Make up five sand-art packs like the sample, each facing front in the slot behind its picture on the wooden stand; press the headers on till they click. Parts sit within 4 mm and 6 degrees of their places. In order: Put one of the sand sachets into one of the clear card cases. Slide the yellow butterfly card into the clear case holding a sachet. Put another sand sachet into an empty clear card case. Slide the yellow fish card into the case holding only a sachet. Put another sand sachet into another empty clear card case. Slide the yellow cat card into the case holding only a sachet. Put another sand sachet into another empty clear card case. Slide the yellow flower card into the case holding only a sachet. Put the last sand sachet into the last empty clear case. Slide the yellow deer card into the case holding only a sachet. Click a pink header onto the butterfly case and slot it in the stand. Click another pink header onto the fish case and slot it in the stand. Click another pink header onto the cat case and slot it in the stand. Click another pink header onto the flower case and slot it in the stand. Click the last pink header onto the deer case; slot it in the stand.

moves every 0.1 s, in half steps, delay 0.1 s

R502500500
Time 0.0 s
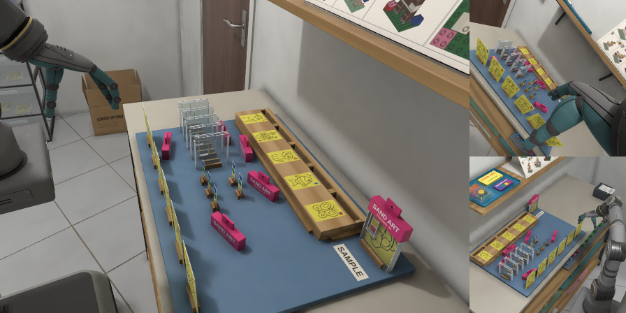C535 R440570383500600500589500545081t513490603i518589604m503590605e361529422

B499495494
B497482479
B495468463
B494461455
B494465460
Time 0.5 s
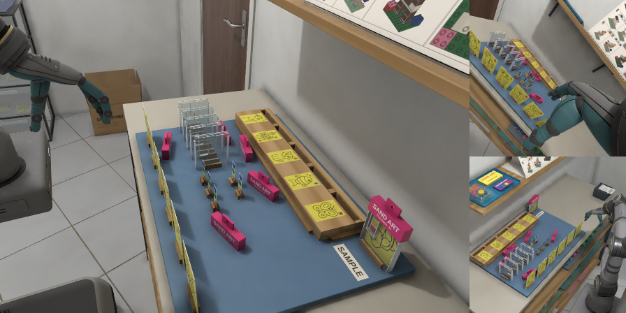C535 R440570359500600500594500535081t513490603i518589604m503590605e365529409

B496478475
hold
hold
hold
R502500499
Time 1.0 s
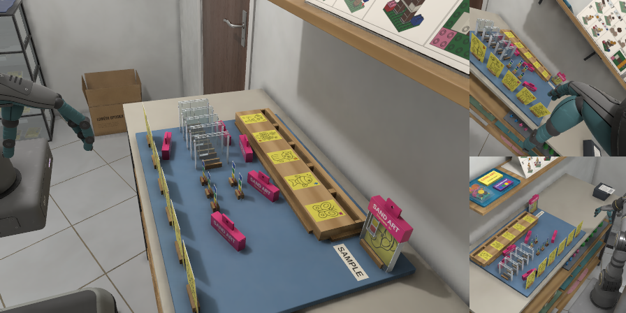C535 R439570354500600500594500533081t513490603i518589604m503590605e366529403

hold
hold
hold
R512512517t500505501i500495501m500494500
R524526536t500511501i500489501m500489500
R541544565i500488501m500488500
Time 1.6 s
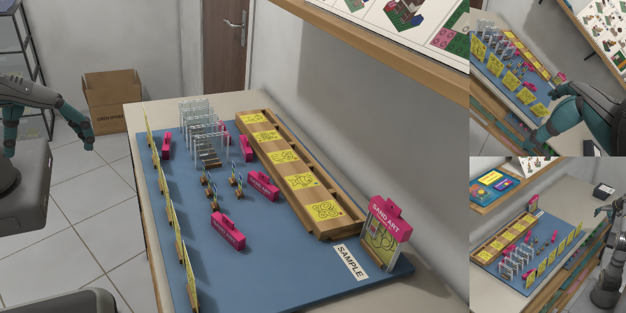C535 R440572356500600500594500533078t513494604i518584605m503585605e365529404

R554556586t500513500i500488500m500488500
R563564600t500512500i500489500m500488500
R567570605t500512500i500489500m500488500
R567572607t500513500i500489500m500488500
R567572607t500512500i500489500m500488500
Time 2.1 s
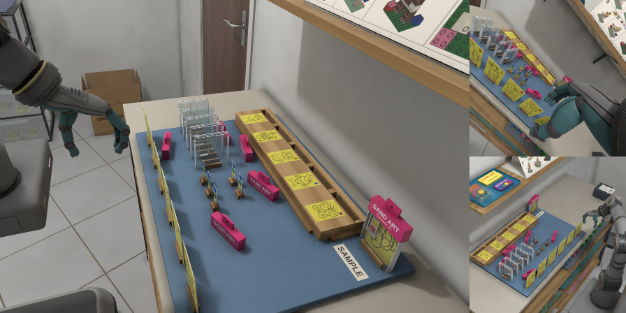C535 R451583373500600500594500533045t513510605i518568606m503568605e364528406

R567572607t500510500i500488500m500488500
R567572607t500510500m500489500
R567572607t500505500i500494500m500495500
R567572607t500504500i500496500m500496500
R565572607t500499500m500499500
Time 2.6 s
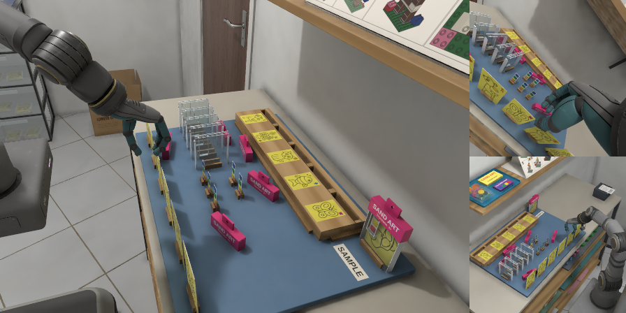C535 R465598396500600500595501533018t513523605i518554606m503554605e371529405

R567572607t501508498i500493498m500496499
R567572607t500502500i500499500m500499500
R567570607t500502500
R564566602m500501500
R558562591
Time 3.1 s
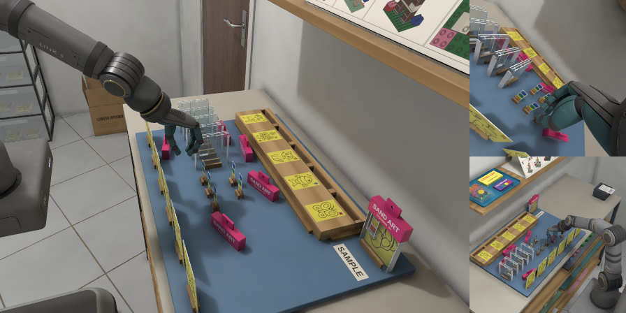C535 R480615420499600500594501533013t513526604i518551606m503552605e387533404

R544554566
R528544542
R515526520
hold
hold
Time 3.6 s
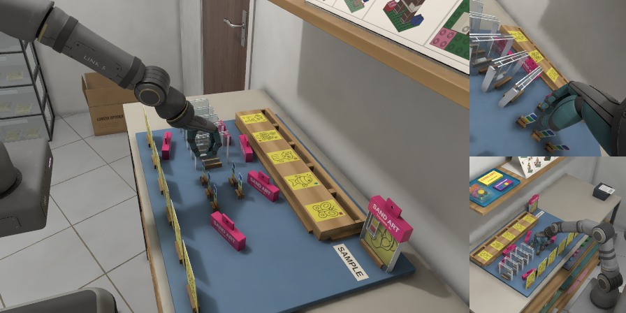C535 R486623429500600500594500533013t513526605i518552606m503552605e396537407

hold
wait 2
R499512496500498500500
R498524494t500503500i500496500m500498500
R498530494t500505500i500494500m500495500
R499530496t500505500i500493499
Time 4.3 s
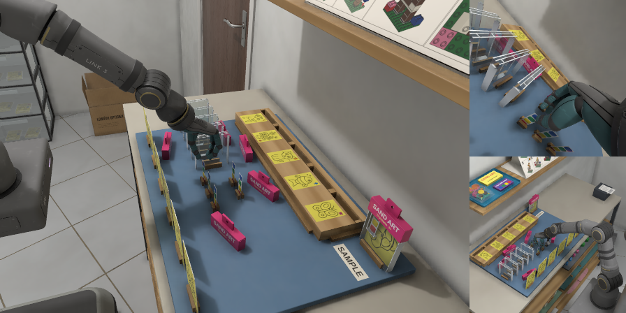C535 R486626429500600500594500534011t513527605i518550606m503551605e397537406

R499520498t500505500i500493499m500495500
Rt500505500m500495500
Rt499500500i500499500m500495500
Rt500502499i500498499m500500499
Rt500506498i500497499m500500499
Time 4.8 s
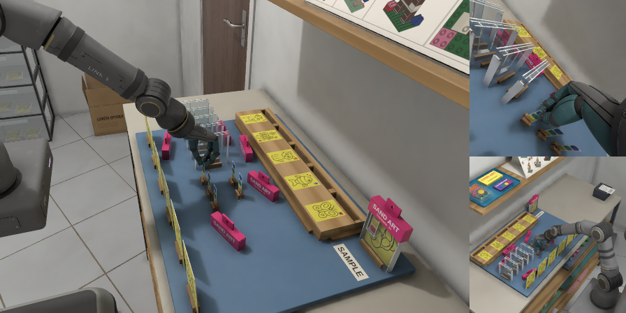C535 R486629429500600500594500534001t513530605i518544605m503544605e398538405

Rt501507498
R500490500i499496499
R500472500m500499500
R501446502500496500500
R502420506500490500500
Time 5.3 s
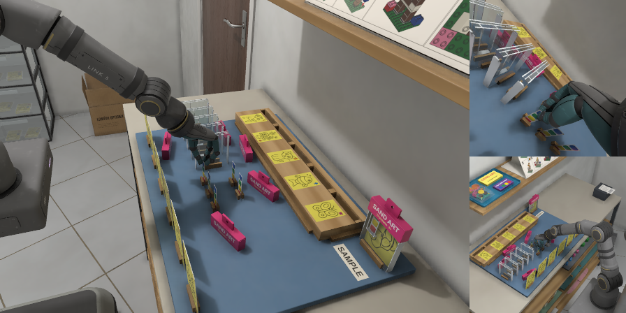C535 R486626429500600500594500534000t513532605i517544606m503546605e396537406

R499416509500472500500
R500430513502450499500
R499446517502430499500
R500458521504418499500
R499460523506414498500
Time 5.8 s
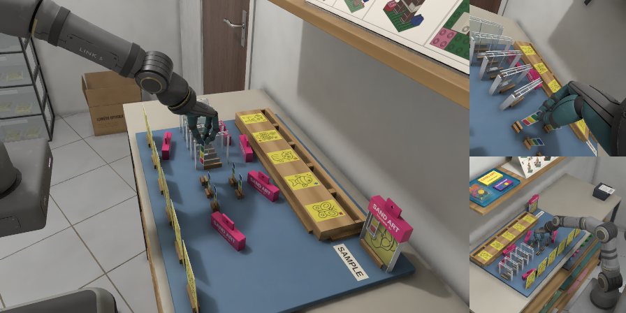C535 R485611432500600500576500565000t513532605i517544606m503546605e395537400

R499462523506412498500
R499462523506412498500
R499464523504412499500
R498468526504414499500
R496474528504414499500
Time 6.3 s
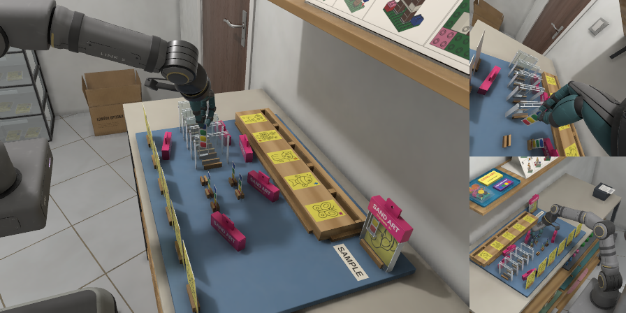C535 R485604437500600503528497596000t513532605i517544606m503546605e406545395

R497484530504418499500
R497492530504424499500
R498500528502438499500
R498508520502458499500
R497510511500476500500
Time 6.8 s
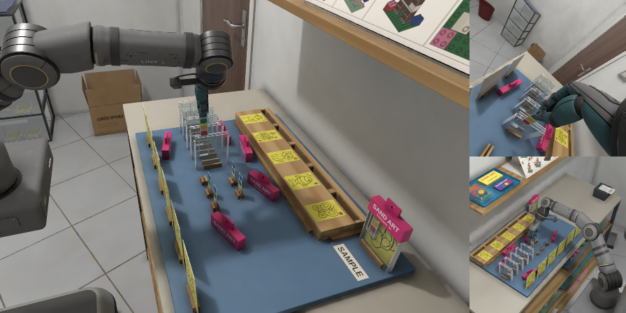C535 R485602443499600505472494596000t513532605i517544606m503546605e419559400

hold
R499502503500496500500
hold
hold
hold
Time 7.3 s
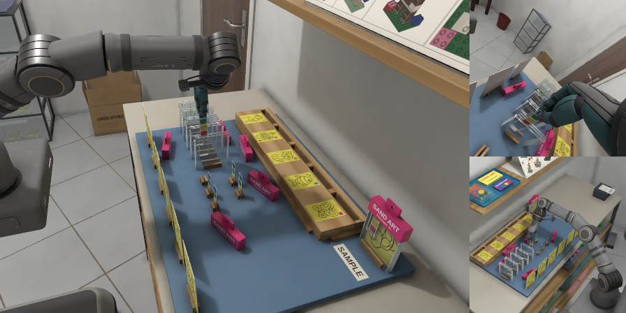C535 R484603444498600505467494594000t513532605i517544606m503546605e420561402

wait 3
R501500502499502504500
R503502503500504506500
R504504505501506508500
R503506503
R501508502
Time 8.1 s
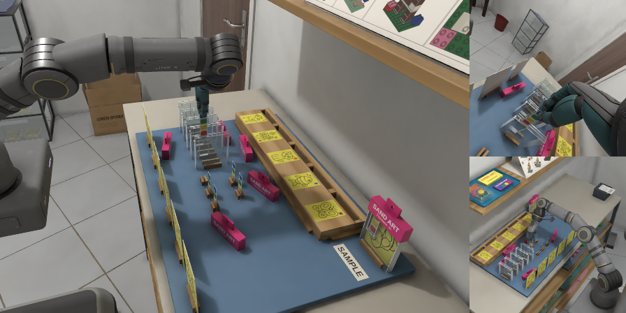C535 R485604445495600506470493595000t513532605i517544606m503546605e422563403

R501512502
R500512500
R500512500
hold
hold
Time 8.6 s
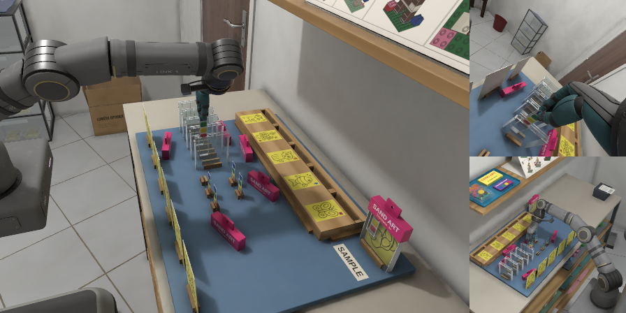C535 R485606445494600506470493595000t513532605i517544606m503546605e422563402

hold
hold
R500512500
R500528500
R499546498
R499556498t500503499i500497499
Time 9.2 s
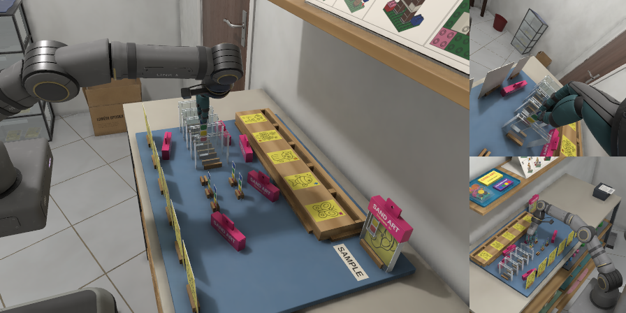C535 R485610445494600506470493595000t513532605i517544606m503546605e422563402

R499550498t500501500i500499500m500499500
R500540500t500499500i500501500m500501500
R500524500t500499500i500501500m500502500
Rt500498500i500502500m500503500
Rt500498500i500503500m500503500
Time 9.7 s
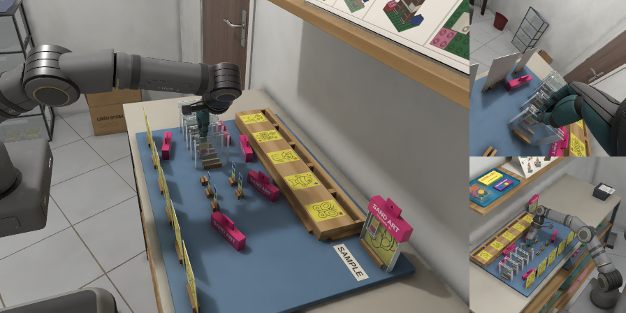C535 R485618445494600506470493595004t512530605i517546606m503547605e422565400

Rt500495500i500507500m500505500
Rt500497500
hold
hold
hold
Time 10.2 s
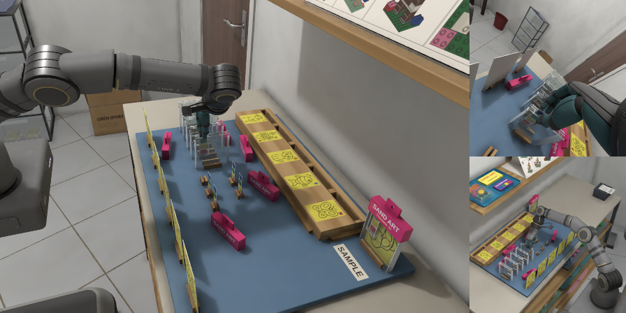C535 R485618445494600506470493595013t512527605i517553606m503552605e422565400

R499482496500502500500
R496466489497510499500
R489464464496532495500
R478472438495558491500
R470484417493576490500
R464490406492584488500
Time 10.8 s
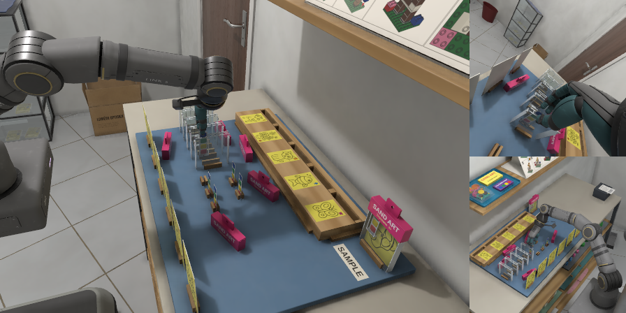C535 R483612439499600504491496599013t512527605i517553606m503552605e411550394

R463494405490588488500
R463496403490588488500
R463496405490588488500
R463496405492588488500
R465494404492588488500
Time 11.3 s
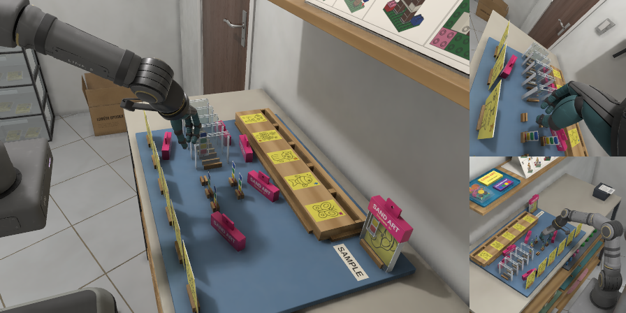C535 R475611417509599494557500582013t512527605i517553606m503552605e387533396

R466494406492586488500
R468494414490582488500
R473494422491572490500
R482502445493552492500
R489510466496532495500
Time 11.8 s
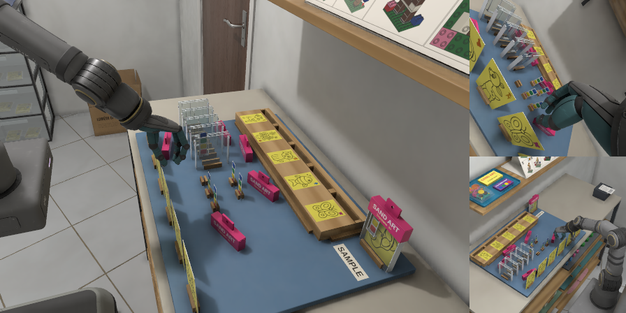C535 R469610399511598483592497540013t512527605i517553606m503552605e372529405

R495512483
hold
R499504498500502500500
hold
hold
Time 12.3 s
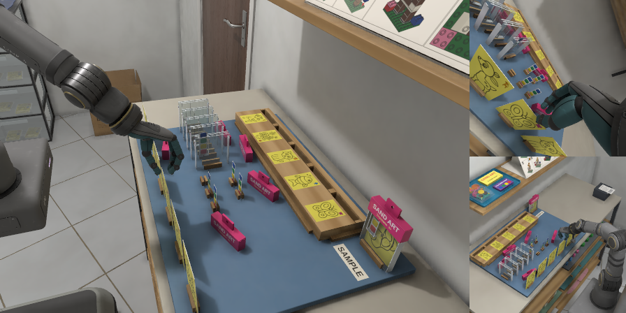C535 R468611397510598482594496533013t512527605i517553606m503552605e371529406

hold
R502514499
R503528501498502501500t500504500i500495500m500497500
R503536501t500506500i500493500m500495500
R503534501t500506500i500493500m500494500
R502524499t500506500i500492499m500494500
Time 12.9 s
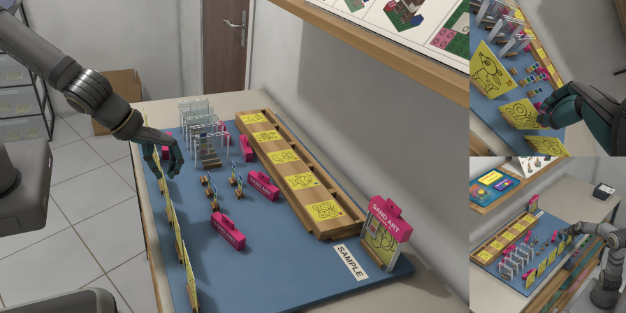C535 R468615397510598481595496532006t512531605i518548606m503549606e374529404

Rt500506500m500494500
Rt500502499m500499499
Rt501505498i500496499m500499499
hold
Rt501507498i500494498m500497499
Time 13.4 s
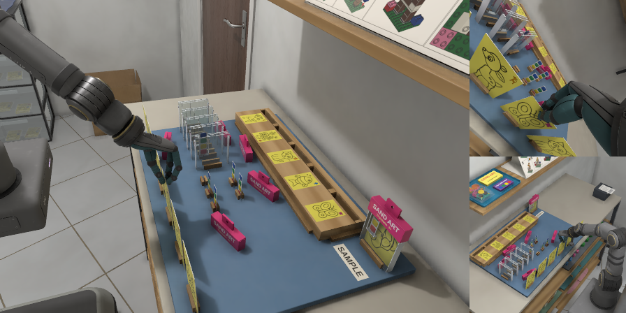C535 R468618397510598481595496532000t512534605i518544606m503545605e375529403

hold
hold
R503500501
hold
hold
R502502499
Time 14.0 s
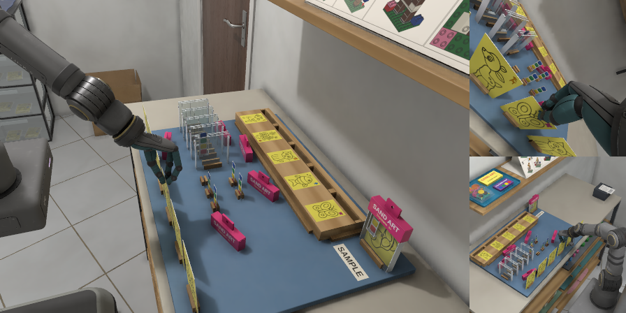C535 R468618397510598481595496532000t513534605i519543606m503544605e375529403

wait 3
R502480499
R500456500500498500500
R491420505500478500500
R481394512502456499500
R475378521502434499500
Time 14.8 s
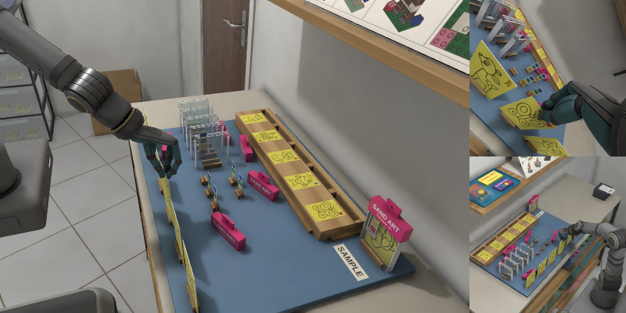C535 R467607398512598482591497541000t513533605i519543606m503544605e370529407

R476376529504422499500
R489392550502416499500
R506416572502412499500
R526448597502414499500
R541474611502416499500
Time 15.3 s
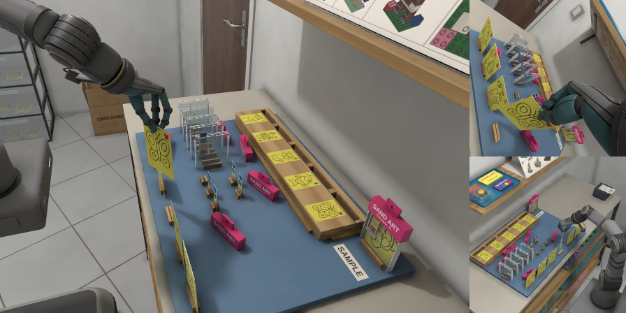C535 R465587407519598492558495582000t513533605i519543606m503544605e370529406

R552492618504420499500
R559500620504422499500e616536451
R568504617504422499500
R575504611504424499500
R578506599504430499500
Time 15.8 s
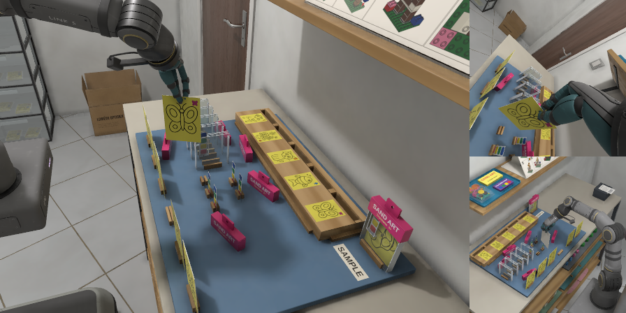C535 R477586432520598505503494600000t513533605i519543606m503544605e395537397

R573510586502438499500
R557516562501454497500
R537520539501470497500
R521514519
hold
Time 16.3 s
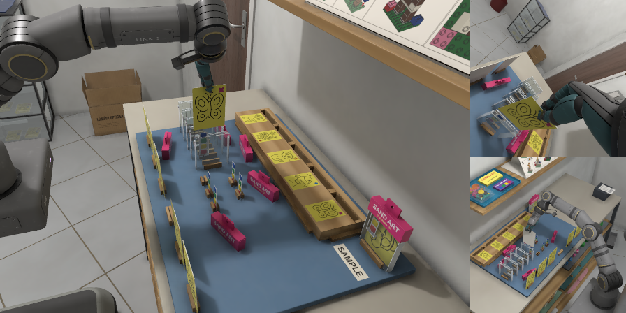C535 R489588447517598513466493594000t513533605i519543606m503544605e417556403

hold
hold
hold
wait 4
R497498499
hold
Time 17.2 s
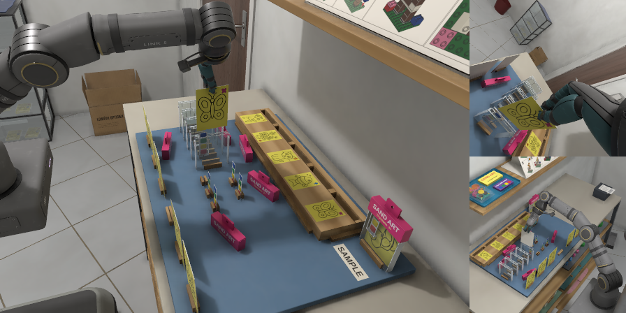C535 R489589448517597514465493593000t513533605i519543606m503544605e418557403

hold
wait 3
R500504500498504501500
R501508502496506499500
R501510502496508499500
R501510502496508499500
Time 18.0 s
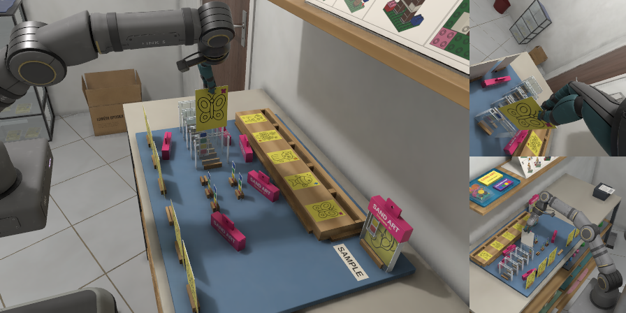C535 R489590448518598512467495594000t513533605i519543606m503544605e417555403

R500510500496508499500
R498510501497508499500
R500510500
R500510500
R500510500
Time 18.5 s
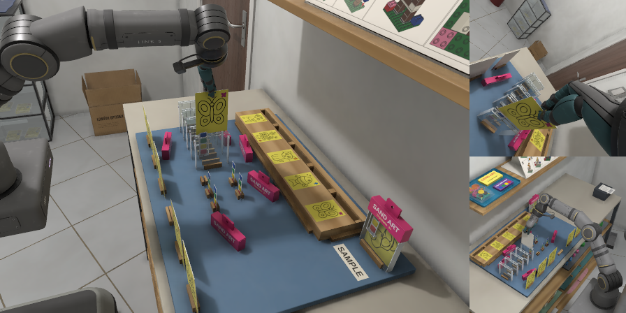C535 R489592448519598509472496596000t513533605i519543606m503544605e415553402

R500512500
R500512500
R500510500
hold
hold
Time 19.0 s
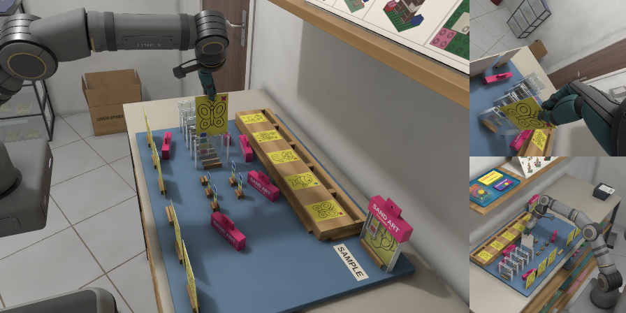C535 R489594448519598509472496596000t513533605i519543606m503544605e415553402

hold
R500518500
R500538500
R500560500
R499572498
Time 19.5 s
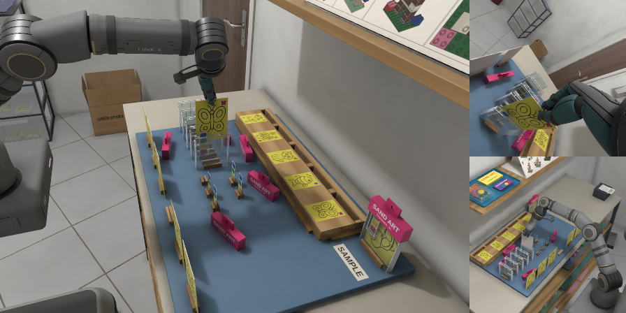C535 R489600448519598509472496596000t513533605i519543606m503544605e415553401

R499580498
R500578500t501506499i499497499m500499500
R500568500t500502500i500499500
R500552500t500499500i500501500m500501500
R499530498i500501500
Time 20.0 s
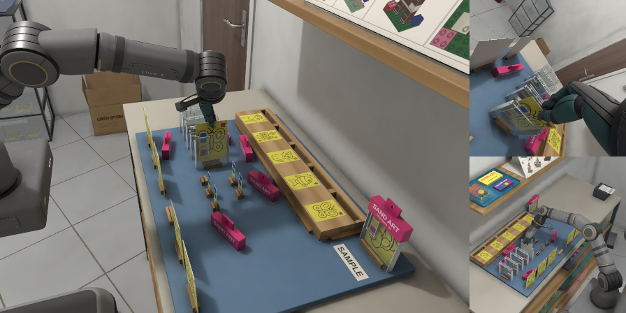C535 R489615448519598510472496596000t512533606i519543606m503544606e417555399

Rt500498499i500502500m500502499
Rt500498500i500504501m500503500
Rt500495499i501512501m500506500
Rt500493499i501515499m500506500
Rt500496499i500510499
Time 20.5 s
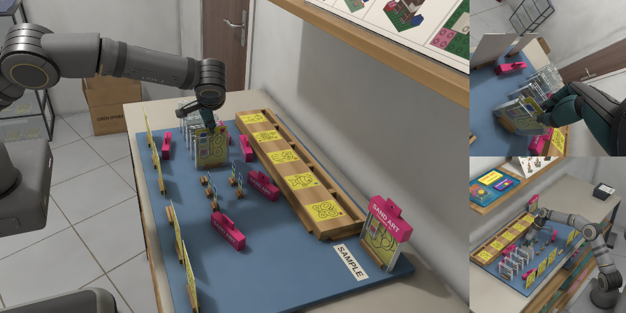C535 R489617448519598509472496596009t512528605i519550606m503550605e417556399

Ri499503499
hold
R502488499t500501500
R503470497500502500500
R509466489501520504500
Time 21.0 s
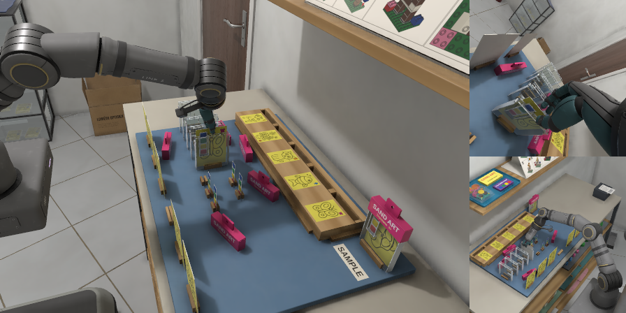C535 R490614448519598509473496596014t512526604i518553605m503552605e417555399

R518474477502546508500
R526488469504568511500
R530498463504582511500
R532506461504586513500
R532514461504588513500
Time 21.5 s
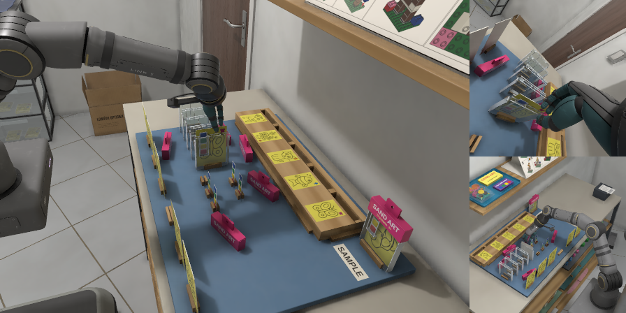C535 R495612441514599503524494597013t512526604i518553605m503552605e411549398

R532520461504588513500
R532522463504586511500
R532524463504586511500
R530526463504588511500
R529524466504584511500
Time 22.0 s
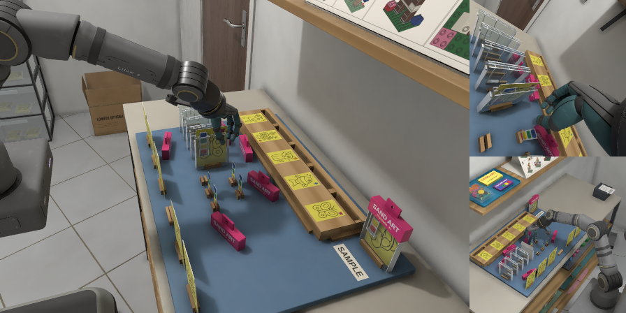C535 R501618433505600499577497564013t512526604i518553605m503552605e408545403

R526522469503578510500
R521520474502560508500
R514522483502540506500
R508520491
hold
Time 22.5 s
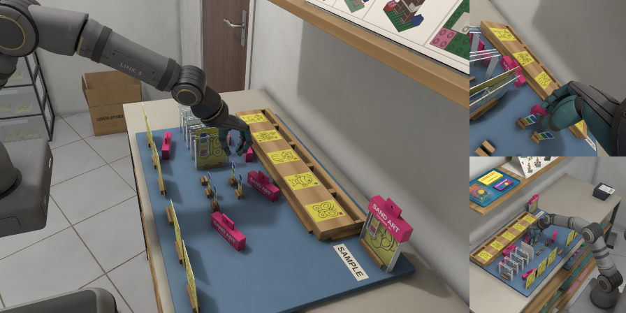C535 R504622429500600500594500534013t512526604i518553605m503552605e408546410

R501506497500504500500
hold
hold
hold
R500514500
R500528500t500502500i500497500m500498500
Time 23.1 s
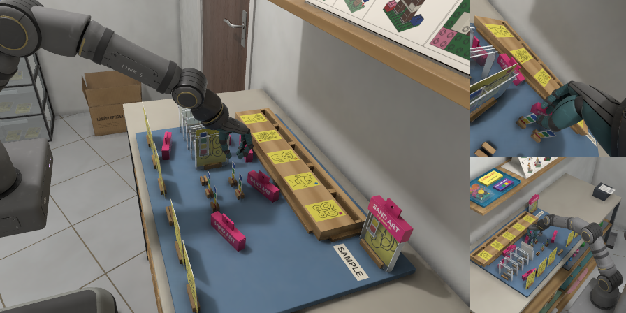C535 R504623429500600500595500533013t512526604i518553605m503552605e409546410

R500536500500498500500t500504500i500495500m500496500
R500532500i500495500
R499522498t500504500i500495500m500496500
Rt500504500i500495500m500496500
Rt500504500i500495500m500496500
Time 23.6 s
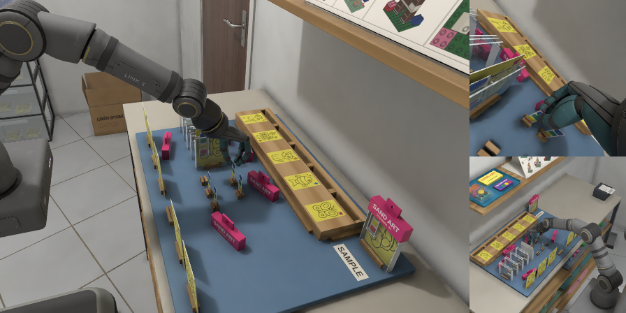C535 R504629429500600500594500533003t512531604i518546606m503547605e411548409

Rt500504500i500495500m500495500
Rt500502499i500498499m501500500
R500500500t501505498i500497498m501500499
R500490500
R500470500t501507498i499495499m500498499
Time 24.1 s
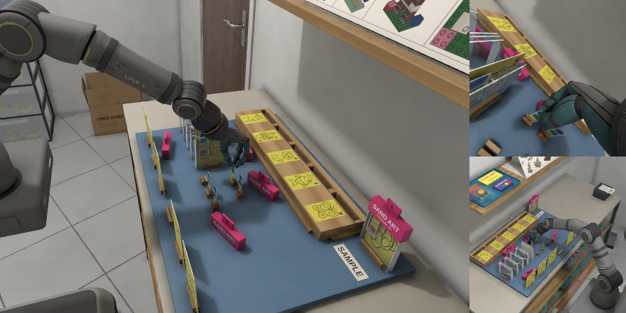C535 R504629429500600500594500533001t513532604i518545605m504546605e410548409

R499442503500496500500t500506499
R494416506500490500500
R488404514500474500500
R476408524502450499500
R470416532502428499500
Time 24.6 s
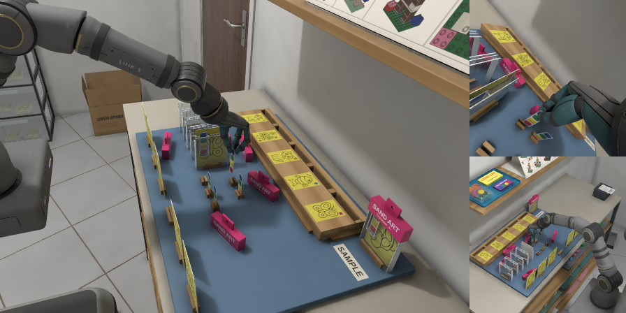C535 R503615431500600500591500542000t512532605i517544606m503546605e406544408

R466422538503416497500
R463426541503412497500
R461428542504412499500
R458438547504412499500
R454460552504412499500
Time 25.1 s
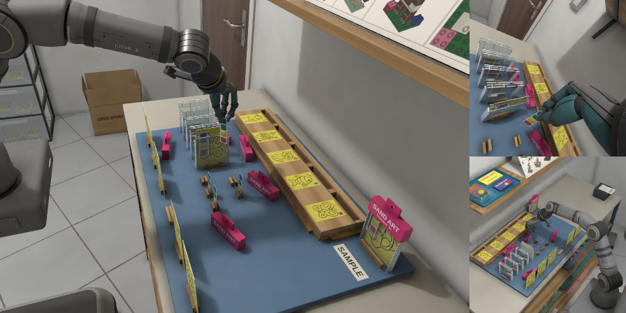C535 R495599439501600502552498585000t512532605i517544606m503546605e408545403

R449486558504412499500
R445510559504412499500
R447524559504416499500
R450528556504422499500
R459528544504438501500
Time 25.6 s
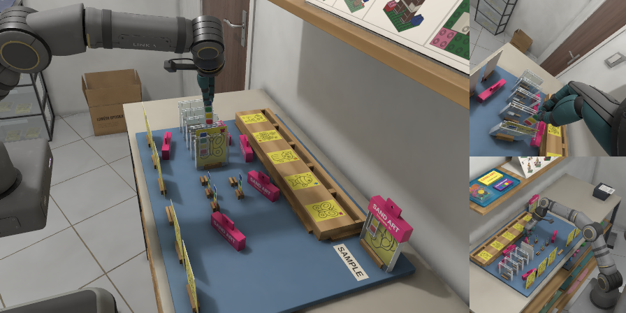C535 R485598451500600504491496600000t512532605i517544606m503546605e415553405

R472526530503458501500
R485522517500476500500
hold
R499504503500496500500
hold
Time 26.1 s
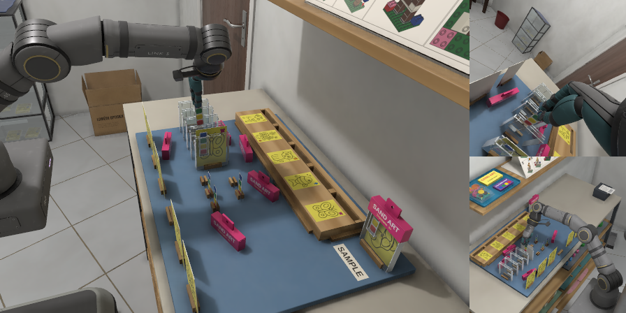C535 R480603456499600505467495594000t512532605i517544606m503546605e418556407

hold
hold
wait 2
R500500500501502502500
R500500500499502504500
R500502500498504507500
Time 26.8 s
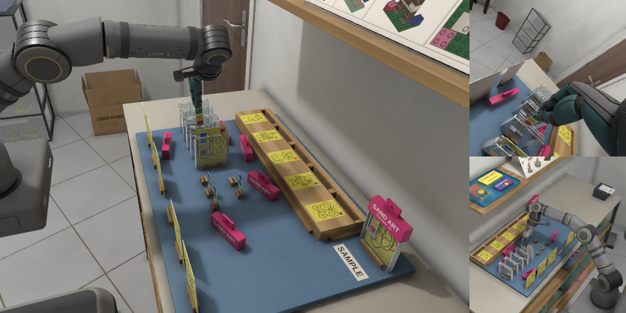C535 R480603456498600506467494594000t512532605i517544606m503546605e418556407

R502502499497504511500
R503502501497504511500
hold
R501504502499502504500
R500508500t502506498m500498500
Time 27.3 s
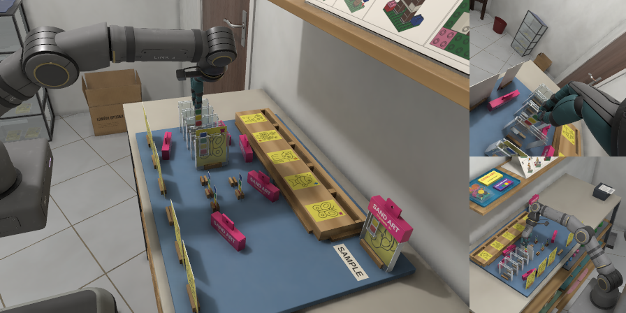C535 R480603457492600504470494595000t512532605i517544606m503546605e420560409

R499512498
R499512498
R499510498
hold
hold
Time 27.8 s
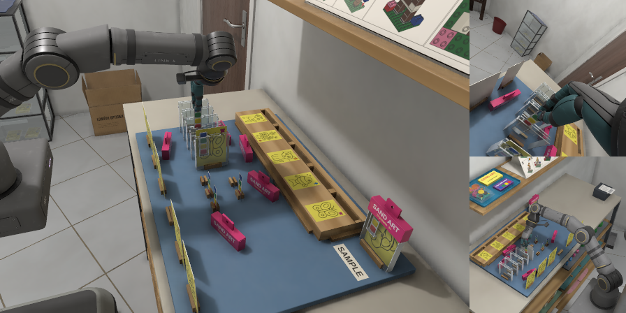C535 R480606457492600504470493595000t513532605i517544606m503545606e420560408

hold
hold
R500514500
R500528500
R502546499
R500554500t500505499i500497499
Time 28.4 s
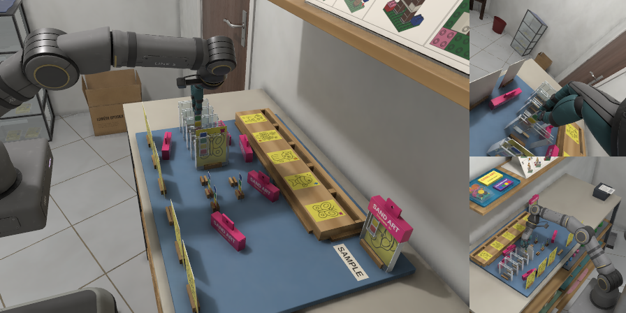C535 R480610457492600504470493595000t513532605i517544606m503545606e420560408

R500550500t500502500i500499500m500499500
R500540500t500499500i500501500m500501500
R499524498t500499500i500501500m500502500
Rt500498500i500502500m500503500
Rt501498500i500504501m500503500
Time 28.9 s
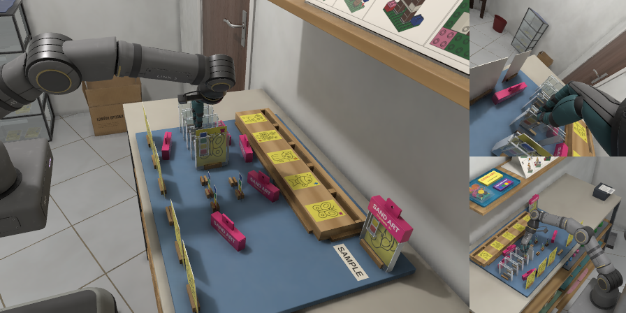C535 R480618457492600504470493595003t512530605i517543606m503547606e421562407

Rt501495499i500512501m500505500
Rt501494499i500514500m500505500
Rt500497500i500510500
hold
Rt500501500i501499499
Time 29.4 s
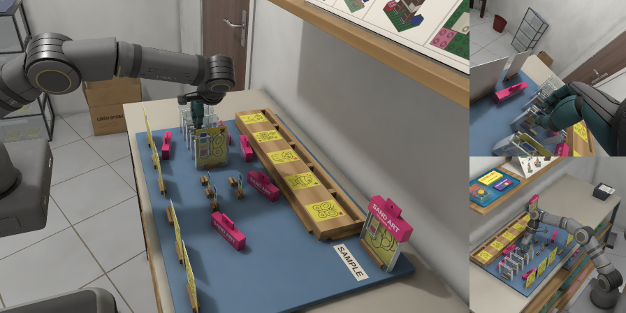C535 R480618457492600504470494595016t513525605i517555606m503553606e421562407

R498490501500502500500
R496472501500504500500i500497499m500500499
R483464507497518497500
R462468518496542493500
R441480525493566490500
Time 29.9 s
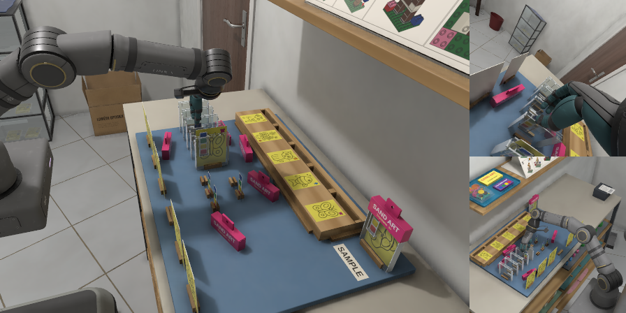C535 R477613459495600504484496599014t513526605i517552605m503553605e416555406

R427488529491580486500
R421492529491586486500
R419496530491588486500
R422496527489586487500
R428496525489580487500
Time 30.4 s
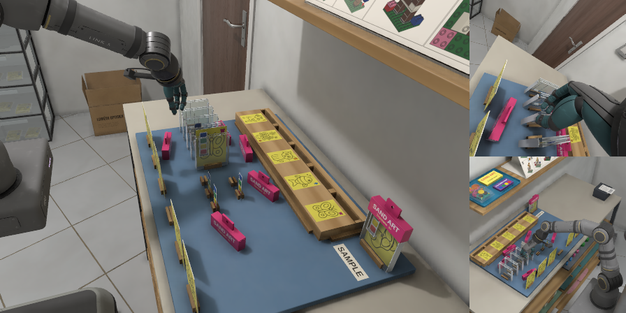C535 R462611464504600497539501592014t513526605i517552605m503553605e389533409

R436494524492572488500
R443494524494566487500
R447494525496560489500
R450492526497556490500
R449492525497558490500
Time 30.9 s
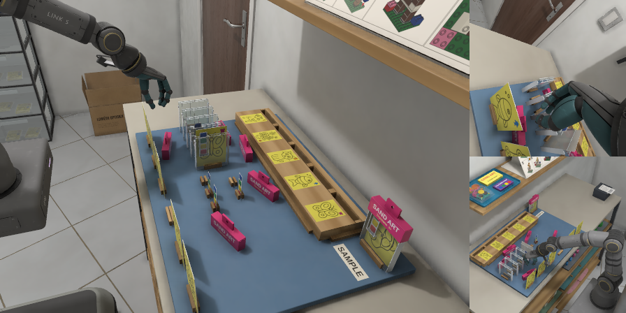C535 R450610469509599488577501564014t513526605i517552605m503553605e372529412

R449492525494564489500
R459496522496558487500
R473504515496542489500
R488510508
R497508503499510498500
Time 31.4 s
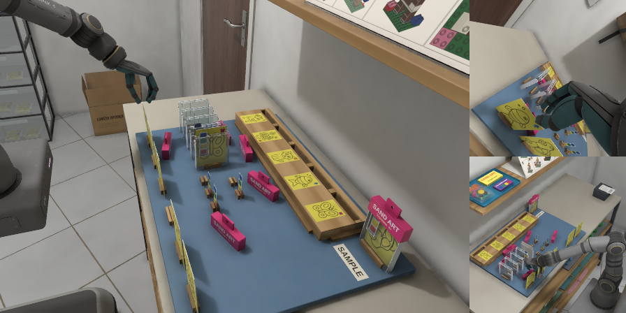C535 R441611473511598481594496534014t513526605i517552605m503553605e371529414

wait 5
R501500497
hold
hold
R504516499
R504530499t499503500i500497500m500498500
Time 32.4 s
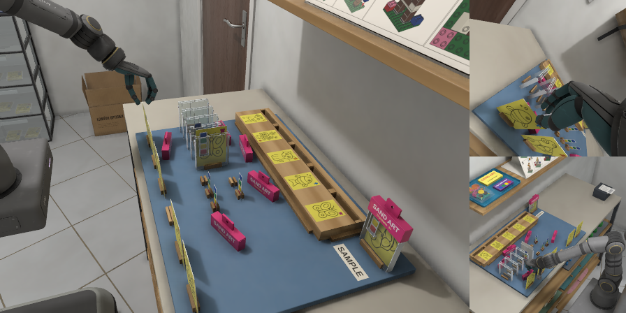C535 R441611473510598482594496533014t513526605i517552605m503553605e372530414

R502538499t499505500i500495500m500495500
R502534499i500495500
R499522498t500505500i500494500m500495500
Rt500505500i500494500m500495500
Rt500505500i500495500m500495500
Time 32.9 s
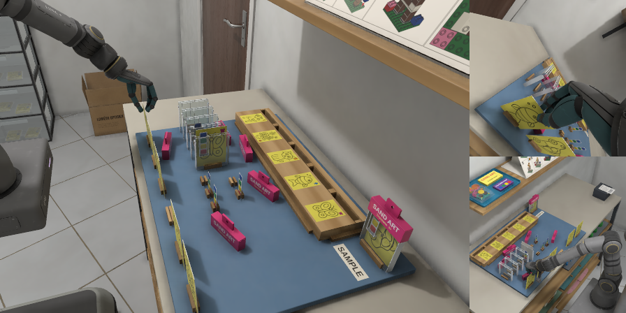C535 R442618473510598481594496533003t512531605i517546606m503547605e375530416

R502500499t500505500m500495500
Rt501504498i500496498m500500499
Rt501505498i500496498
R502488499
R501466497
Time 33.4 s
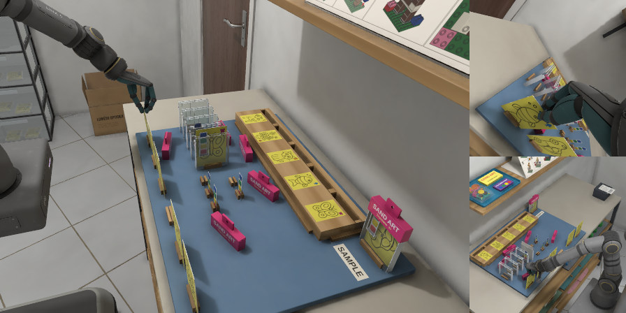C535 R442618473510598481594496533000t513534605i518544606m503545605e375530416

R501434496500494500500t500504499
R501400491502484499500
R504376486502474499500
R512364479502466499500
R526378475500454500500
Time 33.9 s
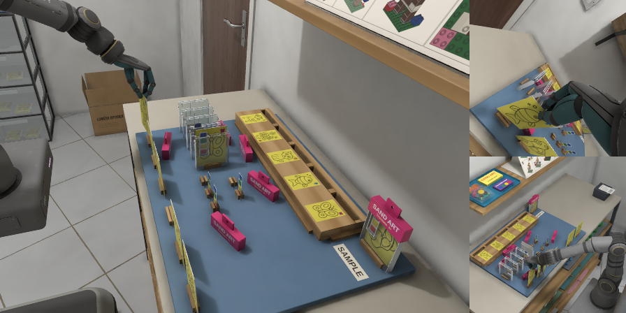C535 R442601472512598483591496542000t512534605i518544605m503546605e363529410

R545404471500436500500
R563430467500422500500
R583448463502414499500
R595460462503410497500
R604470465503408497500
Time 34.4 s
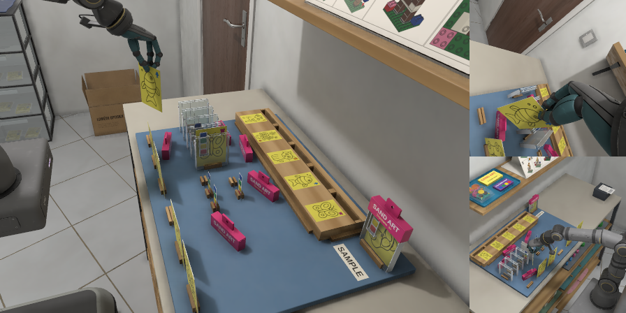C535 R453583466517598491561497579000t512534605i518544605m503546605e367529408

R608480470505404496500
R610498476505404496500
R607518481505406496500
R601534487505410496500
R585542490503424497500
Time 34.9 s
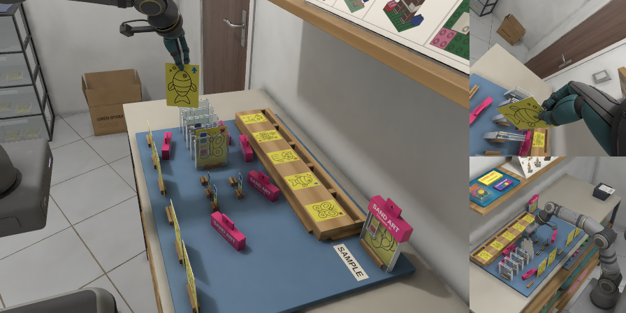C535 R475582461519598506498495600000t512534605i518544605m503546605e397538416

R560542491503444497500m500498499
R536534493502466499500
R518518496502484499500
hold
R502502499
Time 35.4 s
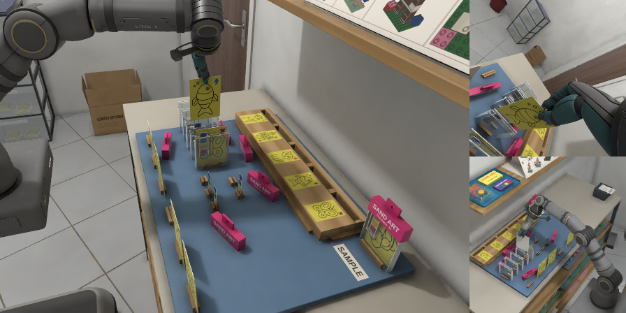C535 R485589459517598513466493594000t512534605i518544605m503545604e413551417

hold
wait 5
R499498498
hold
hold
R500498500
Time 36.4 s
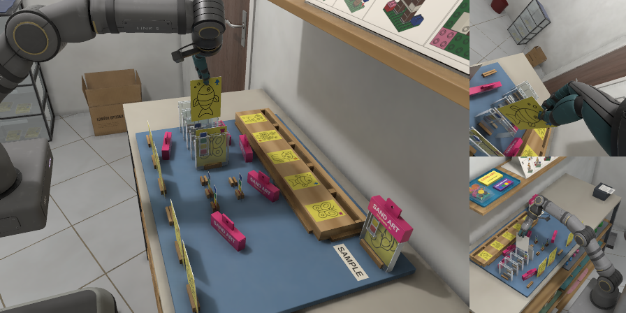C535 R485589459517598513466493594000t512534605i518544605m503545604e412551417

R500500500500504500500
R500502500499508498500
R500502500497512499500e482484510
R500502500497514499500
R500502500497512499500
R500504500499510498500
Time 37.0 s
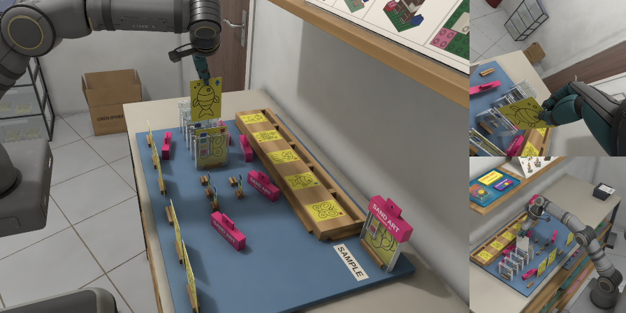C535 R485589460519598511473494596000t512534605i518544605m503545604e409548418

R500506500
R500508500
R500510500
R502512499
R502512499
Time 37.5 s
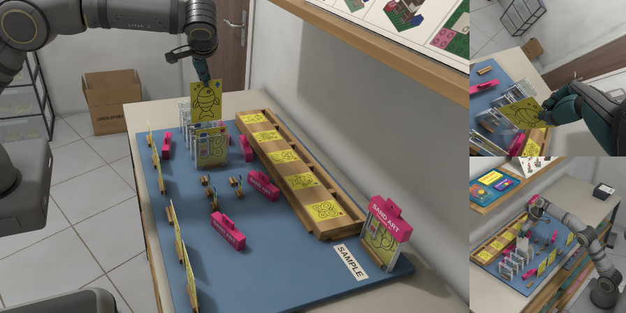C535 R485591460520597510476495597000t512534605i518544605m503545604e408547418

R501512497
R499512498
R499512498
R500512500
R500510500t502504498
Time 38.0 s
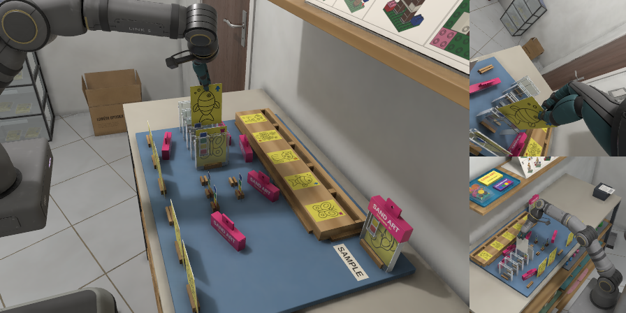C535 R485594460520597510476495597000t512534605i518544605m503545604e408547418

R500508500
hold
hold
hold
R501518497
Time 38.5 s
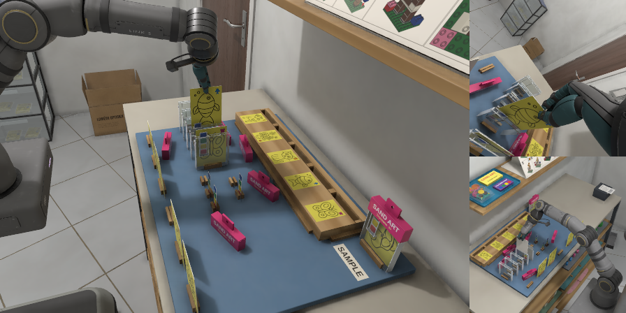C535 R485595460520597510476495597000t513534604i518543605m503545604e408547419

R501538497
R499560498
R500572500
R500578500
R500578500t500503500i500498500
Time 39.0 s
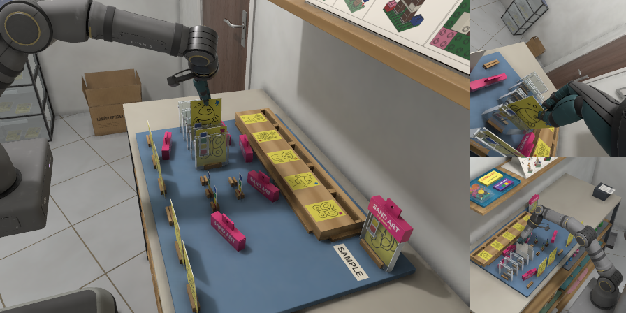C535 R485608460520597510476495597000t513534604i518543605m503545604e409548419

R499566498t500501500i500499500m500499500
R499552498t500499500i500501500m500501500
R499530498m500502500
Rt500498500i500503500m500503500
Rt500497500i500503500m500503500
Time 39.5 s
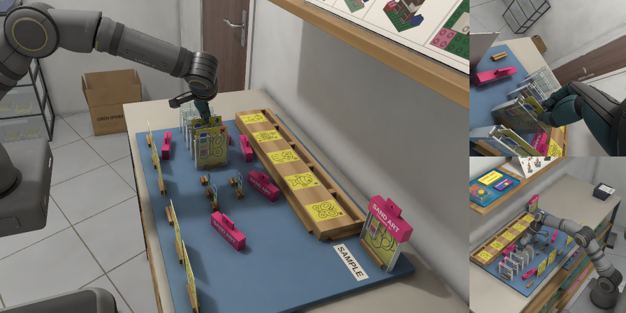C535 R485617460520597510476495597002t513532604i518545606m503547604e411550419

Rt500495500i500507500m500505500
hold
Ri500505500m500503501
Rt500498500
R501490497
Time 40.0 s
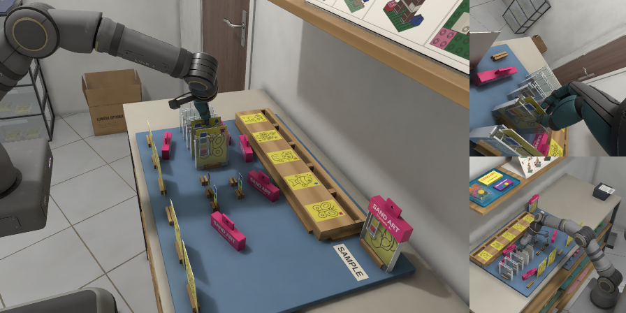C535 R485617460520597510476495597012t513527604i518552606m503552605e411550419

R501470496
R503460482501516504500
R506464458502540508500
R509476434504564511500
R510486419502578514500
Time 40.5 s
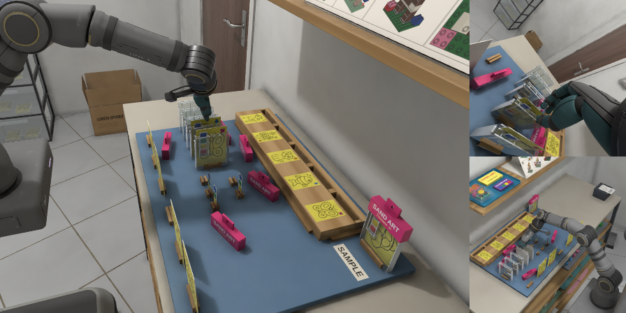C535 R486611452517598507500493600013t513527604i518552606m503552605e407546417

R509498415502584514500
R510508413502586514500
R510518413504586513500e463474497
R511526415504586513500
R511532415502586514500
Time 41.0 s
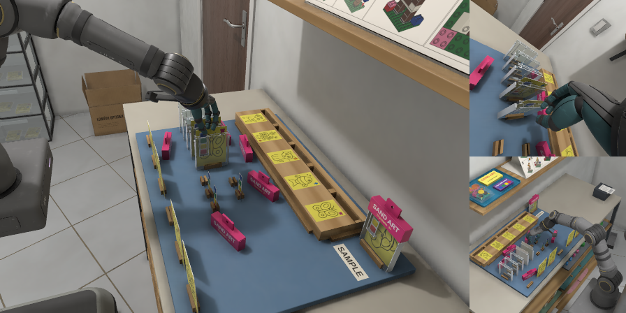C535 R488613436510599501554493584013t513527604i518552606m503552605e399539415

R511534415502586514500
R510532419502582512500
R510528426501576510500
R508526441501560508500
R506526458502540506500
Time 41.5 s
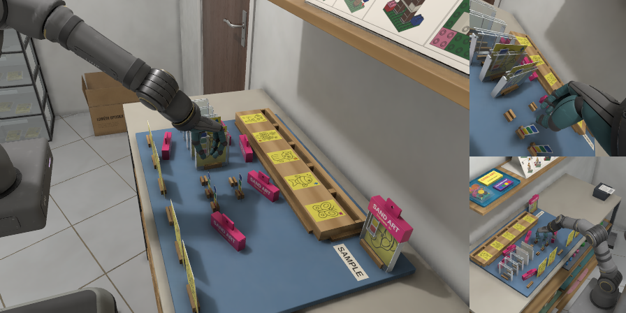C535 R490620420502600500591499542013t513527604i518552606m503552605e397538416

R503524478501522504500
hold
hold
hold
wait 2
R500514500
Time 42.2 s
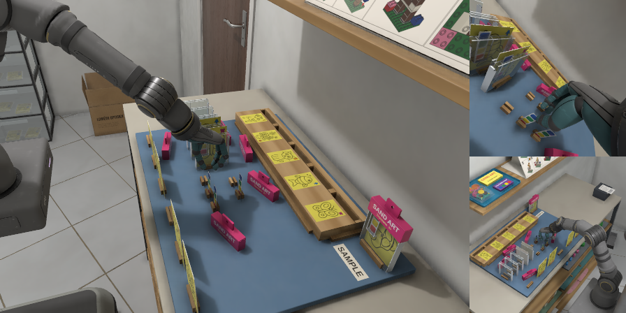C535 R490623417500600500595500533013t513527604i518552606m503552605e398539416

R500528500500498500500t500503500i500496500m500497500
R500538500t500505500i500494500m500495500
R502534499m500495500
R500524500t500504500i500494500m500495500
R500512500t500504500i500494500m500494500
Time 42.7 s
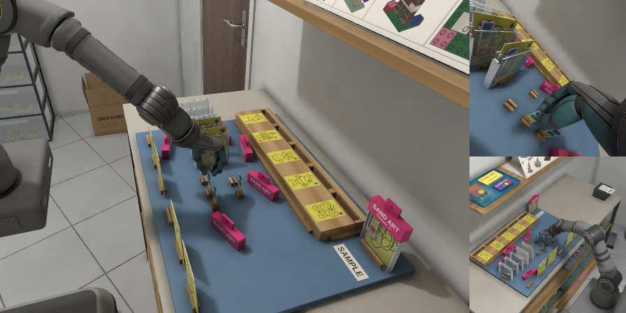C535 R490628417500600500594500533004t513531604i518547606m503547605e401540416

Rt500504500
Rt500502499m501499499
Rt501505498i499497498
hold
R500490500t501506498
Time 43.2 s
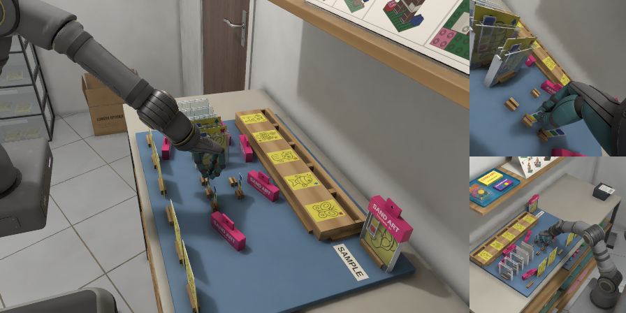C535 R490629417500600500594500533000t513531605i518543606m504545605e401540416

R500470500i500499499
R499442504500496500500
R497414511500488500500
R493404530502472499500
R486408555502448499500
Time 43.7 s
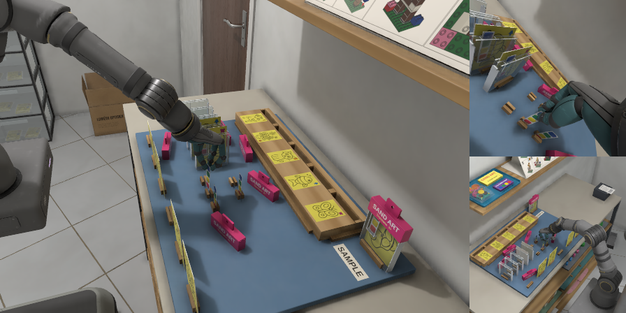C535 R490619419500600500593500537000t512531605i518542605m504545605e396537416

R478420576502430499500
R475426588504418499500
R473428593504414499500
R473430594506412498500e520514510
R473438594506412498500
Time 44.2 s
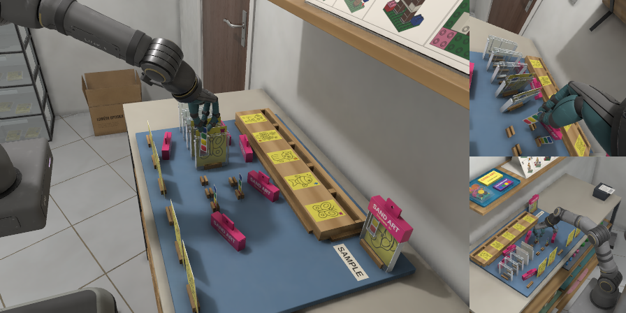C535 R484601437500600502557498582000t512531605i518542605m504545605e396537415

R474450596504414499500
R474472596504414499500
R472498597504414499500
R473522594504416499500
R475534588504424501500
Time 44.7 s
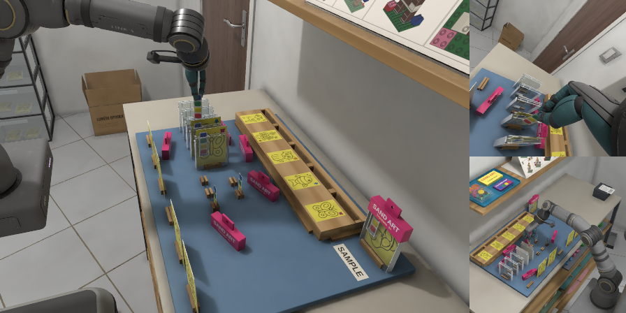C535 R479596458500600504497496600000t512531604i518542605m504545605e406545419

R481538571504438501500
R486536548504458501500
R492526528502476499500
R497514511502490499500
Ri500501499m500498499
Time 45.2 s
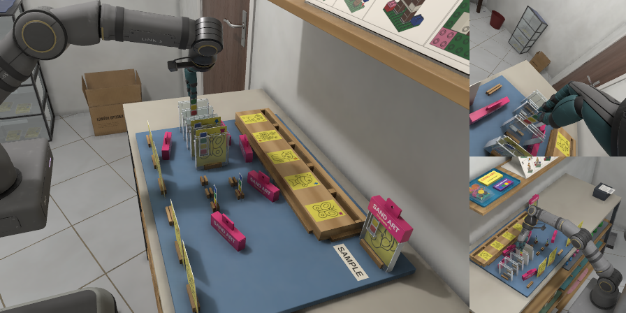C535 R476603468498600506467494594000t512531604i518542605m504545605e413553423

hold
R499500498
hold
hold
hold
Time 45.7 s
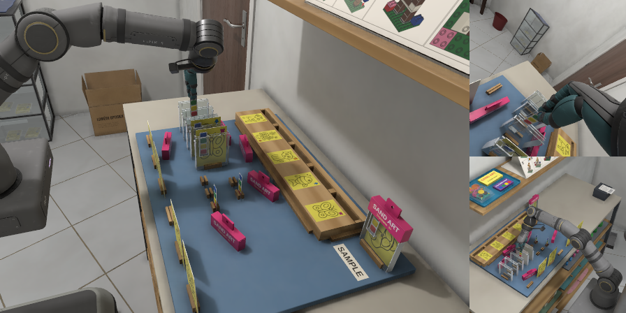C535 R476603468498600506467493594000t512531604i518543606m504545605e412553423

hold
R500500500498502501500
R501500502496506501500
R501502502495510504500
R501502502495512504500
R501502502495514504500
R501502502495512504500
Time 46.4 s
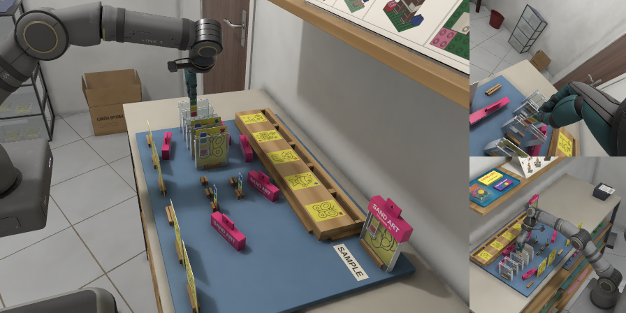C535 R476604469496600503474496596000t512531604i518543606m504545605e412553424

R503502501
R501504502498504501500
R500508500
R500510500500502500500
R499510498
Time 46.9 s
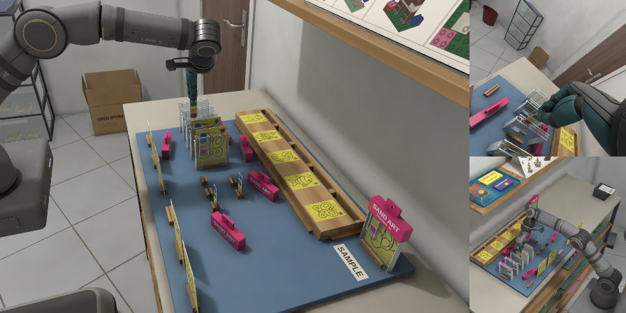C535 R476605469495600502477497597000t512531604i518543606m504545605e411552424

R502510499
hold
hold
hold
R499500498
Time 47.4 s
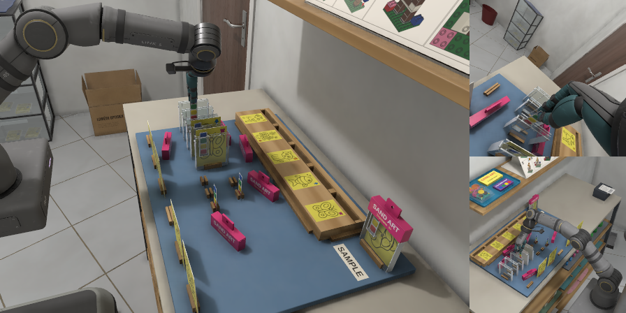C535 R476606469495600502478497597000t512531604i518543606m504545605e412553424

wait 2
R500514500
R500530500
R499548498
R499554498t502504499
R499550498t501501500m500499500
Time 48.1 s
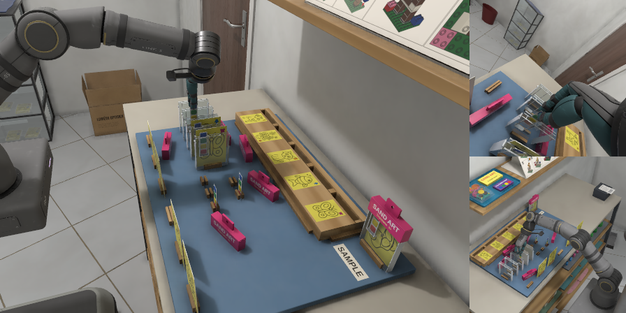C535 R476614469495600502478497597000t513531604i518543606m504545605e412553425

R500540500t500499500i500501500m500501500
Rt500499500i500502501m500502500
R502510499t500498500i500503501m500503500
Rt500498500i500504501m500503500
Rt500495500i500507500m500506500
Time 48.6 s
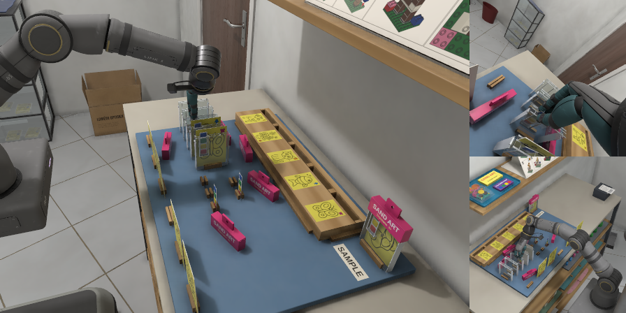C535 R476618469495600502478497597006t512528605i518545606m504548605e413555425

R499500498t500497499i500509499m500504500
Rt500499499i500507499
Ri500504499
R499488496
R499468492500502500500t500500501
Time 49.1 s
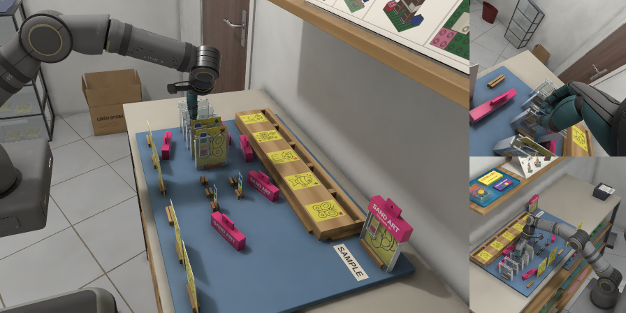C535 R476617469495600502478497597013t512526604i518552605m504551605e413554425

R502456466499514498500m500501500
R501456424498532494500
R500466387495550491500e437428466
R499474364494558489500
R499482358494562489500
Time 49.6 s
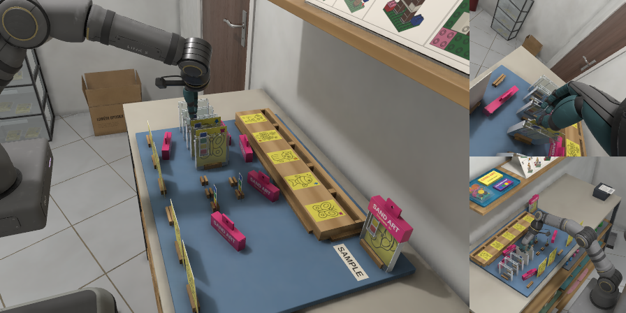C535 R476610450501600500506500600014t512526605i518552605m504552605e404544419

R500490355495562491500
R500496355495562491500
R501498357495560491500
R501500357493560490500
R501500357493562490500
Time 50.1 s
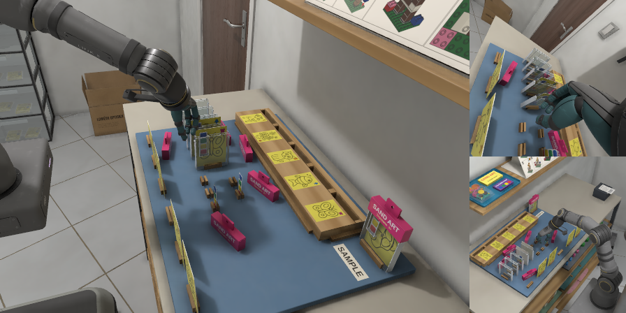C535 R476609423506600496545501590014t512526605i518552605m504552605e392535411

R501500357493562490500
R501500357495562491500
R501500357495562491500
R503500356494562489500
R503500363493560490500
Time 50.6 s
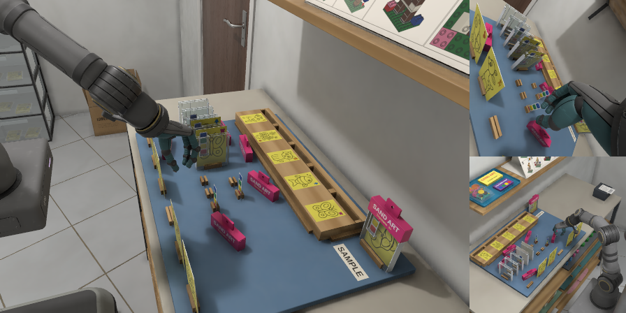C535 R477609392510599488579499561014t512526605i518552605m504552605e386532406

R501500372493556492500
R502502394496546493500
R501510424496532495500
R501514458497518497500
hold
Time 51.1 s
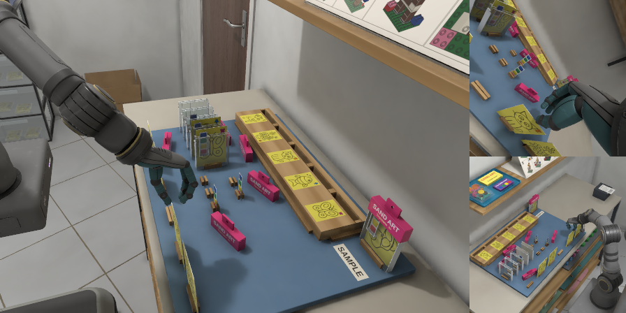C535 R477611371510598482594496534014t512526605i518552605m504552605e387533404

R500506494
hold
hold
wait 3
R503500503
hold
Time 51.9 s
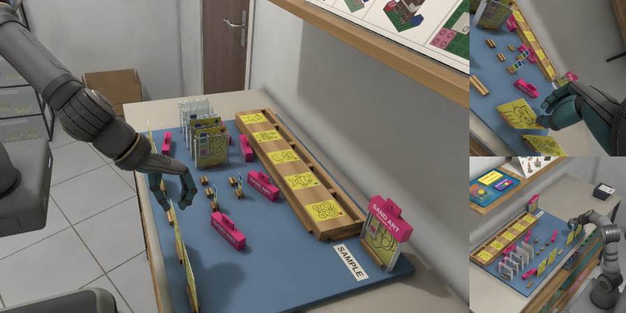C535 R477611371510598481594496533014t512526605i518552605m504552605e387533404

hold
hold
hold
R502514499
R502528499500502500500t500504499i500498500m500498500
R501538502t500506499i500495500m500496500
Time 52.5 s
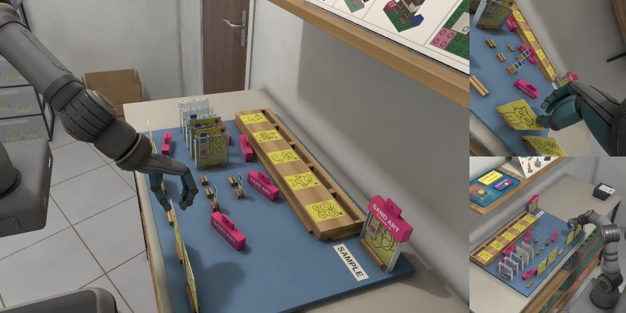C535 R477614371510598481594496533012t512528605i518552605m504552605e388533404

R500536500t500506500
R500524500i500495500m500496500
Rt500504500i500495500m500496500
Rt500505500i500495500m500496500
Ri500495500m500495500
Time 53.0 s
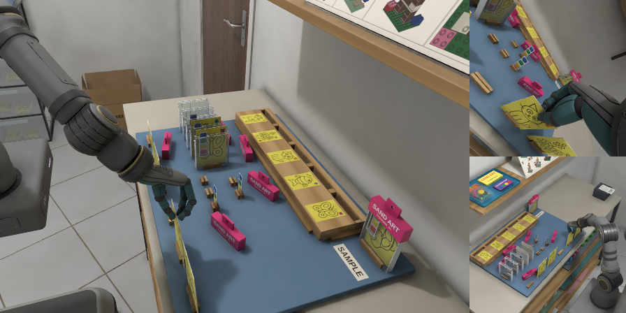C535 R477618372510598481595496532000t512534605i518545606m504546605e390534404

Rt500501500i500498500m500497500
Rt501504498i500496498m500500499
R502490499t501505498i500497498
R501468502t501509498i500496499m500498500
R493444517502492499500t501508498m500498500
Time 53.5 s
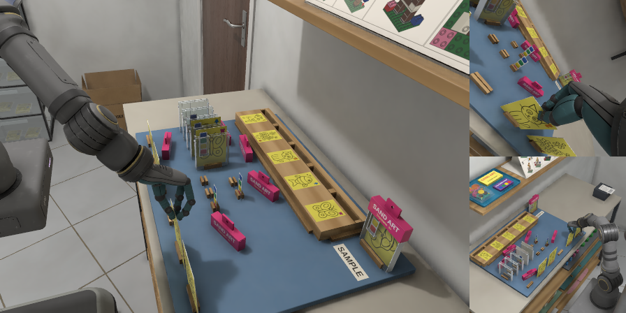C535 R477615372510598481595496532000t513533605i518543606m504544605e389534404

R477424545502476499500
R463414568502460499500
R453410584500450500500
R449412592500446500500
R448412594500446500500
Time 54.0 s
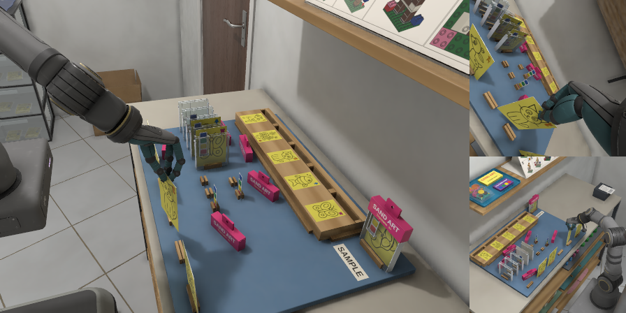C535 R470599385515598485583495556000t513534605i518543606m504545605e374529403

R450416600502444499500
R456424606503444501500
R468440617503442501500
R479460626503442501500
R492478635502442499500
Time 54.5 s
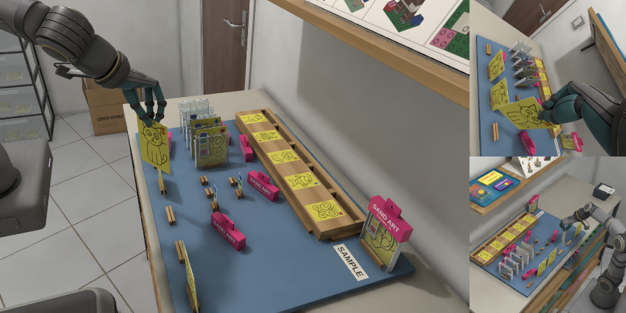C535 R462585408520598493554495584000t513534605i518543606m504545605e365529403

R503490635502444499500
R514498638502444499500
R526504636503444501500
R538508633503446501500
R549510629502446499500
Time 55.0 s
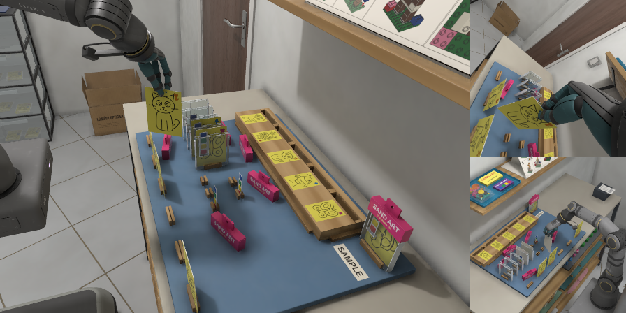C535 R465584437521598502517494598000t513534605i518543606m504545605e377530408

R554512625502446499500e605538561
R558512624502446499500
R559514620502448499500
R557512612502452499500
R545514590504460499500
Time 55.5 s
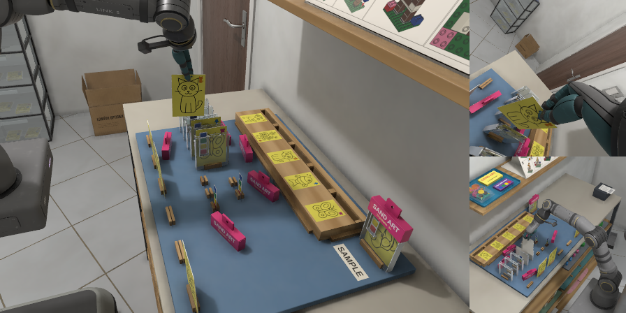C535 R477586463518598510479494598000t513534605i518543606m504545605e400541420

R531516564503472497500
R518514536503484497500
hold
R504502505
hold
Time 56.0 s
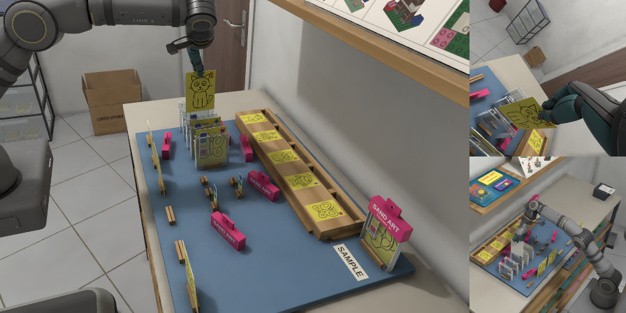C535 R481589472518597514466493594000t513534605i518543606m504545605e409549424

R502500499500500500500
hold
hold
R499498498
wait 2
Rm500497499
hold
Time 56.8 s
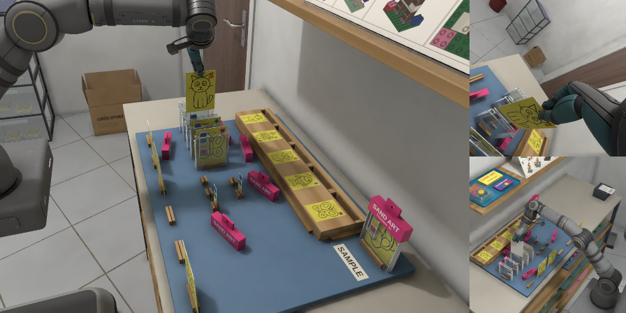C535 R481589472517598514466493594000t513534605i518543606m504544605e409549424

hold
hold
hold
R501498497
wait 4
R499502498499502498500
R499506498499504498500
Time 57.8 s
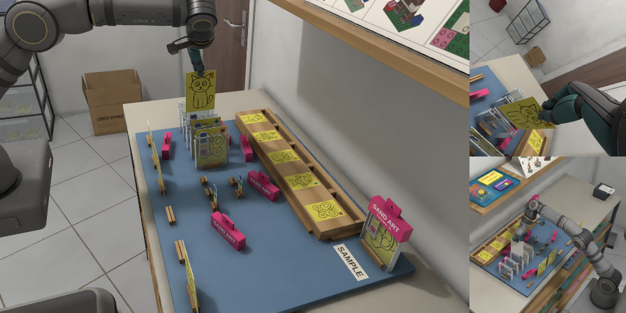C535 R481589471518597513466493594000t513534605i518543606m504544606e409549424

R500510500499506496500
R500512500498508494500
R500512500498508494500
R499510498500508494500
R500510500
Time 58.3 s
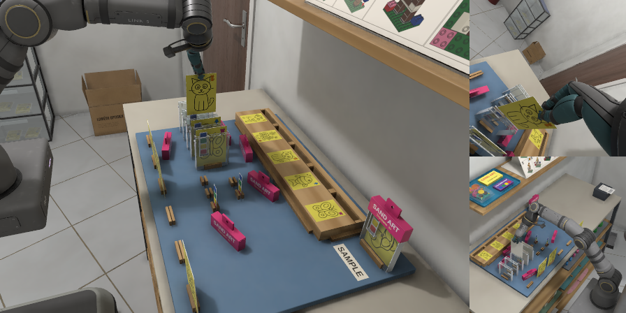C535 R481591472522597512471495596000t513534605i518543606m504544606e405546424

R500510500
R500510500
R499512498
R499512498
R501510497
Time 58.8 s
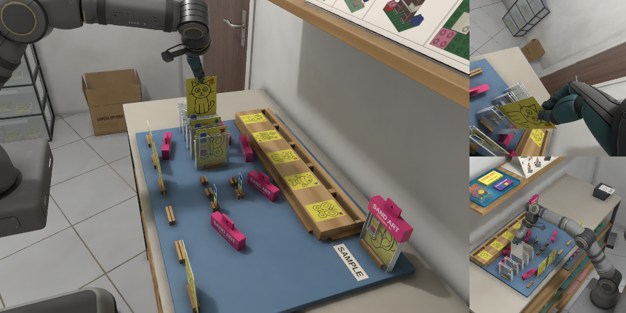C535 R481594472523597512472495596000t513534605i518543606m504544606e405546424

R502508499
hold
hold
hold
R499518498
R499538498
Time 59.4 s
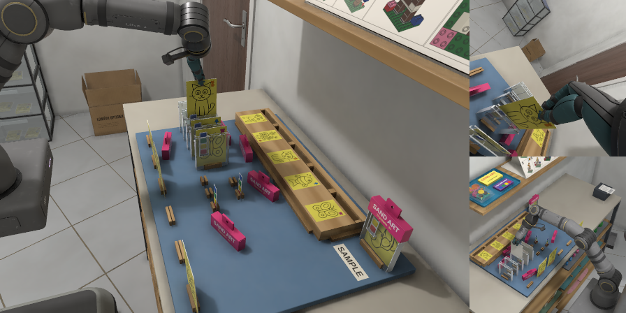C535 R481595472523597512472495596000t513534605i518543606m504544606e405546424

R499560498
R500572500
R500578500
R502578499t501506498i499497499m500498499
R499566498t500502500i500499500m500499500
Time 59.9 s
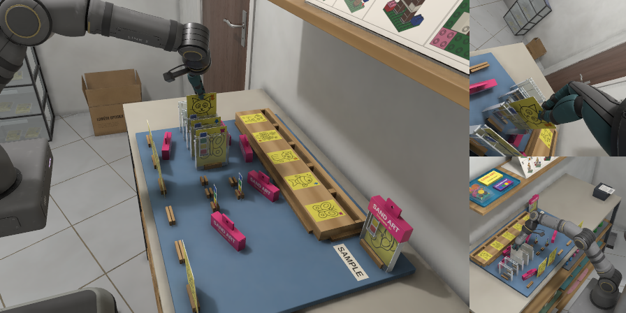C535 R481608472523597512472495596000t513534605i518543606m504544606e407548425

R499552498t500499500i500501500m500501500
R499530498t500499500m500502500
Rt500498500i500502501m500502500
Rt500498500i500504501m500503500
Rt500495499i500512501m500506500
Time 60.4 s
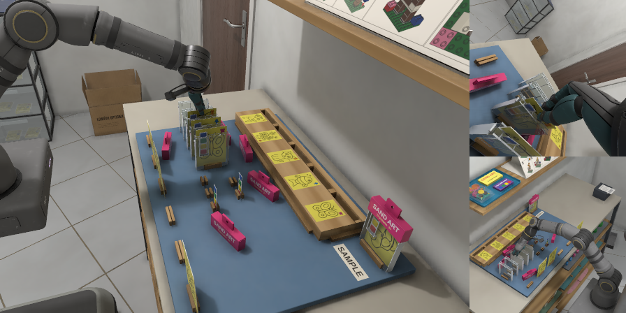C535 R481617472523597512472495596002t512531606i518544606m504546606e408549425

Rt500494499i500512500m500507500
Rt500496499i500507499m500505500
Ri500502499m500502500
hold
Ri500499500
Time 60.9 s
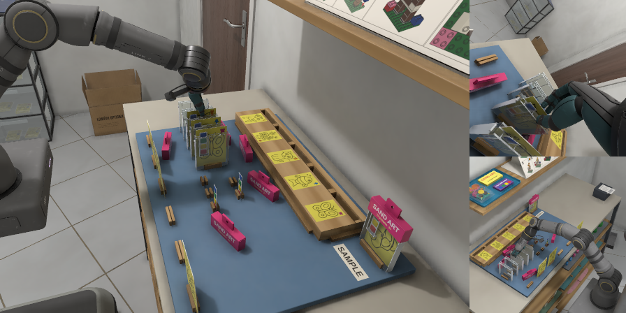C535 R481617472523597512472495596014t512526604i518553606m504553606e408549425

hold
R500498500
R501484497
R504466492500504500500
R517458467501524504500
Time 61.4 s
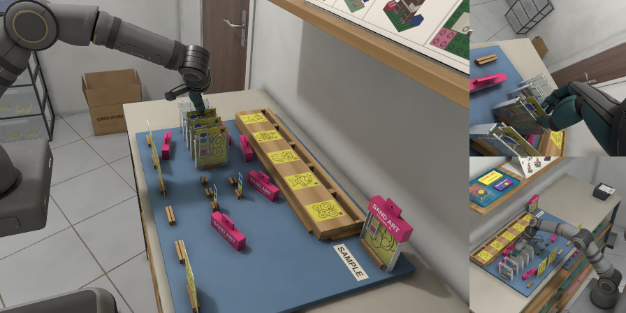C535 R481616472523597512472495596014t512526604i518552606m504553606e407548425

R534460435503550510500e481478487
R547472410504572513500
R553482395505582515500
R556496392505586515500
R557508390505588515500
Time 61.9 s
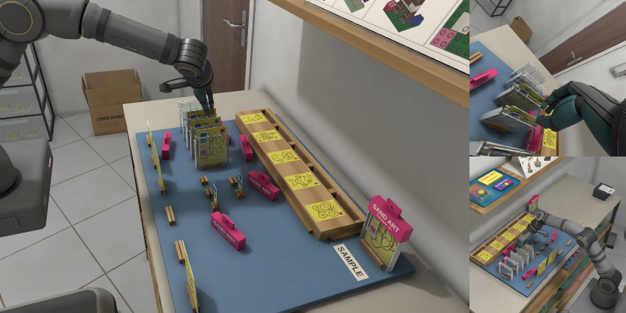C535 R489609456519598505513492599014t512526604i518552606m504553606e404544421

R557522390505588515500
R557532390505588515500
R557536390505586515500
R556538392503586516500
R554536399502582514500
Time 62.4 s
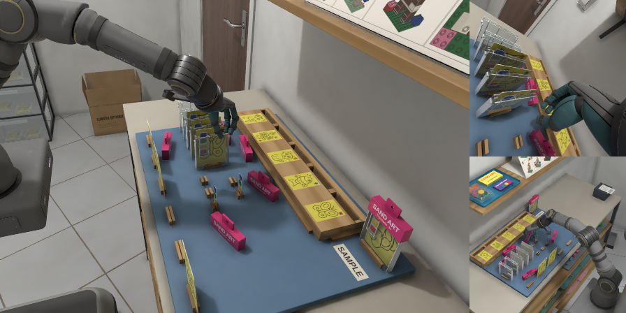C535 R501616431507600500575495567014t512526604i518552606m504553606e407546420

R549534409504574511500
R537532432503556510500
R523530455502536506500e521526512
R512522477
R503512491500508500500
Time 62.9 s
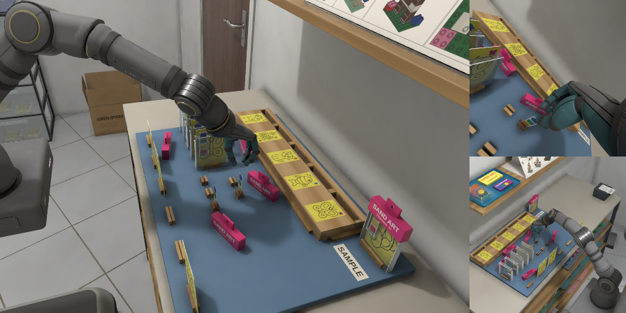C535 R508622418500600500594500535014t512526604i518552606m504553606e412552421

hold
hold
hold
R500514500
R500526500t500503500i500496500m500496500
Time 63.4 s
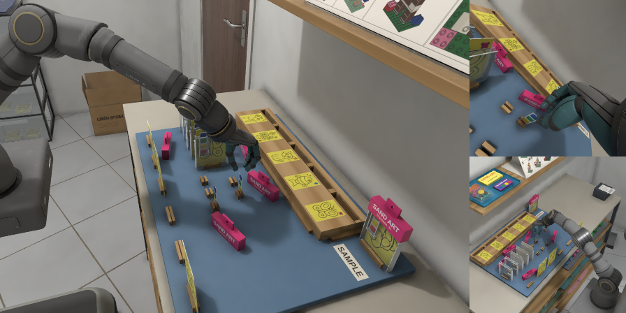C535 R508623417500600500595500533014t512526604i518552606m504553606e412552422

R500536500t500505500i500494500m500494500
R499532498i500494500
R497522499t500505500i500493499m500494499
Rt500505500i500494499m500494499
hold
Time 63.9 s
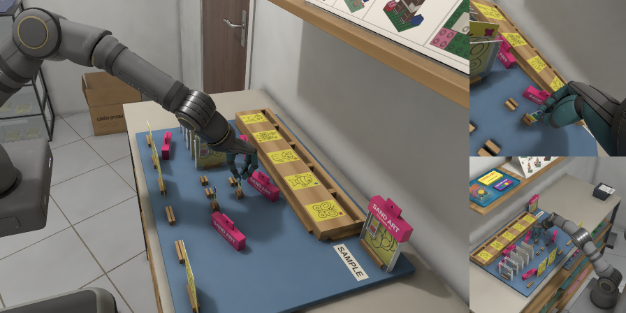C535 R508629417500600500594500533001t512531605i518545605m504545605e413553421

Rt501503499i499498500m500500499
Rt501506498i499498499
hold
R502490499t500507498i500495499m500497500
R502470499
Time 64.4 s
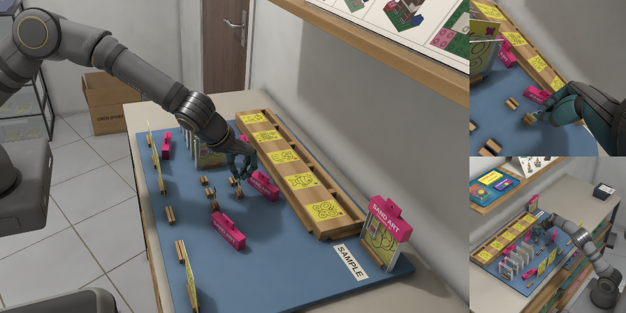C535 R508629417500600500594500533000t513532605i518545606m504546605e413553421

R497442505500496500500
R492414513500490500500
R479404534500476500500
R466406559502456499500
R454418580502438499500
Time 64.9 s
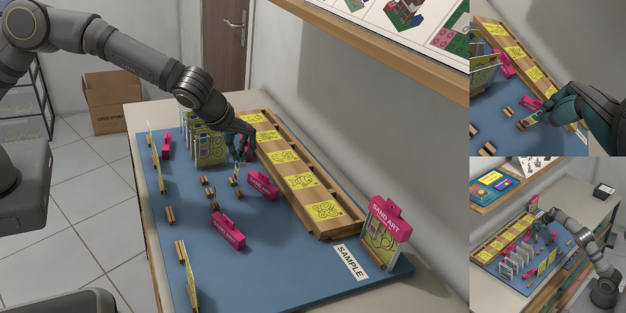C535 R505613422500600500590499544000t512532605i518544606m504545606e408548421

R447424590502428499500
R444430593502426499500
R443434598502424499500e487490504
R440444603504424499500e492498509
R440456607504424499500
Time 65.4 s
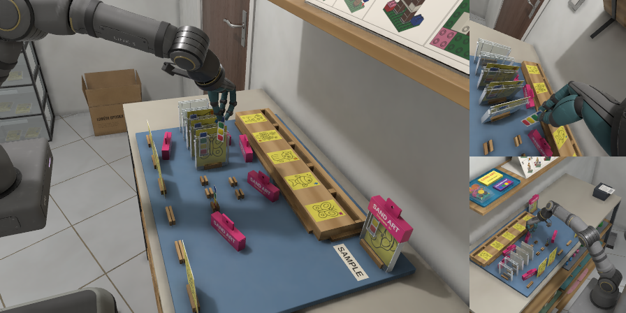C535 R494599442501600502555498583000t512532605i518544606m504545606e404544420

R436470608504424499500
R434484611502424499500
R434496611503424501500
R434504611503424501500
R440516603504428501500
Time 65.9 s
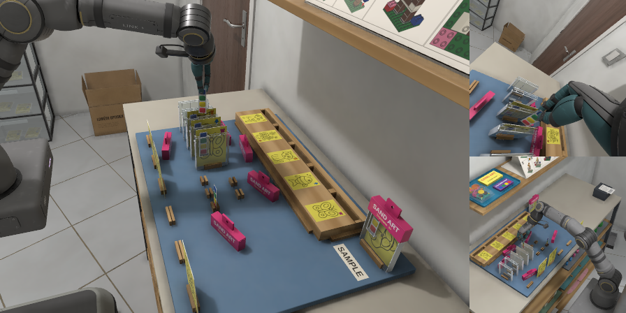C535 R480595465500600503503497600000t512532605i518544606m504545606e406547424

R447530592504434499500
R459538570504448499500
R473538546502464499500
R484530524502480499500
hold
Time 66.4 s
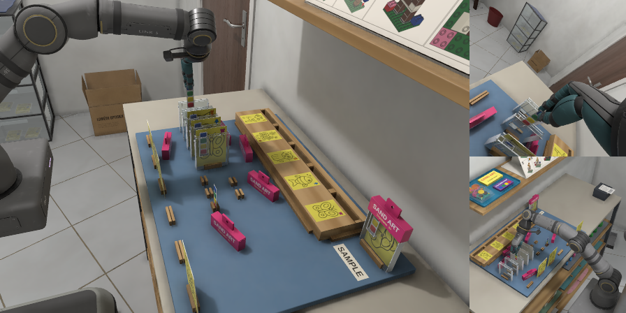C535 R472602479499600505468495595000t512532605i518544606m504545606e410553429

hold
hold
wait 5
R500500500503502501500
R501500502503506503500
R503500501506508505500
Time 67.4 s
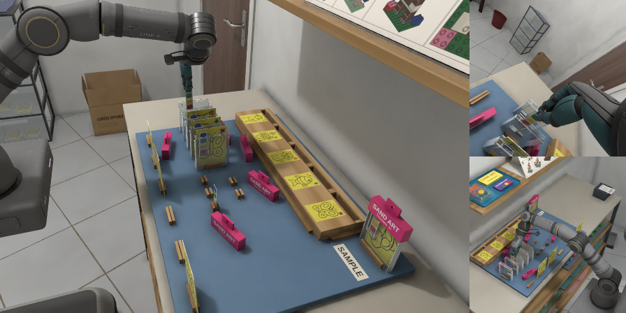C535 R472603480498600506468494595000t512532605i518544606m504545606e410553429

R502502499
R502504499503506501500
R500506500
R500508500
R500510500
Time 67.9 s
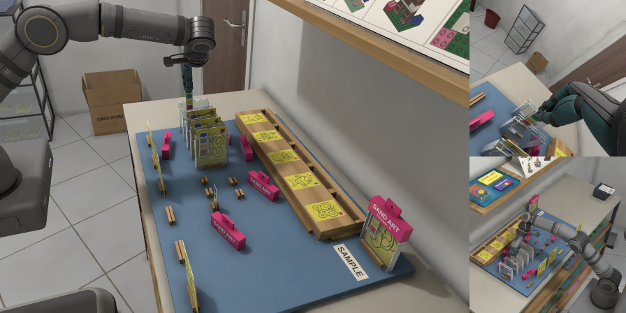C535 R472604480497600508472492596000t512532605i518544606m504545606e409552429

R500510500
R500508500
hold
R501502497
hold
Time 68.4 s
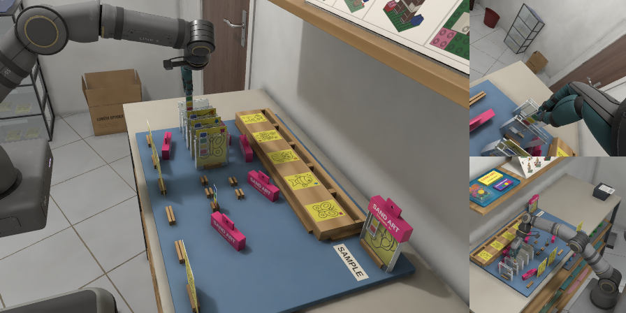C535 R472606481497600508472492596000t512532605i518544606m504545606e409553429

hold
hold
R500514500
R500530500
R499546498e503508510
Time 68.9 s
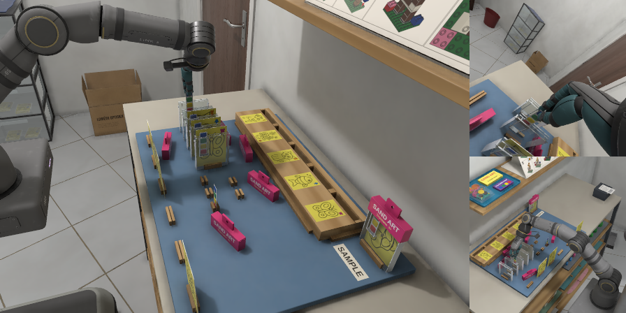C535 R472609481497600508472492596000t512532605i518544606m504545606e410553429

R499554498t501505499i499497499e506510511
R499550498t500502500i500499500m500499500
R500540500t500499500i500501500m500501500
Rm500502500
R499510498t500498499i500502500m500503499
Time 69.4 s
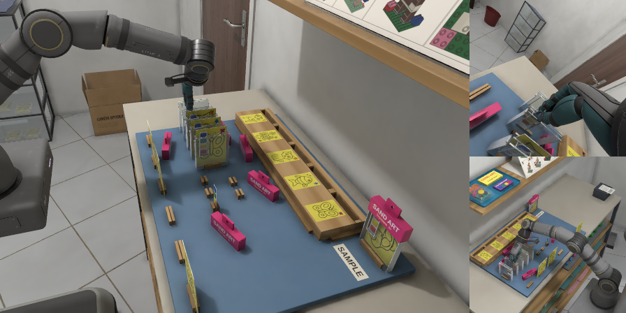C535 R472617481497600508472492596003t512530605i518545606m503546606e411555431

Rt500498500i500503501m500503500
Rt500494500i500507500m500506500
Rt500495500i500508499m500506500
Rt500498500i500505499m500504500
hold
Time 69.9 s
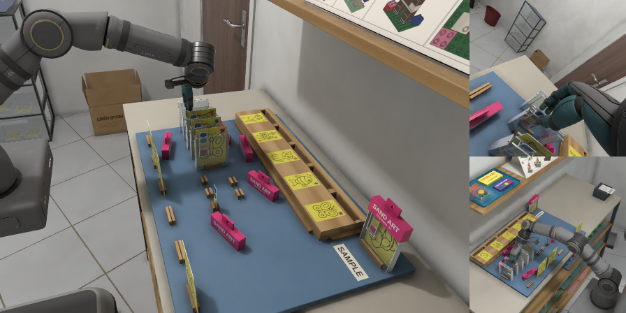C535 R472618480497600508472492596014t512525605i518552606m503552606e411555431

Rt501501500
R501488496
R502470487500504500500
R506458458500514500500
R508458418499528498500
R511464383497538497500
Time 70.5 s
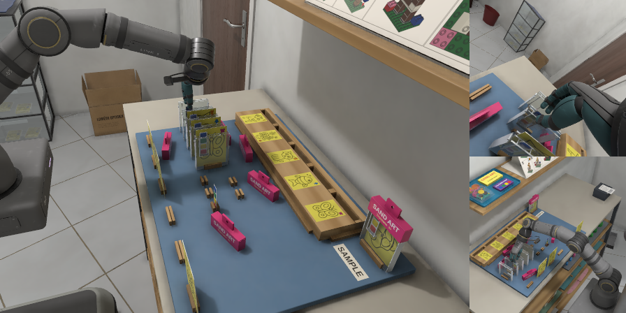C535 R473612475498600508478492597014t513526605i518553606m503553606e408550428

R513470364496544495500
R514476357494546494500
R513482355494548494500
R513490355494546495500e462466466
R514496357494546495500
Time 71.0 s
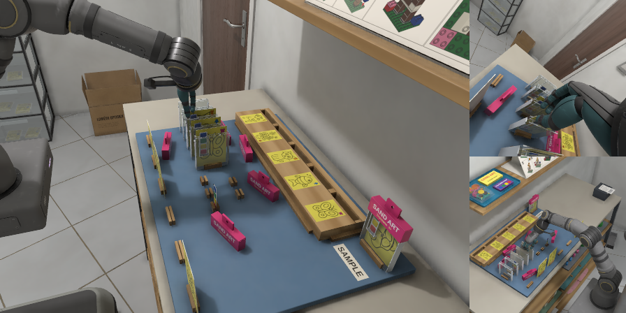C535 R475608449504600505508495600014t513526605i518553606m503553606e399539418

R515500357494546495500
R515502355494548495500
R515502355494548495500
R514502357494546494500
R514502357494546494500
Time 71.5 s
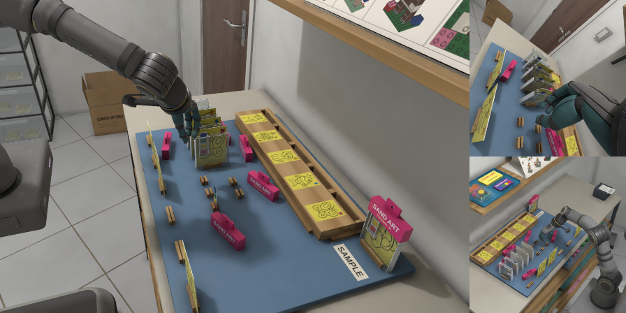C535 R479608415509600498544498590014t513526605i518553606m503553606e395536411

R515502357494546494500
R515502357496548495500
R515502357494548495500
R515502357494548495500
R515502357494546494500e526516481
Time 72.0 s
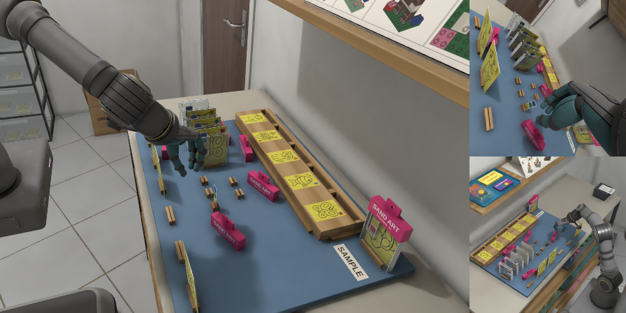C535 R481608388511599492569498572014t513526605i518553606m503553606e396537406

R515504357494546494500
R515504357494546494500
R515502363494546494500
R514502372496544495500
R511506396496534495500
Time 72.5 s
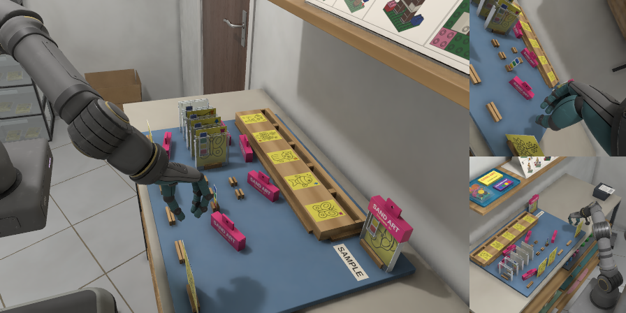C535 R485609358511598485589497546014t513526605i518553606m503553606e403542400

R509512428497524497500
R504514459
hold
hold
hold
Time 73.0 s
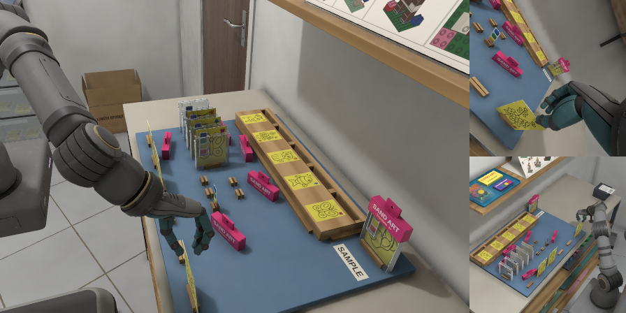C535 R486611345510598482594496533014t513526605i518553606m503553606e406544397

hold
hold
hold
R501500502
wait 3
R501516502500502500500
R501530502t500504500i500496500m500496500
R501538502500502500500t500506500i500493500m500494500
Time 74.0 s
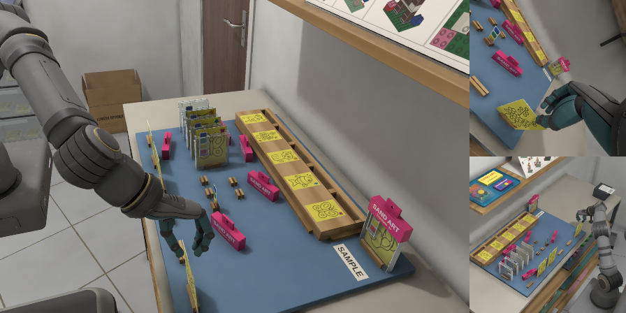C535 R486614346510598482594496533011t513528605i518551606m503551606e406545397

R500536500m500494499
R500524500t500506499i500493499m500493499
Rt500506499i500494499m500494499
Rt500503499i499497499m500499500
Rt500504499i499497499
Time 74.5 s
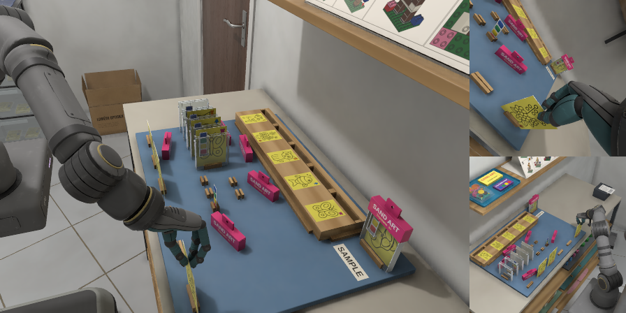C535 R486618346510598482595496532000t513533605i518544605m503545605e407545397

Rt500506498i499497499m500499499
hold
R500488500t501505499i500496499
R499468503
R491446519500494500500
R476430550500482500500e458464526
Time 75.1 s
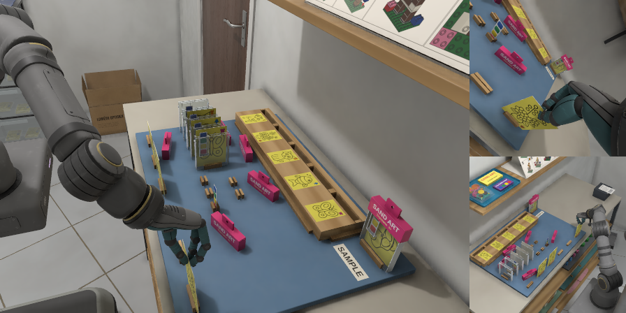C535 R485614347510598482594496533000t513534605i518544606m503545605e405544398

R460424578500470500500e439452532
R451422595500462500500
R447424603502458499500
R447424605502458499500
R446426607503458501500
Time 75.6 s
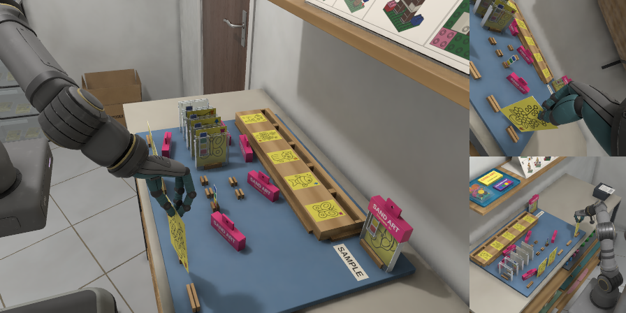C535 R477600363515598485585495553000t513534605i518544606m503545605e390534403

R447426609501458502500
R452434612501456502500
R458444618500456500500
R466458626502456499500
R475474632502456499500
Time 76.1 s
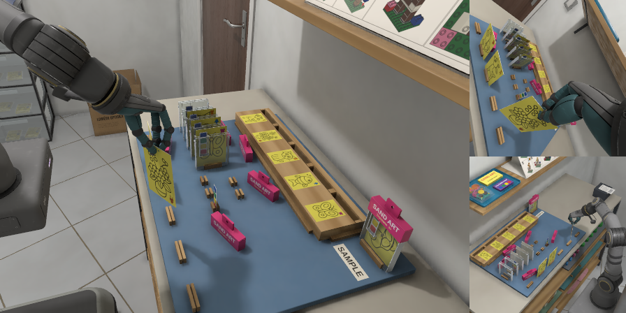C535 R466585389520598491562495578000t513534605i518544606m503545605e373529403

R482486636503456501500
R489496638501456502500
R492498639501458502500
R492500639500458500500
R492500639502458499500
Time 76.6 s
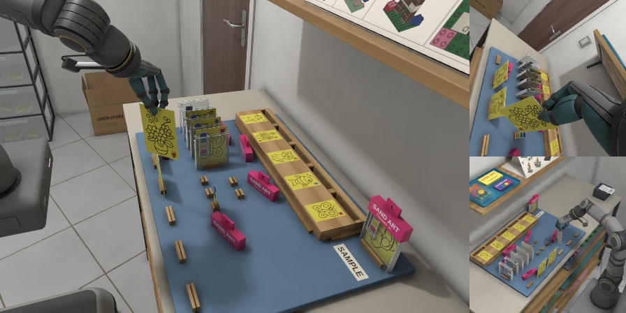C535 R464583415521598496538495592000t513534605i518544606m503545605e370529404

R492500639502458499500
R498502639502458499500
R506502639502458499500
R518506635502458499500
R530508633502458499500
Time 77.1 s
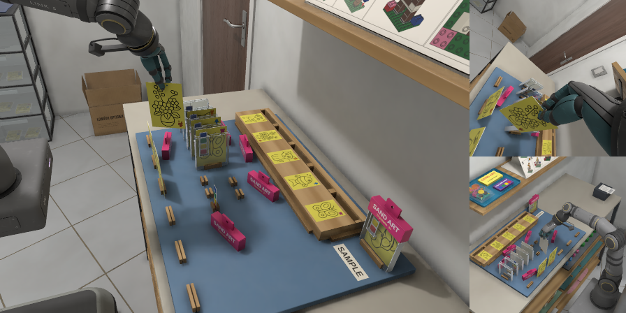C535 R464584448521598504506495600000t513534605i518544606m503545605e378530411

R541512630502458499500
R549514629502458499500
R551514622502460499500
R551514614502462499500
R542514592502470499500
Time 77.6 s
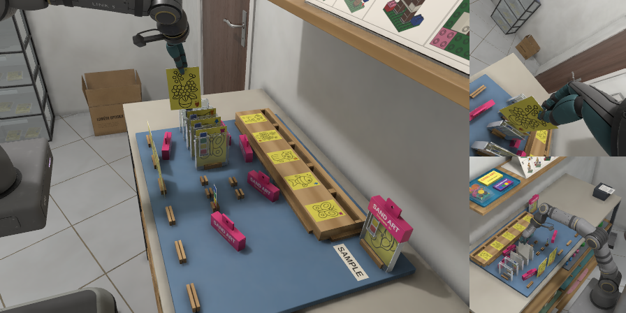C535 R472586472519598510479495598000t513534605i518544606m503545605e398541424

R529516564502478499500
R516514537
R507508517502494499500
hold
hold
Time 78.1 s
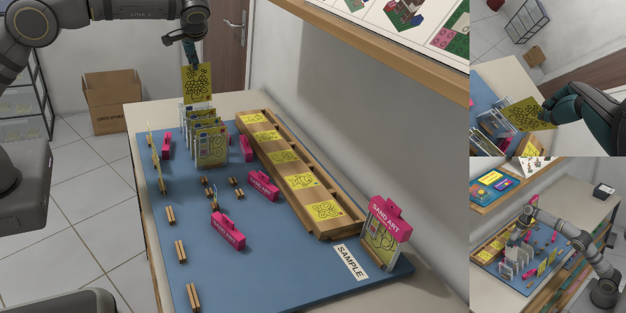C535 R477589483517598513466494594000t513534605i518544606m503545605e407549428

hold
hold
Rt500505498m500499500
hold
hold
hold
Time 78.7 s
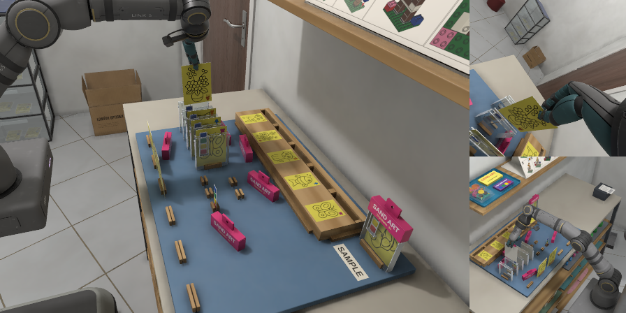C535 R477589483518598513466494594000t513534604i518544606m503545606e407549428

hold
R501498497
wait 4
R501500497503502501500
R501502497503506501500
R501502497505508503500
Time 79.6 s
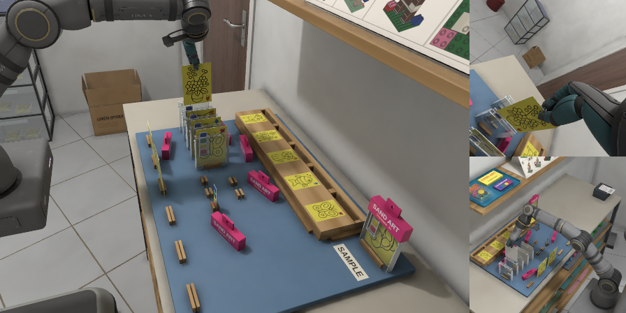C535 R477589483517598513467493594000t513534604i518543606m503545606e407549428

R499504498505510503500
R500506500503508503500e493496504
R500508500
R500508500
R501512497
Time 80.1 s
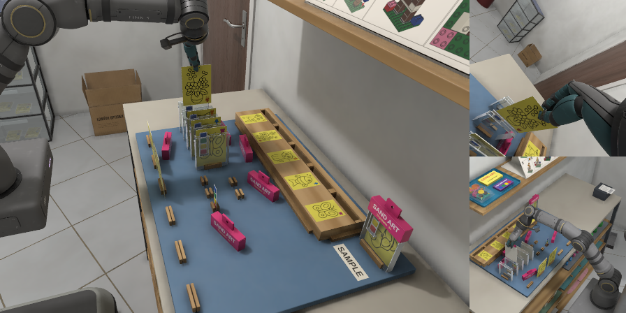C535 R477591483516598514472491596000t513534604i518543606m503545606e405548428

R501512497
R501512497
R502512499
R500514500
R500514500
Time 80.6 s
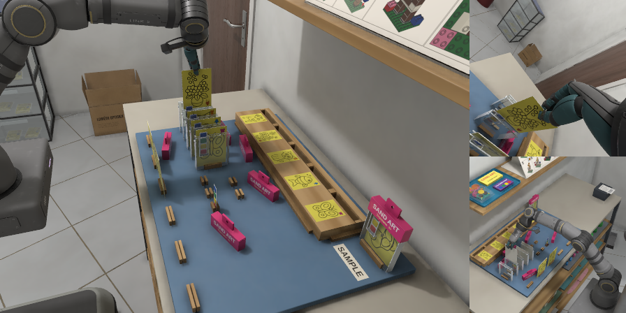C535 R477594483516598514472491596000t513534604i518543606m503545606e405548428

R499512498
hold
R501504497
hold
hold
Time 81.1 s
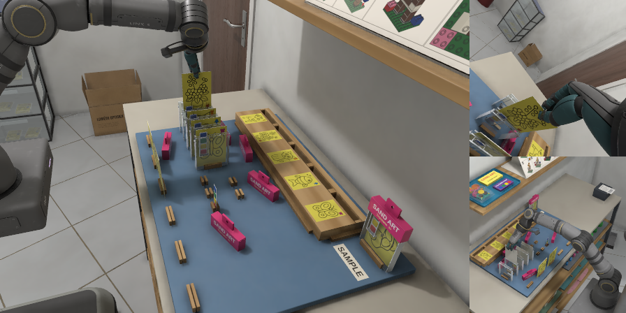C535 R477595483516598514472491596000t513534604i518543606m503545606e405548428

hold
R499518498
R499538498
R500560500
R500572500
R500578500
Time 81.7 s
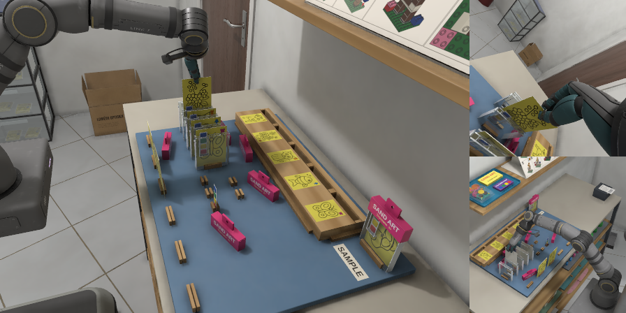C535 R477602483516598514472490596000t512534604i518543606m503545606e406549429

R499578498t501503499i500497499
R501566497t500501500i500499500m500499500
R499552498t500499500i500501500m500501500
R499530498t500499500i500502500m500502500
R499514498t500498500i500502500m500503500
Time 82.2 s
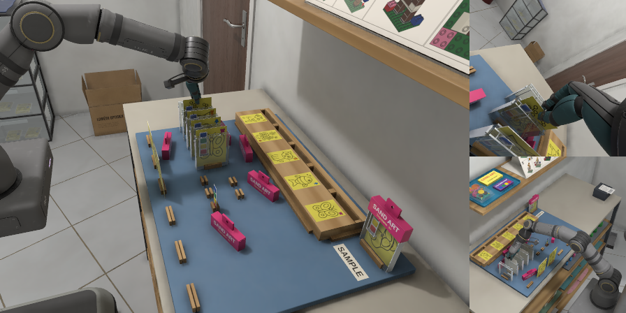C535 R477616483516598514472490596000t512533605i518544606m503545606e408551429

Rt500498500i500505500m500503500
Rt500495500i500510500m500506500
Rt500494499i500514499
Rt500496499i500509499
Rt500498500i500503500
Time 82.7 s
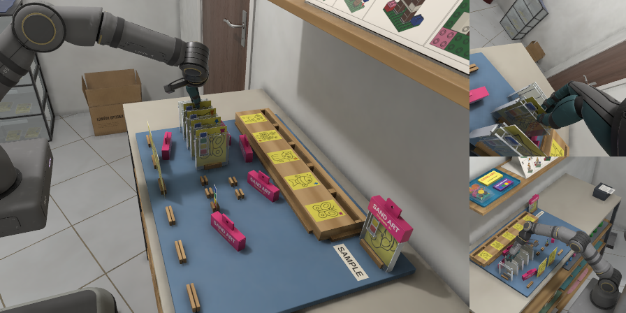C535 R477617483516598514472491596012t512527604i518552605m503552606e408551429

Ri500499500
hold
hold
R501478496500502500500
R504462486501506502500
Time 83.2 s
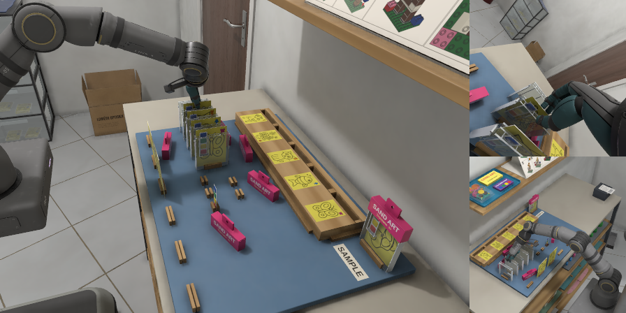C535 R477617483516598514472491596014t512526605i518552605m503552606e408551429

R512460452501526504500e477470486
R520472412501548508500
R526482383501564510500
R528488369502570512500
R529492367500574513500
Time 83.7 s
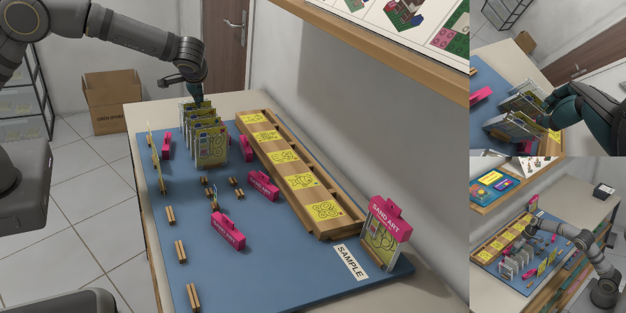C535 R481611466515598510505489599014t512526605i518552605m503552606e402543424

R529498365500574513500
R531504366500574513500
R530510364499574511500
R529520367499574511500
R530528369499574511500e499498492
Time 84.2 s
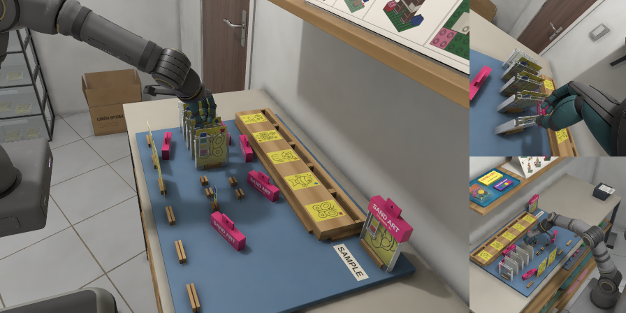C535 R487612438510599503556492582014t512526605i518552605m503552606e398539417

R530534369500574513500e510506497
R531536373500572513500e517512501
R529534380499568511500
R524530392499560509500
R517530421500546506500
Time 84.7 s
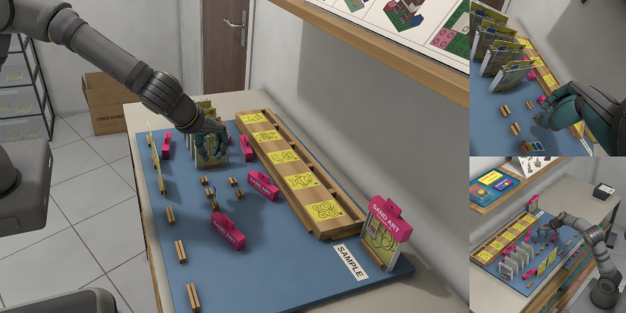C535 R493619412502600500590498544014t512526605i518552605m503552606e401541417

R511528450499528504500
R507520475499514503500
hold
hold
hold
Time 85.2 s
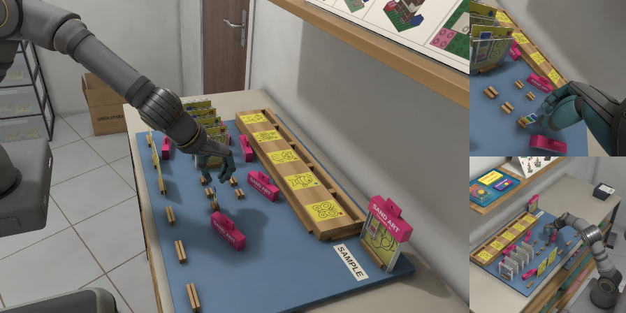C535 R494623405500600500595500533014t512526605i518552605m503552606e403543417

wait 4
R501500502
hold
hold
R500514500
R500528500t500504500i500498500m500496499
R500536500500498500500t500506500i500496500m500494499
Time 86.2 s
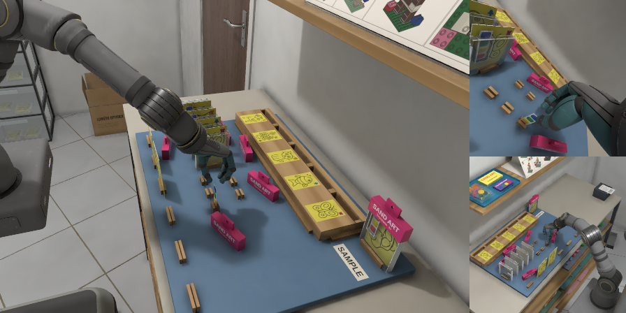C535 R494624406500600500594500533014t512526605i518552605m503552606e404543417

R500534500i500495500
R499524498t500506500i500495500m500495500
Rt500505500i500495500m500495500
Rt500505500i500495500
Rt500502499m500499500
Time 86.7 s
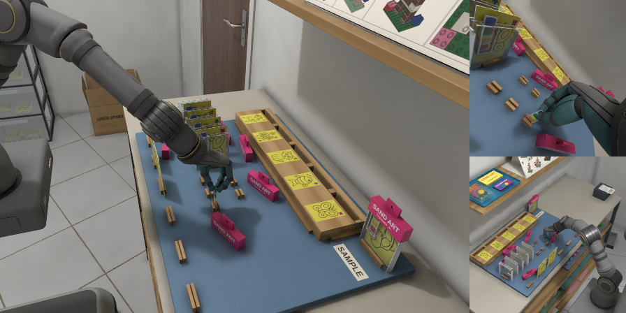C535 R494629406500600500594500534001t512532605i518546606m503545606e406544416

Rt501507498i500498499m501499499
Rt501507497i500498498
R500488500t501509498i500497499m500497499
R500468500i499496499m500496499
R499440509500496500500t500507498
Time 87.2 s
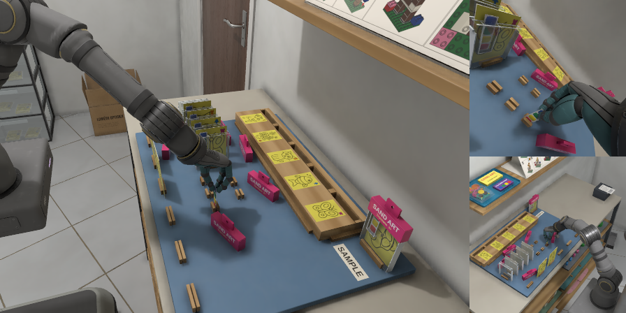C535 R494628406500600500594500534000t513534605i518546606m503546606e405544416

R496414520502490499500
R487404546502476499500
R477410574502458499500
R468424598502446499500
R466434611502440499500e473486508
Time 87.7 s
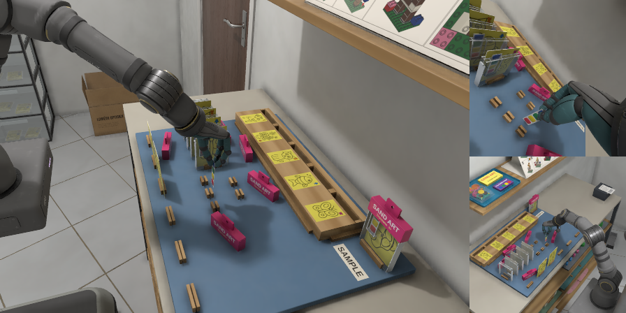C535 R491610417501600501585499552000t513533605i517546606m503545606e397538416

R465438614502438499500
R463438616504436499500
R464444618504436499500
R463452621504436499500
R462464625504434501500
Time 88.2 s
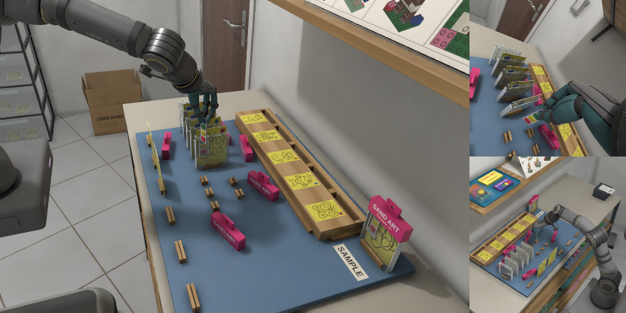C535 R484599439501600502557497582000t513533605i517546606m503545606e395537418

R461478628504434501500
R461488630504436499500
R459496630504436499500
R459502630504436499500
R461508628504436499500e538546549
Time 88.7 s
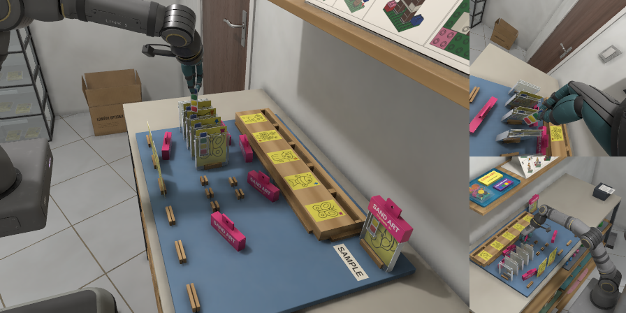C535 R476595466500600505514495599000t513533605i517546606m503545606e400542424

R463518621504440499500
R465530610504444499500
R473538586502454499500
R483538558502468499500
R491528532502482499500
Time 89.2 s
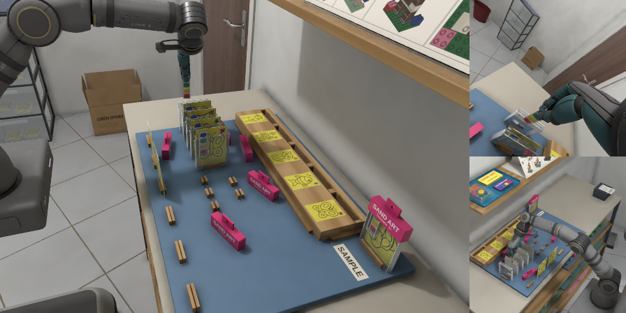C535 R468601490498600506472494596000t513533605i517546606m503545606e407553433

R496516514
hold
hold
hold
hold
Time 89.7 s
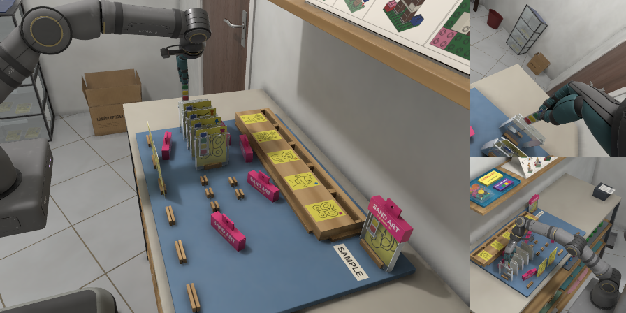C535 R468603492498600506468493595000t513533605i517546606m503545606e408554434

hold
hold
hold
R499498498
R499498496
R499498496500498500500
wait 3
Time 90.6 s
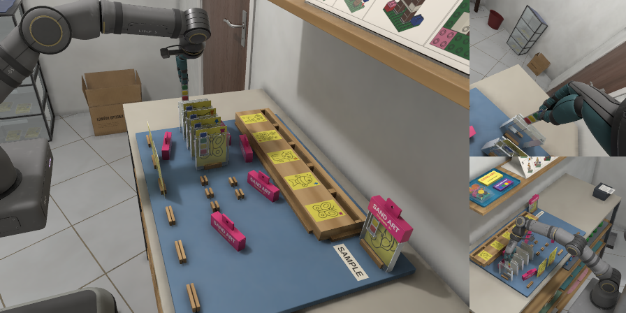C535 R468603492498600506468493594000t513533605i517546606m503545606e408554434

hold
R502500499498496501500
R502502499497492499500t499506498i500495498
R500504500497488499500
R499504498499488498500
R499504498499490498500
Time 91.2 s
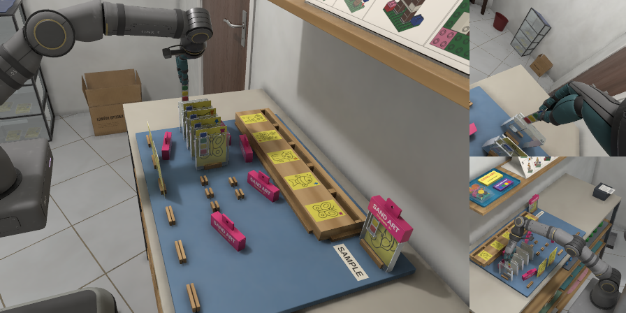C535 R468604492499600505462495592000t512533605i517545605m503545606e410556435

R499506498
R500508500
R500510500500498500500
R500512500
R501510497
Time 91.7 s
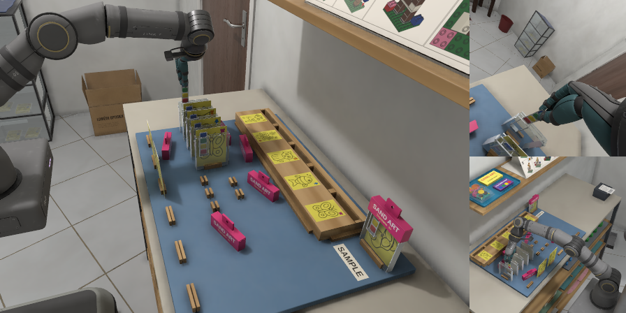C535 R468606492499600505460495591000t512533605i517545605m503545606e410557435

R501506497
hold
hold
hold
R499514498
R499530498
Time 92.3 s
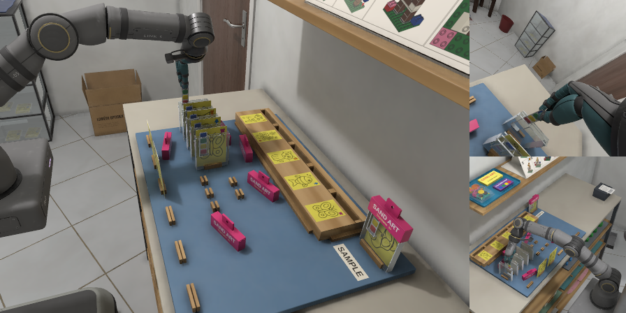C535 R468608492499600505459495591000t512533605i517545605m503545606e410558435

R499546498
R500554500t500505498i500498499
R500550500t500502500i500499500m500499500
R499540498t500499500i500501500m500501500
R501522497t500499500i500501500m500502500
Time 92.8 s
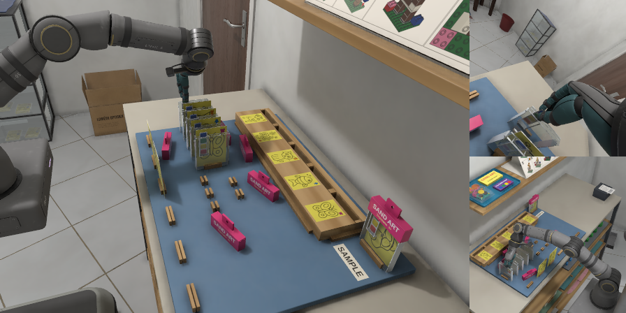C535 R468618492499600505459495591002t512532606i518546606m503545606e411559436

R501510497t500498500i500502500m500502500
Rt500497500i500503500m500503500
Rt500494500i500506500m500506500
Rt500495499i500508499
Ri500508499m500504499
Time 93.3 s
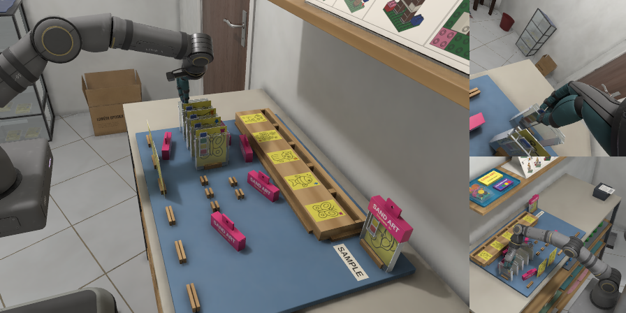C535 R468618492499600505459495591013t512527605i518553605m503551606e411559436

Rt500499499
Ri500499501
R499496498i500497501
R498478494500502500500
R497460484499510498500
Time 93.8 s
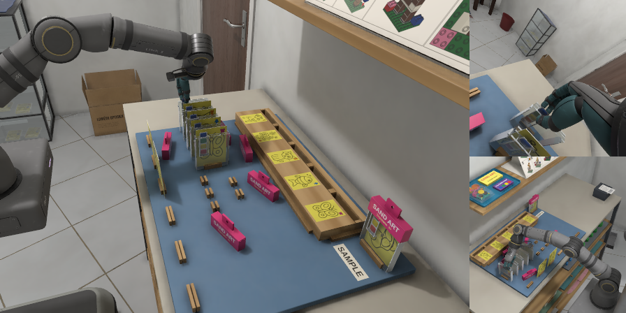C535 R468618492499600505460495591014t512526604i518553606m503552605e411559436

R495456451496532495500
R490464415496558493500e418398461
R485474385495578491500
R482480369494590489500
R479486362494594489500
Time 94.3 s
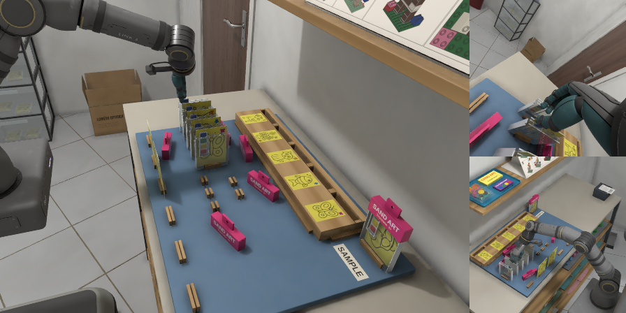C535 R466610475506600501499499600014t512526604i518553606m503552605e395540427

R479492360494594489500
R479496362494594489500
R481500361494592489500
R482502363495594491500
R484502364495592491500
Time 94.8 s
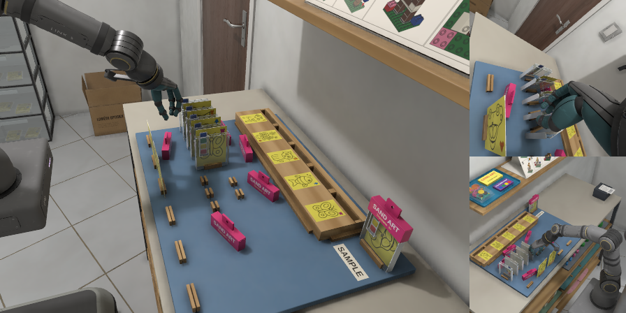C535 R461610443511599490568500573014t512526604i518553606m503552605e374529410

R487500372494588489500
R491498385494580489500
R494504414494562489500
R499512444496540493500
R499512471497520497500
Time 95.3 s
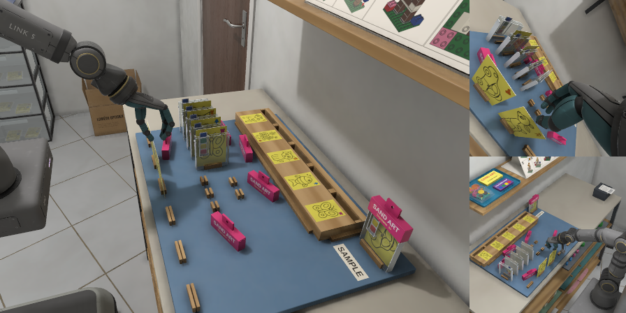C535 R459611423511598482594496535014t512526604i518553606m503552605e363529403

R502508487
hold
hold
hold
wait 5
R501516502
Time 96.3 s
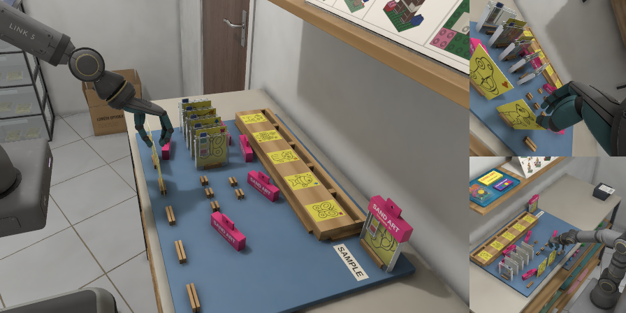C535 R459611422511598482594496533014t512526604i518553606m503552605e363529404

R501530502500502500500t500502500i500496500m500498500
R502538499t500504500i500494500m500495500
R502534499i500494500
R502522499t500504500i500494499m500495500
Rt500504500i500494499m500495500
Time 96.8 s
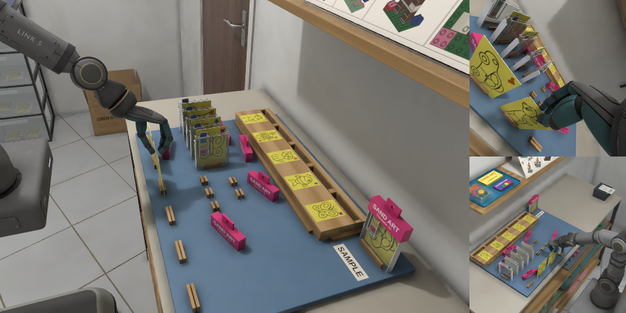C535 R459618422510598481595496532003t512530604i518546605m503547605e367529406

Rt500504500i500495500m500495500
Rt500504500m500495500
Rt500501500i500499500m500499500
Rt501504498i500497498m500500499
R502488499t501504498
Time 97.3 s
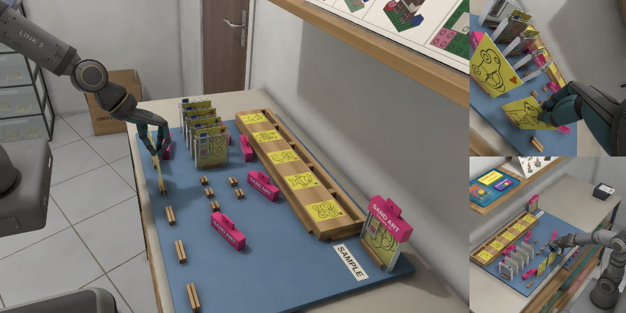C535 R459618422510598481595496532000t513532604i518543605m503544605e367529406

R500466500t501506498i500496498m500498499
R494434502500490500500t500505499i499496499
R483402505500470500500
R473380515502450499500
R468370525503436501500
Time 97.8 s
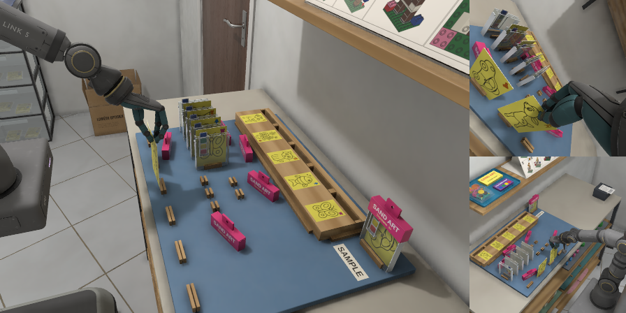C535 R456601424514598483588496548000t512533604i517543605m503543605e358529399

R474382550503426501500
R488408581503422501500
R503442610502422499500
R518470629500426500500
R525490637500432500500
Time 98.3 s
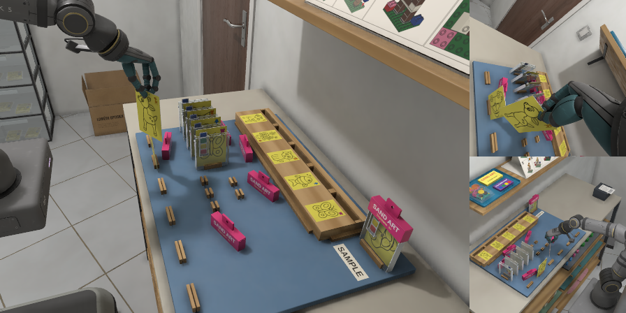C535 R455586443519598494550496586000t512533604i517543605m503543605e362530392

R527498638500434500500
R528498640501436497500
R530496642503434497500
R536498642503434497500
R544504639503434497500
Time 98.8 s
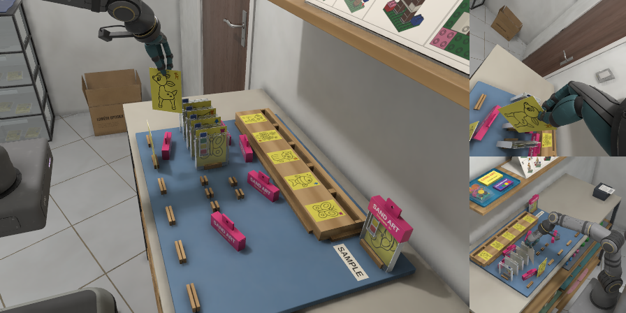C535 R462585473521598503505496600000t512533604i517543605m503543605e377532421

R553512628504436499500
R560514615504440501500
R554518590504450501500
R540522561504464501500
R525518532503478501500
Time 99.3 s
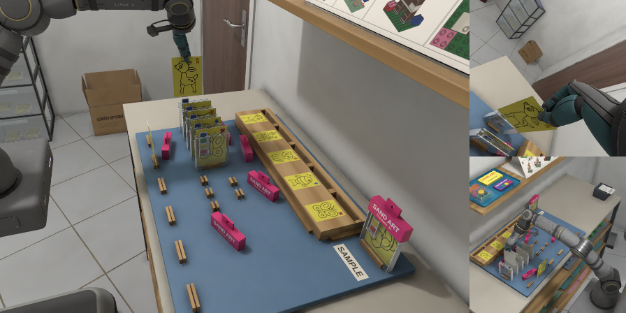C535 R471588493518598511470495595000t512533604i517543605m503543605e400550439

R512510513
hold
R502500499502500499500
hold
hold
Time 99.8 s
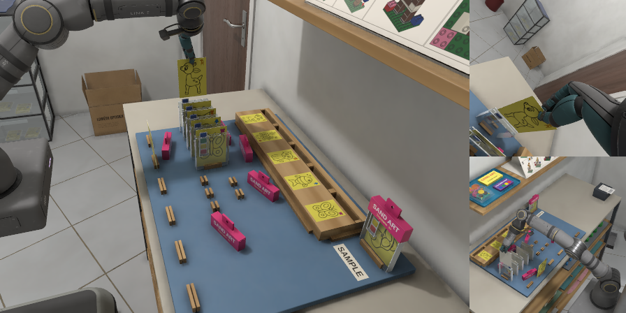C535 R473589495517598513466494594000t512533604i517543605m503543605e404553439

hold
hold
hold
hold
R501496497
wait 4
R500502500500502500500
R501504502503502501500
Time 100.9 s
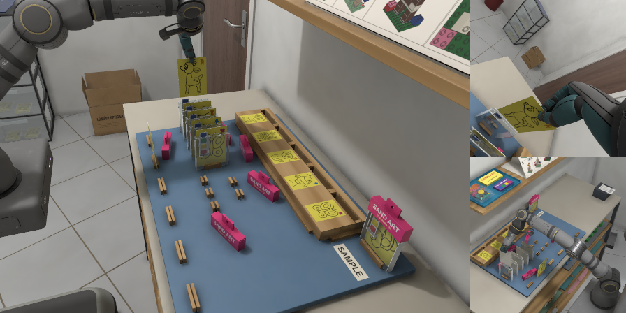C535 R473589495517598513466494594000t512533604i517543605m503543605e403553439

R503506501
R502508499
R501510497
R499512498
R500512500
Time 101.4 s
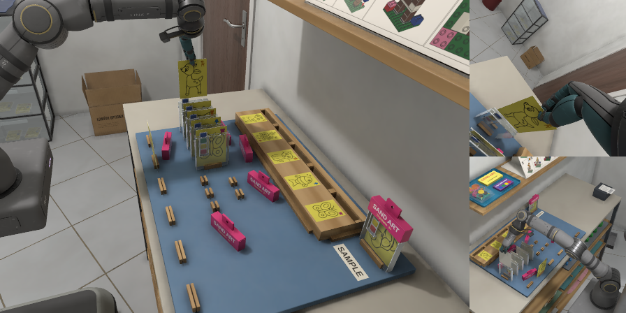C535 R473591495517598514467493594000t512533604i517543605m503543605e403553439

R500512500
R501512497
R501512497
R501512497
R499512498
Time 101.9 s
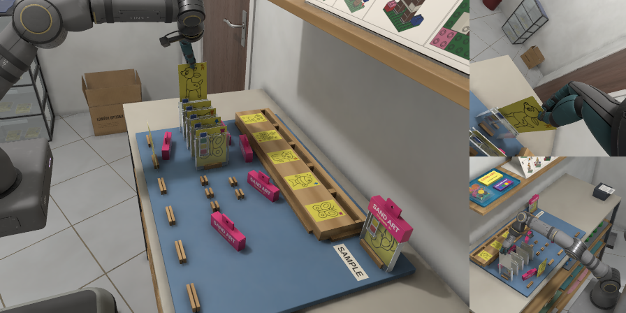C535 R473594496517598514467493594000t512533604i517543605m503543605e403553440

hold
hold
hold
hold
R501518497
R502538499
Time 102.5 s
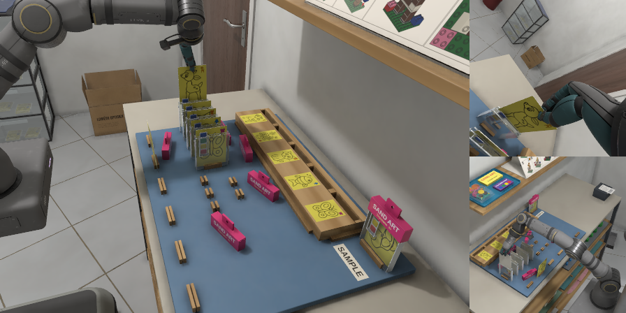C535 R473595495517598514467493594000t512533604i517543605m503543605e403553440

R502560499
R500572500
R499580498e499512515
R499580498t500504499i500497499m500499500e501516516
R499566498500502500500t500501500i500499500
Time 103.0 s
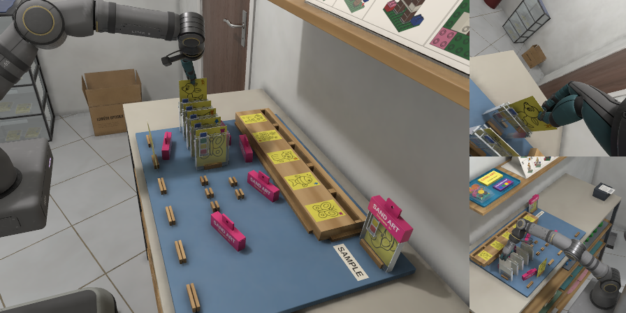C535 R473608496517598514467492594000t512533604i517543605m503543605e403555442

R501550497t500499500i500501500m500501500
R499530498t500499500i500501500
Rt500498500i500502500m500502500
Rt500498500i500505500m500503500
Rt500495499i500511500m500507500
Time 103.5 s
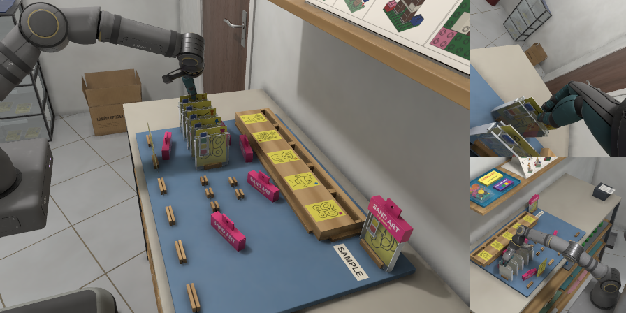C535 R473617496517598514468493594001t512530605i517542605m503545605e403556443

Rt501494499i500515500m500507500
Rt501496500i500510500
R501498497t501499500i500503499
R499486498
R498468494500502500500t500501500
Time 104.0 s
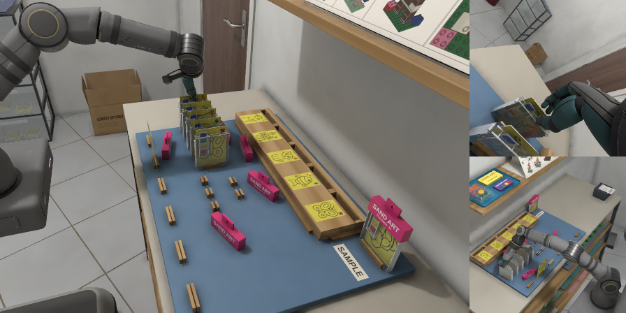C535 R473616496517598513468493594014t513526604i517553605m503552605e403556443

R488462487501520502500
R471472476502548506500
R458484465503572510500i501500500
R449494457504584511500e399420471
R449502451502588514500
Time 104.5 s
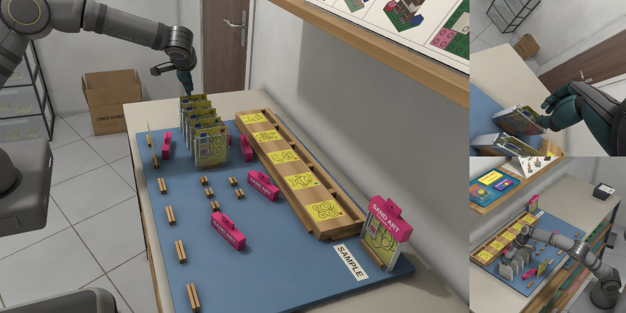C535 R468611492517598510495491599014t513526604i518552605m503552605e390544440

R453508450502590514500
R460514448502590514500
R469520447504590513500
R480526443502590512500e443484487
R488532443502590512500e443500518
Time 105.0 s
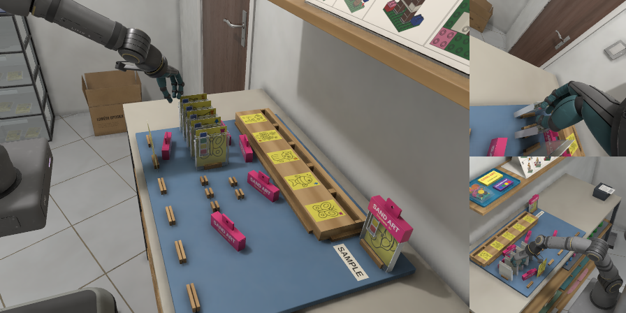C535 R459614481511599503558491581014t513526604i518552605m503552605e375534432

R494536441502590512500e438520555
R496538442504590511500
R499534444503588510500
R501530449503582510500
R502530460502564506500
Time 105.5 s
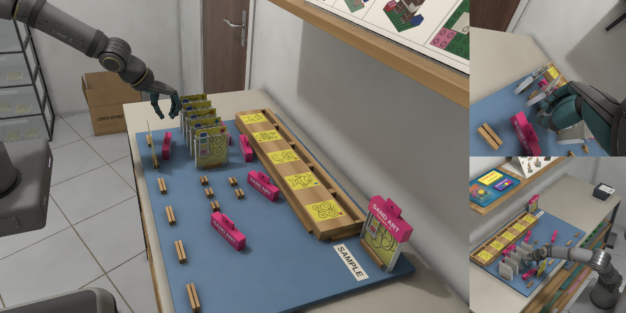C535 R457622469503600500595498530014t513526604i518552605m503552605e362542447

R502532474501540504500
R501528485
hold
R501508496
hold
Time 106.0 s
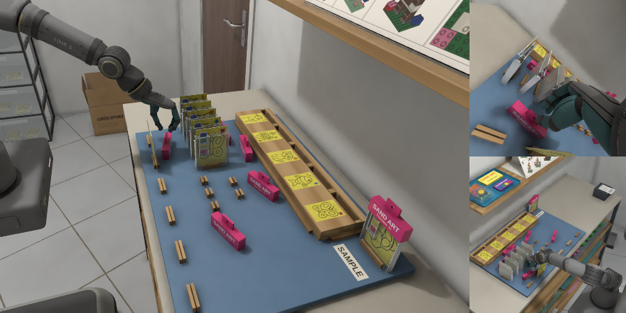C535 R457627465500600500600500507014t513526604i518552605m503552605e360548453

hold
hold
R502516499500502500500
R502532499t500502500i500498500m500497500
R502542499t500505500i500496500m500494500
R502540499
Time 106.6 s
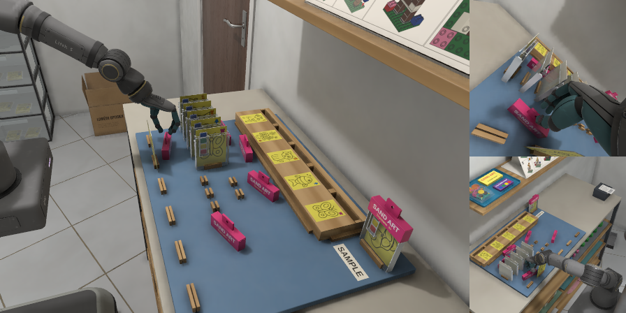C535 R457630465500600500600500506012t513527604i518551605m503551606e362549454

R502526499t500504500i500496500m500494499
Rt500504500i500496500m500494499
Rt500504500i500496500m500495500
Rt500499500i500496500m501500500
Rt500501500i500496500m501499500
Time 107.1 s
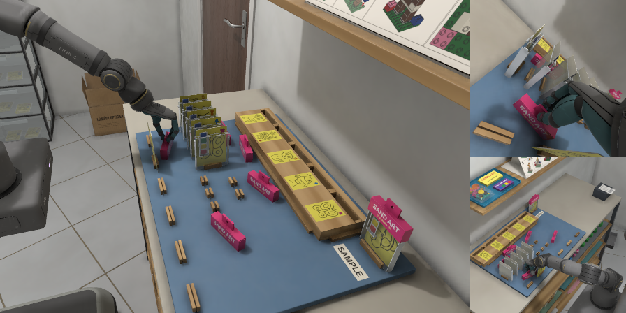C535 R457635465500600500600500506001t513531605i518546605m503544606e363549454

Rt500506498i499498499m501498499
R501492497t501511497i499497498m500496499
R501476497t501511496i499496497m500496498
R501450497e473504502
R500422500i500494498e462504499
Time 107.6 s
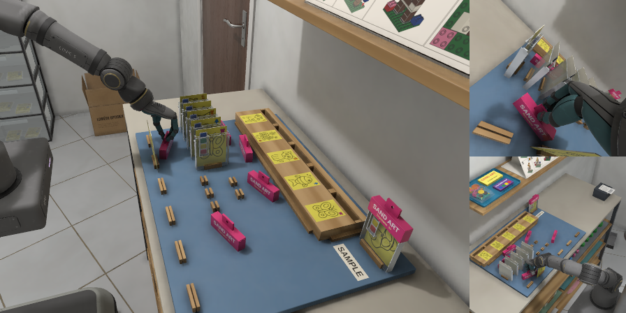C535 R457631465500600500600500506000t513533604i518546605m504544606e362549454

R500406500t500509497m500496498e461502498
R500404500e468496491
R502418499
R501438497
R501460497
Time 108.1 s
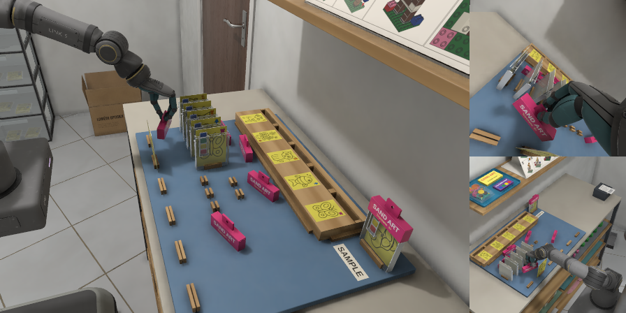C535 R457615465500600500600500506000t513532604i518545605m503544605e355549453

R501480497
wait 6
R502500499
hold
hold
R502496499
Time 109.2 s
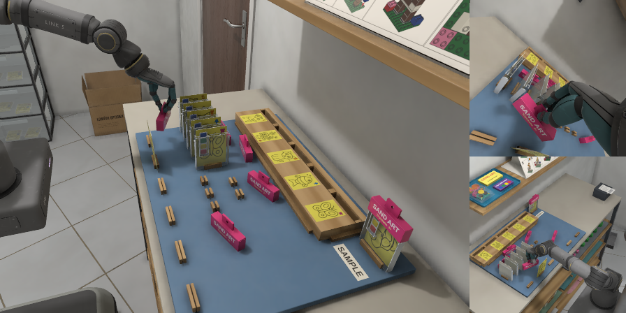C535 R457611465500600500600500506000t513532604i518545605m503544605e355548452

R502482499e501484502
R501464497e501466502
R501450497e503450501
R501448497e503446501
R501458497e503456501
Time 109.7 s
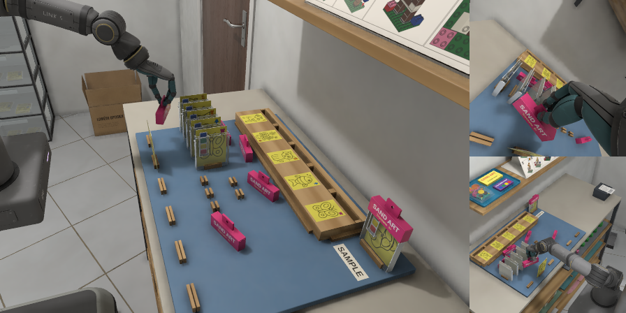C535 R457604465500600500600500506000t513532604i518545605m503544605e355542453

Re503474501
hold
hold
R502498499
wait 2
B501499500
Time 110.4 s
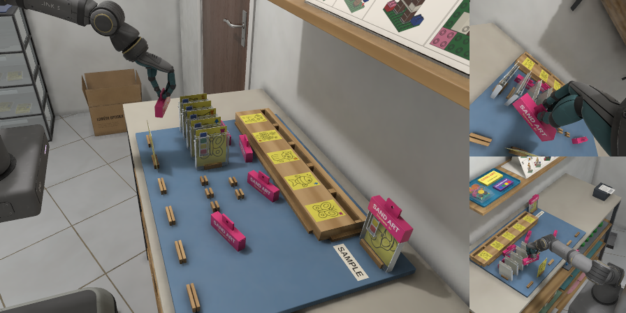C535 R457601465500600500600500506000t513532604i518545605m503544605e355538453

B505493500
B512483500
R506500494501502502500 B519472501
B526463501
B531455501
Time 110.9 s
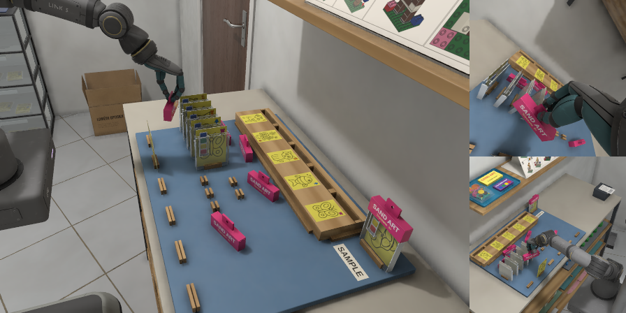C535 R470601455500600500600500506000t513532604i518545605m503544605e366538445

B535451501
R502500499 B535450501
B534452501
B531456501
B526462501
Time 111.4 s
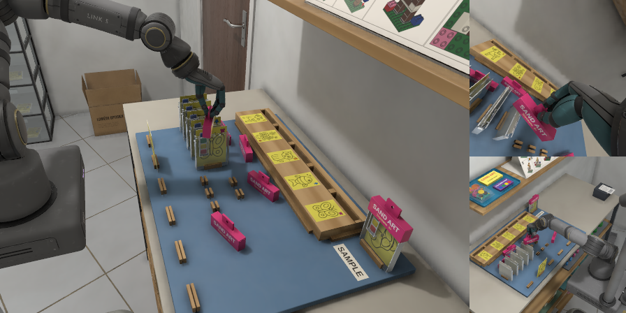C535 R494601439500600500600500506000t513532604i518545605m503544605e391539427

B520471501
B513482501
hold
hold
hold
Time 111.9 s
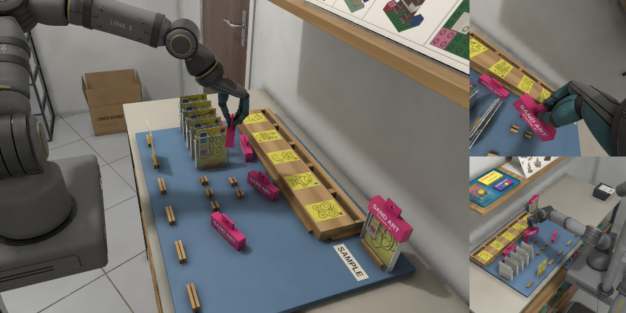C535 R502601433500600500600500506000t513532604i518545605m503544605e400539421

hold
hold
hold
hold
R499500503500486500500
R495500506502470499500
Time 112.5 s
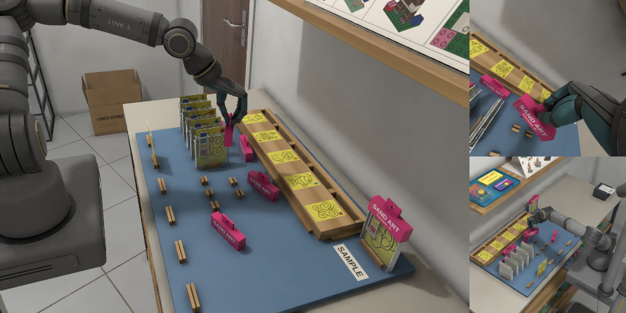C535 R502601433500600500600500508000t513532604i518545605m503544605e400538420

R490500509501448497500
R487500512501430497500
R484504517501418497500
R483502518501412497500
R483500520503410497500e572460400
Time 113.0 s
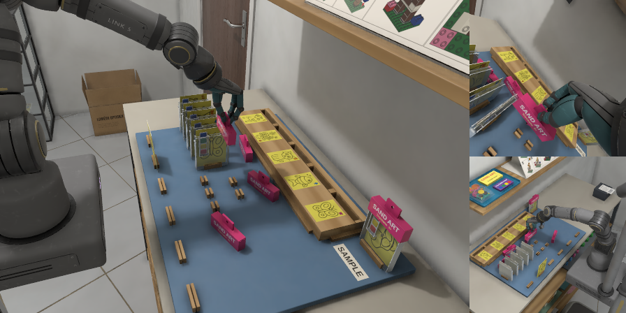C535 R499602437500600501585499553000t513532604i518545605m503544605e410523400

R483496520503408497500e559482440
R484496522505408496500e548500485
R483498520505408496500e543510516
R483500520503408497500e542518535
R483500520503408497500e545526545
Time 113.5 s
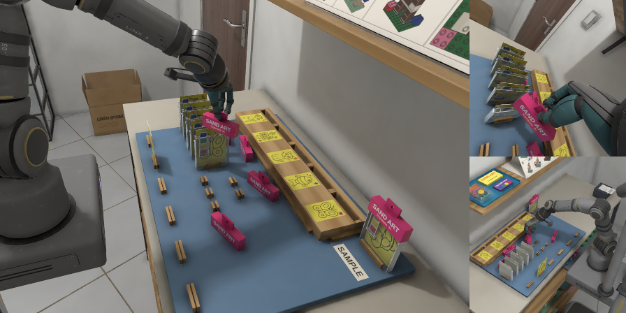C535 R495602441501600503534496594000t513532604i518545605m503544605e420523395

R483502520503408497500
R483502520503410497500
R483502518503416497500t501508498m501495498
R484502515502424499500
R489506512502444499500
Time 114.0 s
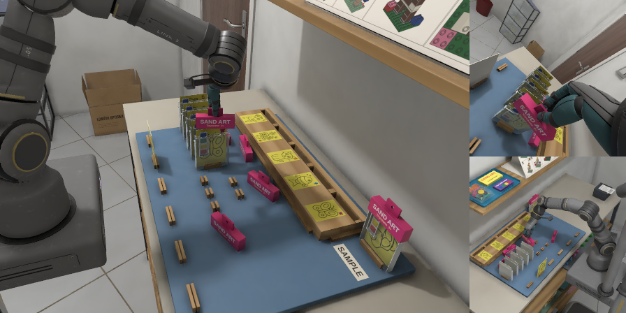C535 R491602446501600506472495596000t513532605i518545605m504543606e430529404

R494510506500462500500
R497508503
R500504500500492500500
R500502500
hold
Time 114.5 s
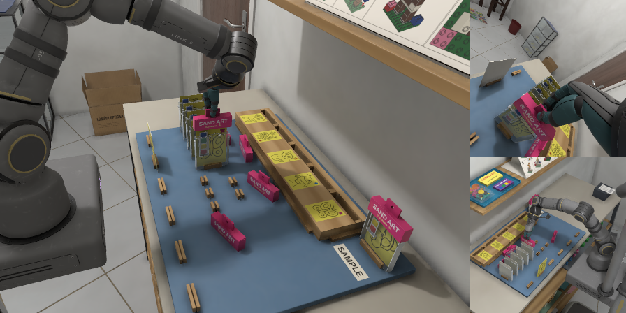C535 R490604447500600506456495589000t514532605i518545605m504543606e433532406

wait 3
R500500500500498500500
R500502500500496500500
R501504502500494500500
R501504502502494499500
R500506500
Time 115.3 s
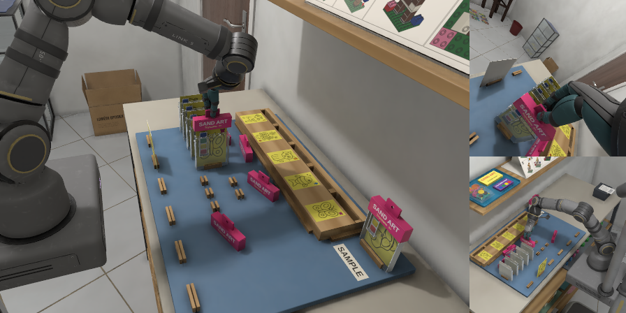C535 R490604447500600506453495588000t514532605i518545605m504543606e434532406

R502508499
R501512497
R502512499
R500512500e499506511
R500512500
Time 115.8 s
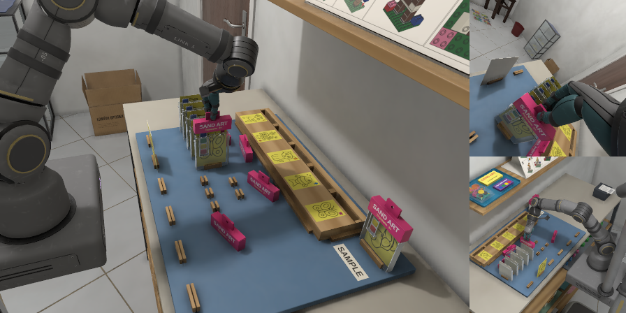C535 R490607447500600507453494588000t514532605i518545605m504543606e434533407

R499512498
R501512497
R501512497
R502514499
R502514499
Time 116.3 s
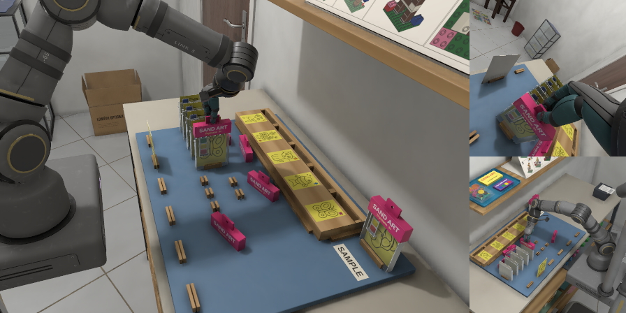C535 R490610447500600507453494588000t514532605i518545605m504543606e435534409

R501512497t500509497i499496499
R501510497
hold
hold
hold
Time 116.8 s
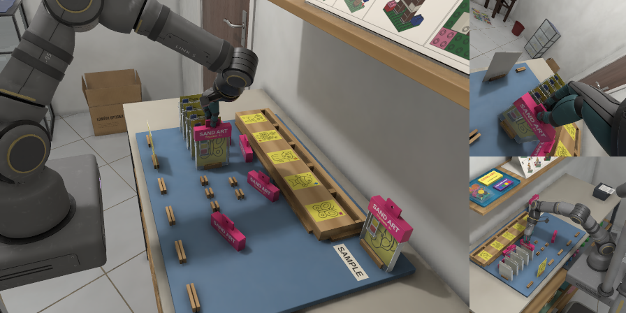C535 R490612447500600507453494588000t514532605i518546606m504543606e435535409

hold
hold
hold
R499498498
hold
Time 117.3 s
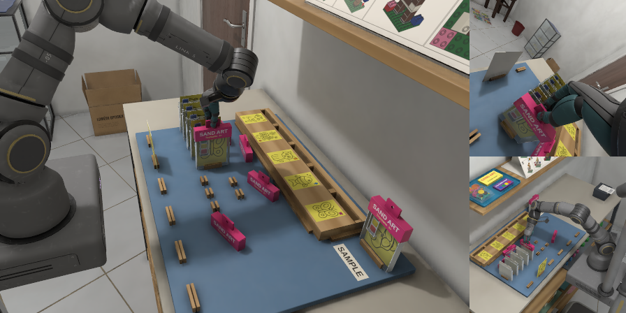C535 R490612447500600507453494588000t514532605i518546606m504543606e435535409

hold
hold
R500502500
R500508500
R499512498
R501514497
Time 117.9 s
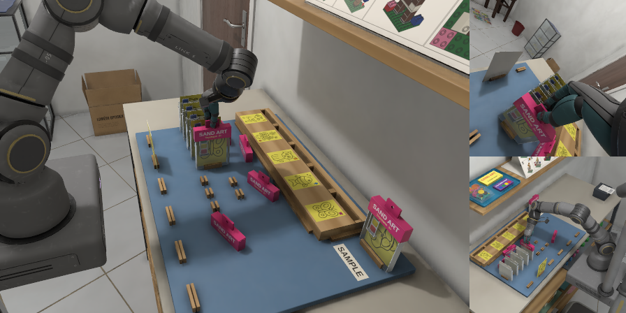C535 R490612447500600507453494588000t513532605i518546606m504543606e435535409

R501518497i500494497
R502522499
R502522499498500501500
hold
hold
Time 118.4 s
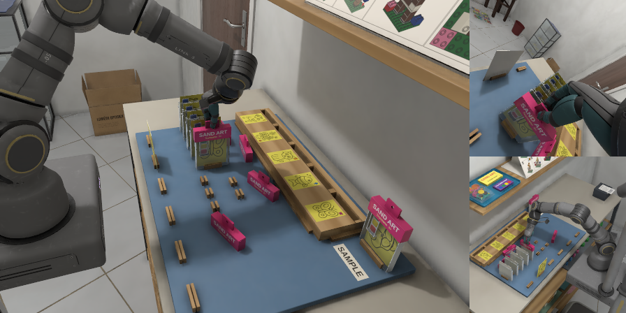C535 R490613447501600507453494588000t514533604i518546605m504544606e436535409

R500498500
R506478498498502501500
R534460489500516500500t500509497i499494498m500496498
R571446478502534499500
R603454468502552499500e527512494
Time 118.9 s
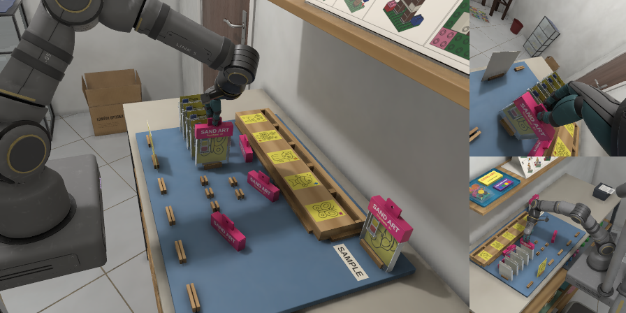C535 R497607445501600506463495593000t514533605i518546605m504544606e436534408

R620466463501562502500e537522499
R627478459500566500500e542526500
R628482452500568500500e545528497
R627488442502568499500
R622492433502570499500
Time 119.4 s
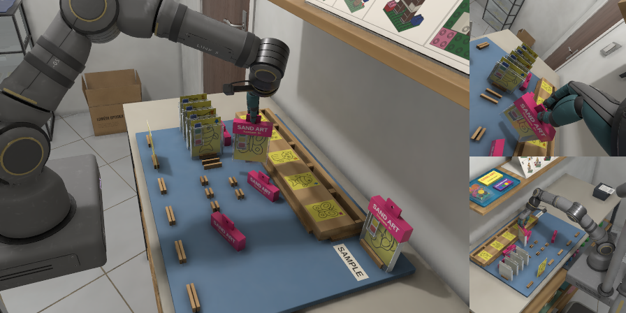C535 R520602437503600505505495600000t514533605i518546605m504544606e445540407

R619494424500570500500
R615496419500570500500
R613498417499568498500
R612500415499568498500
R612500415499568498500e549548483
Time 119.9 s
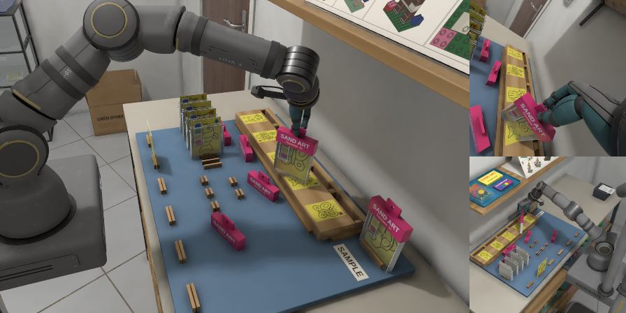C535 R545602421504600503552495585000t514533605i518546605m504544606e454546403

R612500415501568497500
R606500421501564497500
R595500429501558497500
R573504446500544500500
R550506464500530500500
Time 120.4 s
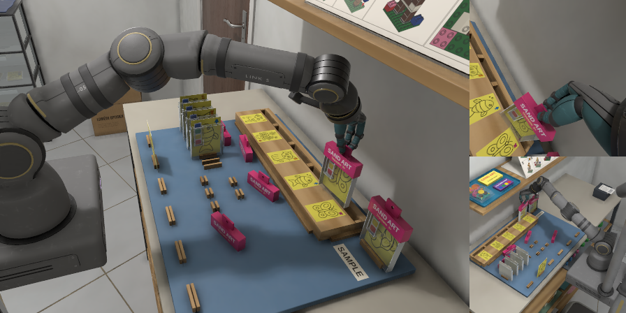C535 R566602404505600501584495553000t514533605i518546605m504544606e465557397

R525506480
R512502490499508498500
hold
hold
hold
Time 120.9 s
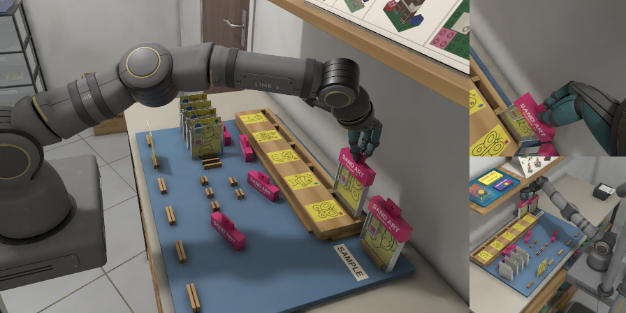C535 R569603403506600500587495549000t514533605i518546605m504544606e467560395

hold
hold
hold
hold
R500502500498500501500
R500504500496502501500
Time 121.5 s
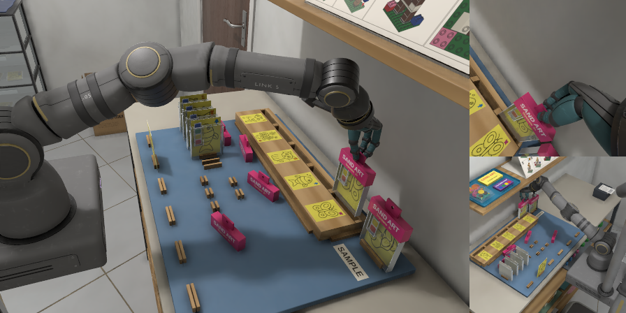C535 R569603403506600500587495549000t514533605i518546605m504544606e467560395

R500506500494502502500
R500506500
R500508500
R500510500
R500512500
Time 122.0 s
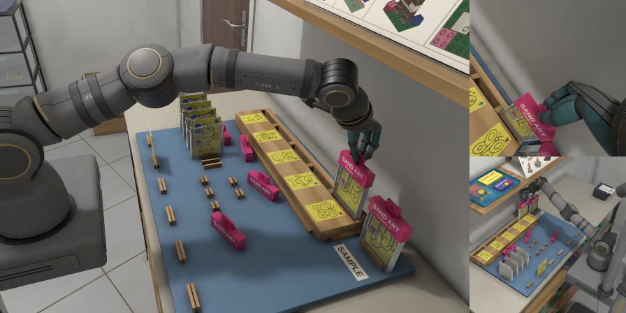C535 R569605403505600498588497548000t514533605i518546605m504544606e467561395

R500512500
R500514500
R499514498
R499512498
R499512498t499507498i500496499m500498499
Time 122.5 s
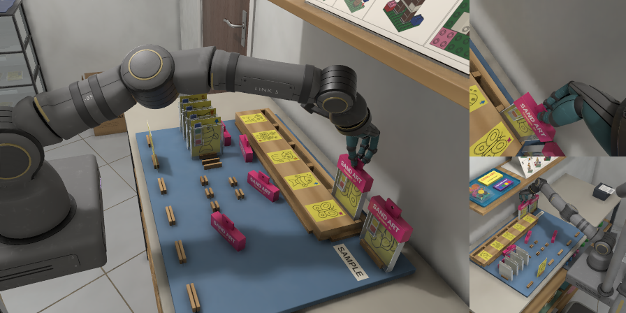C535 R569608403505600498588497548000t514533605i518546605m504544606e467562396

R500512500t500502500i500499500m500499500
R500512500t500499500i500501500m500501500
Rt500499500i500501500m500501500
Rt500498499i500502499m500502499
R499500498t500498500i500503500m500503500
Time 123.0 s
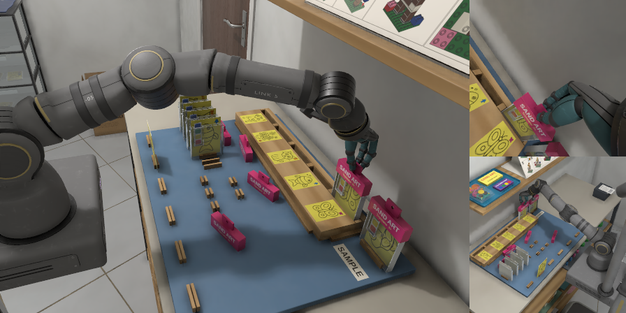C535 R569610403505600498588497548003t513531605i518547605m504545606e467562396

Rt500495500i500505500m500507500
Rt500496500
hold
Rt499499500
hold
R498484501m500500499
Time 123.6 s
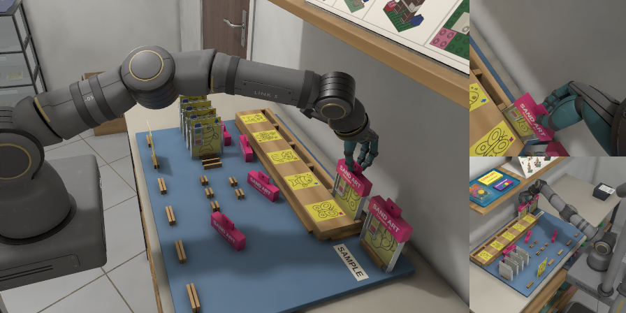C535 R569610403505600498588497548013t513526605i518552605m504552606e467562396

R494466502
R469458514500498500500
R433468527501494502500e444440557
R404494540501492504500
R391526546501490504500
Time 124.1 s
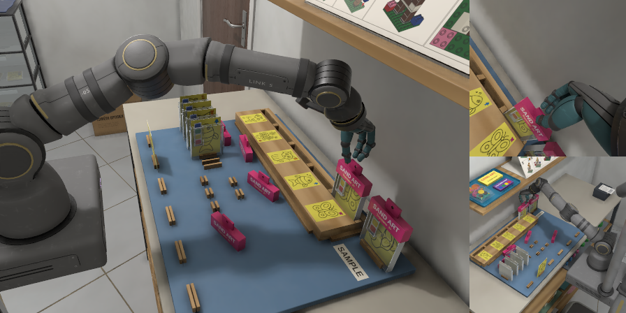C535 R562604406505600498587497550013t513526605i518552605m504552605e460553403

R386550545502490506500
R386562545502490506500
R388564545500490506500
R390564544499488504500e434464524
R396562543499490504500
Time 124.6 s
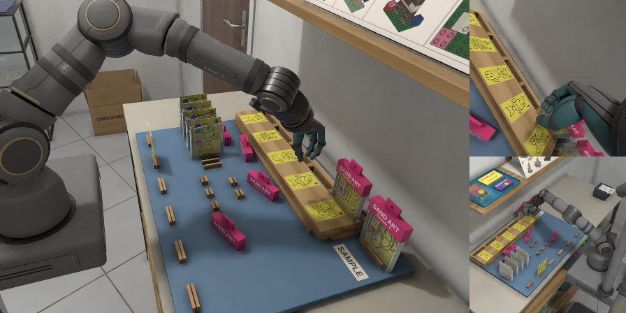C535 R539614415503600499583498556013t513526605i518552605m504552605e444542412

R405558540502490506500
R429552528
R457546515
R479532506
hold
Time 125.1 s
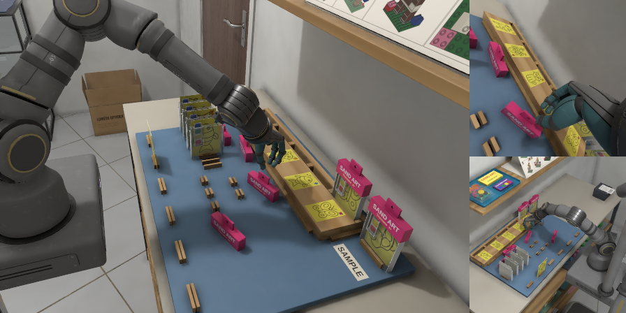C535 R523626422500600500580500560013t513526605i518552605m504552605e437539413

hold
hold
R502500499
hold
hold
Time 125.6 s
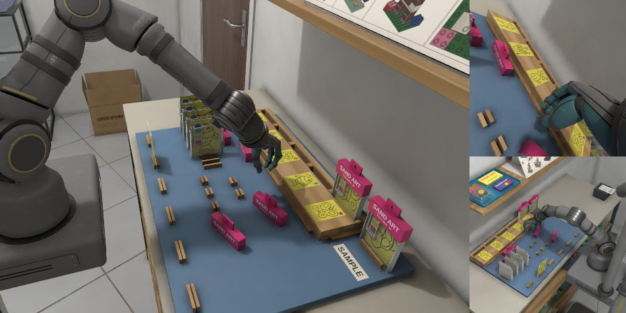C535 R523627422500600500580500560013t513526605i518552605m504552605e438539413

R503498482500498500500
R506498465
R509500441
R510500430e520502483
R507500435
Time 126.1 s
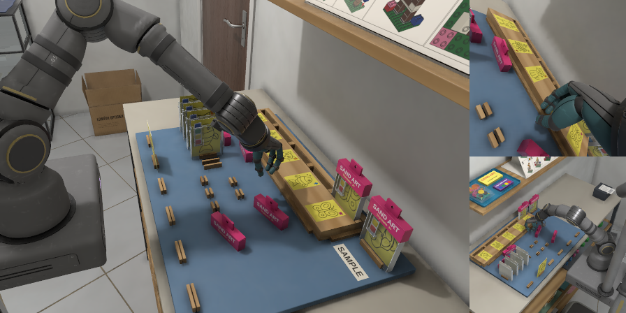C535 R524627415500600500580500561013t513526605i518552605m504552605e440539411

R506500450
hold
R502500487
hold
hold
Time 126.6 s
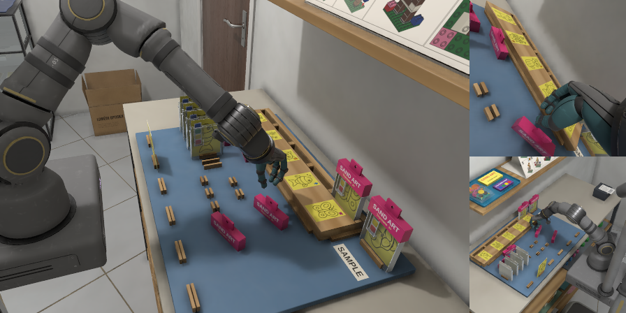C535 R524627409500600500579500561013t513526605i518552605m504552605e442539409

hold
R504498478
R507498460
R507500450
R507500454
R505500469
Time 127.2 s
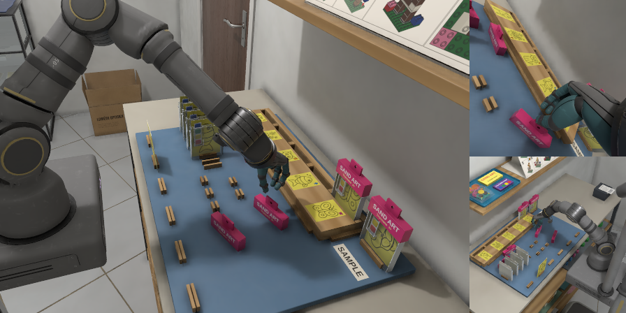C535 R525627402500600500579500561013t513526605i518552605m504552605e444539407

hold
hold
hold
hold
R502516499
R502532499t500504500i500497500m499498500
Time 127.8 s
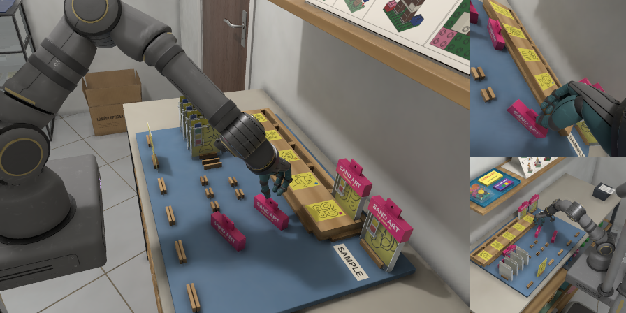C535 R526627400500600500579500561013t513526605i518552605m504552605e445540406

R502542499t500506500i500495500m499496500
R500540500t500506500i500494500
R499526498t500506500i500494500m500495501
R499514498t500506500i500494500m500495501
Rt500504500i500496500m500495500
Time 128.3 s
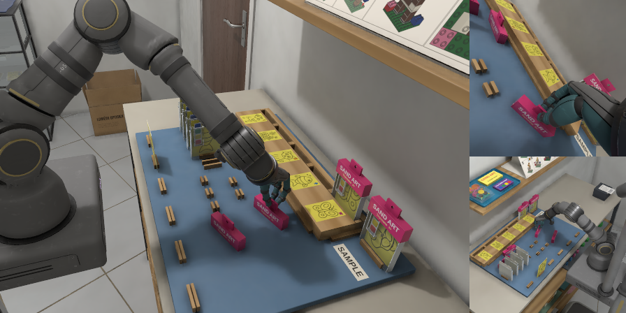C535 R526635400500600500579500561002t513532605i518546606m503547606e448543407

Rt500504499i499497499m500499499
Rt501508497i499494497m501498498
Rt501512496i499493497m501497498
R495494506500496500500t501512495i500494497e495500506
R490478516500490500500t501511496i500495498m500498499e485490507
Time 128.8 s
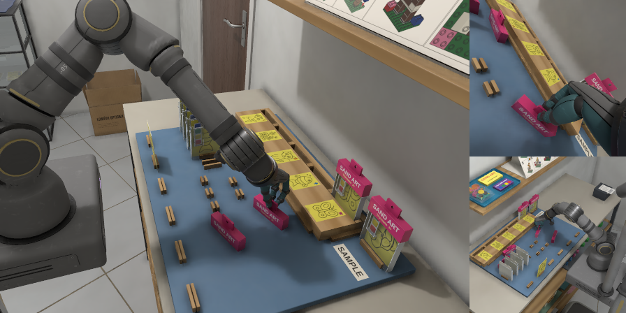C535 R526635400500600500579500561000t512532605i518544606m504546605e448543407

R474462537500476500500
R454450567502458499500
R438444590502444499500
R429442601502436499500t503512496i499497498
R426440606503434501500e449466497
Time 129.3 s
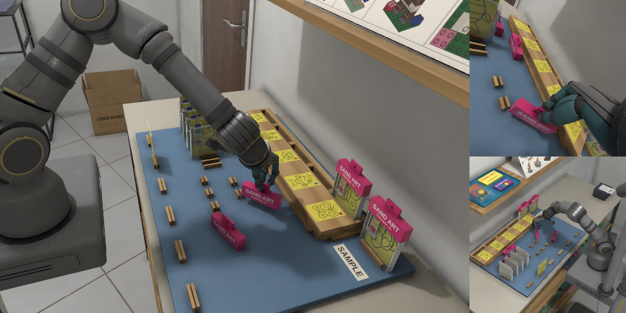C535 R516625414501600501558499581000t512532605i518543606m503546606e440536407

R425440609503432501500e451472498
R425440609503432501500e456478499
R424442607502432499500e461482497
R424442607502432499500e468486499
R424442607503432501500e474492504
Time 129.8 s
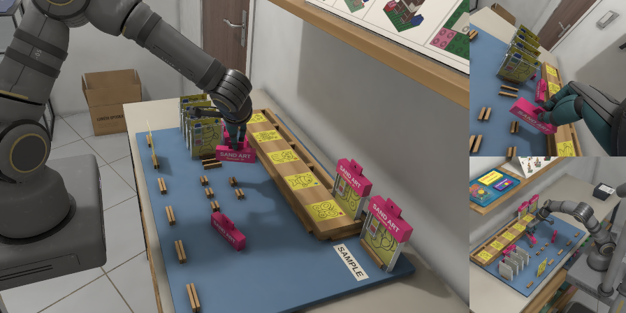C535 R502614435500600502518498598000t512532605i517543606m503546605e431531406

R427444604503434501500e480498508
R432448598503438501500e485504513
R444462582503448501500
R460482560502464499500
R476498537502478499500
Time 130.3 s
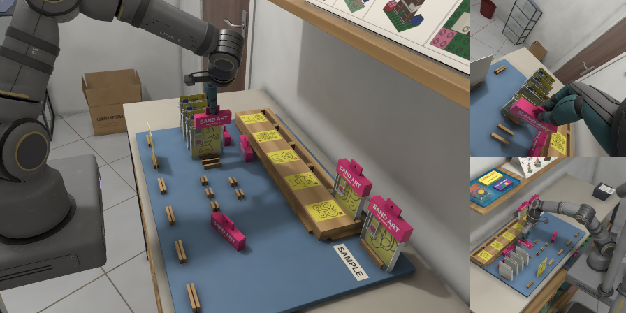C535 R487603456499600503472497596000t512532605i517543606m503546605e428531409

hold
R495502506
hold
hold
hold
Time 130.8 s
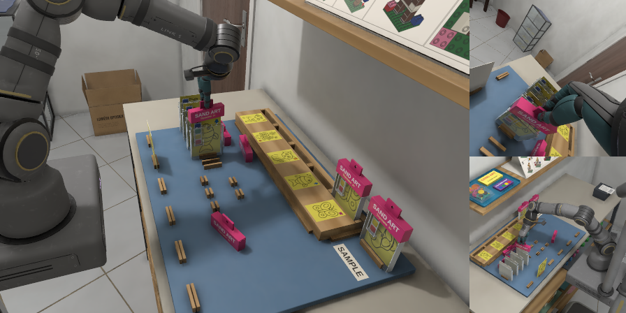C535 R485604459499600503467497594000t512532605i518543606m503546605e428532410

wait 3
R501500497500504500500
R502500499498510501500
R502500499498516501500t504512496i500497498
R503502501496518501500
R503502501496520501500
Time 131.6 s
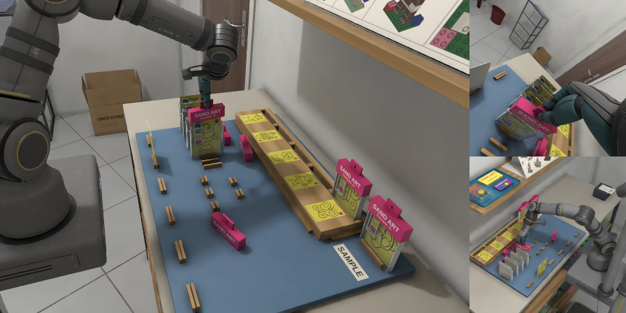C535 R486604459499600502474498597000t512532605i518543606m503546605e427531409

R501502502498516501500
R502500499498514501500
R501502497
R502506499
R502510499500502500500
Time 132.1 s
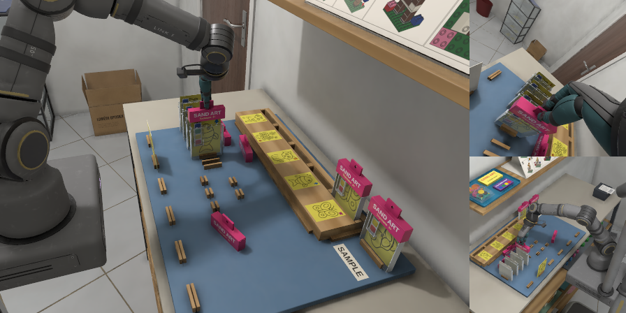C535 R486605459499600501483499599000t512532605i518543606m503546605e425530409

R502512499
R501512497
R499514498
R499514498
R500514500
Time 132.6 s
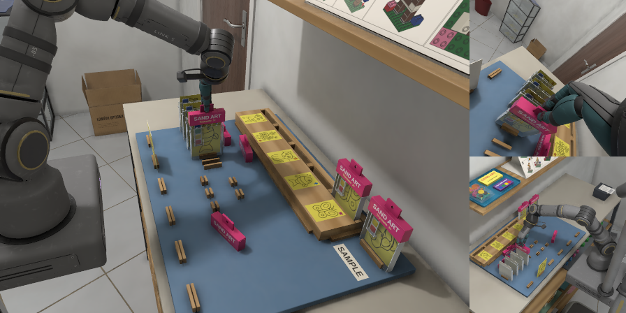C535 R486608459499600501484499599000t512532605i518543606m503546605e426531409

R502512499
R502512499
R501512497
R501514497
R501510497
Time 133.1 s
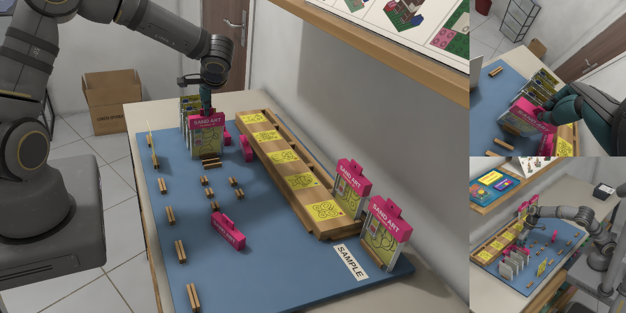C535 R486611459499600501483499599000t512532605i518543606m503546605e426532410

hold
hold
hold
R502504499
R502510499
R502514499e499506511
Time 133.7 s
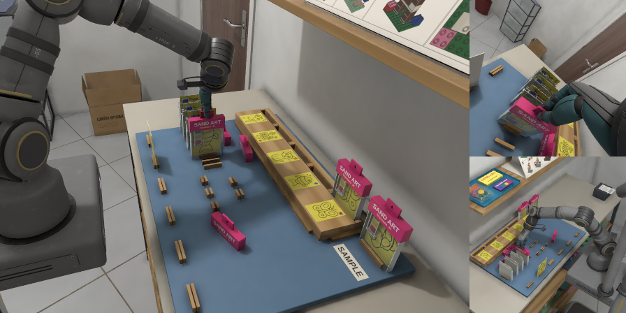C535 R486612459499600501484499599000t512532605i518543606m503546605e427532411

R499516498
R499520498
R499524498
Rt501511496i499495497
hold
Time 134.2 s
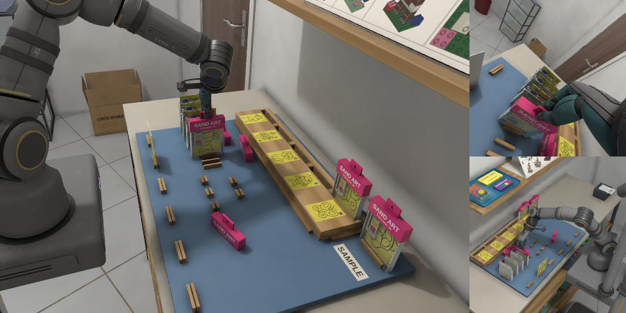C535 R486613459499600501484498599000t512533605i518543606m503546605e427533412

R502522499
hold
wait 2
R502498499
R507476496500504500500
R534452487500520500500
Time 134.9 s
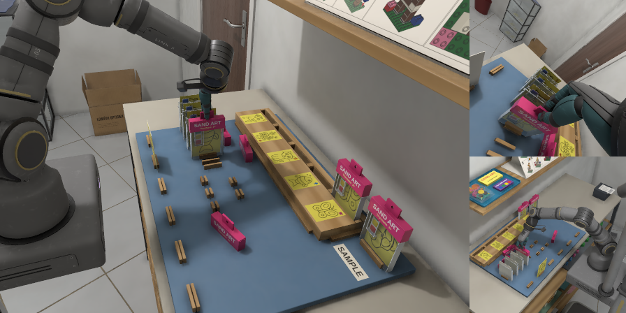C535 R486612459499600501484499599000t511532605i517543606m503546605e426532411

R565432472500540500500
R594436459500558500500e505494490
R612450451502570499500e513506502
R624472447502576499500
R630486445501578497500
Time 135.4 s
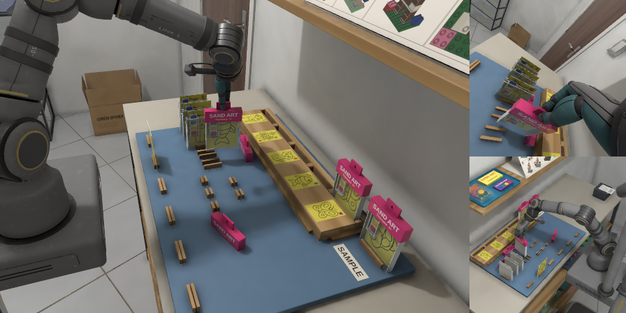C535 R502601453499600501518499598000t511532605i517542605m503546605e428532410

R632498445499578498500
R632502445499578498500
R632504445499578498500
R632504445501578497500
R632504445501578497500e562570525
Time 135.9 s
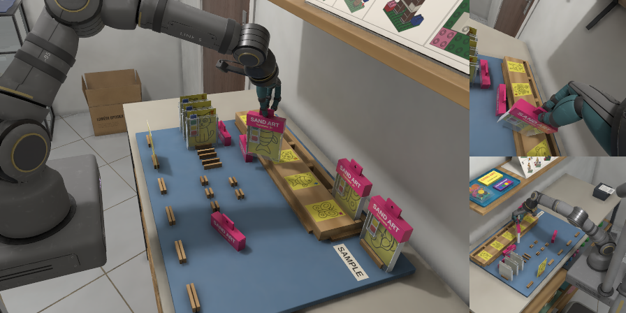C535 R529601441500600501568499573000t511532605i517542605m503546605e438541414

R632506445501578497500e569582521
R625506449499574498500t504512496i500496497m500497498
R612506455499566498500
R586508465499550498500
R557512476499534498500
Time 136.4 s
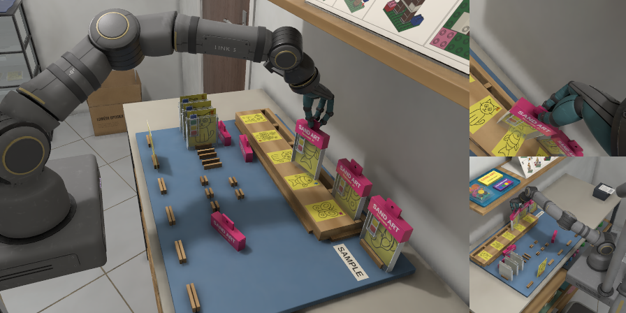C535 R555601431501600500596499529000t512533604i518545605m503546605e453557415

R531510486499520498500t502510497i499493497
hold
hold
hold
hold
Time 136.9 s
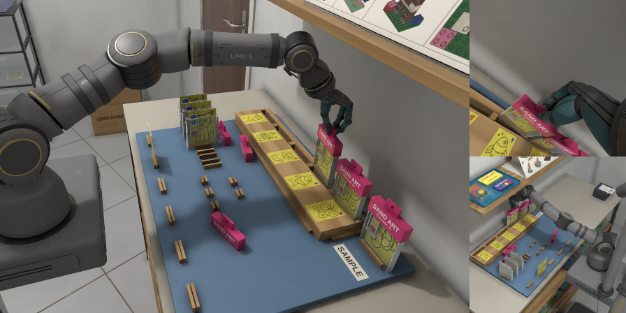C535 R560603429502600500598498517000t513533605i517545605m503546605e456561414

hold
hold
hold
Rt501509497
hold
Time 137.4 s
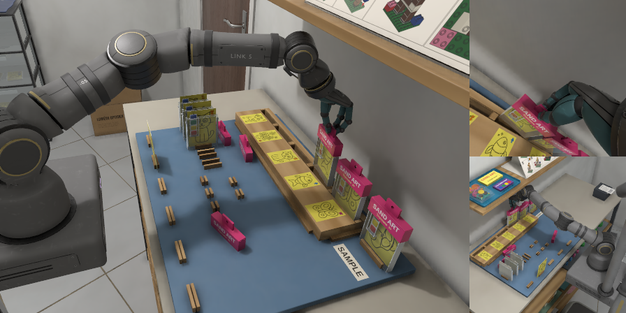C535 R560603429502600500598498517000t513533605i517545605m503546605e456561414

hold
hold
hold
hold
hold
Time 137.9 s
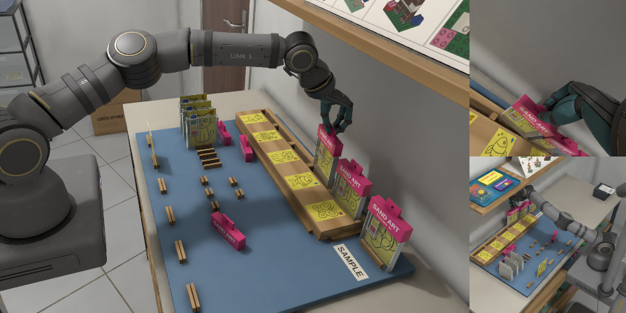C535 R560603429502600500598498517000t512533605i517545605m503546605e456561414

hold
R499498498500498500500
R499500498500494500500
R499500498498490501500
R498502501498486501500t500509497
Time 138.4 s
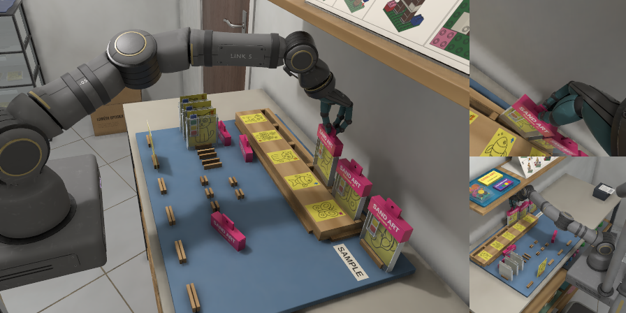C535 R560603429502600500598498519000t512533605i517545605m503546605e456560413

R498502501498484501500
R498502501498484501500
R499504498498488501500
R498504501498492501500
R498506501
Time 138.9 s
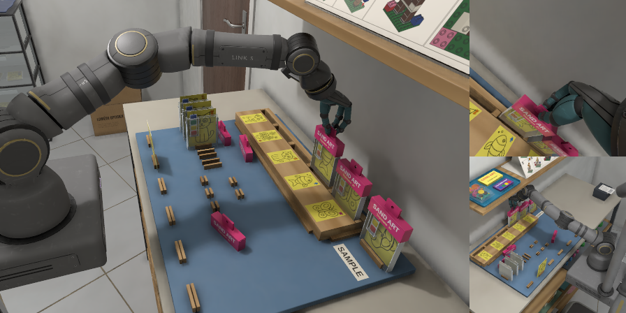C535 R560604429501600498596499529000t512533604i517545605m503546605e457560412

R500508500
R499512498
R499512498
R499512498
R500512500
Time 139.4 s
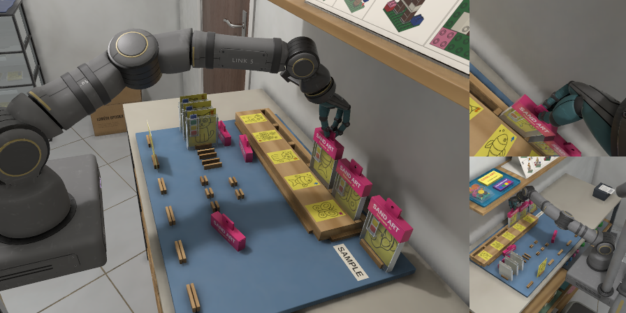C535 R560606429501600498595499530000t512533604i517545605m503546605e457560413

R500512500
R499512498i500493498
R499512498t500504499i500497499m500498500
R501512497t500499500i500500499m500501500
R501510497i500501500
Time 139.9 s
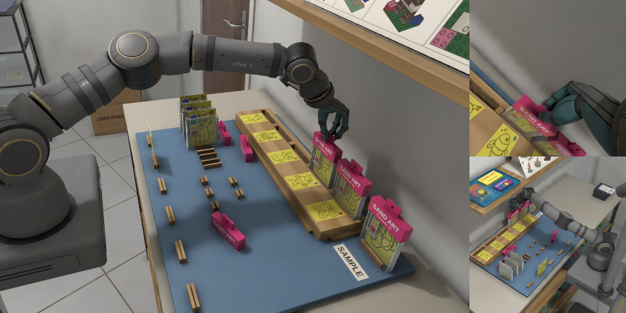C535 R559609429501600498595499530001t512533605i517546606m503547605e457561413

Rt500498500i500502500m500502500
Rt500498500i500502500m500503500
Rt500497500i500503500m500504500
Rt501495500i500504500
Ri500504500
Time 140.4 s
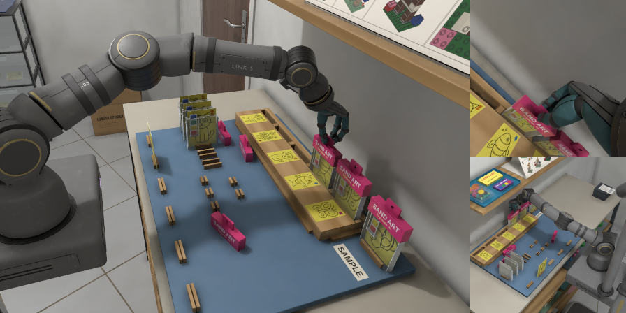C535 R560610429501600498595499530009t512529605i517549605m503551605e457561413

Rm500501500
R500494500
R498478501
R491464505
R464460526500502500500
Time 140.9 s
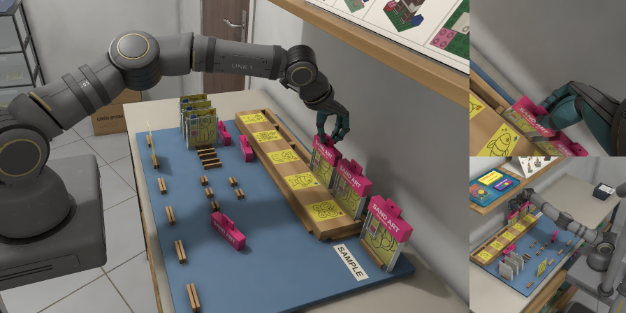C535 R559607429502600498595499530013t512526605i517552605m503552605e456560413

R435472547500506500500e434470550
R414494566502506499500e413474564
R405520571502508501500
R404538569502508501500
R404548569501508502500
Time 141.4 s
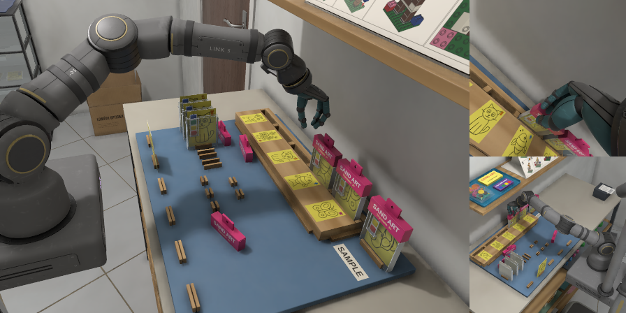C535 R545606440502600499596499526013t512526605i517552605m503552605e440555424

R406552569501508502500
R406554569501508502500
R406554569501508502500e419520535
R409554566501508502500e420528533
R416550561e429530528
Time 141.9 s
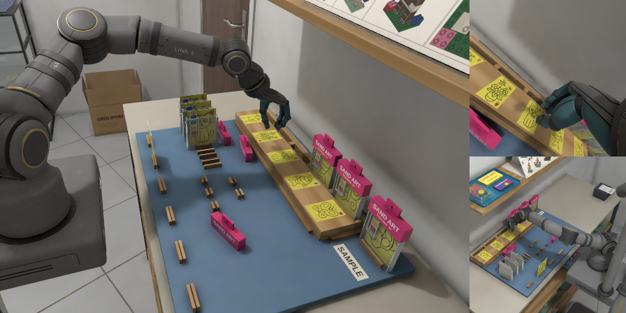C535 R525617455501600499598499521013t512526605i517552605m503552605e422557433

R428546551501506502500
R452542536
R474536518
hold
R498512501
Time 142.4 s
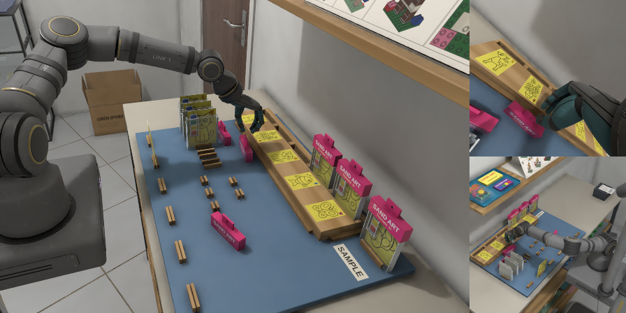C535 R513627464500600500598500517013t512526605i517552605m503552605e415562436

hold
hold
R501498497
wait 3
R502516499
R502532499502498499500t500504500i501497500m500497500
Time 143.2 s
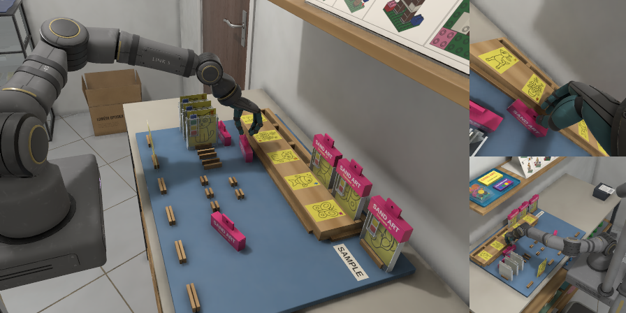C535 R513627464500600500598500518013t512526605i517552605m503552605e415562436

R502542499t500506500i501495500m500495500
R502540499t500506500
R502526499t500506500i500495500m500495500
Rt500506500i500495500m500495500
Rt500503500i500495500m500495500
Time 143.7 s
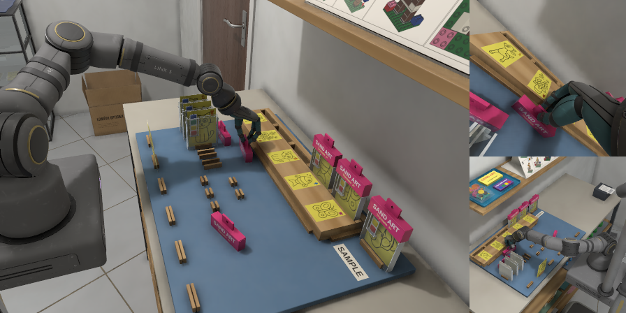C535 R513635464500600500598500518002t512532605i518547606m503546606e416564436

Rt501504498i499498499m500499499
R499502498t501509496i499496497m501499498
Rt501511495i499495497m501498498
R497490497500494500500
R494472495500486500500t501509497m500496499
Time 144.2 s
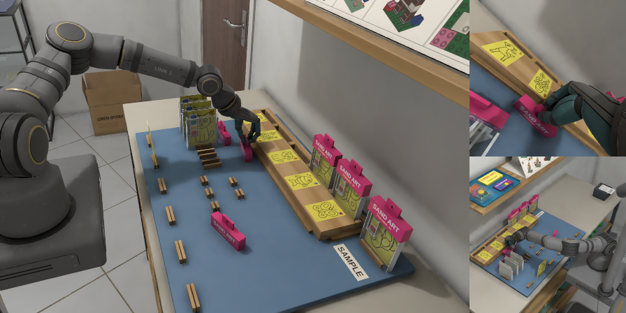C535 R513635464500600500598500519000t513534604i518546605m504546605e416564436

R487450493500468500500e499440477
R477428488500444500500e508402451
R470414484502424499500e518380430
R464406480502412499500
R461406481502408499500
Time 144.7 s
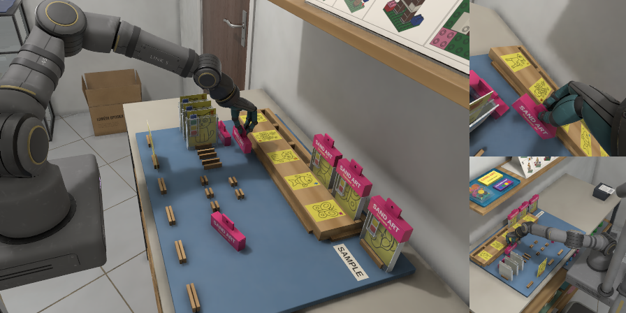C535 R508621462500600501583499555000t513534604i518546605m503546606e418544426

R458410486502406499500
R454418493502404499500e522446437
R446432502502404499500e521464452
R438450515502404499500e518480469
R429466526502406499500e518492484
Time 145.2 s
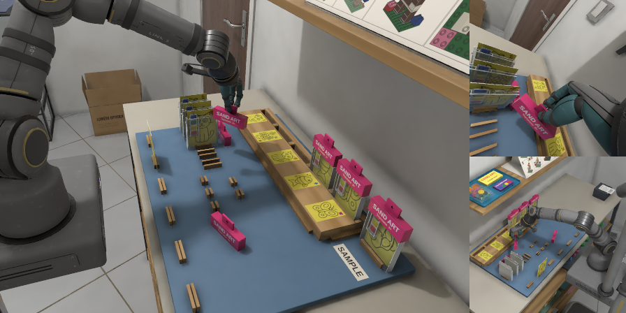C535 R498605462500600502530498596000t513534604i518546605m503546606e423532413

R423482536502408499500e516504499
R423492541502414499500e515512508
R435500535501428502500e512514513
R453506525501450502500e510514514
R473508515501470502500
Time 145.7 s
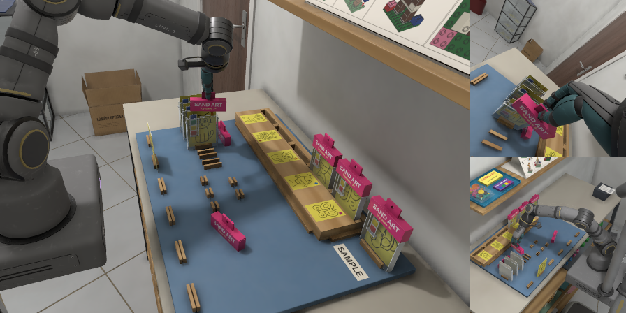C535 R484603469499600503476497597000t513534604i518546605m503546606e425534413

hold
hold
R499500498
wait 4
R501500497502498499500
R501500497505496496500
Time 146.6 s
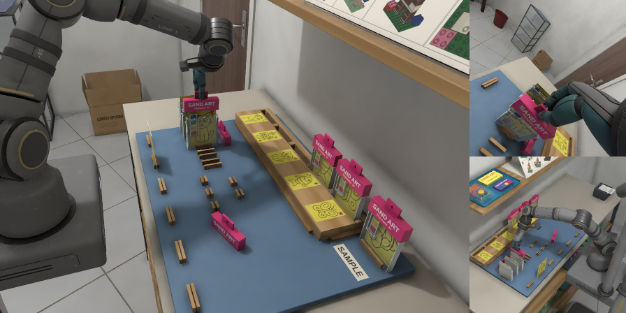C535 R481604471498600503467496594000t513534604i518546605m503546606e426535414

R501502497507496496500
R501502497509494495500
R501504497507494496500
R501506497506496498500
R501510497
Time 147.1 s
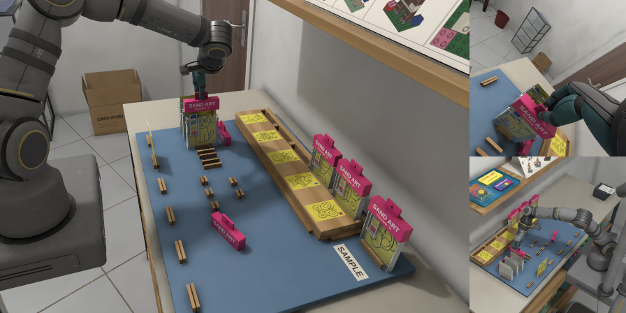C535 R481604471501600508464493593000t513534604i518546605m503546606e426534413

R501512497t500509497m500496497
R501512497
R501512497
R501514497
R501514497
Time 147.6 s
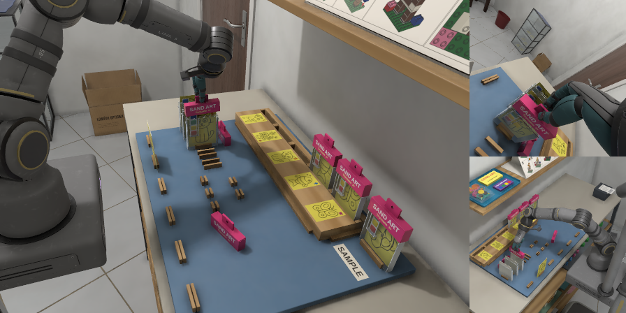C535 R482607470501600509463492593000t512533604i518546605m503546605e427535414

R502514499
R502514499
R501514497
R499514498
R499510498
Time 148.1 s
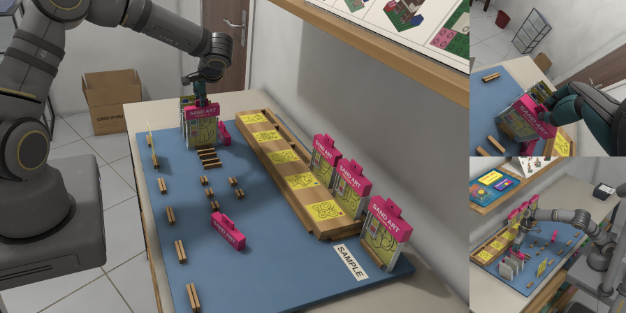C535 R482610470501600509463492593000t512533604i518546605m503546605e427536415

hold
R501502497
hold
hold
hold
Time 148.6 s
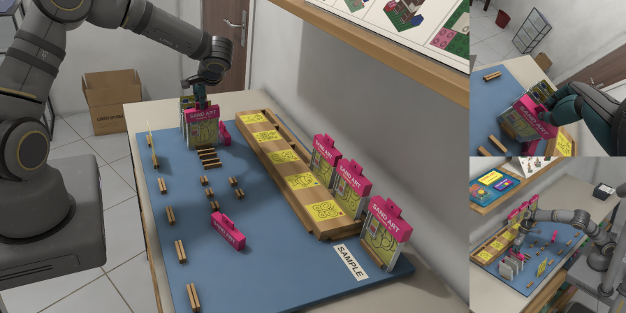C535 R481612470501600509463492593000t512533604i518546605m503546605e428536415

R502504499
R502508499
R502512499
R499514498
R499518498
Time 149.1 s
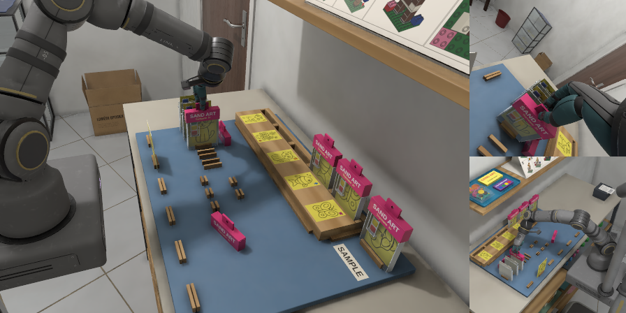C535 R482612470501600509463492593000t512534604i518546605m503546605e428536415

R499522498500500500500
hold
Rt502509497m501497499
hold
R500520500
hold
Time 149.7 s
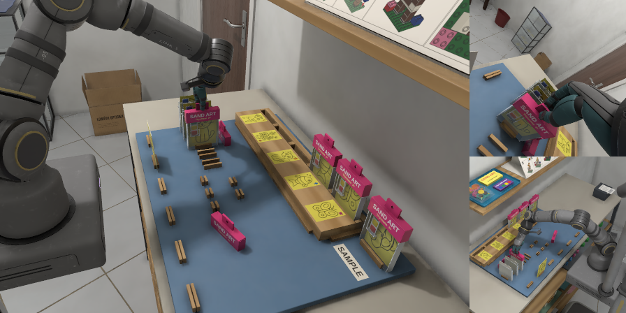C535 R482613470502600510464492593000t512535604i518547605m504547605e428536415

hold
R500502500
R498482494498502501500
R497460471501514502500e475470472
R501440441501532502500e461448449
R513442412501552504500e457440429
R531456405502566506500
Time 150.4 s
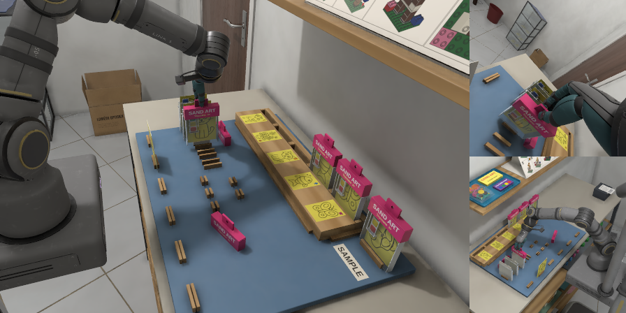C535 R483604461502600509483491598000t512534604i518546605m504547605e423529408

R564476424500572506500
R597488454500574506500
R621494479499572504500
R630498495501570504500e533538553
R632498501501568504500e539550559
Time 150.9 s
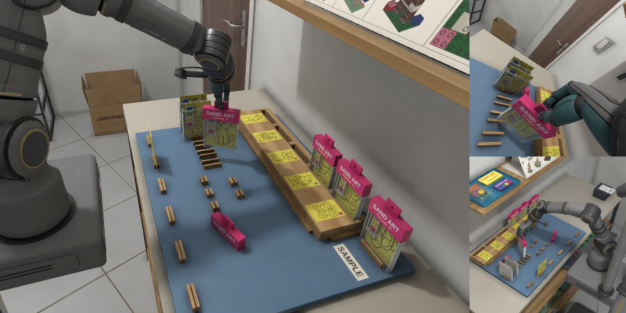C535 R504602453503600508535492593000t512534604i518547605m504547605e424529407

R633500503501566504500e545558559
R633500505501566504500
R633500505501566504500
R633500505501568504500
R631500504501566502500
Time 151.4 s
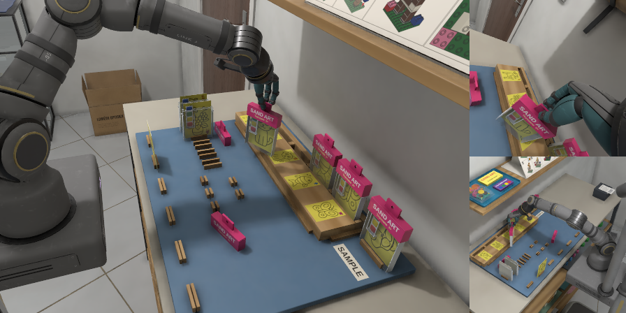C535 R531601454502600507575494566000t512534604i518547605m504547605e435542418

R623502504501562502500
R608502504501554502500
R580506502501542502500
R553510502503528501500
R528510502
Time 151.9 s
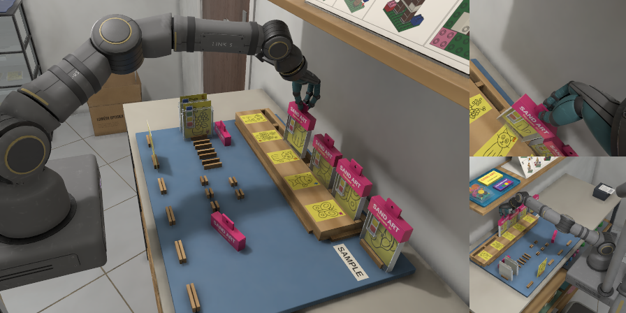C535 R549602454502600506592495540000t512534604i518547605m504547605e449558419

hold
Rt500509497
hold
hold
hold
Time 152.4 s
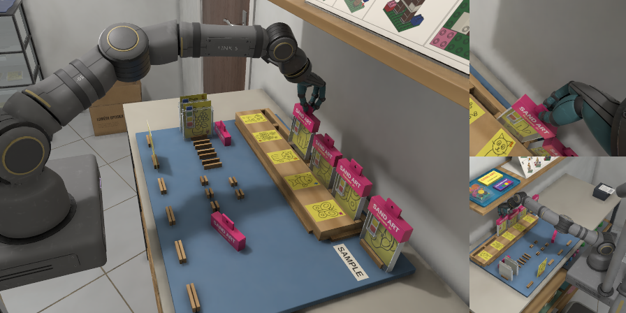C535 R551603455503600507592495538000t512534604i518546605m504547605e450559419

hold
R501500497497502499500
R500500500497504497500
R498502501494506494500
R498504501493506492500
R498504501491506492500
R498504501
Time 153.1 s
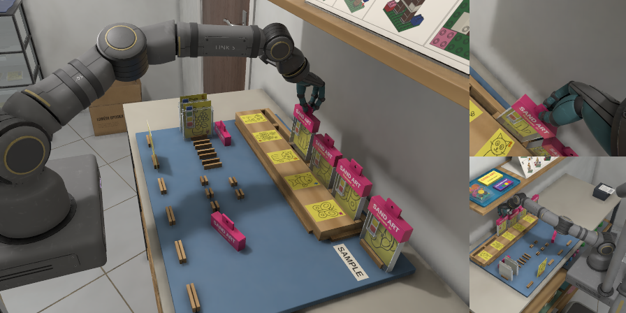C535 R551604455506600503593493535000t512534604i518546605m504547605e448560421

R500506500497504497500
R500510500
R499512498e497512509
R499512498e498510507
R499512498
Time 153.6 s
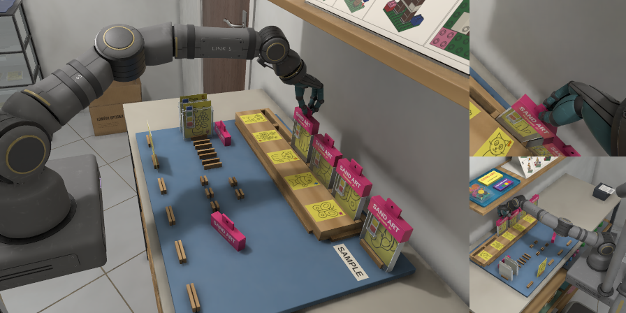C535 R551606455508600501594492533000t512534604i518546605m504547605e447562423

R499512498
R501512497
R501512497
R501512497t500505498i500497499m500498499
R499512498t500499500i500499500m500499500
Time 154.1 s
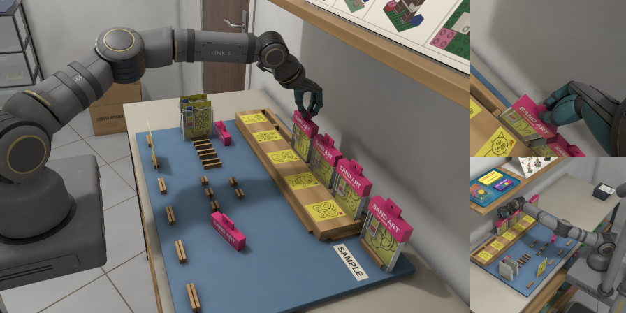C535 R551608455509600501594492533000t512534604i518546605m504547605e447563423

R499510498i500501500m500501500
Rt500499500i500502500m500502500
Rt500498500i500503500m500503500
Rt500497500i500503500m500503500
Rt500495500i500504500m500504500
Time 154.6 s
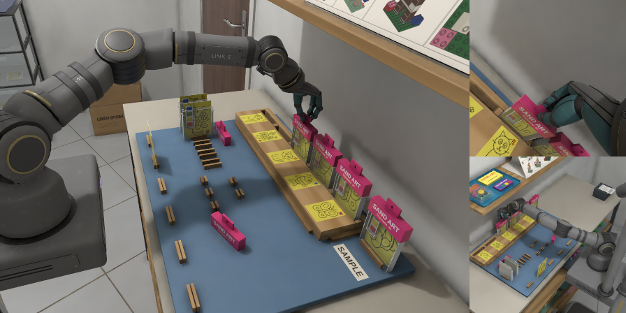C535 R550610455509600501594492533006t512531604i518549605m504550605e447563424

Rt501496500
Rt501497500
hold
hold
R499482498t500499500
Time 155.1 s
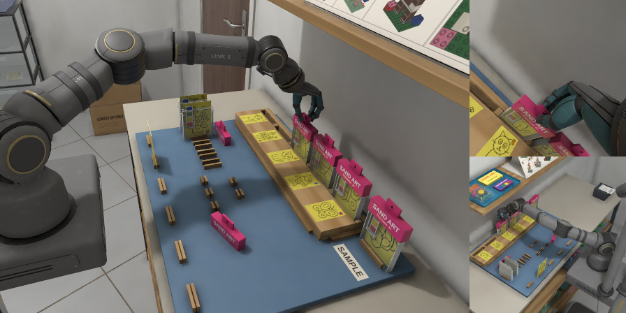C535 R550610455509600501594492533013t513527604i518552605m504553605e447563424

R498462492
R479458467498496501500
R459472433499490503500
R438496408499486504500e441420493
R428518396499484504500
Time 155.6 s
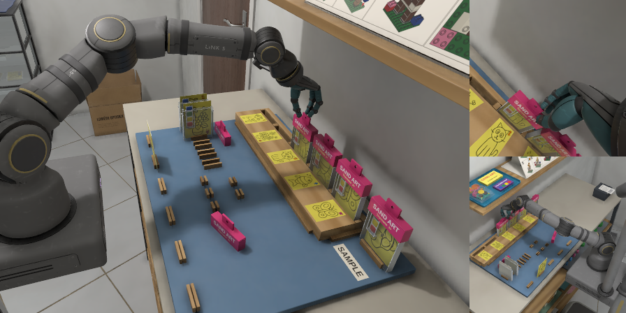C535 R545604446508600501592492537014t513526604i518552605m504553605e441553423

R425532393499484504500
R425536391497484505500
R425538391497484505500e471432453
R424536389497484505500e476440449
R427536391497484505500
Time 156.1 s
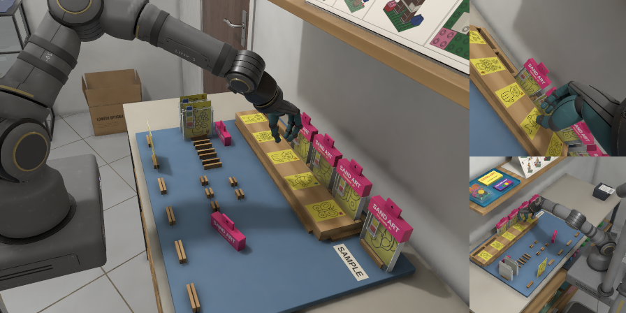C535 R528612422505600501587495549014t513526604i518552605m504553605e433537414

R427536391497484505500
R427536391497484505500
R427536391499484504500e496466447
R427534393499484504500e500474452
R427534393499484504500e505480456
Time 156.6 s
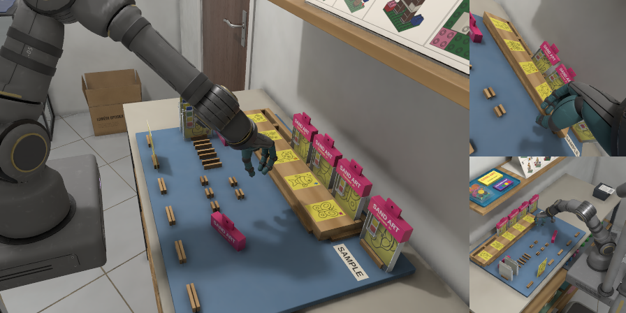C535 R514619401503600501582497558014t513526604i518552605m504553605e431529402

R433532399497486505500
R439532410497486505500
R457532436
R474532462
R490524482
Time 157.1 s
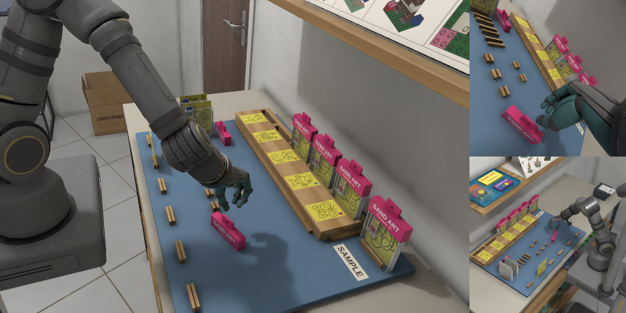C535 R502626385501600500577500564014t513526604i518552605m504553605e434527396

R498514492
hold
hold
hold
R500516500
R501532502500502500500t500503500i500497500m500497500
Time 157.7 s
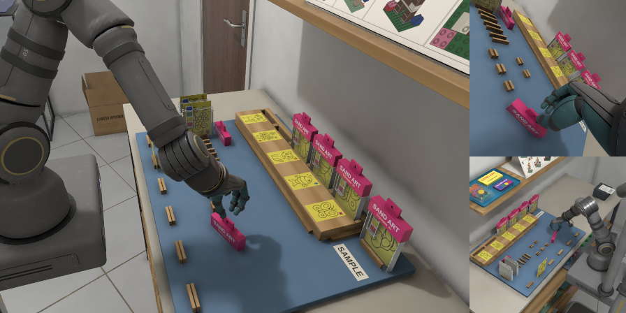C535 R502627384500600500577500564014t513526604i518552605m504553605e436528397

R499542503t500505500i500495500m500495500
R499540503i500494500m500495500
R501526502500502500500t500504500i500494500m500494500
R500514500t500504500i500494500m500494500
Rt500504500i500495500m500494500
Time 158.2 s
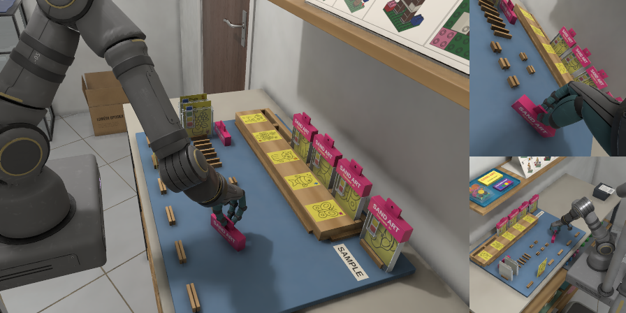C535 R501635384500600500578500563003t513531604i518546606m504547606e440532399

Rt500502499i500497499m500500499
Rt501507497i499495497m500499498
Rt501509496i499495497m500499498
R502492499i499497498
R502474499t501512497i500495498m500497499
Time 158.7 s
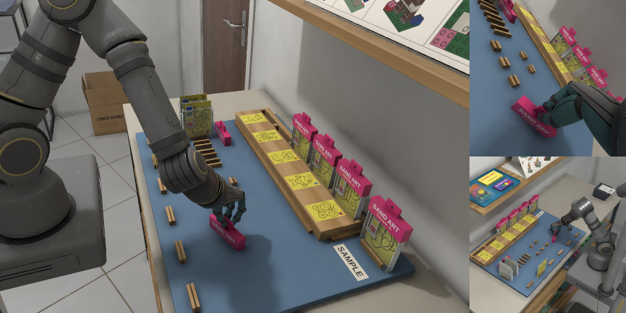C535 R501635384500600500578500563000t512531604i517543606m504545605e440531399

R502452499t502511497i500496498e465476488
R500432500m500496499
R500430500
R500440500
R501460497
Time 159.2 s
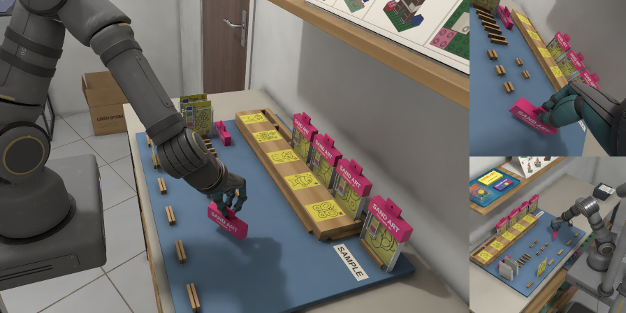C535 R501623385500600500578500563000t512531605i518542605m503545606e431525395

hold
hold
hold
hold
B500501500
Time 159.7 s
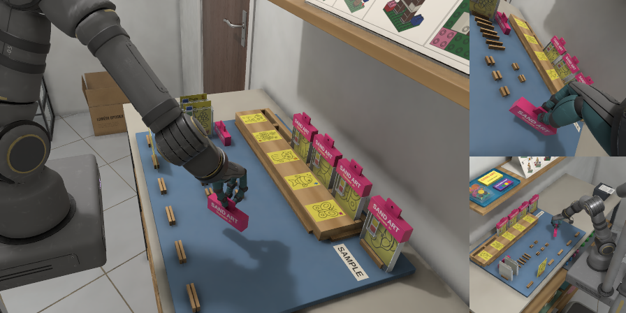C535 R501620384500600500578500563000t512531605i518542605m503545606e429524393

B500507500
B500518500
B500532499
R498498507500500500500 B500544499
B500553499
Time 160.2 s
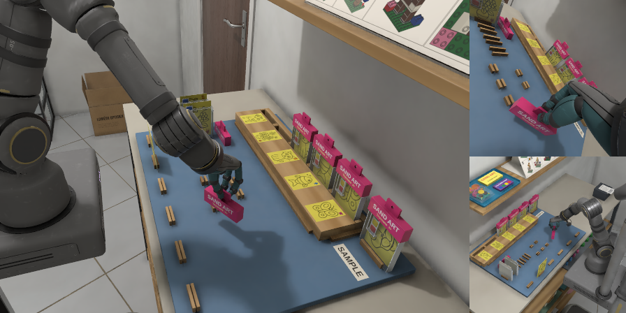C535 R497620396500600500578500563000t512531605i518542605m503545606e425524405

B500559499
B500562499
B500562499
R502500499 B500559499
B500553499
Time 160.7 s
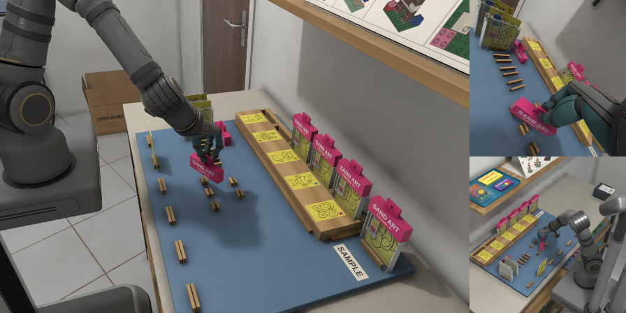C535 R486620427500600500578500562000t512531605i518542605m503545606e414524436

B500544499
B500533500
Rt503512496 B500520500
hold
hold
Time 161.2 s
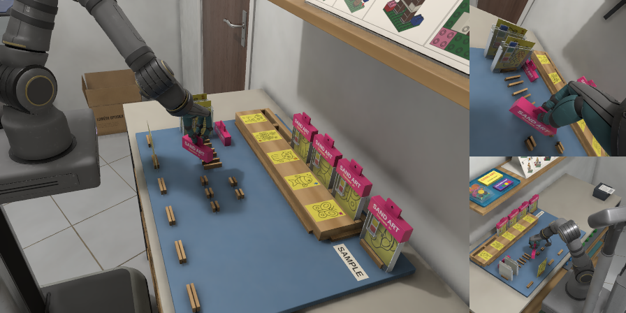C535 R481620441500600500578500562000t512531605i518542605m503545606e409524450

hold
hold
hold
hold
R501498502500498500500
R499492517500488500500
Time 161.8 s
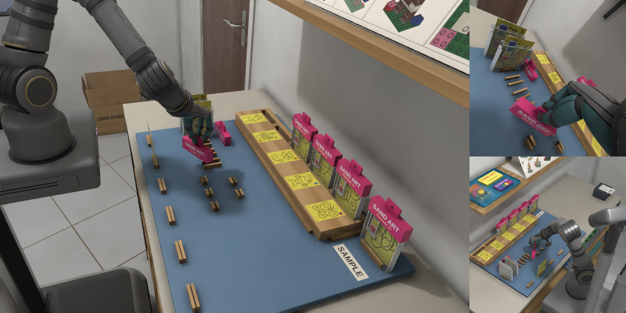C535 R481620441500600500578500562000t512531605i518542605m503545606e409524450

R497484537500472500500
R493472565502452499500
R492460588501434497500
R489454604501422497500
R489450611501416497500e502508520
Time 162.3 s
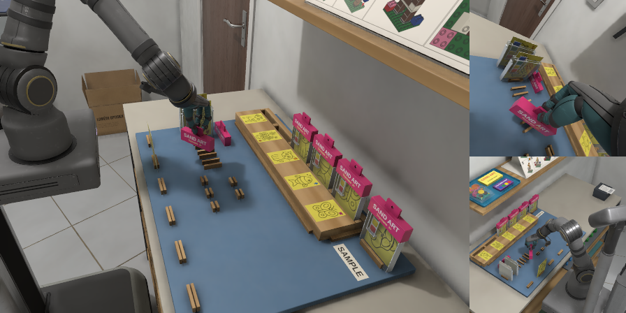C535 R480615452501600500557499582000t512531605i518542606m503545606e407523449

R487450613502414499500e510514531
R487450613502414499500e516518537
R488454607502420499500
R490462593502430499500
R493478569502448499500
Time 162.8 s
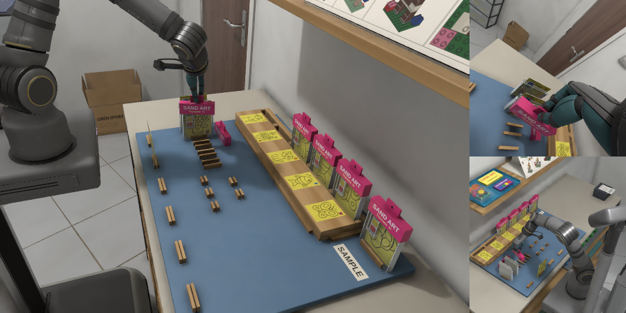C535 R478605476502600502500498600000t512531605i518543606m503545606e410527456

R495494545502466499500
R498504521
hold
R501502502
hold
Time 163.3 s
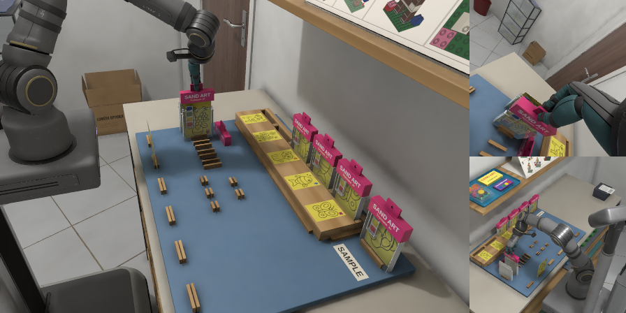C535 R477604484502600503480498598000t512531605i518543606m503545606e412529458

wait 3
R501500497503498501500
R503502497
R503504497504496501500
R503506497
R501508497
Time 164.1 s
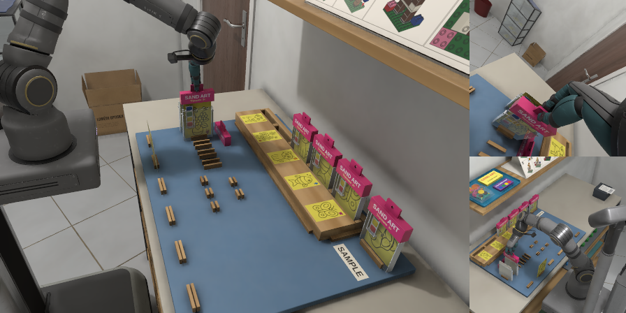C535 R477604483501600504479496598000t512531605i518543606m503545606e413529458

R501510497
R502512499
R502512499
R500512500
R499512498
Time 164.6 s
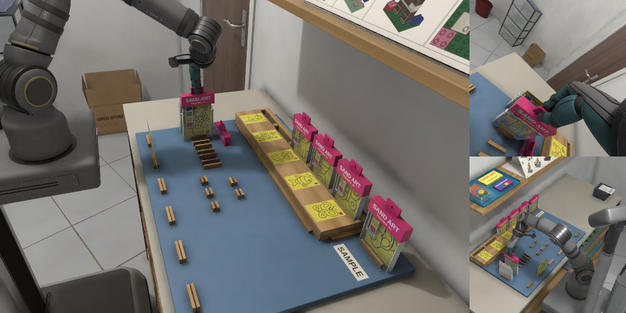C535 R477607483501600505478496597000t512531605i518543606m503545606e414530459

R499512498
R501512497
R502512499
R502512499
R500512500
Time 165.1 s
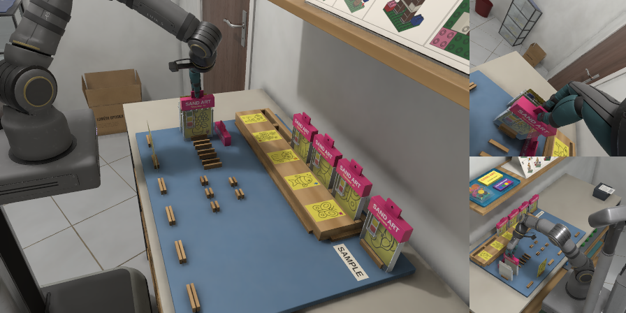C535 R477609483501600505478495597000t512531605i518543606m503545606e415531460

R500512500
R499510498
R501506497
hold
hold
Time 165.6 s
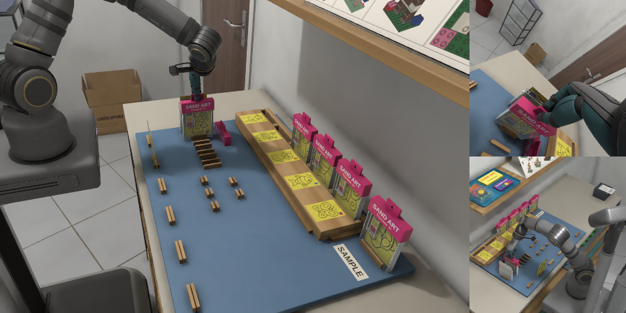C535 R477612483501600505478496597000t512531605i518543606m503545606e416531460

hold
R500504500
R500510500
R502514499
R501516497
R502520499t504512496i499496498m500497499
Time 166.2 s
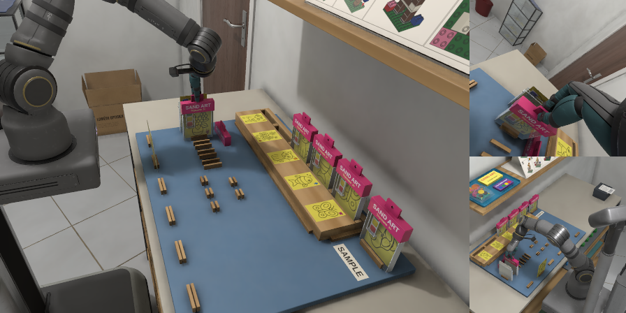C535 R477612483501600505478495597000t512532604i518543606m503545605e416531460

R500522500e508512512
R501524502501498502500t501510497i499494497m500496498
hold
hold
hold
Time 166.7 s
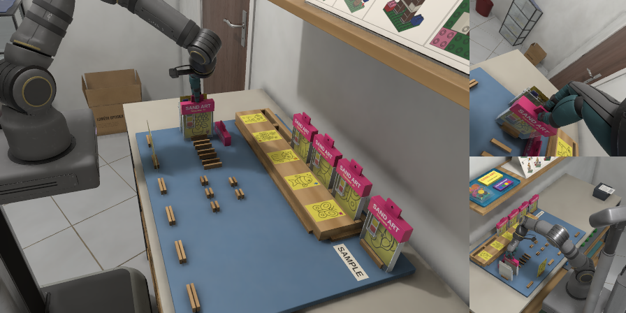C535 R477613483501600505478495597000t512532604i517543606m503545605e416532461

hold
R502500499
R501476497501504502500
R507440487501518502500
R514404472500536500500
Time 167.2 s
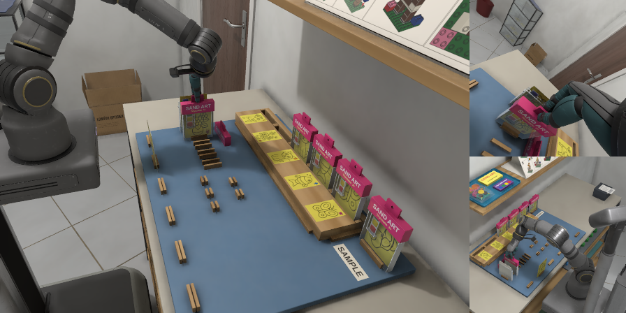C535 R477611483501600505479495598000t512531605i517542605m503544605e415531460

R534398462500558500500e453460456
R557412461502574499500e463472468
R588448474502582499500e492498501
R613482492502582499500
R629506503500580500500
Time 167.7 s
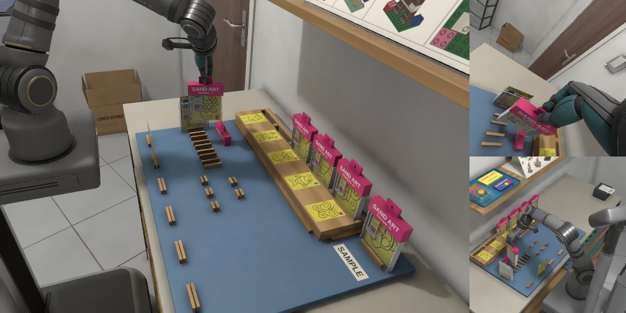C535 R488594477503600504524495597000t512531605i517542605m503544605e410527456

R635518510500580500500
R638522511502580499500
R636524512501578497500e560572557
R638524511501578497500
R636524512499578498500
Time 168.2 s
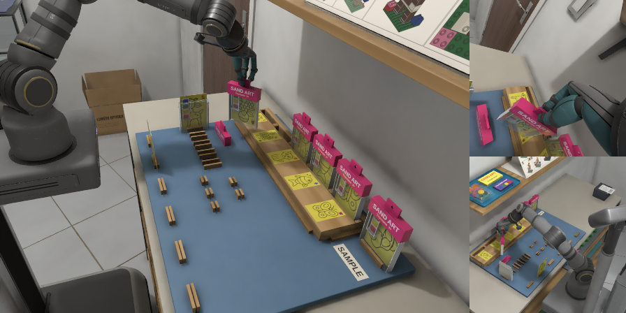C535 R519598479504600502577496564000t512531605i517542605m503544605e422540467

R628522512501574497500
R615522512501566497500
R587522508501550497500
R559522507499532498500
R530516503499518498500t503512496i500496498m500497499
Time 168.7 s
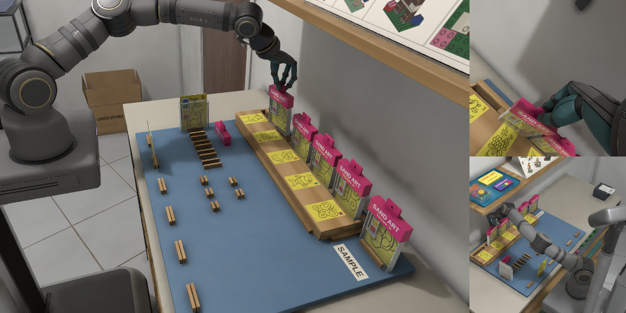C535 R540601481505600500596495527000t512531605i517542605m503544605e435557469

hold
R504504499
hold
hold
hold
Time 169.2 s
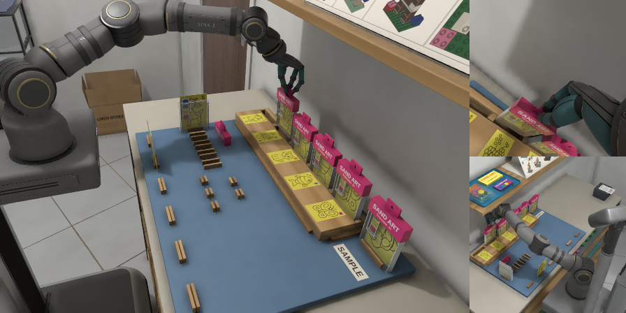C535 R542603481506600499597495522000t512531605i518542605m503545606e436559469

hold
hold
R502502499499504503500
R502502499497506503500
R502504499495508506500
R502504499495508506500
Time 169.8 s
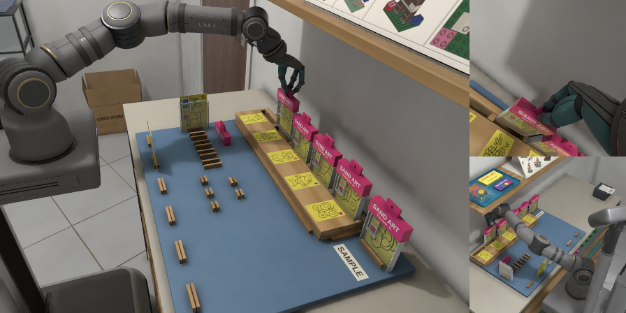C535 R542604481504600497598497519000t512531605i518542605m503545606e437561469

R502504499
R500506500499504503500
R499510498
R499510498
R499512498
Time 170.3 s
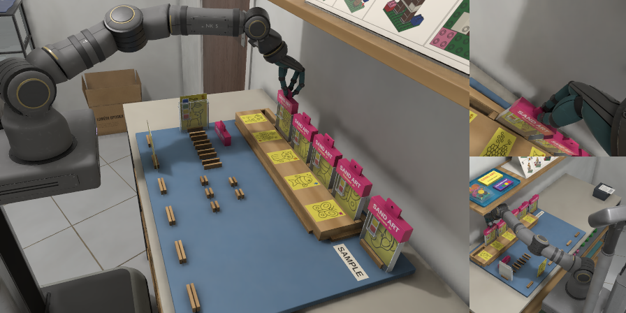C535 R543606481502600496599499517000t512531605i518542605m503545606e438562469

R499512498
R500512500
R500512500
R500512500
R499514498t502506498i500498499m500498499
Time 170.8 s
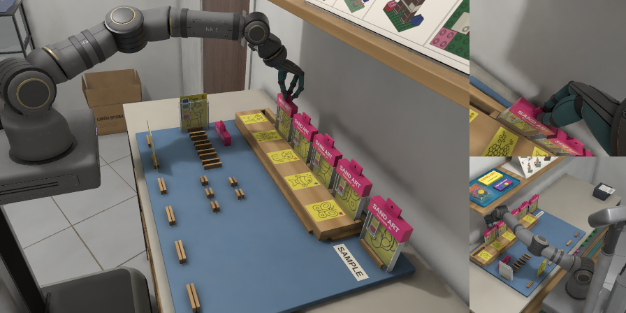C535 R542608481502600496599499517000t512531605i518542605m503545606e438563470

R499512498t500499500i500501500m500499500
R499510498m500501500
Rt500499500i500502501m500502500
Rt500499500i500503501m500503500
Rt500498500i500505501m500504500
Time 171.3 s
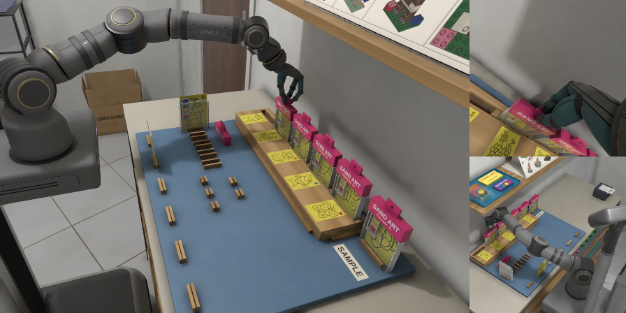C535 R542610481502600496599499517004t511528605i518543606m503546606e438564470

Rt501495500i500514501m500507500
Rt501497500i500513501m500505500
Rt501499499i500507499
Rt501502500m501501500
hold
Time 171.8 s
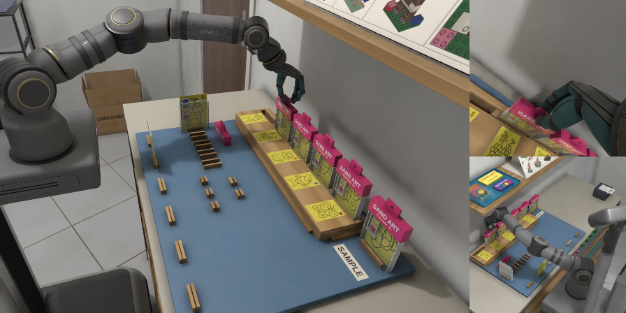C535 R542610481502600496599499517014t513526605i518553606m503552606e438564470

R500490500t500501500
R499472498
R479460500500498500500e477478514
R442462502500494500500e442454537
R408484506503490501500e411438551
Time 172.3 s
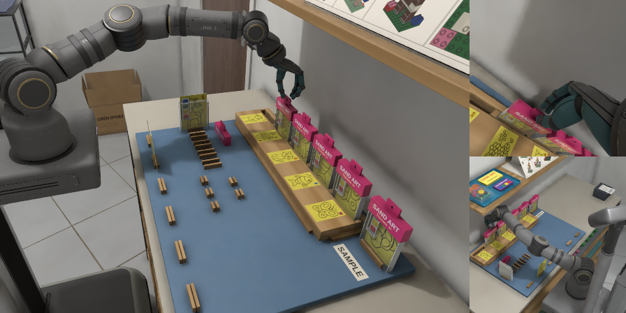C535 R539605481502600496598498518014t513526605i518553606m504552606e435560472

R389516506503490501500
R384546505503488503500
R384562505501488504500
R386568505501488504500e419452511
R386568505501488504500e427456502
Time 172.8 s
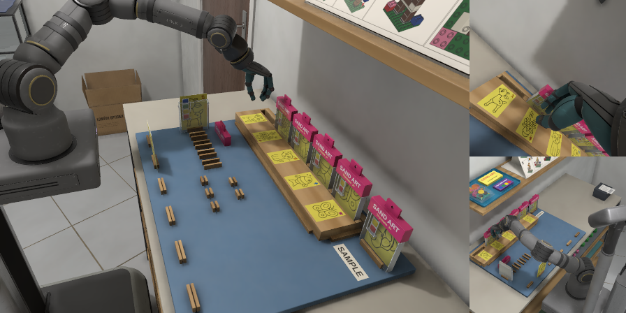C535 R516613483502600499597498526014t513526605i518553606m504552606e415547479

R392566505501488504500e437460495
R403560504501490504500e450462488
R425552501501492504500e467474489
R454544500
R479534498
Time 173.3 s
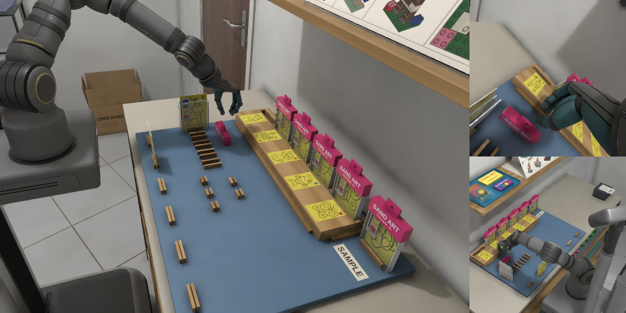C535 R497625484500600500595500532014t513526605i518553606m504552606e405540477

hold
R497508499
hold
hold
hold
R501516497500498500500
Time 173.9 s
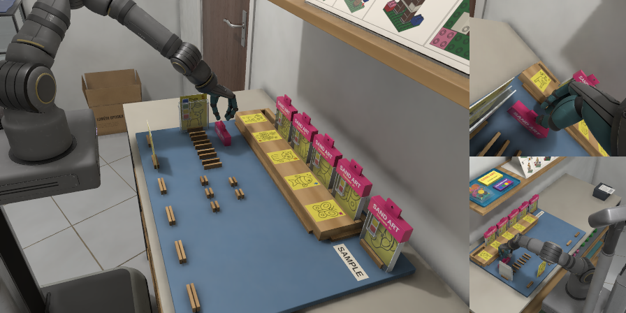C535 R496627484500600500594500533014t513526605i518553606m504552606e405541478

R501532497t500503500i500496500m500497500
R501542496500496500500t500506500i500494500m500494500
R501540496500496500500
R501526496t500505500i500494500m500494500
Rt500505500i500494500m500494500
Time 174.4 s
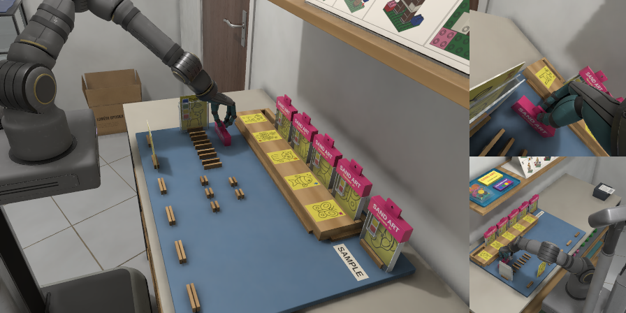C535 R496634484500600500594500535003t513531605i518547606m504547606e409543478

R499504498t500502499m500499499
Rt501505498i500497498m500499499
Rt501510496i499495497m500498498
hold
R499492498500496500500t501510497i499494498m500496499
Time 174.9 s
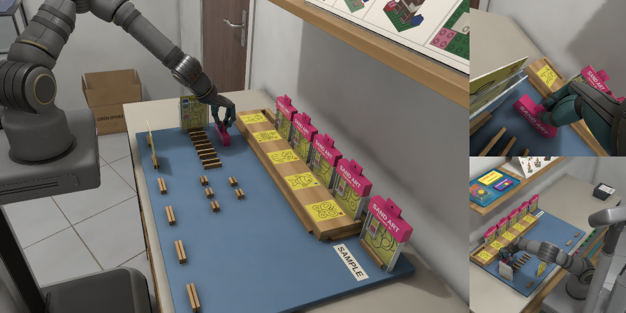C535 R496635484500600500594500535000t513533604i517545605m504546605e409543478

R497476499500490500500
R491454497502472499500m500496498
R481434493502450499500i500493497
R474420489502432499500e497452451
R469412489502420499500e500454446
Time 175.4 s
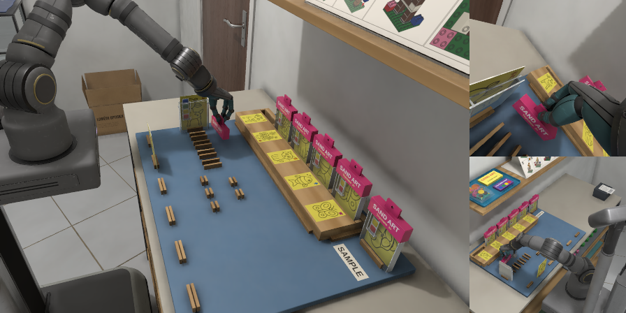C535 R493625483500600501583499556000t513533604i517545606m503545605e408537473

R469410489502416499500e502460447
R467410489502414499500e507466450
R465416494502412499500e511476457
R461428504502412499500e513484469
R456444520503412501500e515494481
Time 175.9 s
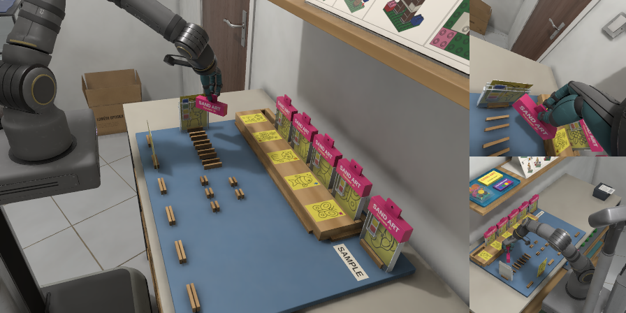C535 R485606483501600502528498596000t513533604i518545605m503545605e409530463

R449462537503414501500e515502495
R446478548503416501500
R448490554502424499500
R458498547500438500500
R471506534500456500500
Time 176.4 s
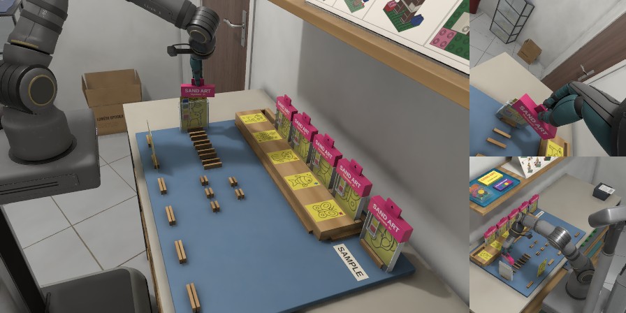C535 R476603492500600503478497597000t513533604i518545605m503545605e411531463

R483508520501474502500
R492506509
hold
hold
hold
hold
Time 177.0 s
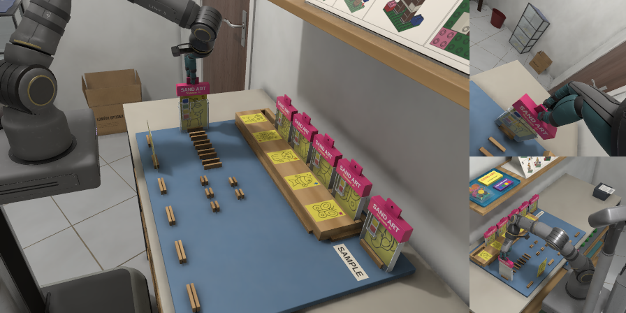C535 R473604494499600503467497594000t513533604i518545605m503545605e412532464

hold
Rt500509497
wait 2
R500500500502498499500
R500502500502496499500
R499502498503492497500
R501502497503492497500
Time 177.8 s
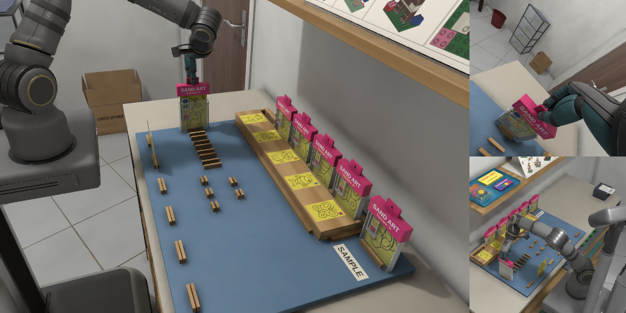C535 R473604494499600504465496593000t513533604i518545605m503545605e413532464

R501504497502492499500
R502506499
R502510499
R500512500
R501514497
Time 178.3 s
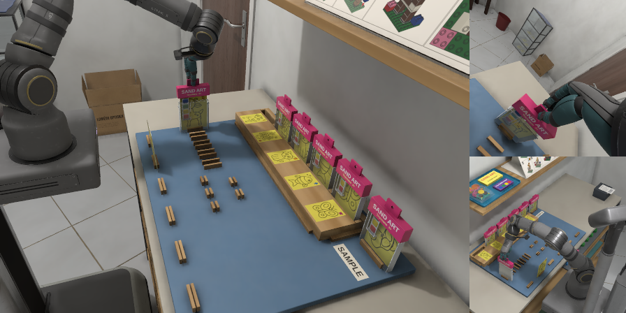C535 R473606495499600505461495592000t513533604i518545605m503545605e414533465

R501514497
R501514497
R499514498
R500514500
R500512500e501508508
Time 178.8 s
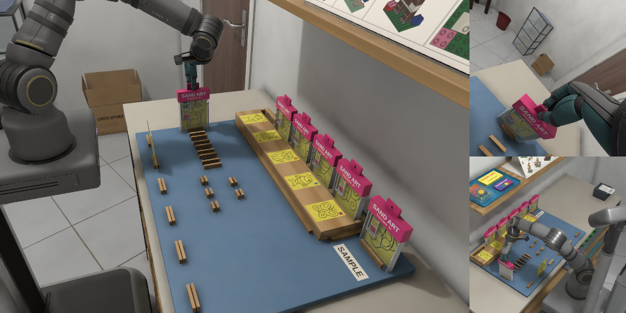C535 R473609494499600505461495592000t513533604i518545605m503545605e415534465

R502512499e501508510
R502512499
R501510497
hold
hold
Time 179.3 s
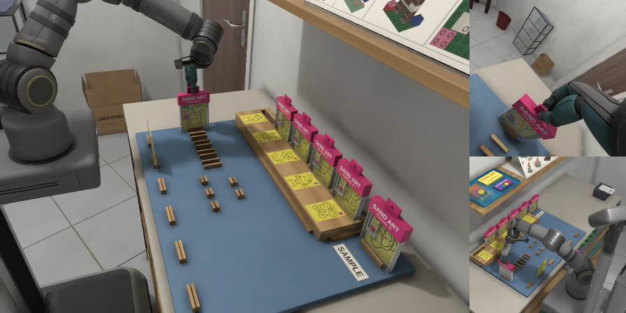C535 R473611494499600505461495592000t513533604i518545605m503545605e415535467

hold
R500506500
R500510500
R502514499
R501516497
R501520497
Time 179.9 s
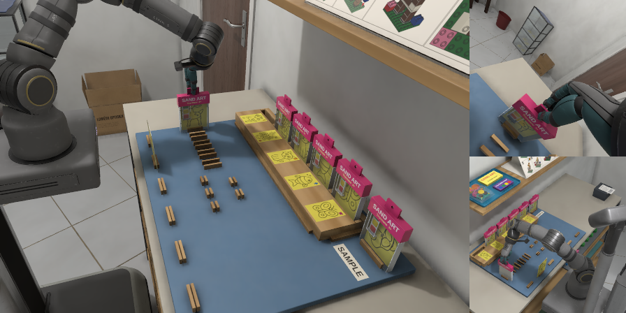C535 R473612494499600505461495592000t513533604i518545605m503545605e415535467

R500522500
R500522500500500500500
hold
hold
hold
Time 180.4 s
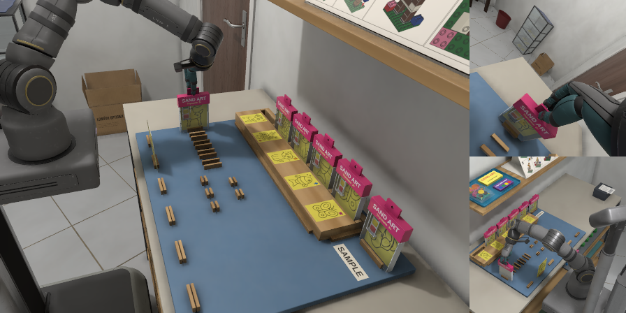C535 R473613494500600505462495592000t512534604i518546606m503546605e416535467

R500498500
R507478502498504501500
R532460507500522500500
R562450512500546500500
R591456517502570499500e506506506
R610468522502584499500e509516516
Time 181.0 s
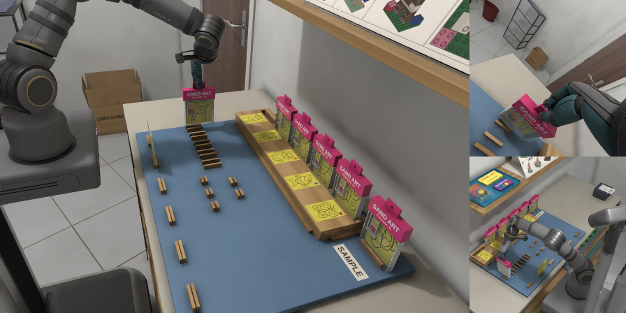C535 R482606496501600504482496598000t512533604i518546605m503546605e415535466

R617478524502590499500e512524524
R619482525502592499500e512530525
R621486525501594497500e516536531
R624488526501594497500e520546536
R624492526501596497500e525558538
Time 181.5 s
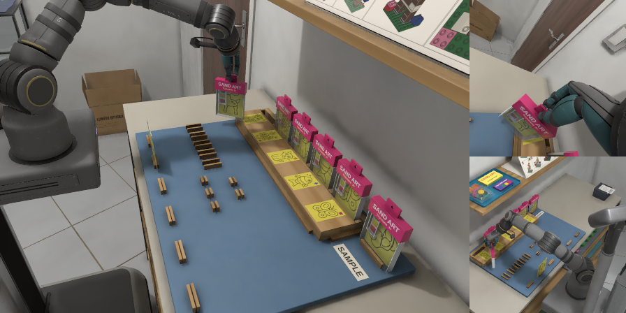C535 R506603501503600503546496589000t512533604i518546605m503546605e419542472

R624496526501594497500e534574540
R617498524501590497500e542584533
R605498521501580497500e550588520
R579504517501562496500
R552508513501542496500
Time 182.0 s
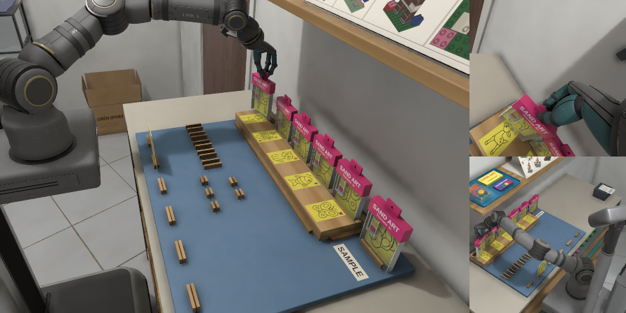C535 R529602506505600500589496546000t512533604i518546605m503546605e428558477

R528508508501522497500
hold
hold
hold
hold
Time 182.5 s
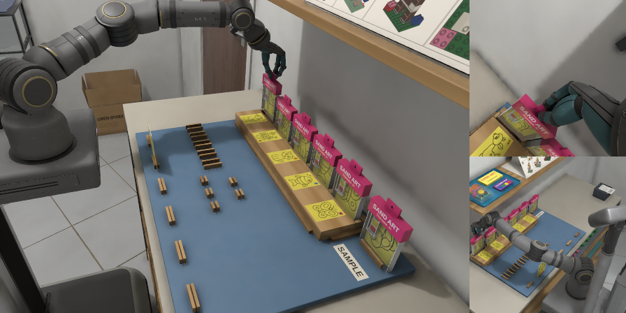C535 R533603507506600500593495537000t512533604i518546605m503546605e431562477

hold
hold
hold
R501500497498502501500
R501502497498504501500
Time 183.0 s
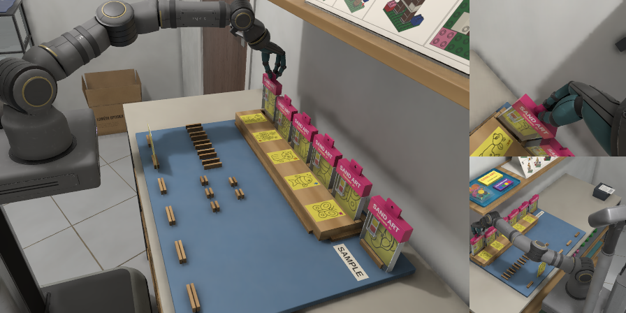C535 R533603507505600500593495537000t512533604i518546605m503546605e431562477

R502506499496504501500
R500506500498504501500
R500508500
R499510498
R499512498
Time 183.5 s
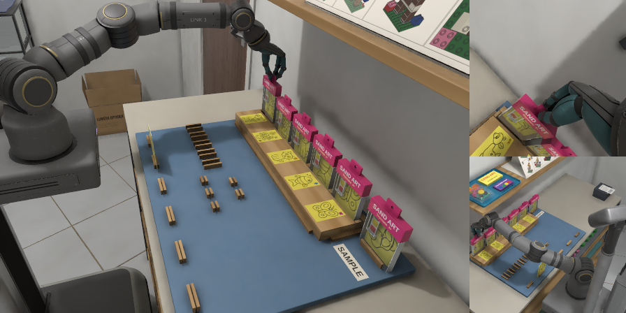C535 R533605507505600498594496535000t512533604i518546605m503546605e431563477

R499512498
R500512500
R501512497
R501512497
R501512497t501509497i500494498m500497499
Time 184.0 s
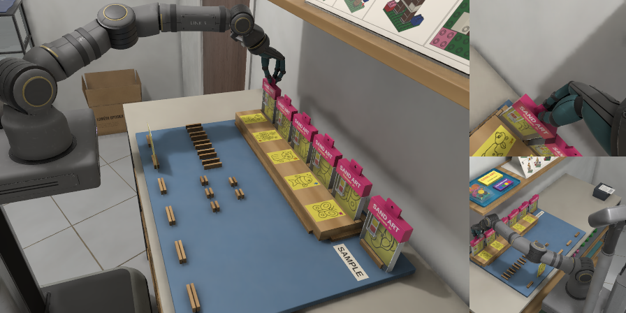C535 R533608507505600499594496535000t512533604i518546605m503546605e431564478

R499512498t500504498i500497499m500498499
R499512498t500499500i499500500m500500499
R499508498i500501500m500501500
Rt500499500i500502500m500502500
Rt500498500i500503500m500503500
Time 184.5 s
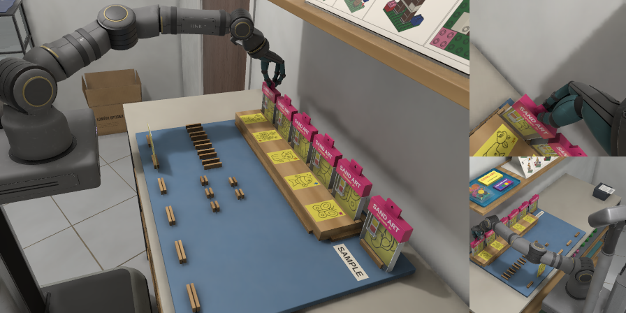C535 R533610507505600499594496535004t512531604i518547606m503547605e431564478

Rt500497500i500504500m500504500
Rt500495500i500505500m500505500
hold
Ri500502500
hold
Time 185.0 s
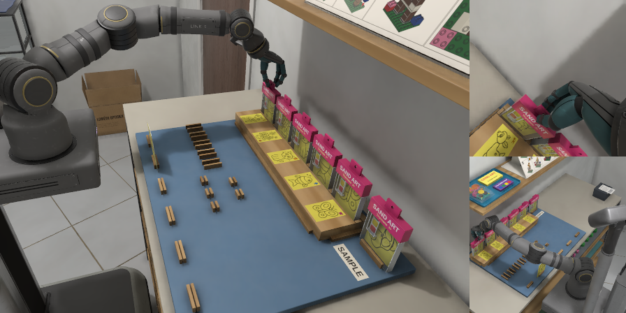C535 R533610507505600499594496535013t512527604i518552606m503553605e431564478

R499496498
R499478498
R492458494
R461452477
R424460457t501498500i500502500m500502500e412432528
R393472441t501492500i500508500m500508500e385418528
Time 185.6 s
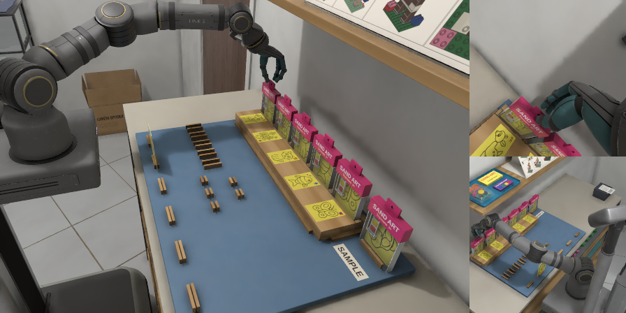C535 R528603504506600499593495535014t512526604i518553606m503553605e424558480

R378480432t500487500i500513500m500513500e376416514
R373482429499500503500t500483500i500517500m500517500e377416497
R372484427t500482500i500518500m500517500e381422481
R373482429e383430470
R375484428e385440461
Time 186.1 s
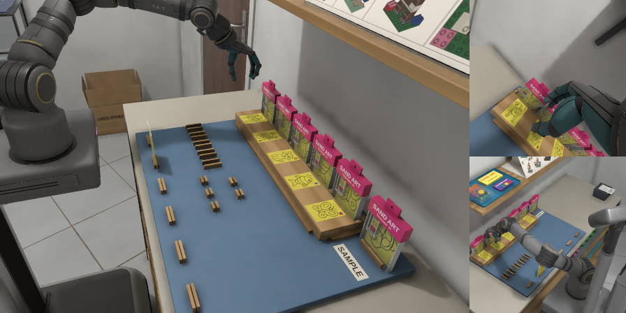C535 R505599492506600499593495535052t513508605i518572606m503572606e399540479

R382484432e391452459
R394486437e400468462
R417488451
R440492464
R466494479
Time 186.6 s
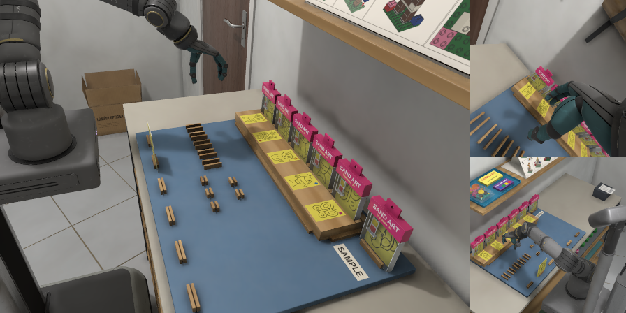C535 R482596480505600499593495535061t513502604i518576606m503576605e379534472

hold
hold
hold
hold
hold
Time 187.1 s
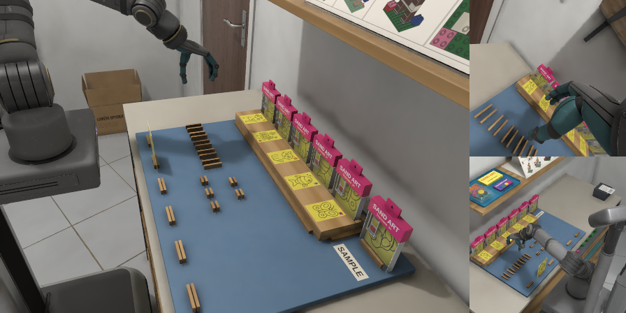C535 R479596478505600498593496535061t513502604i518576606m503576605e377534472

R502500499
hold
hold
hold
hold
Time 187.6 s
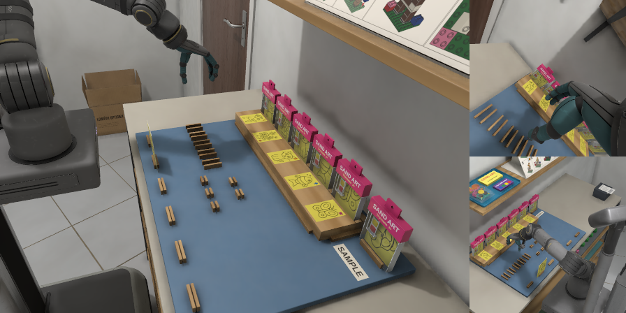C535 R479596478505600498593496535061t513502604i518576606m503576605e377534472

done
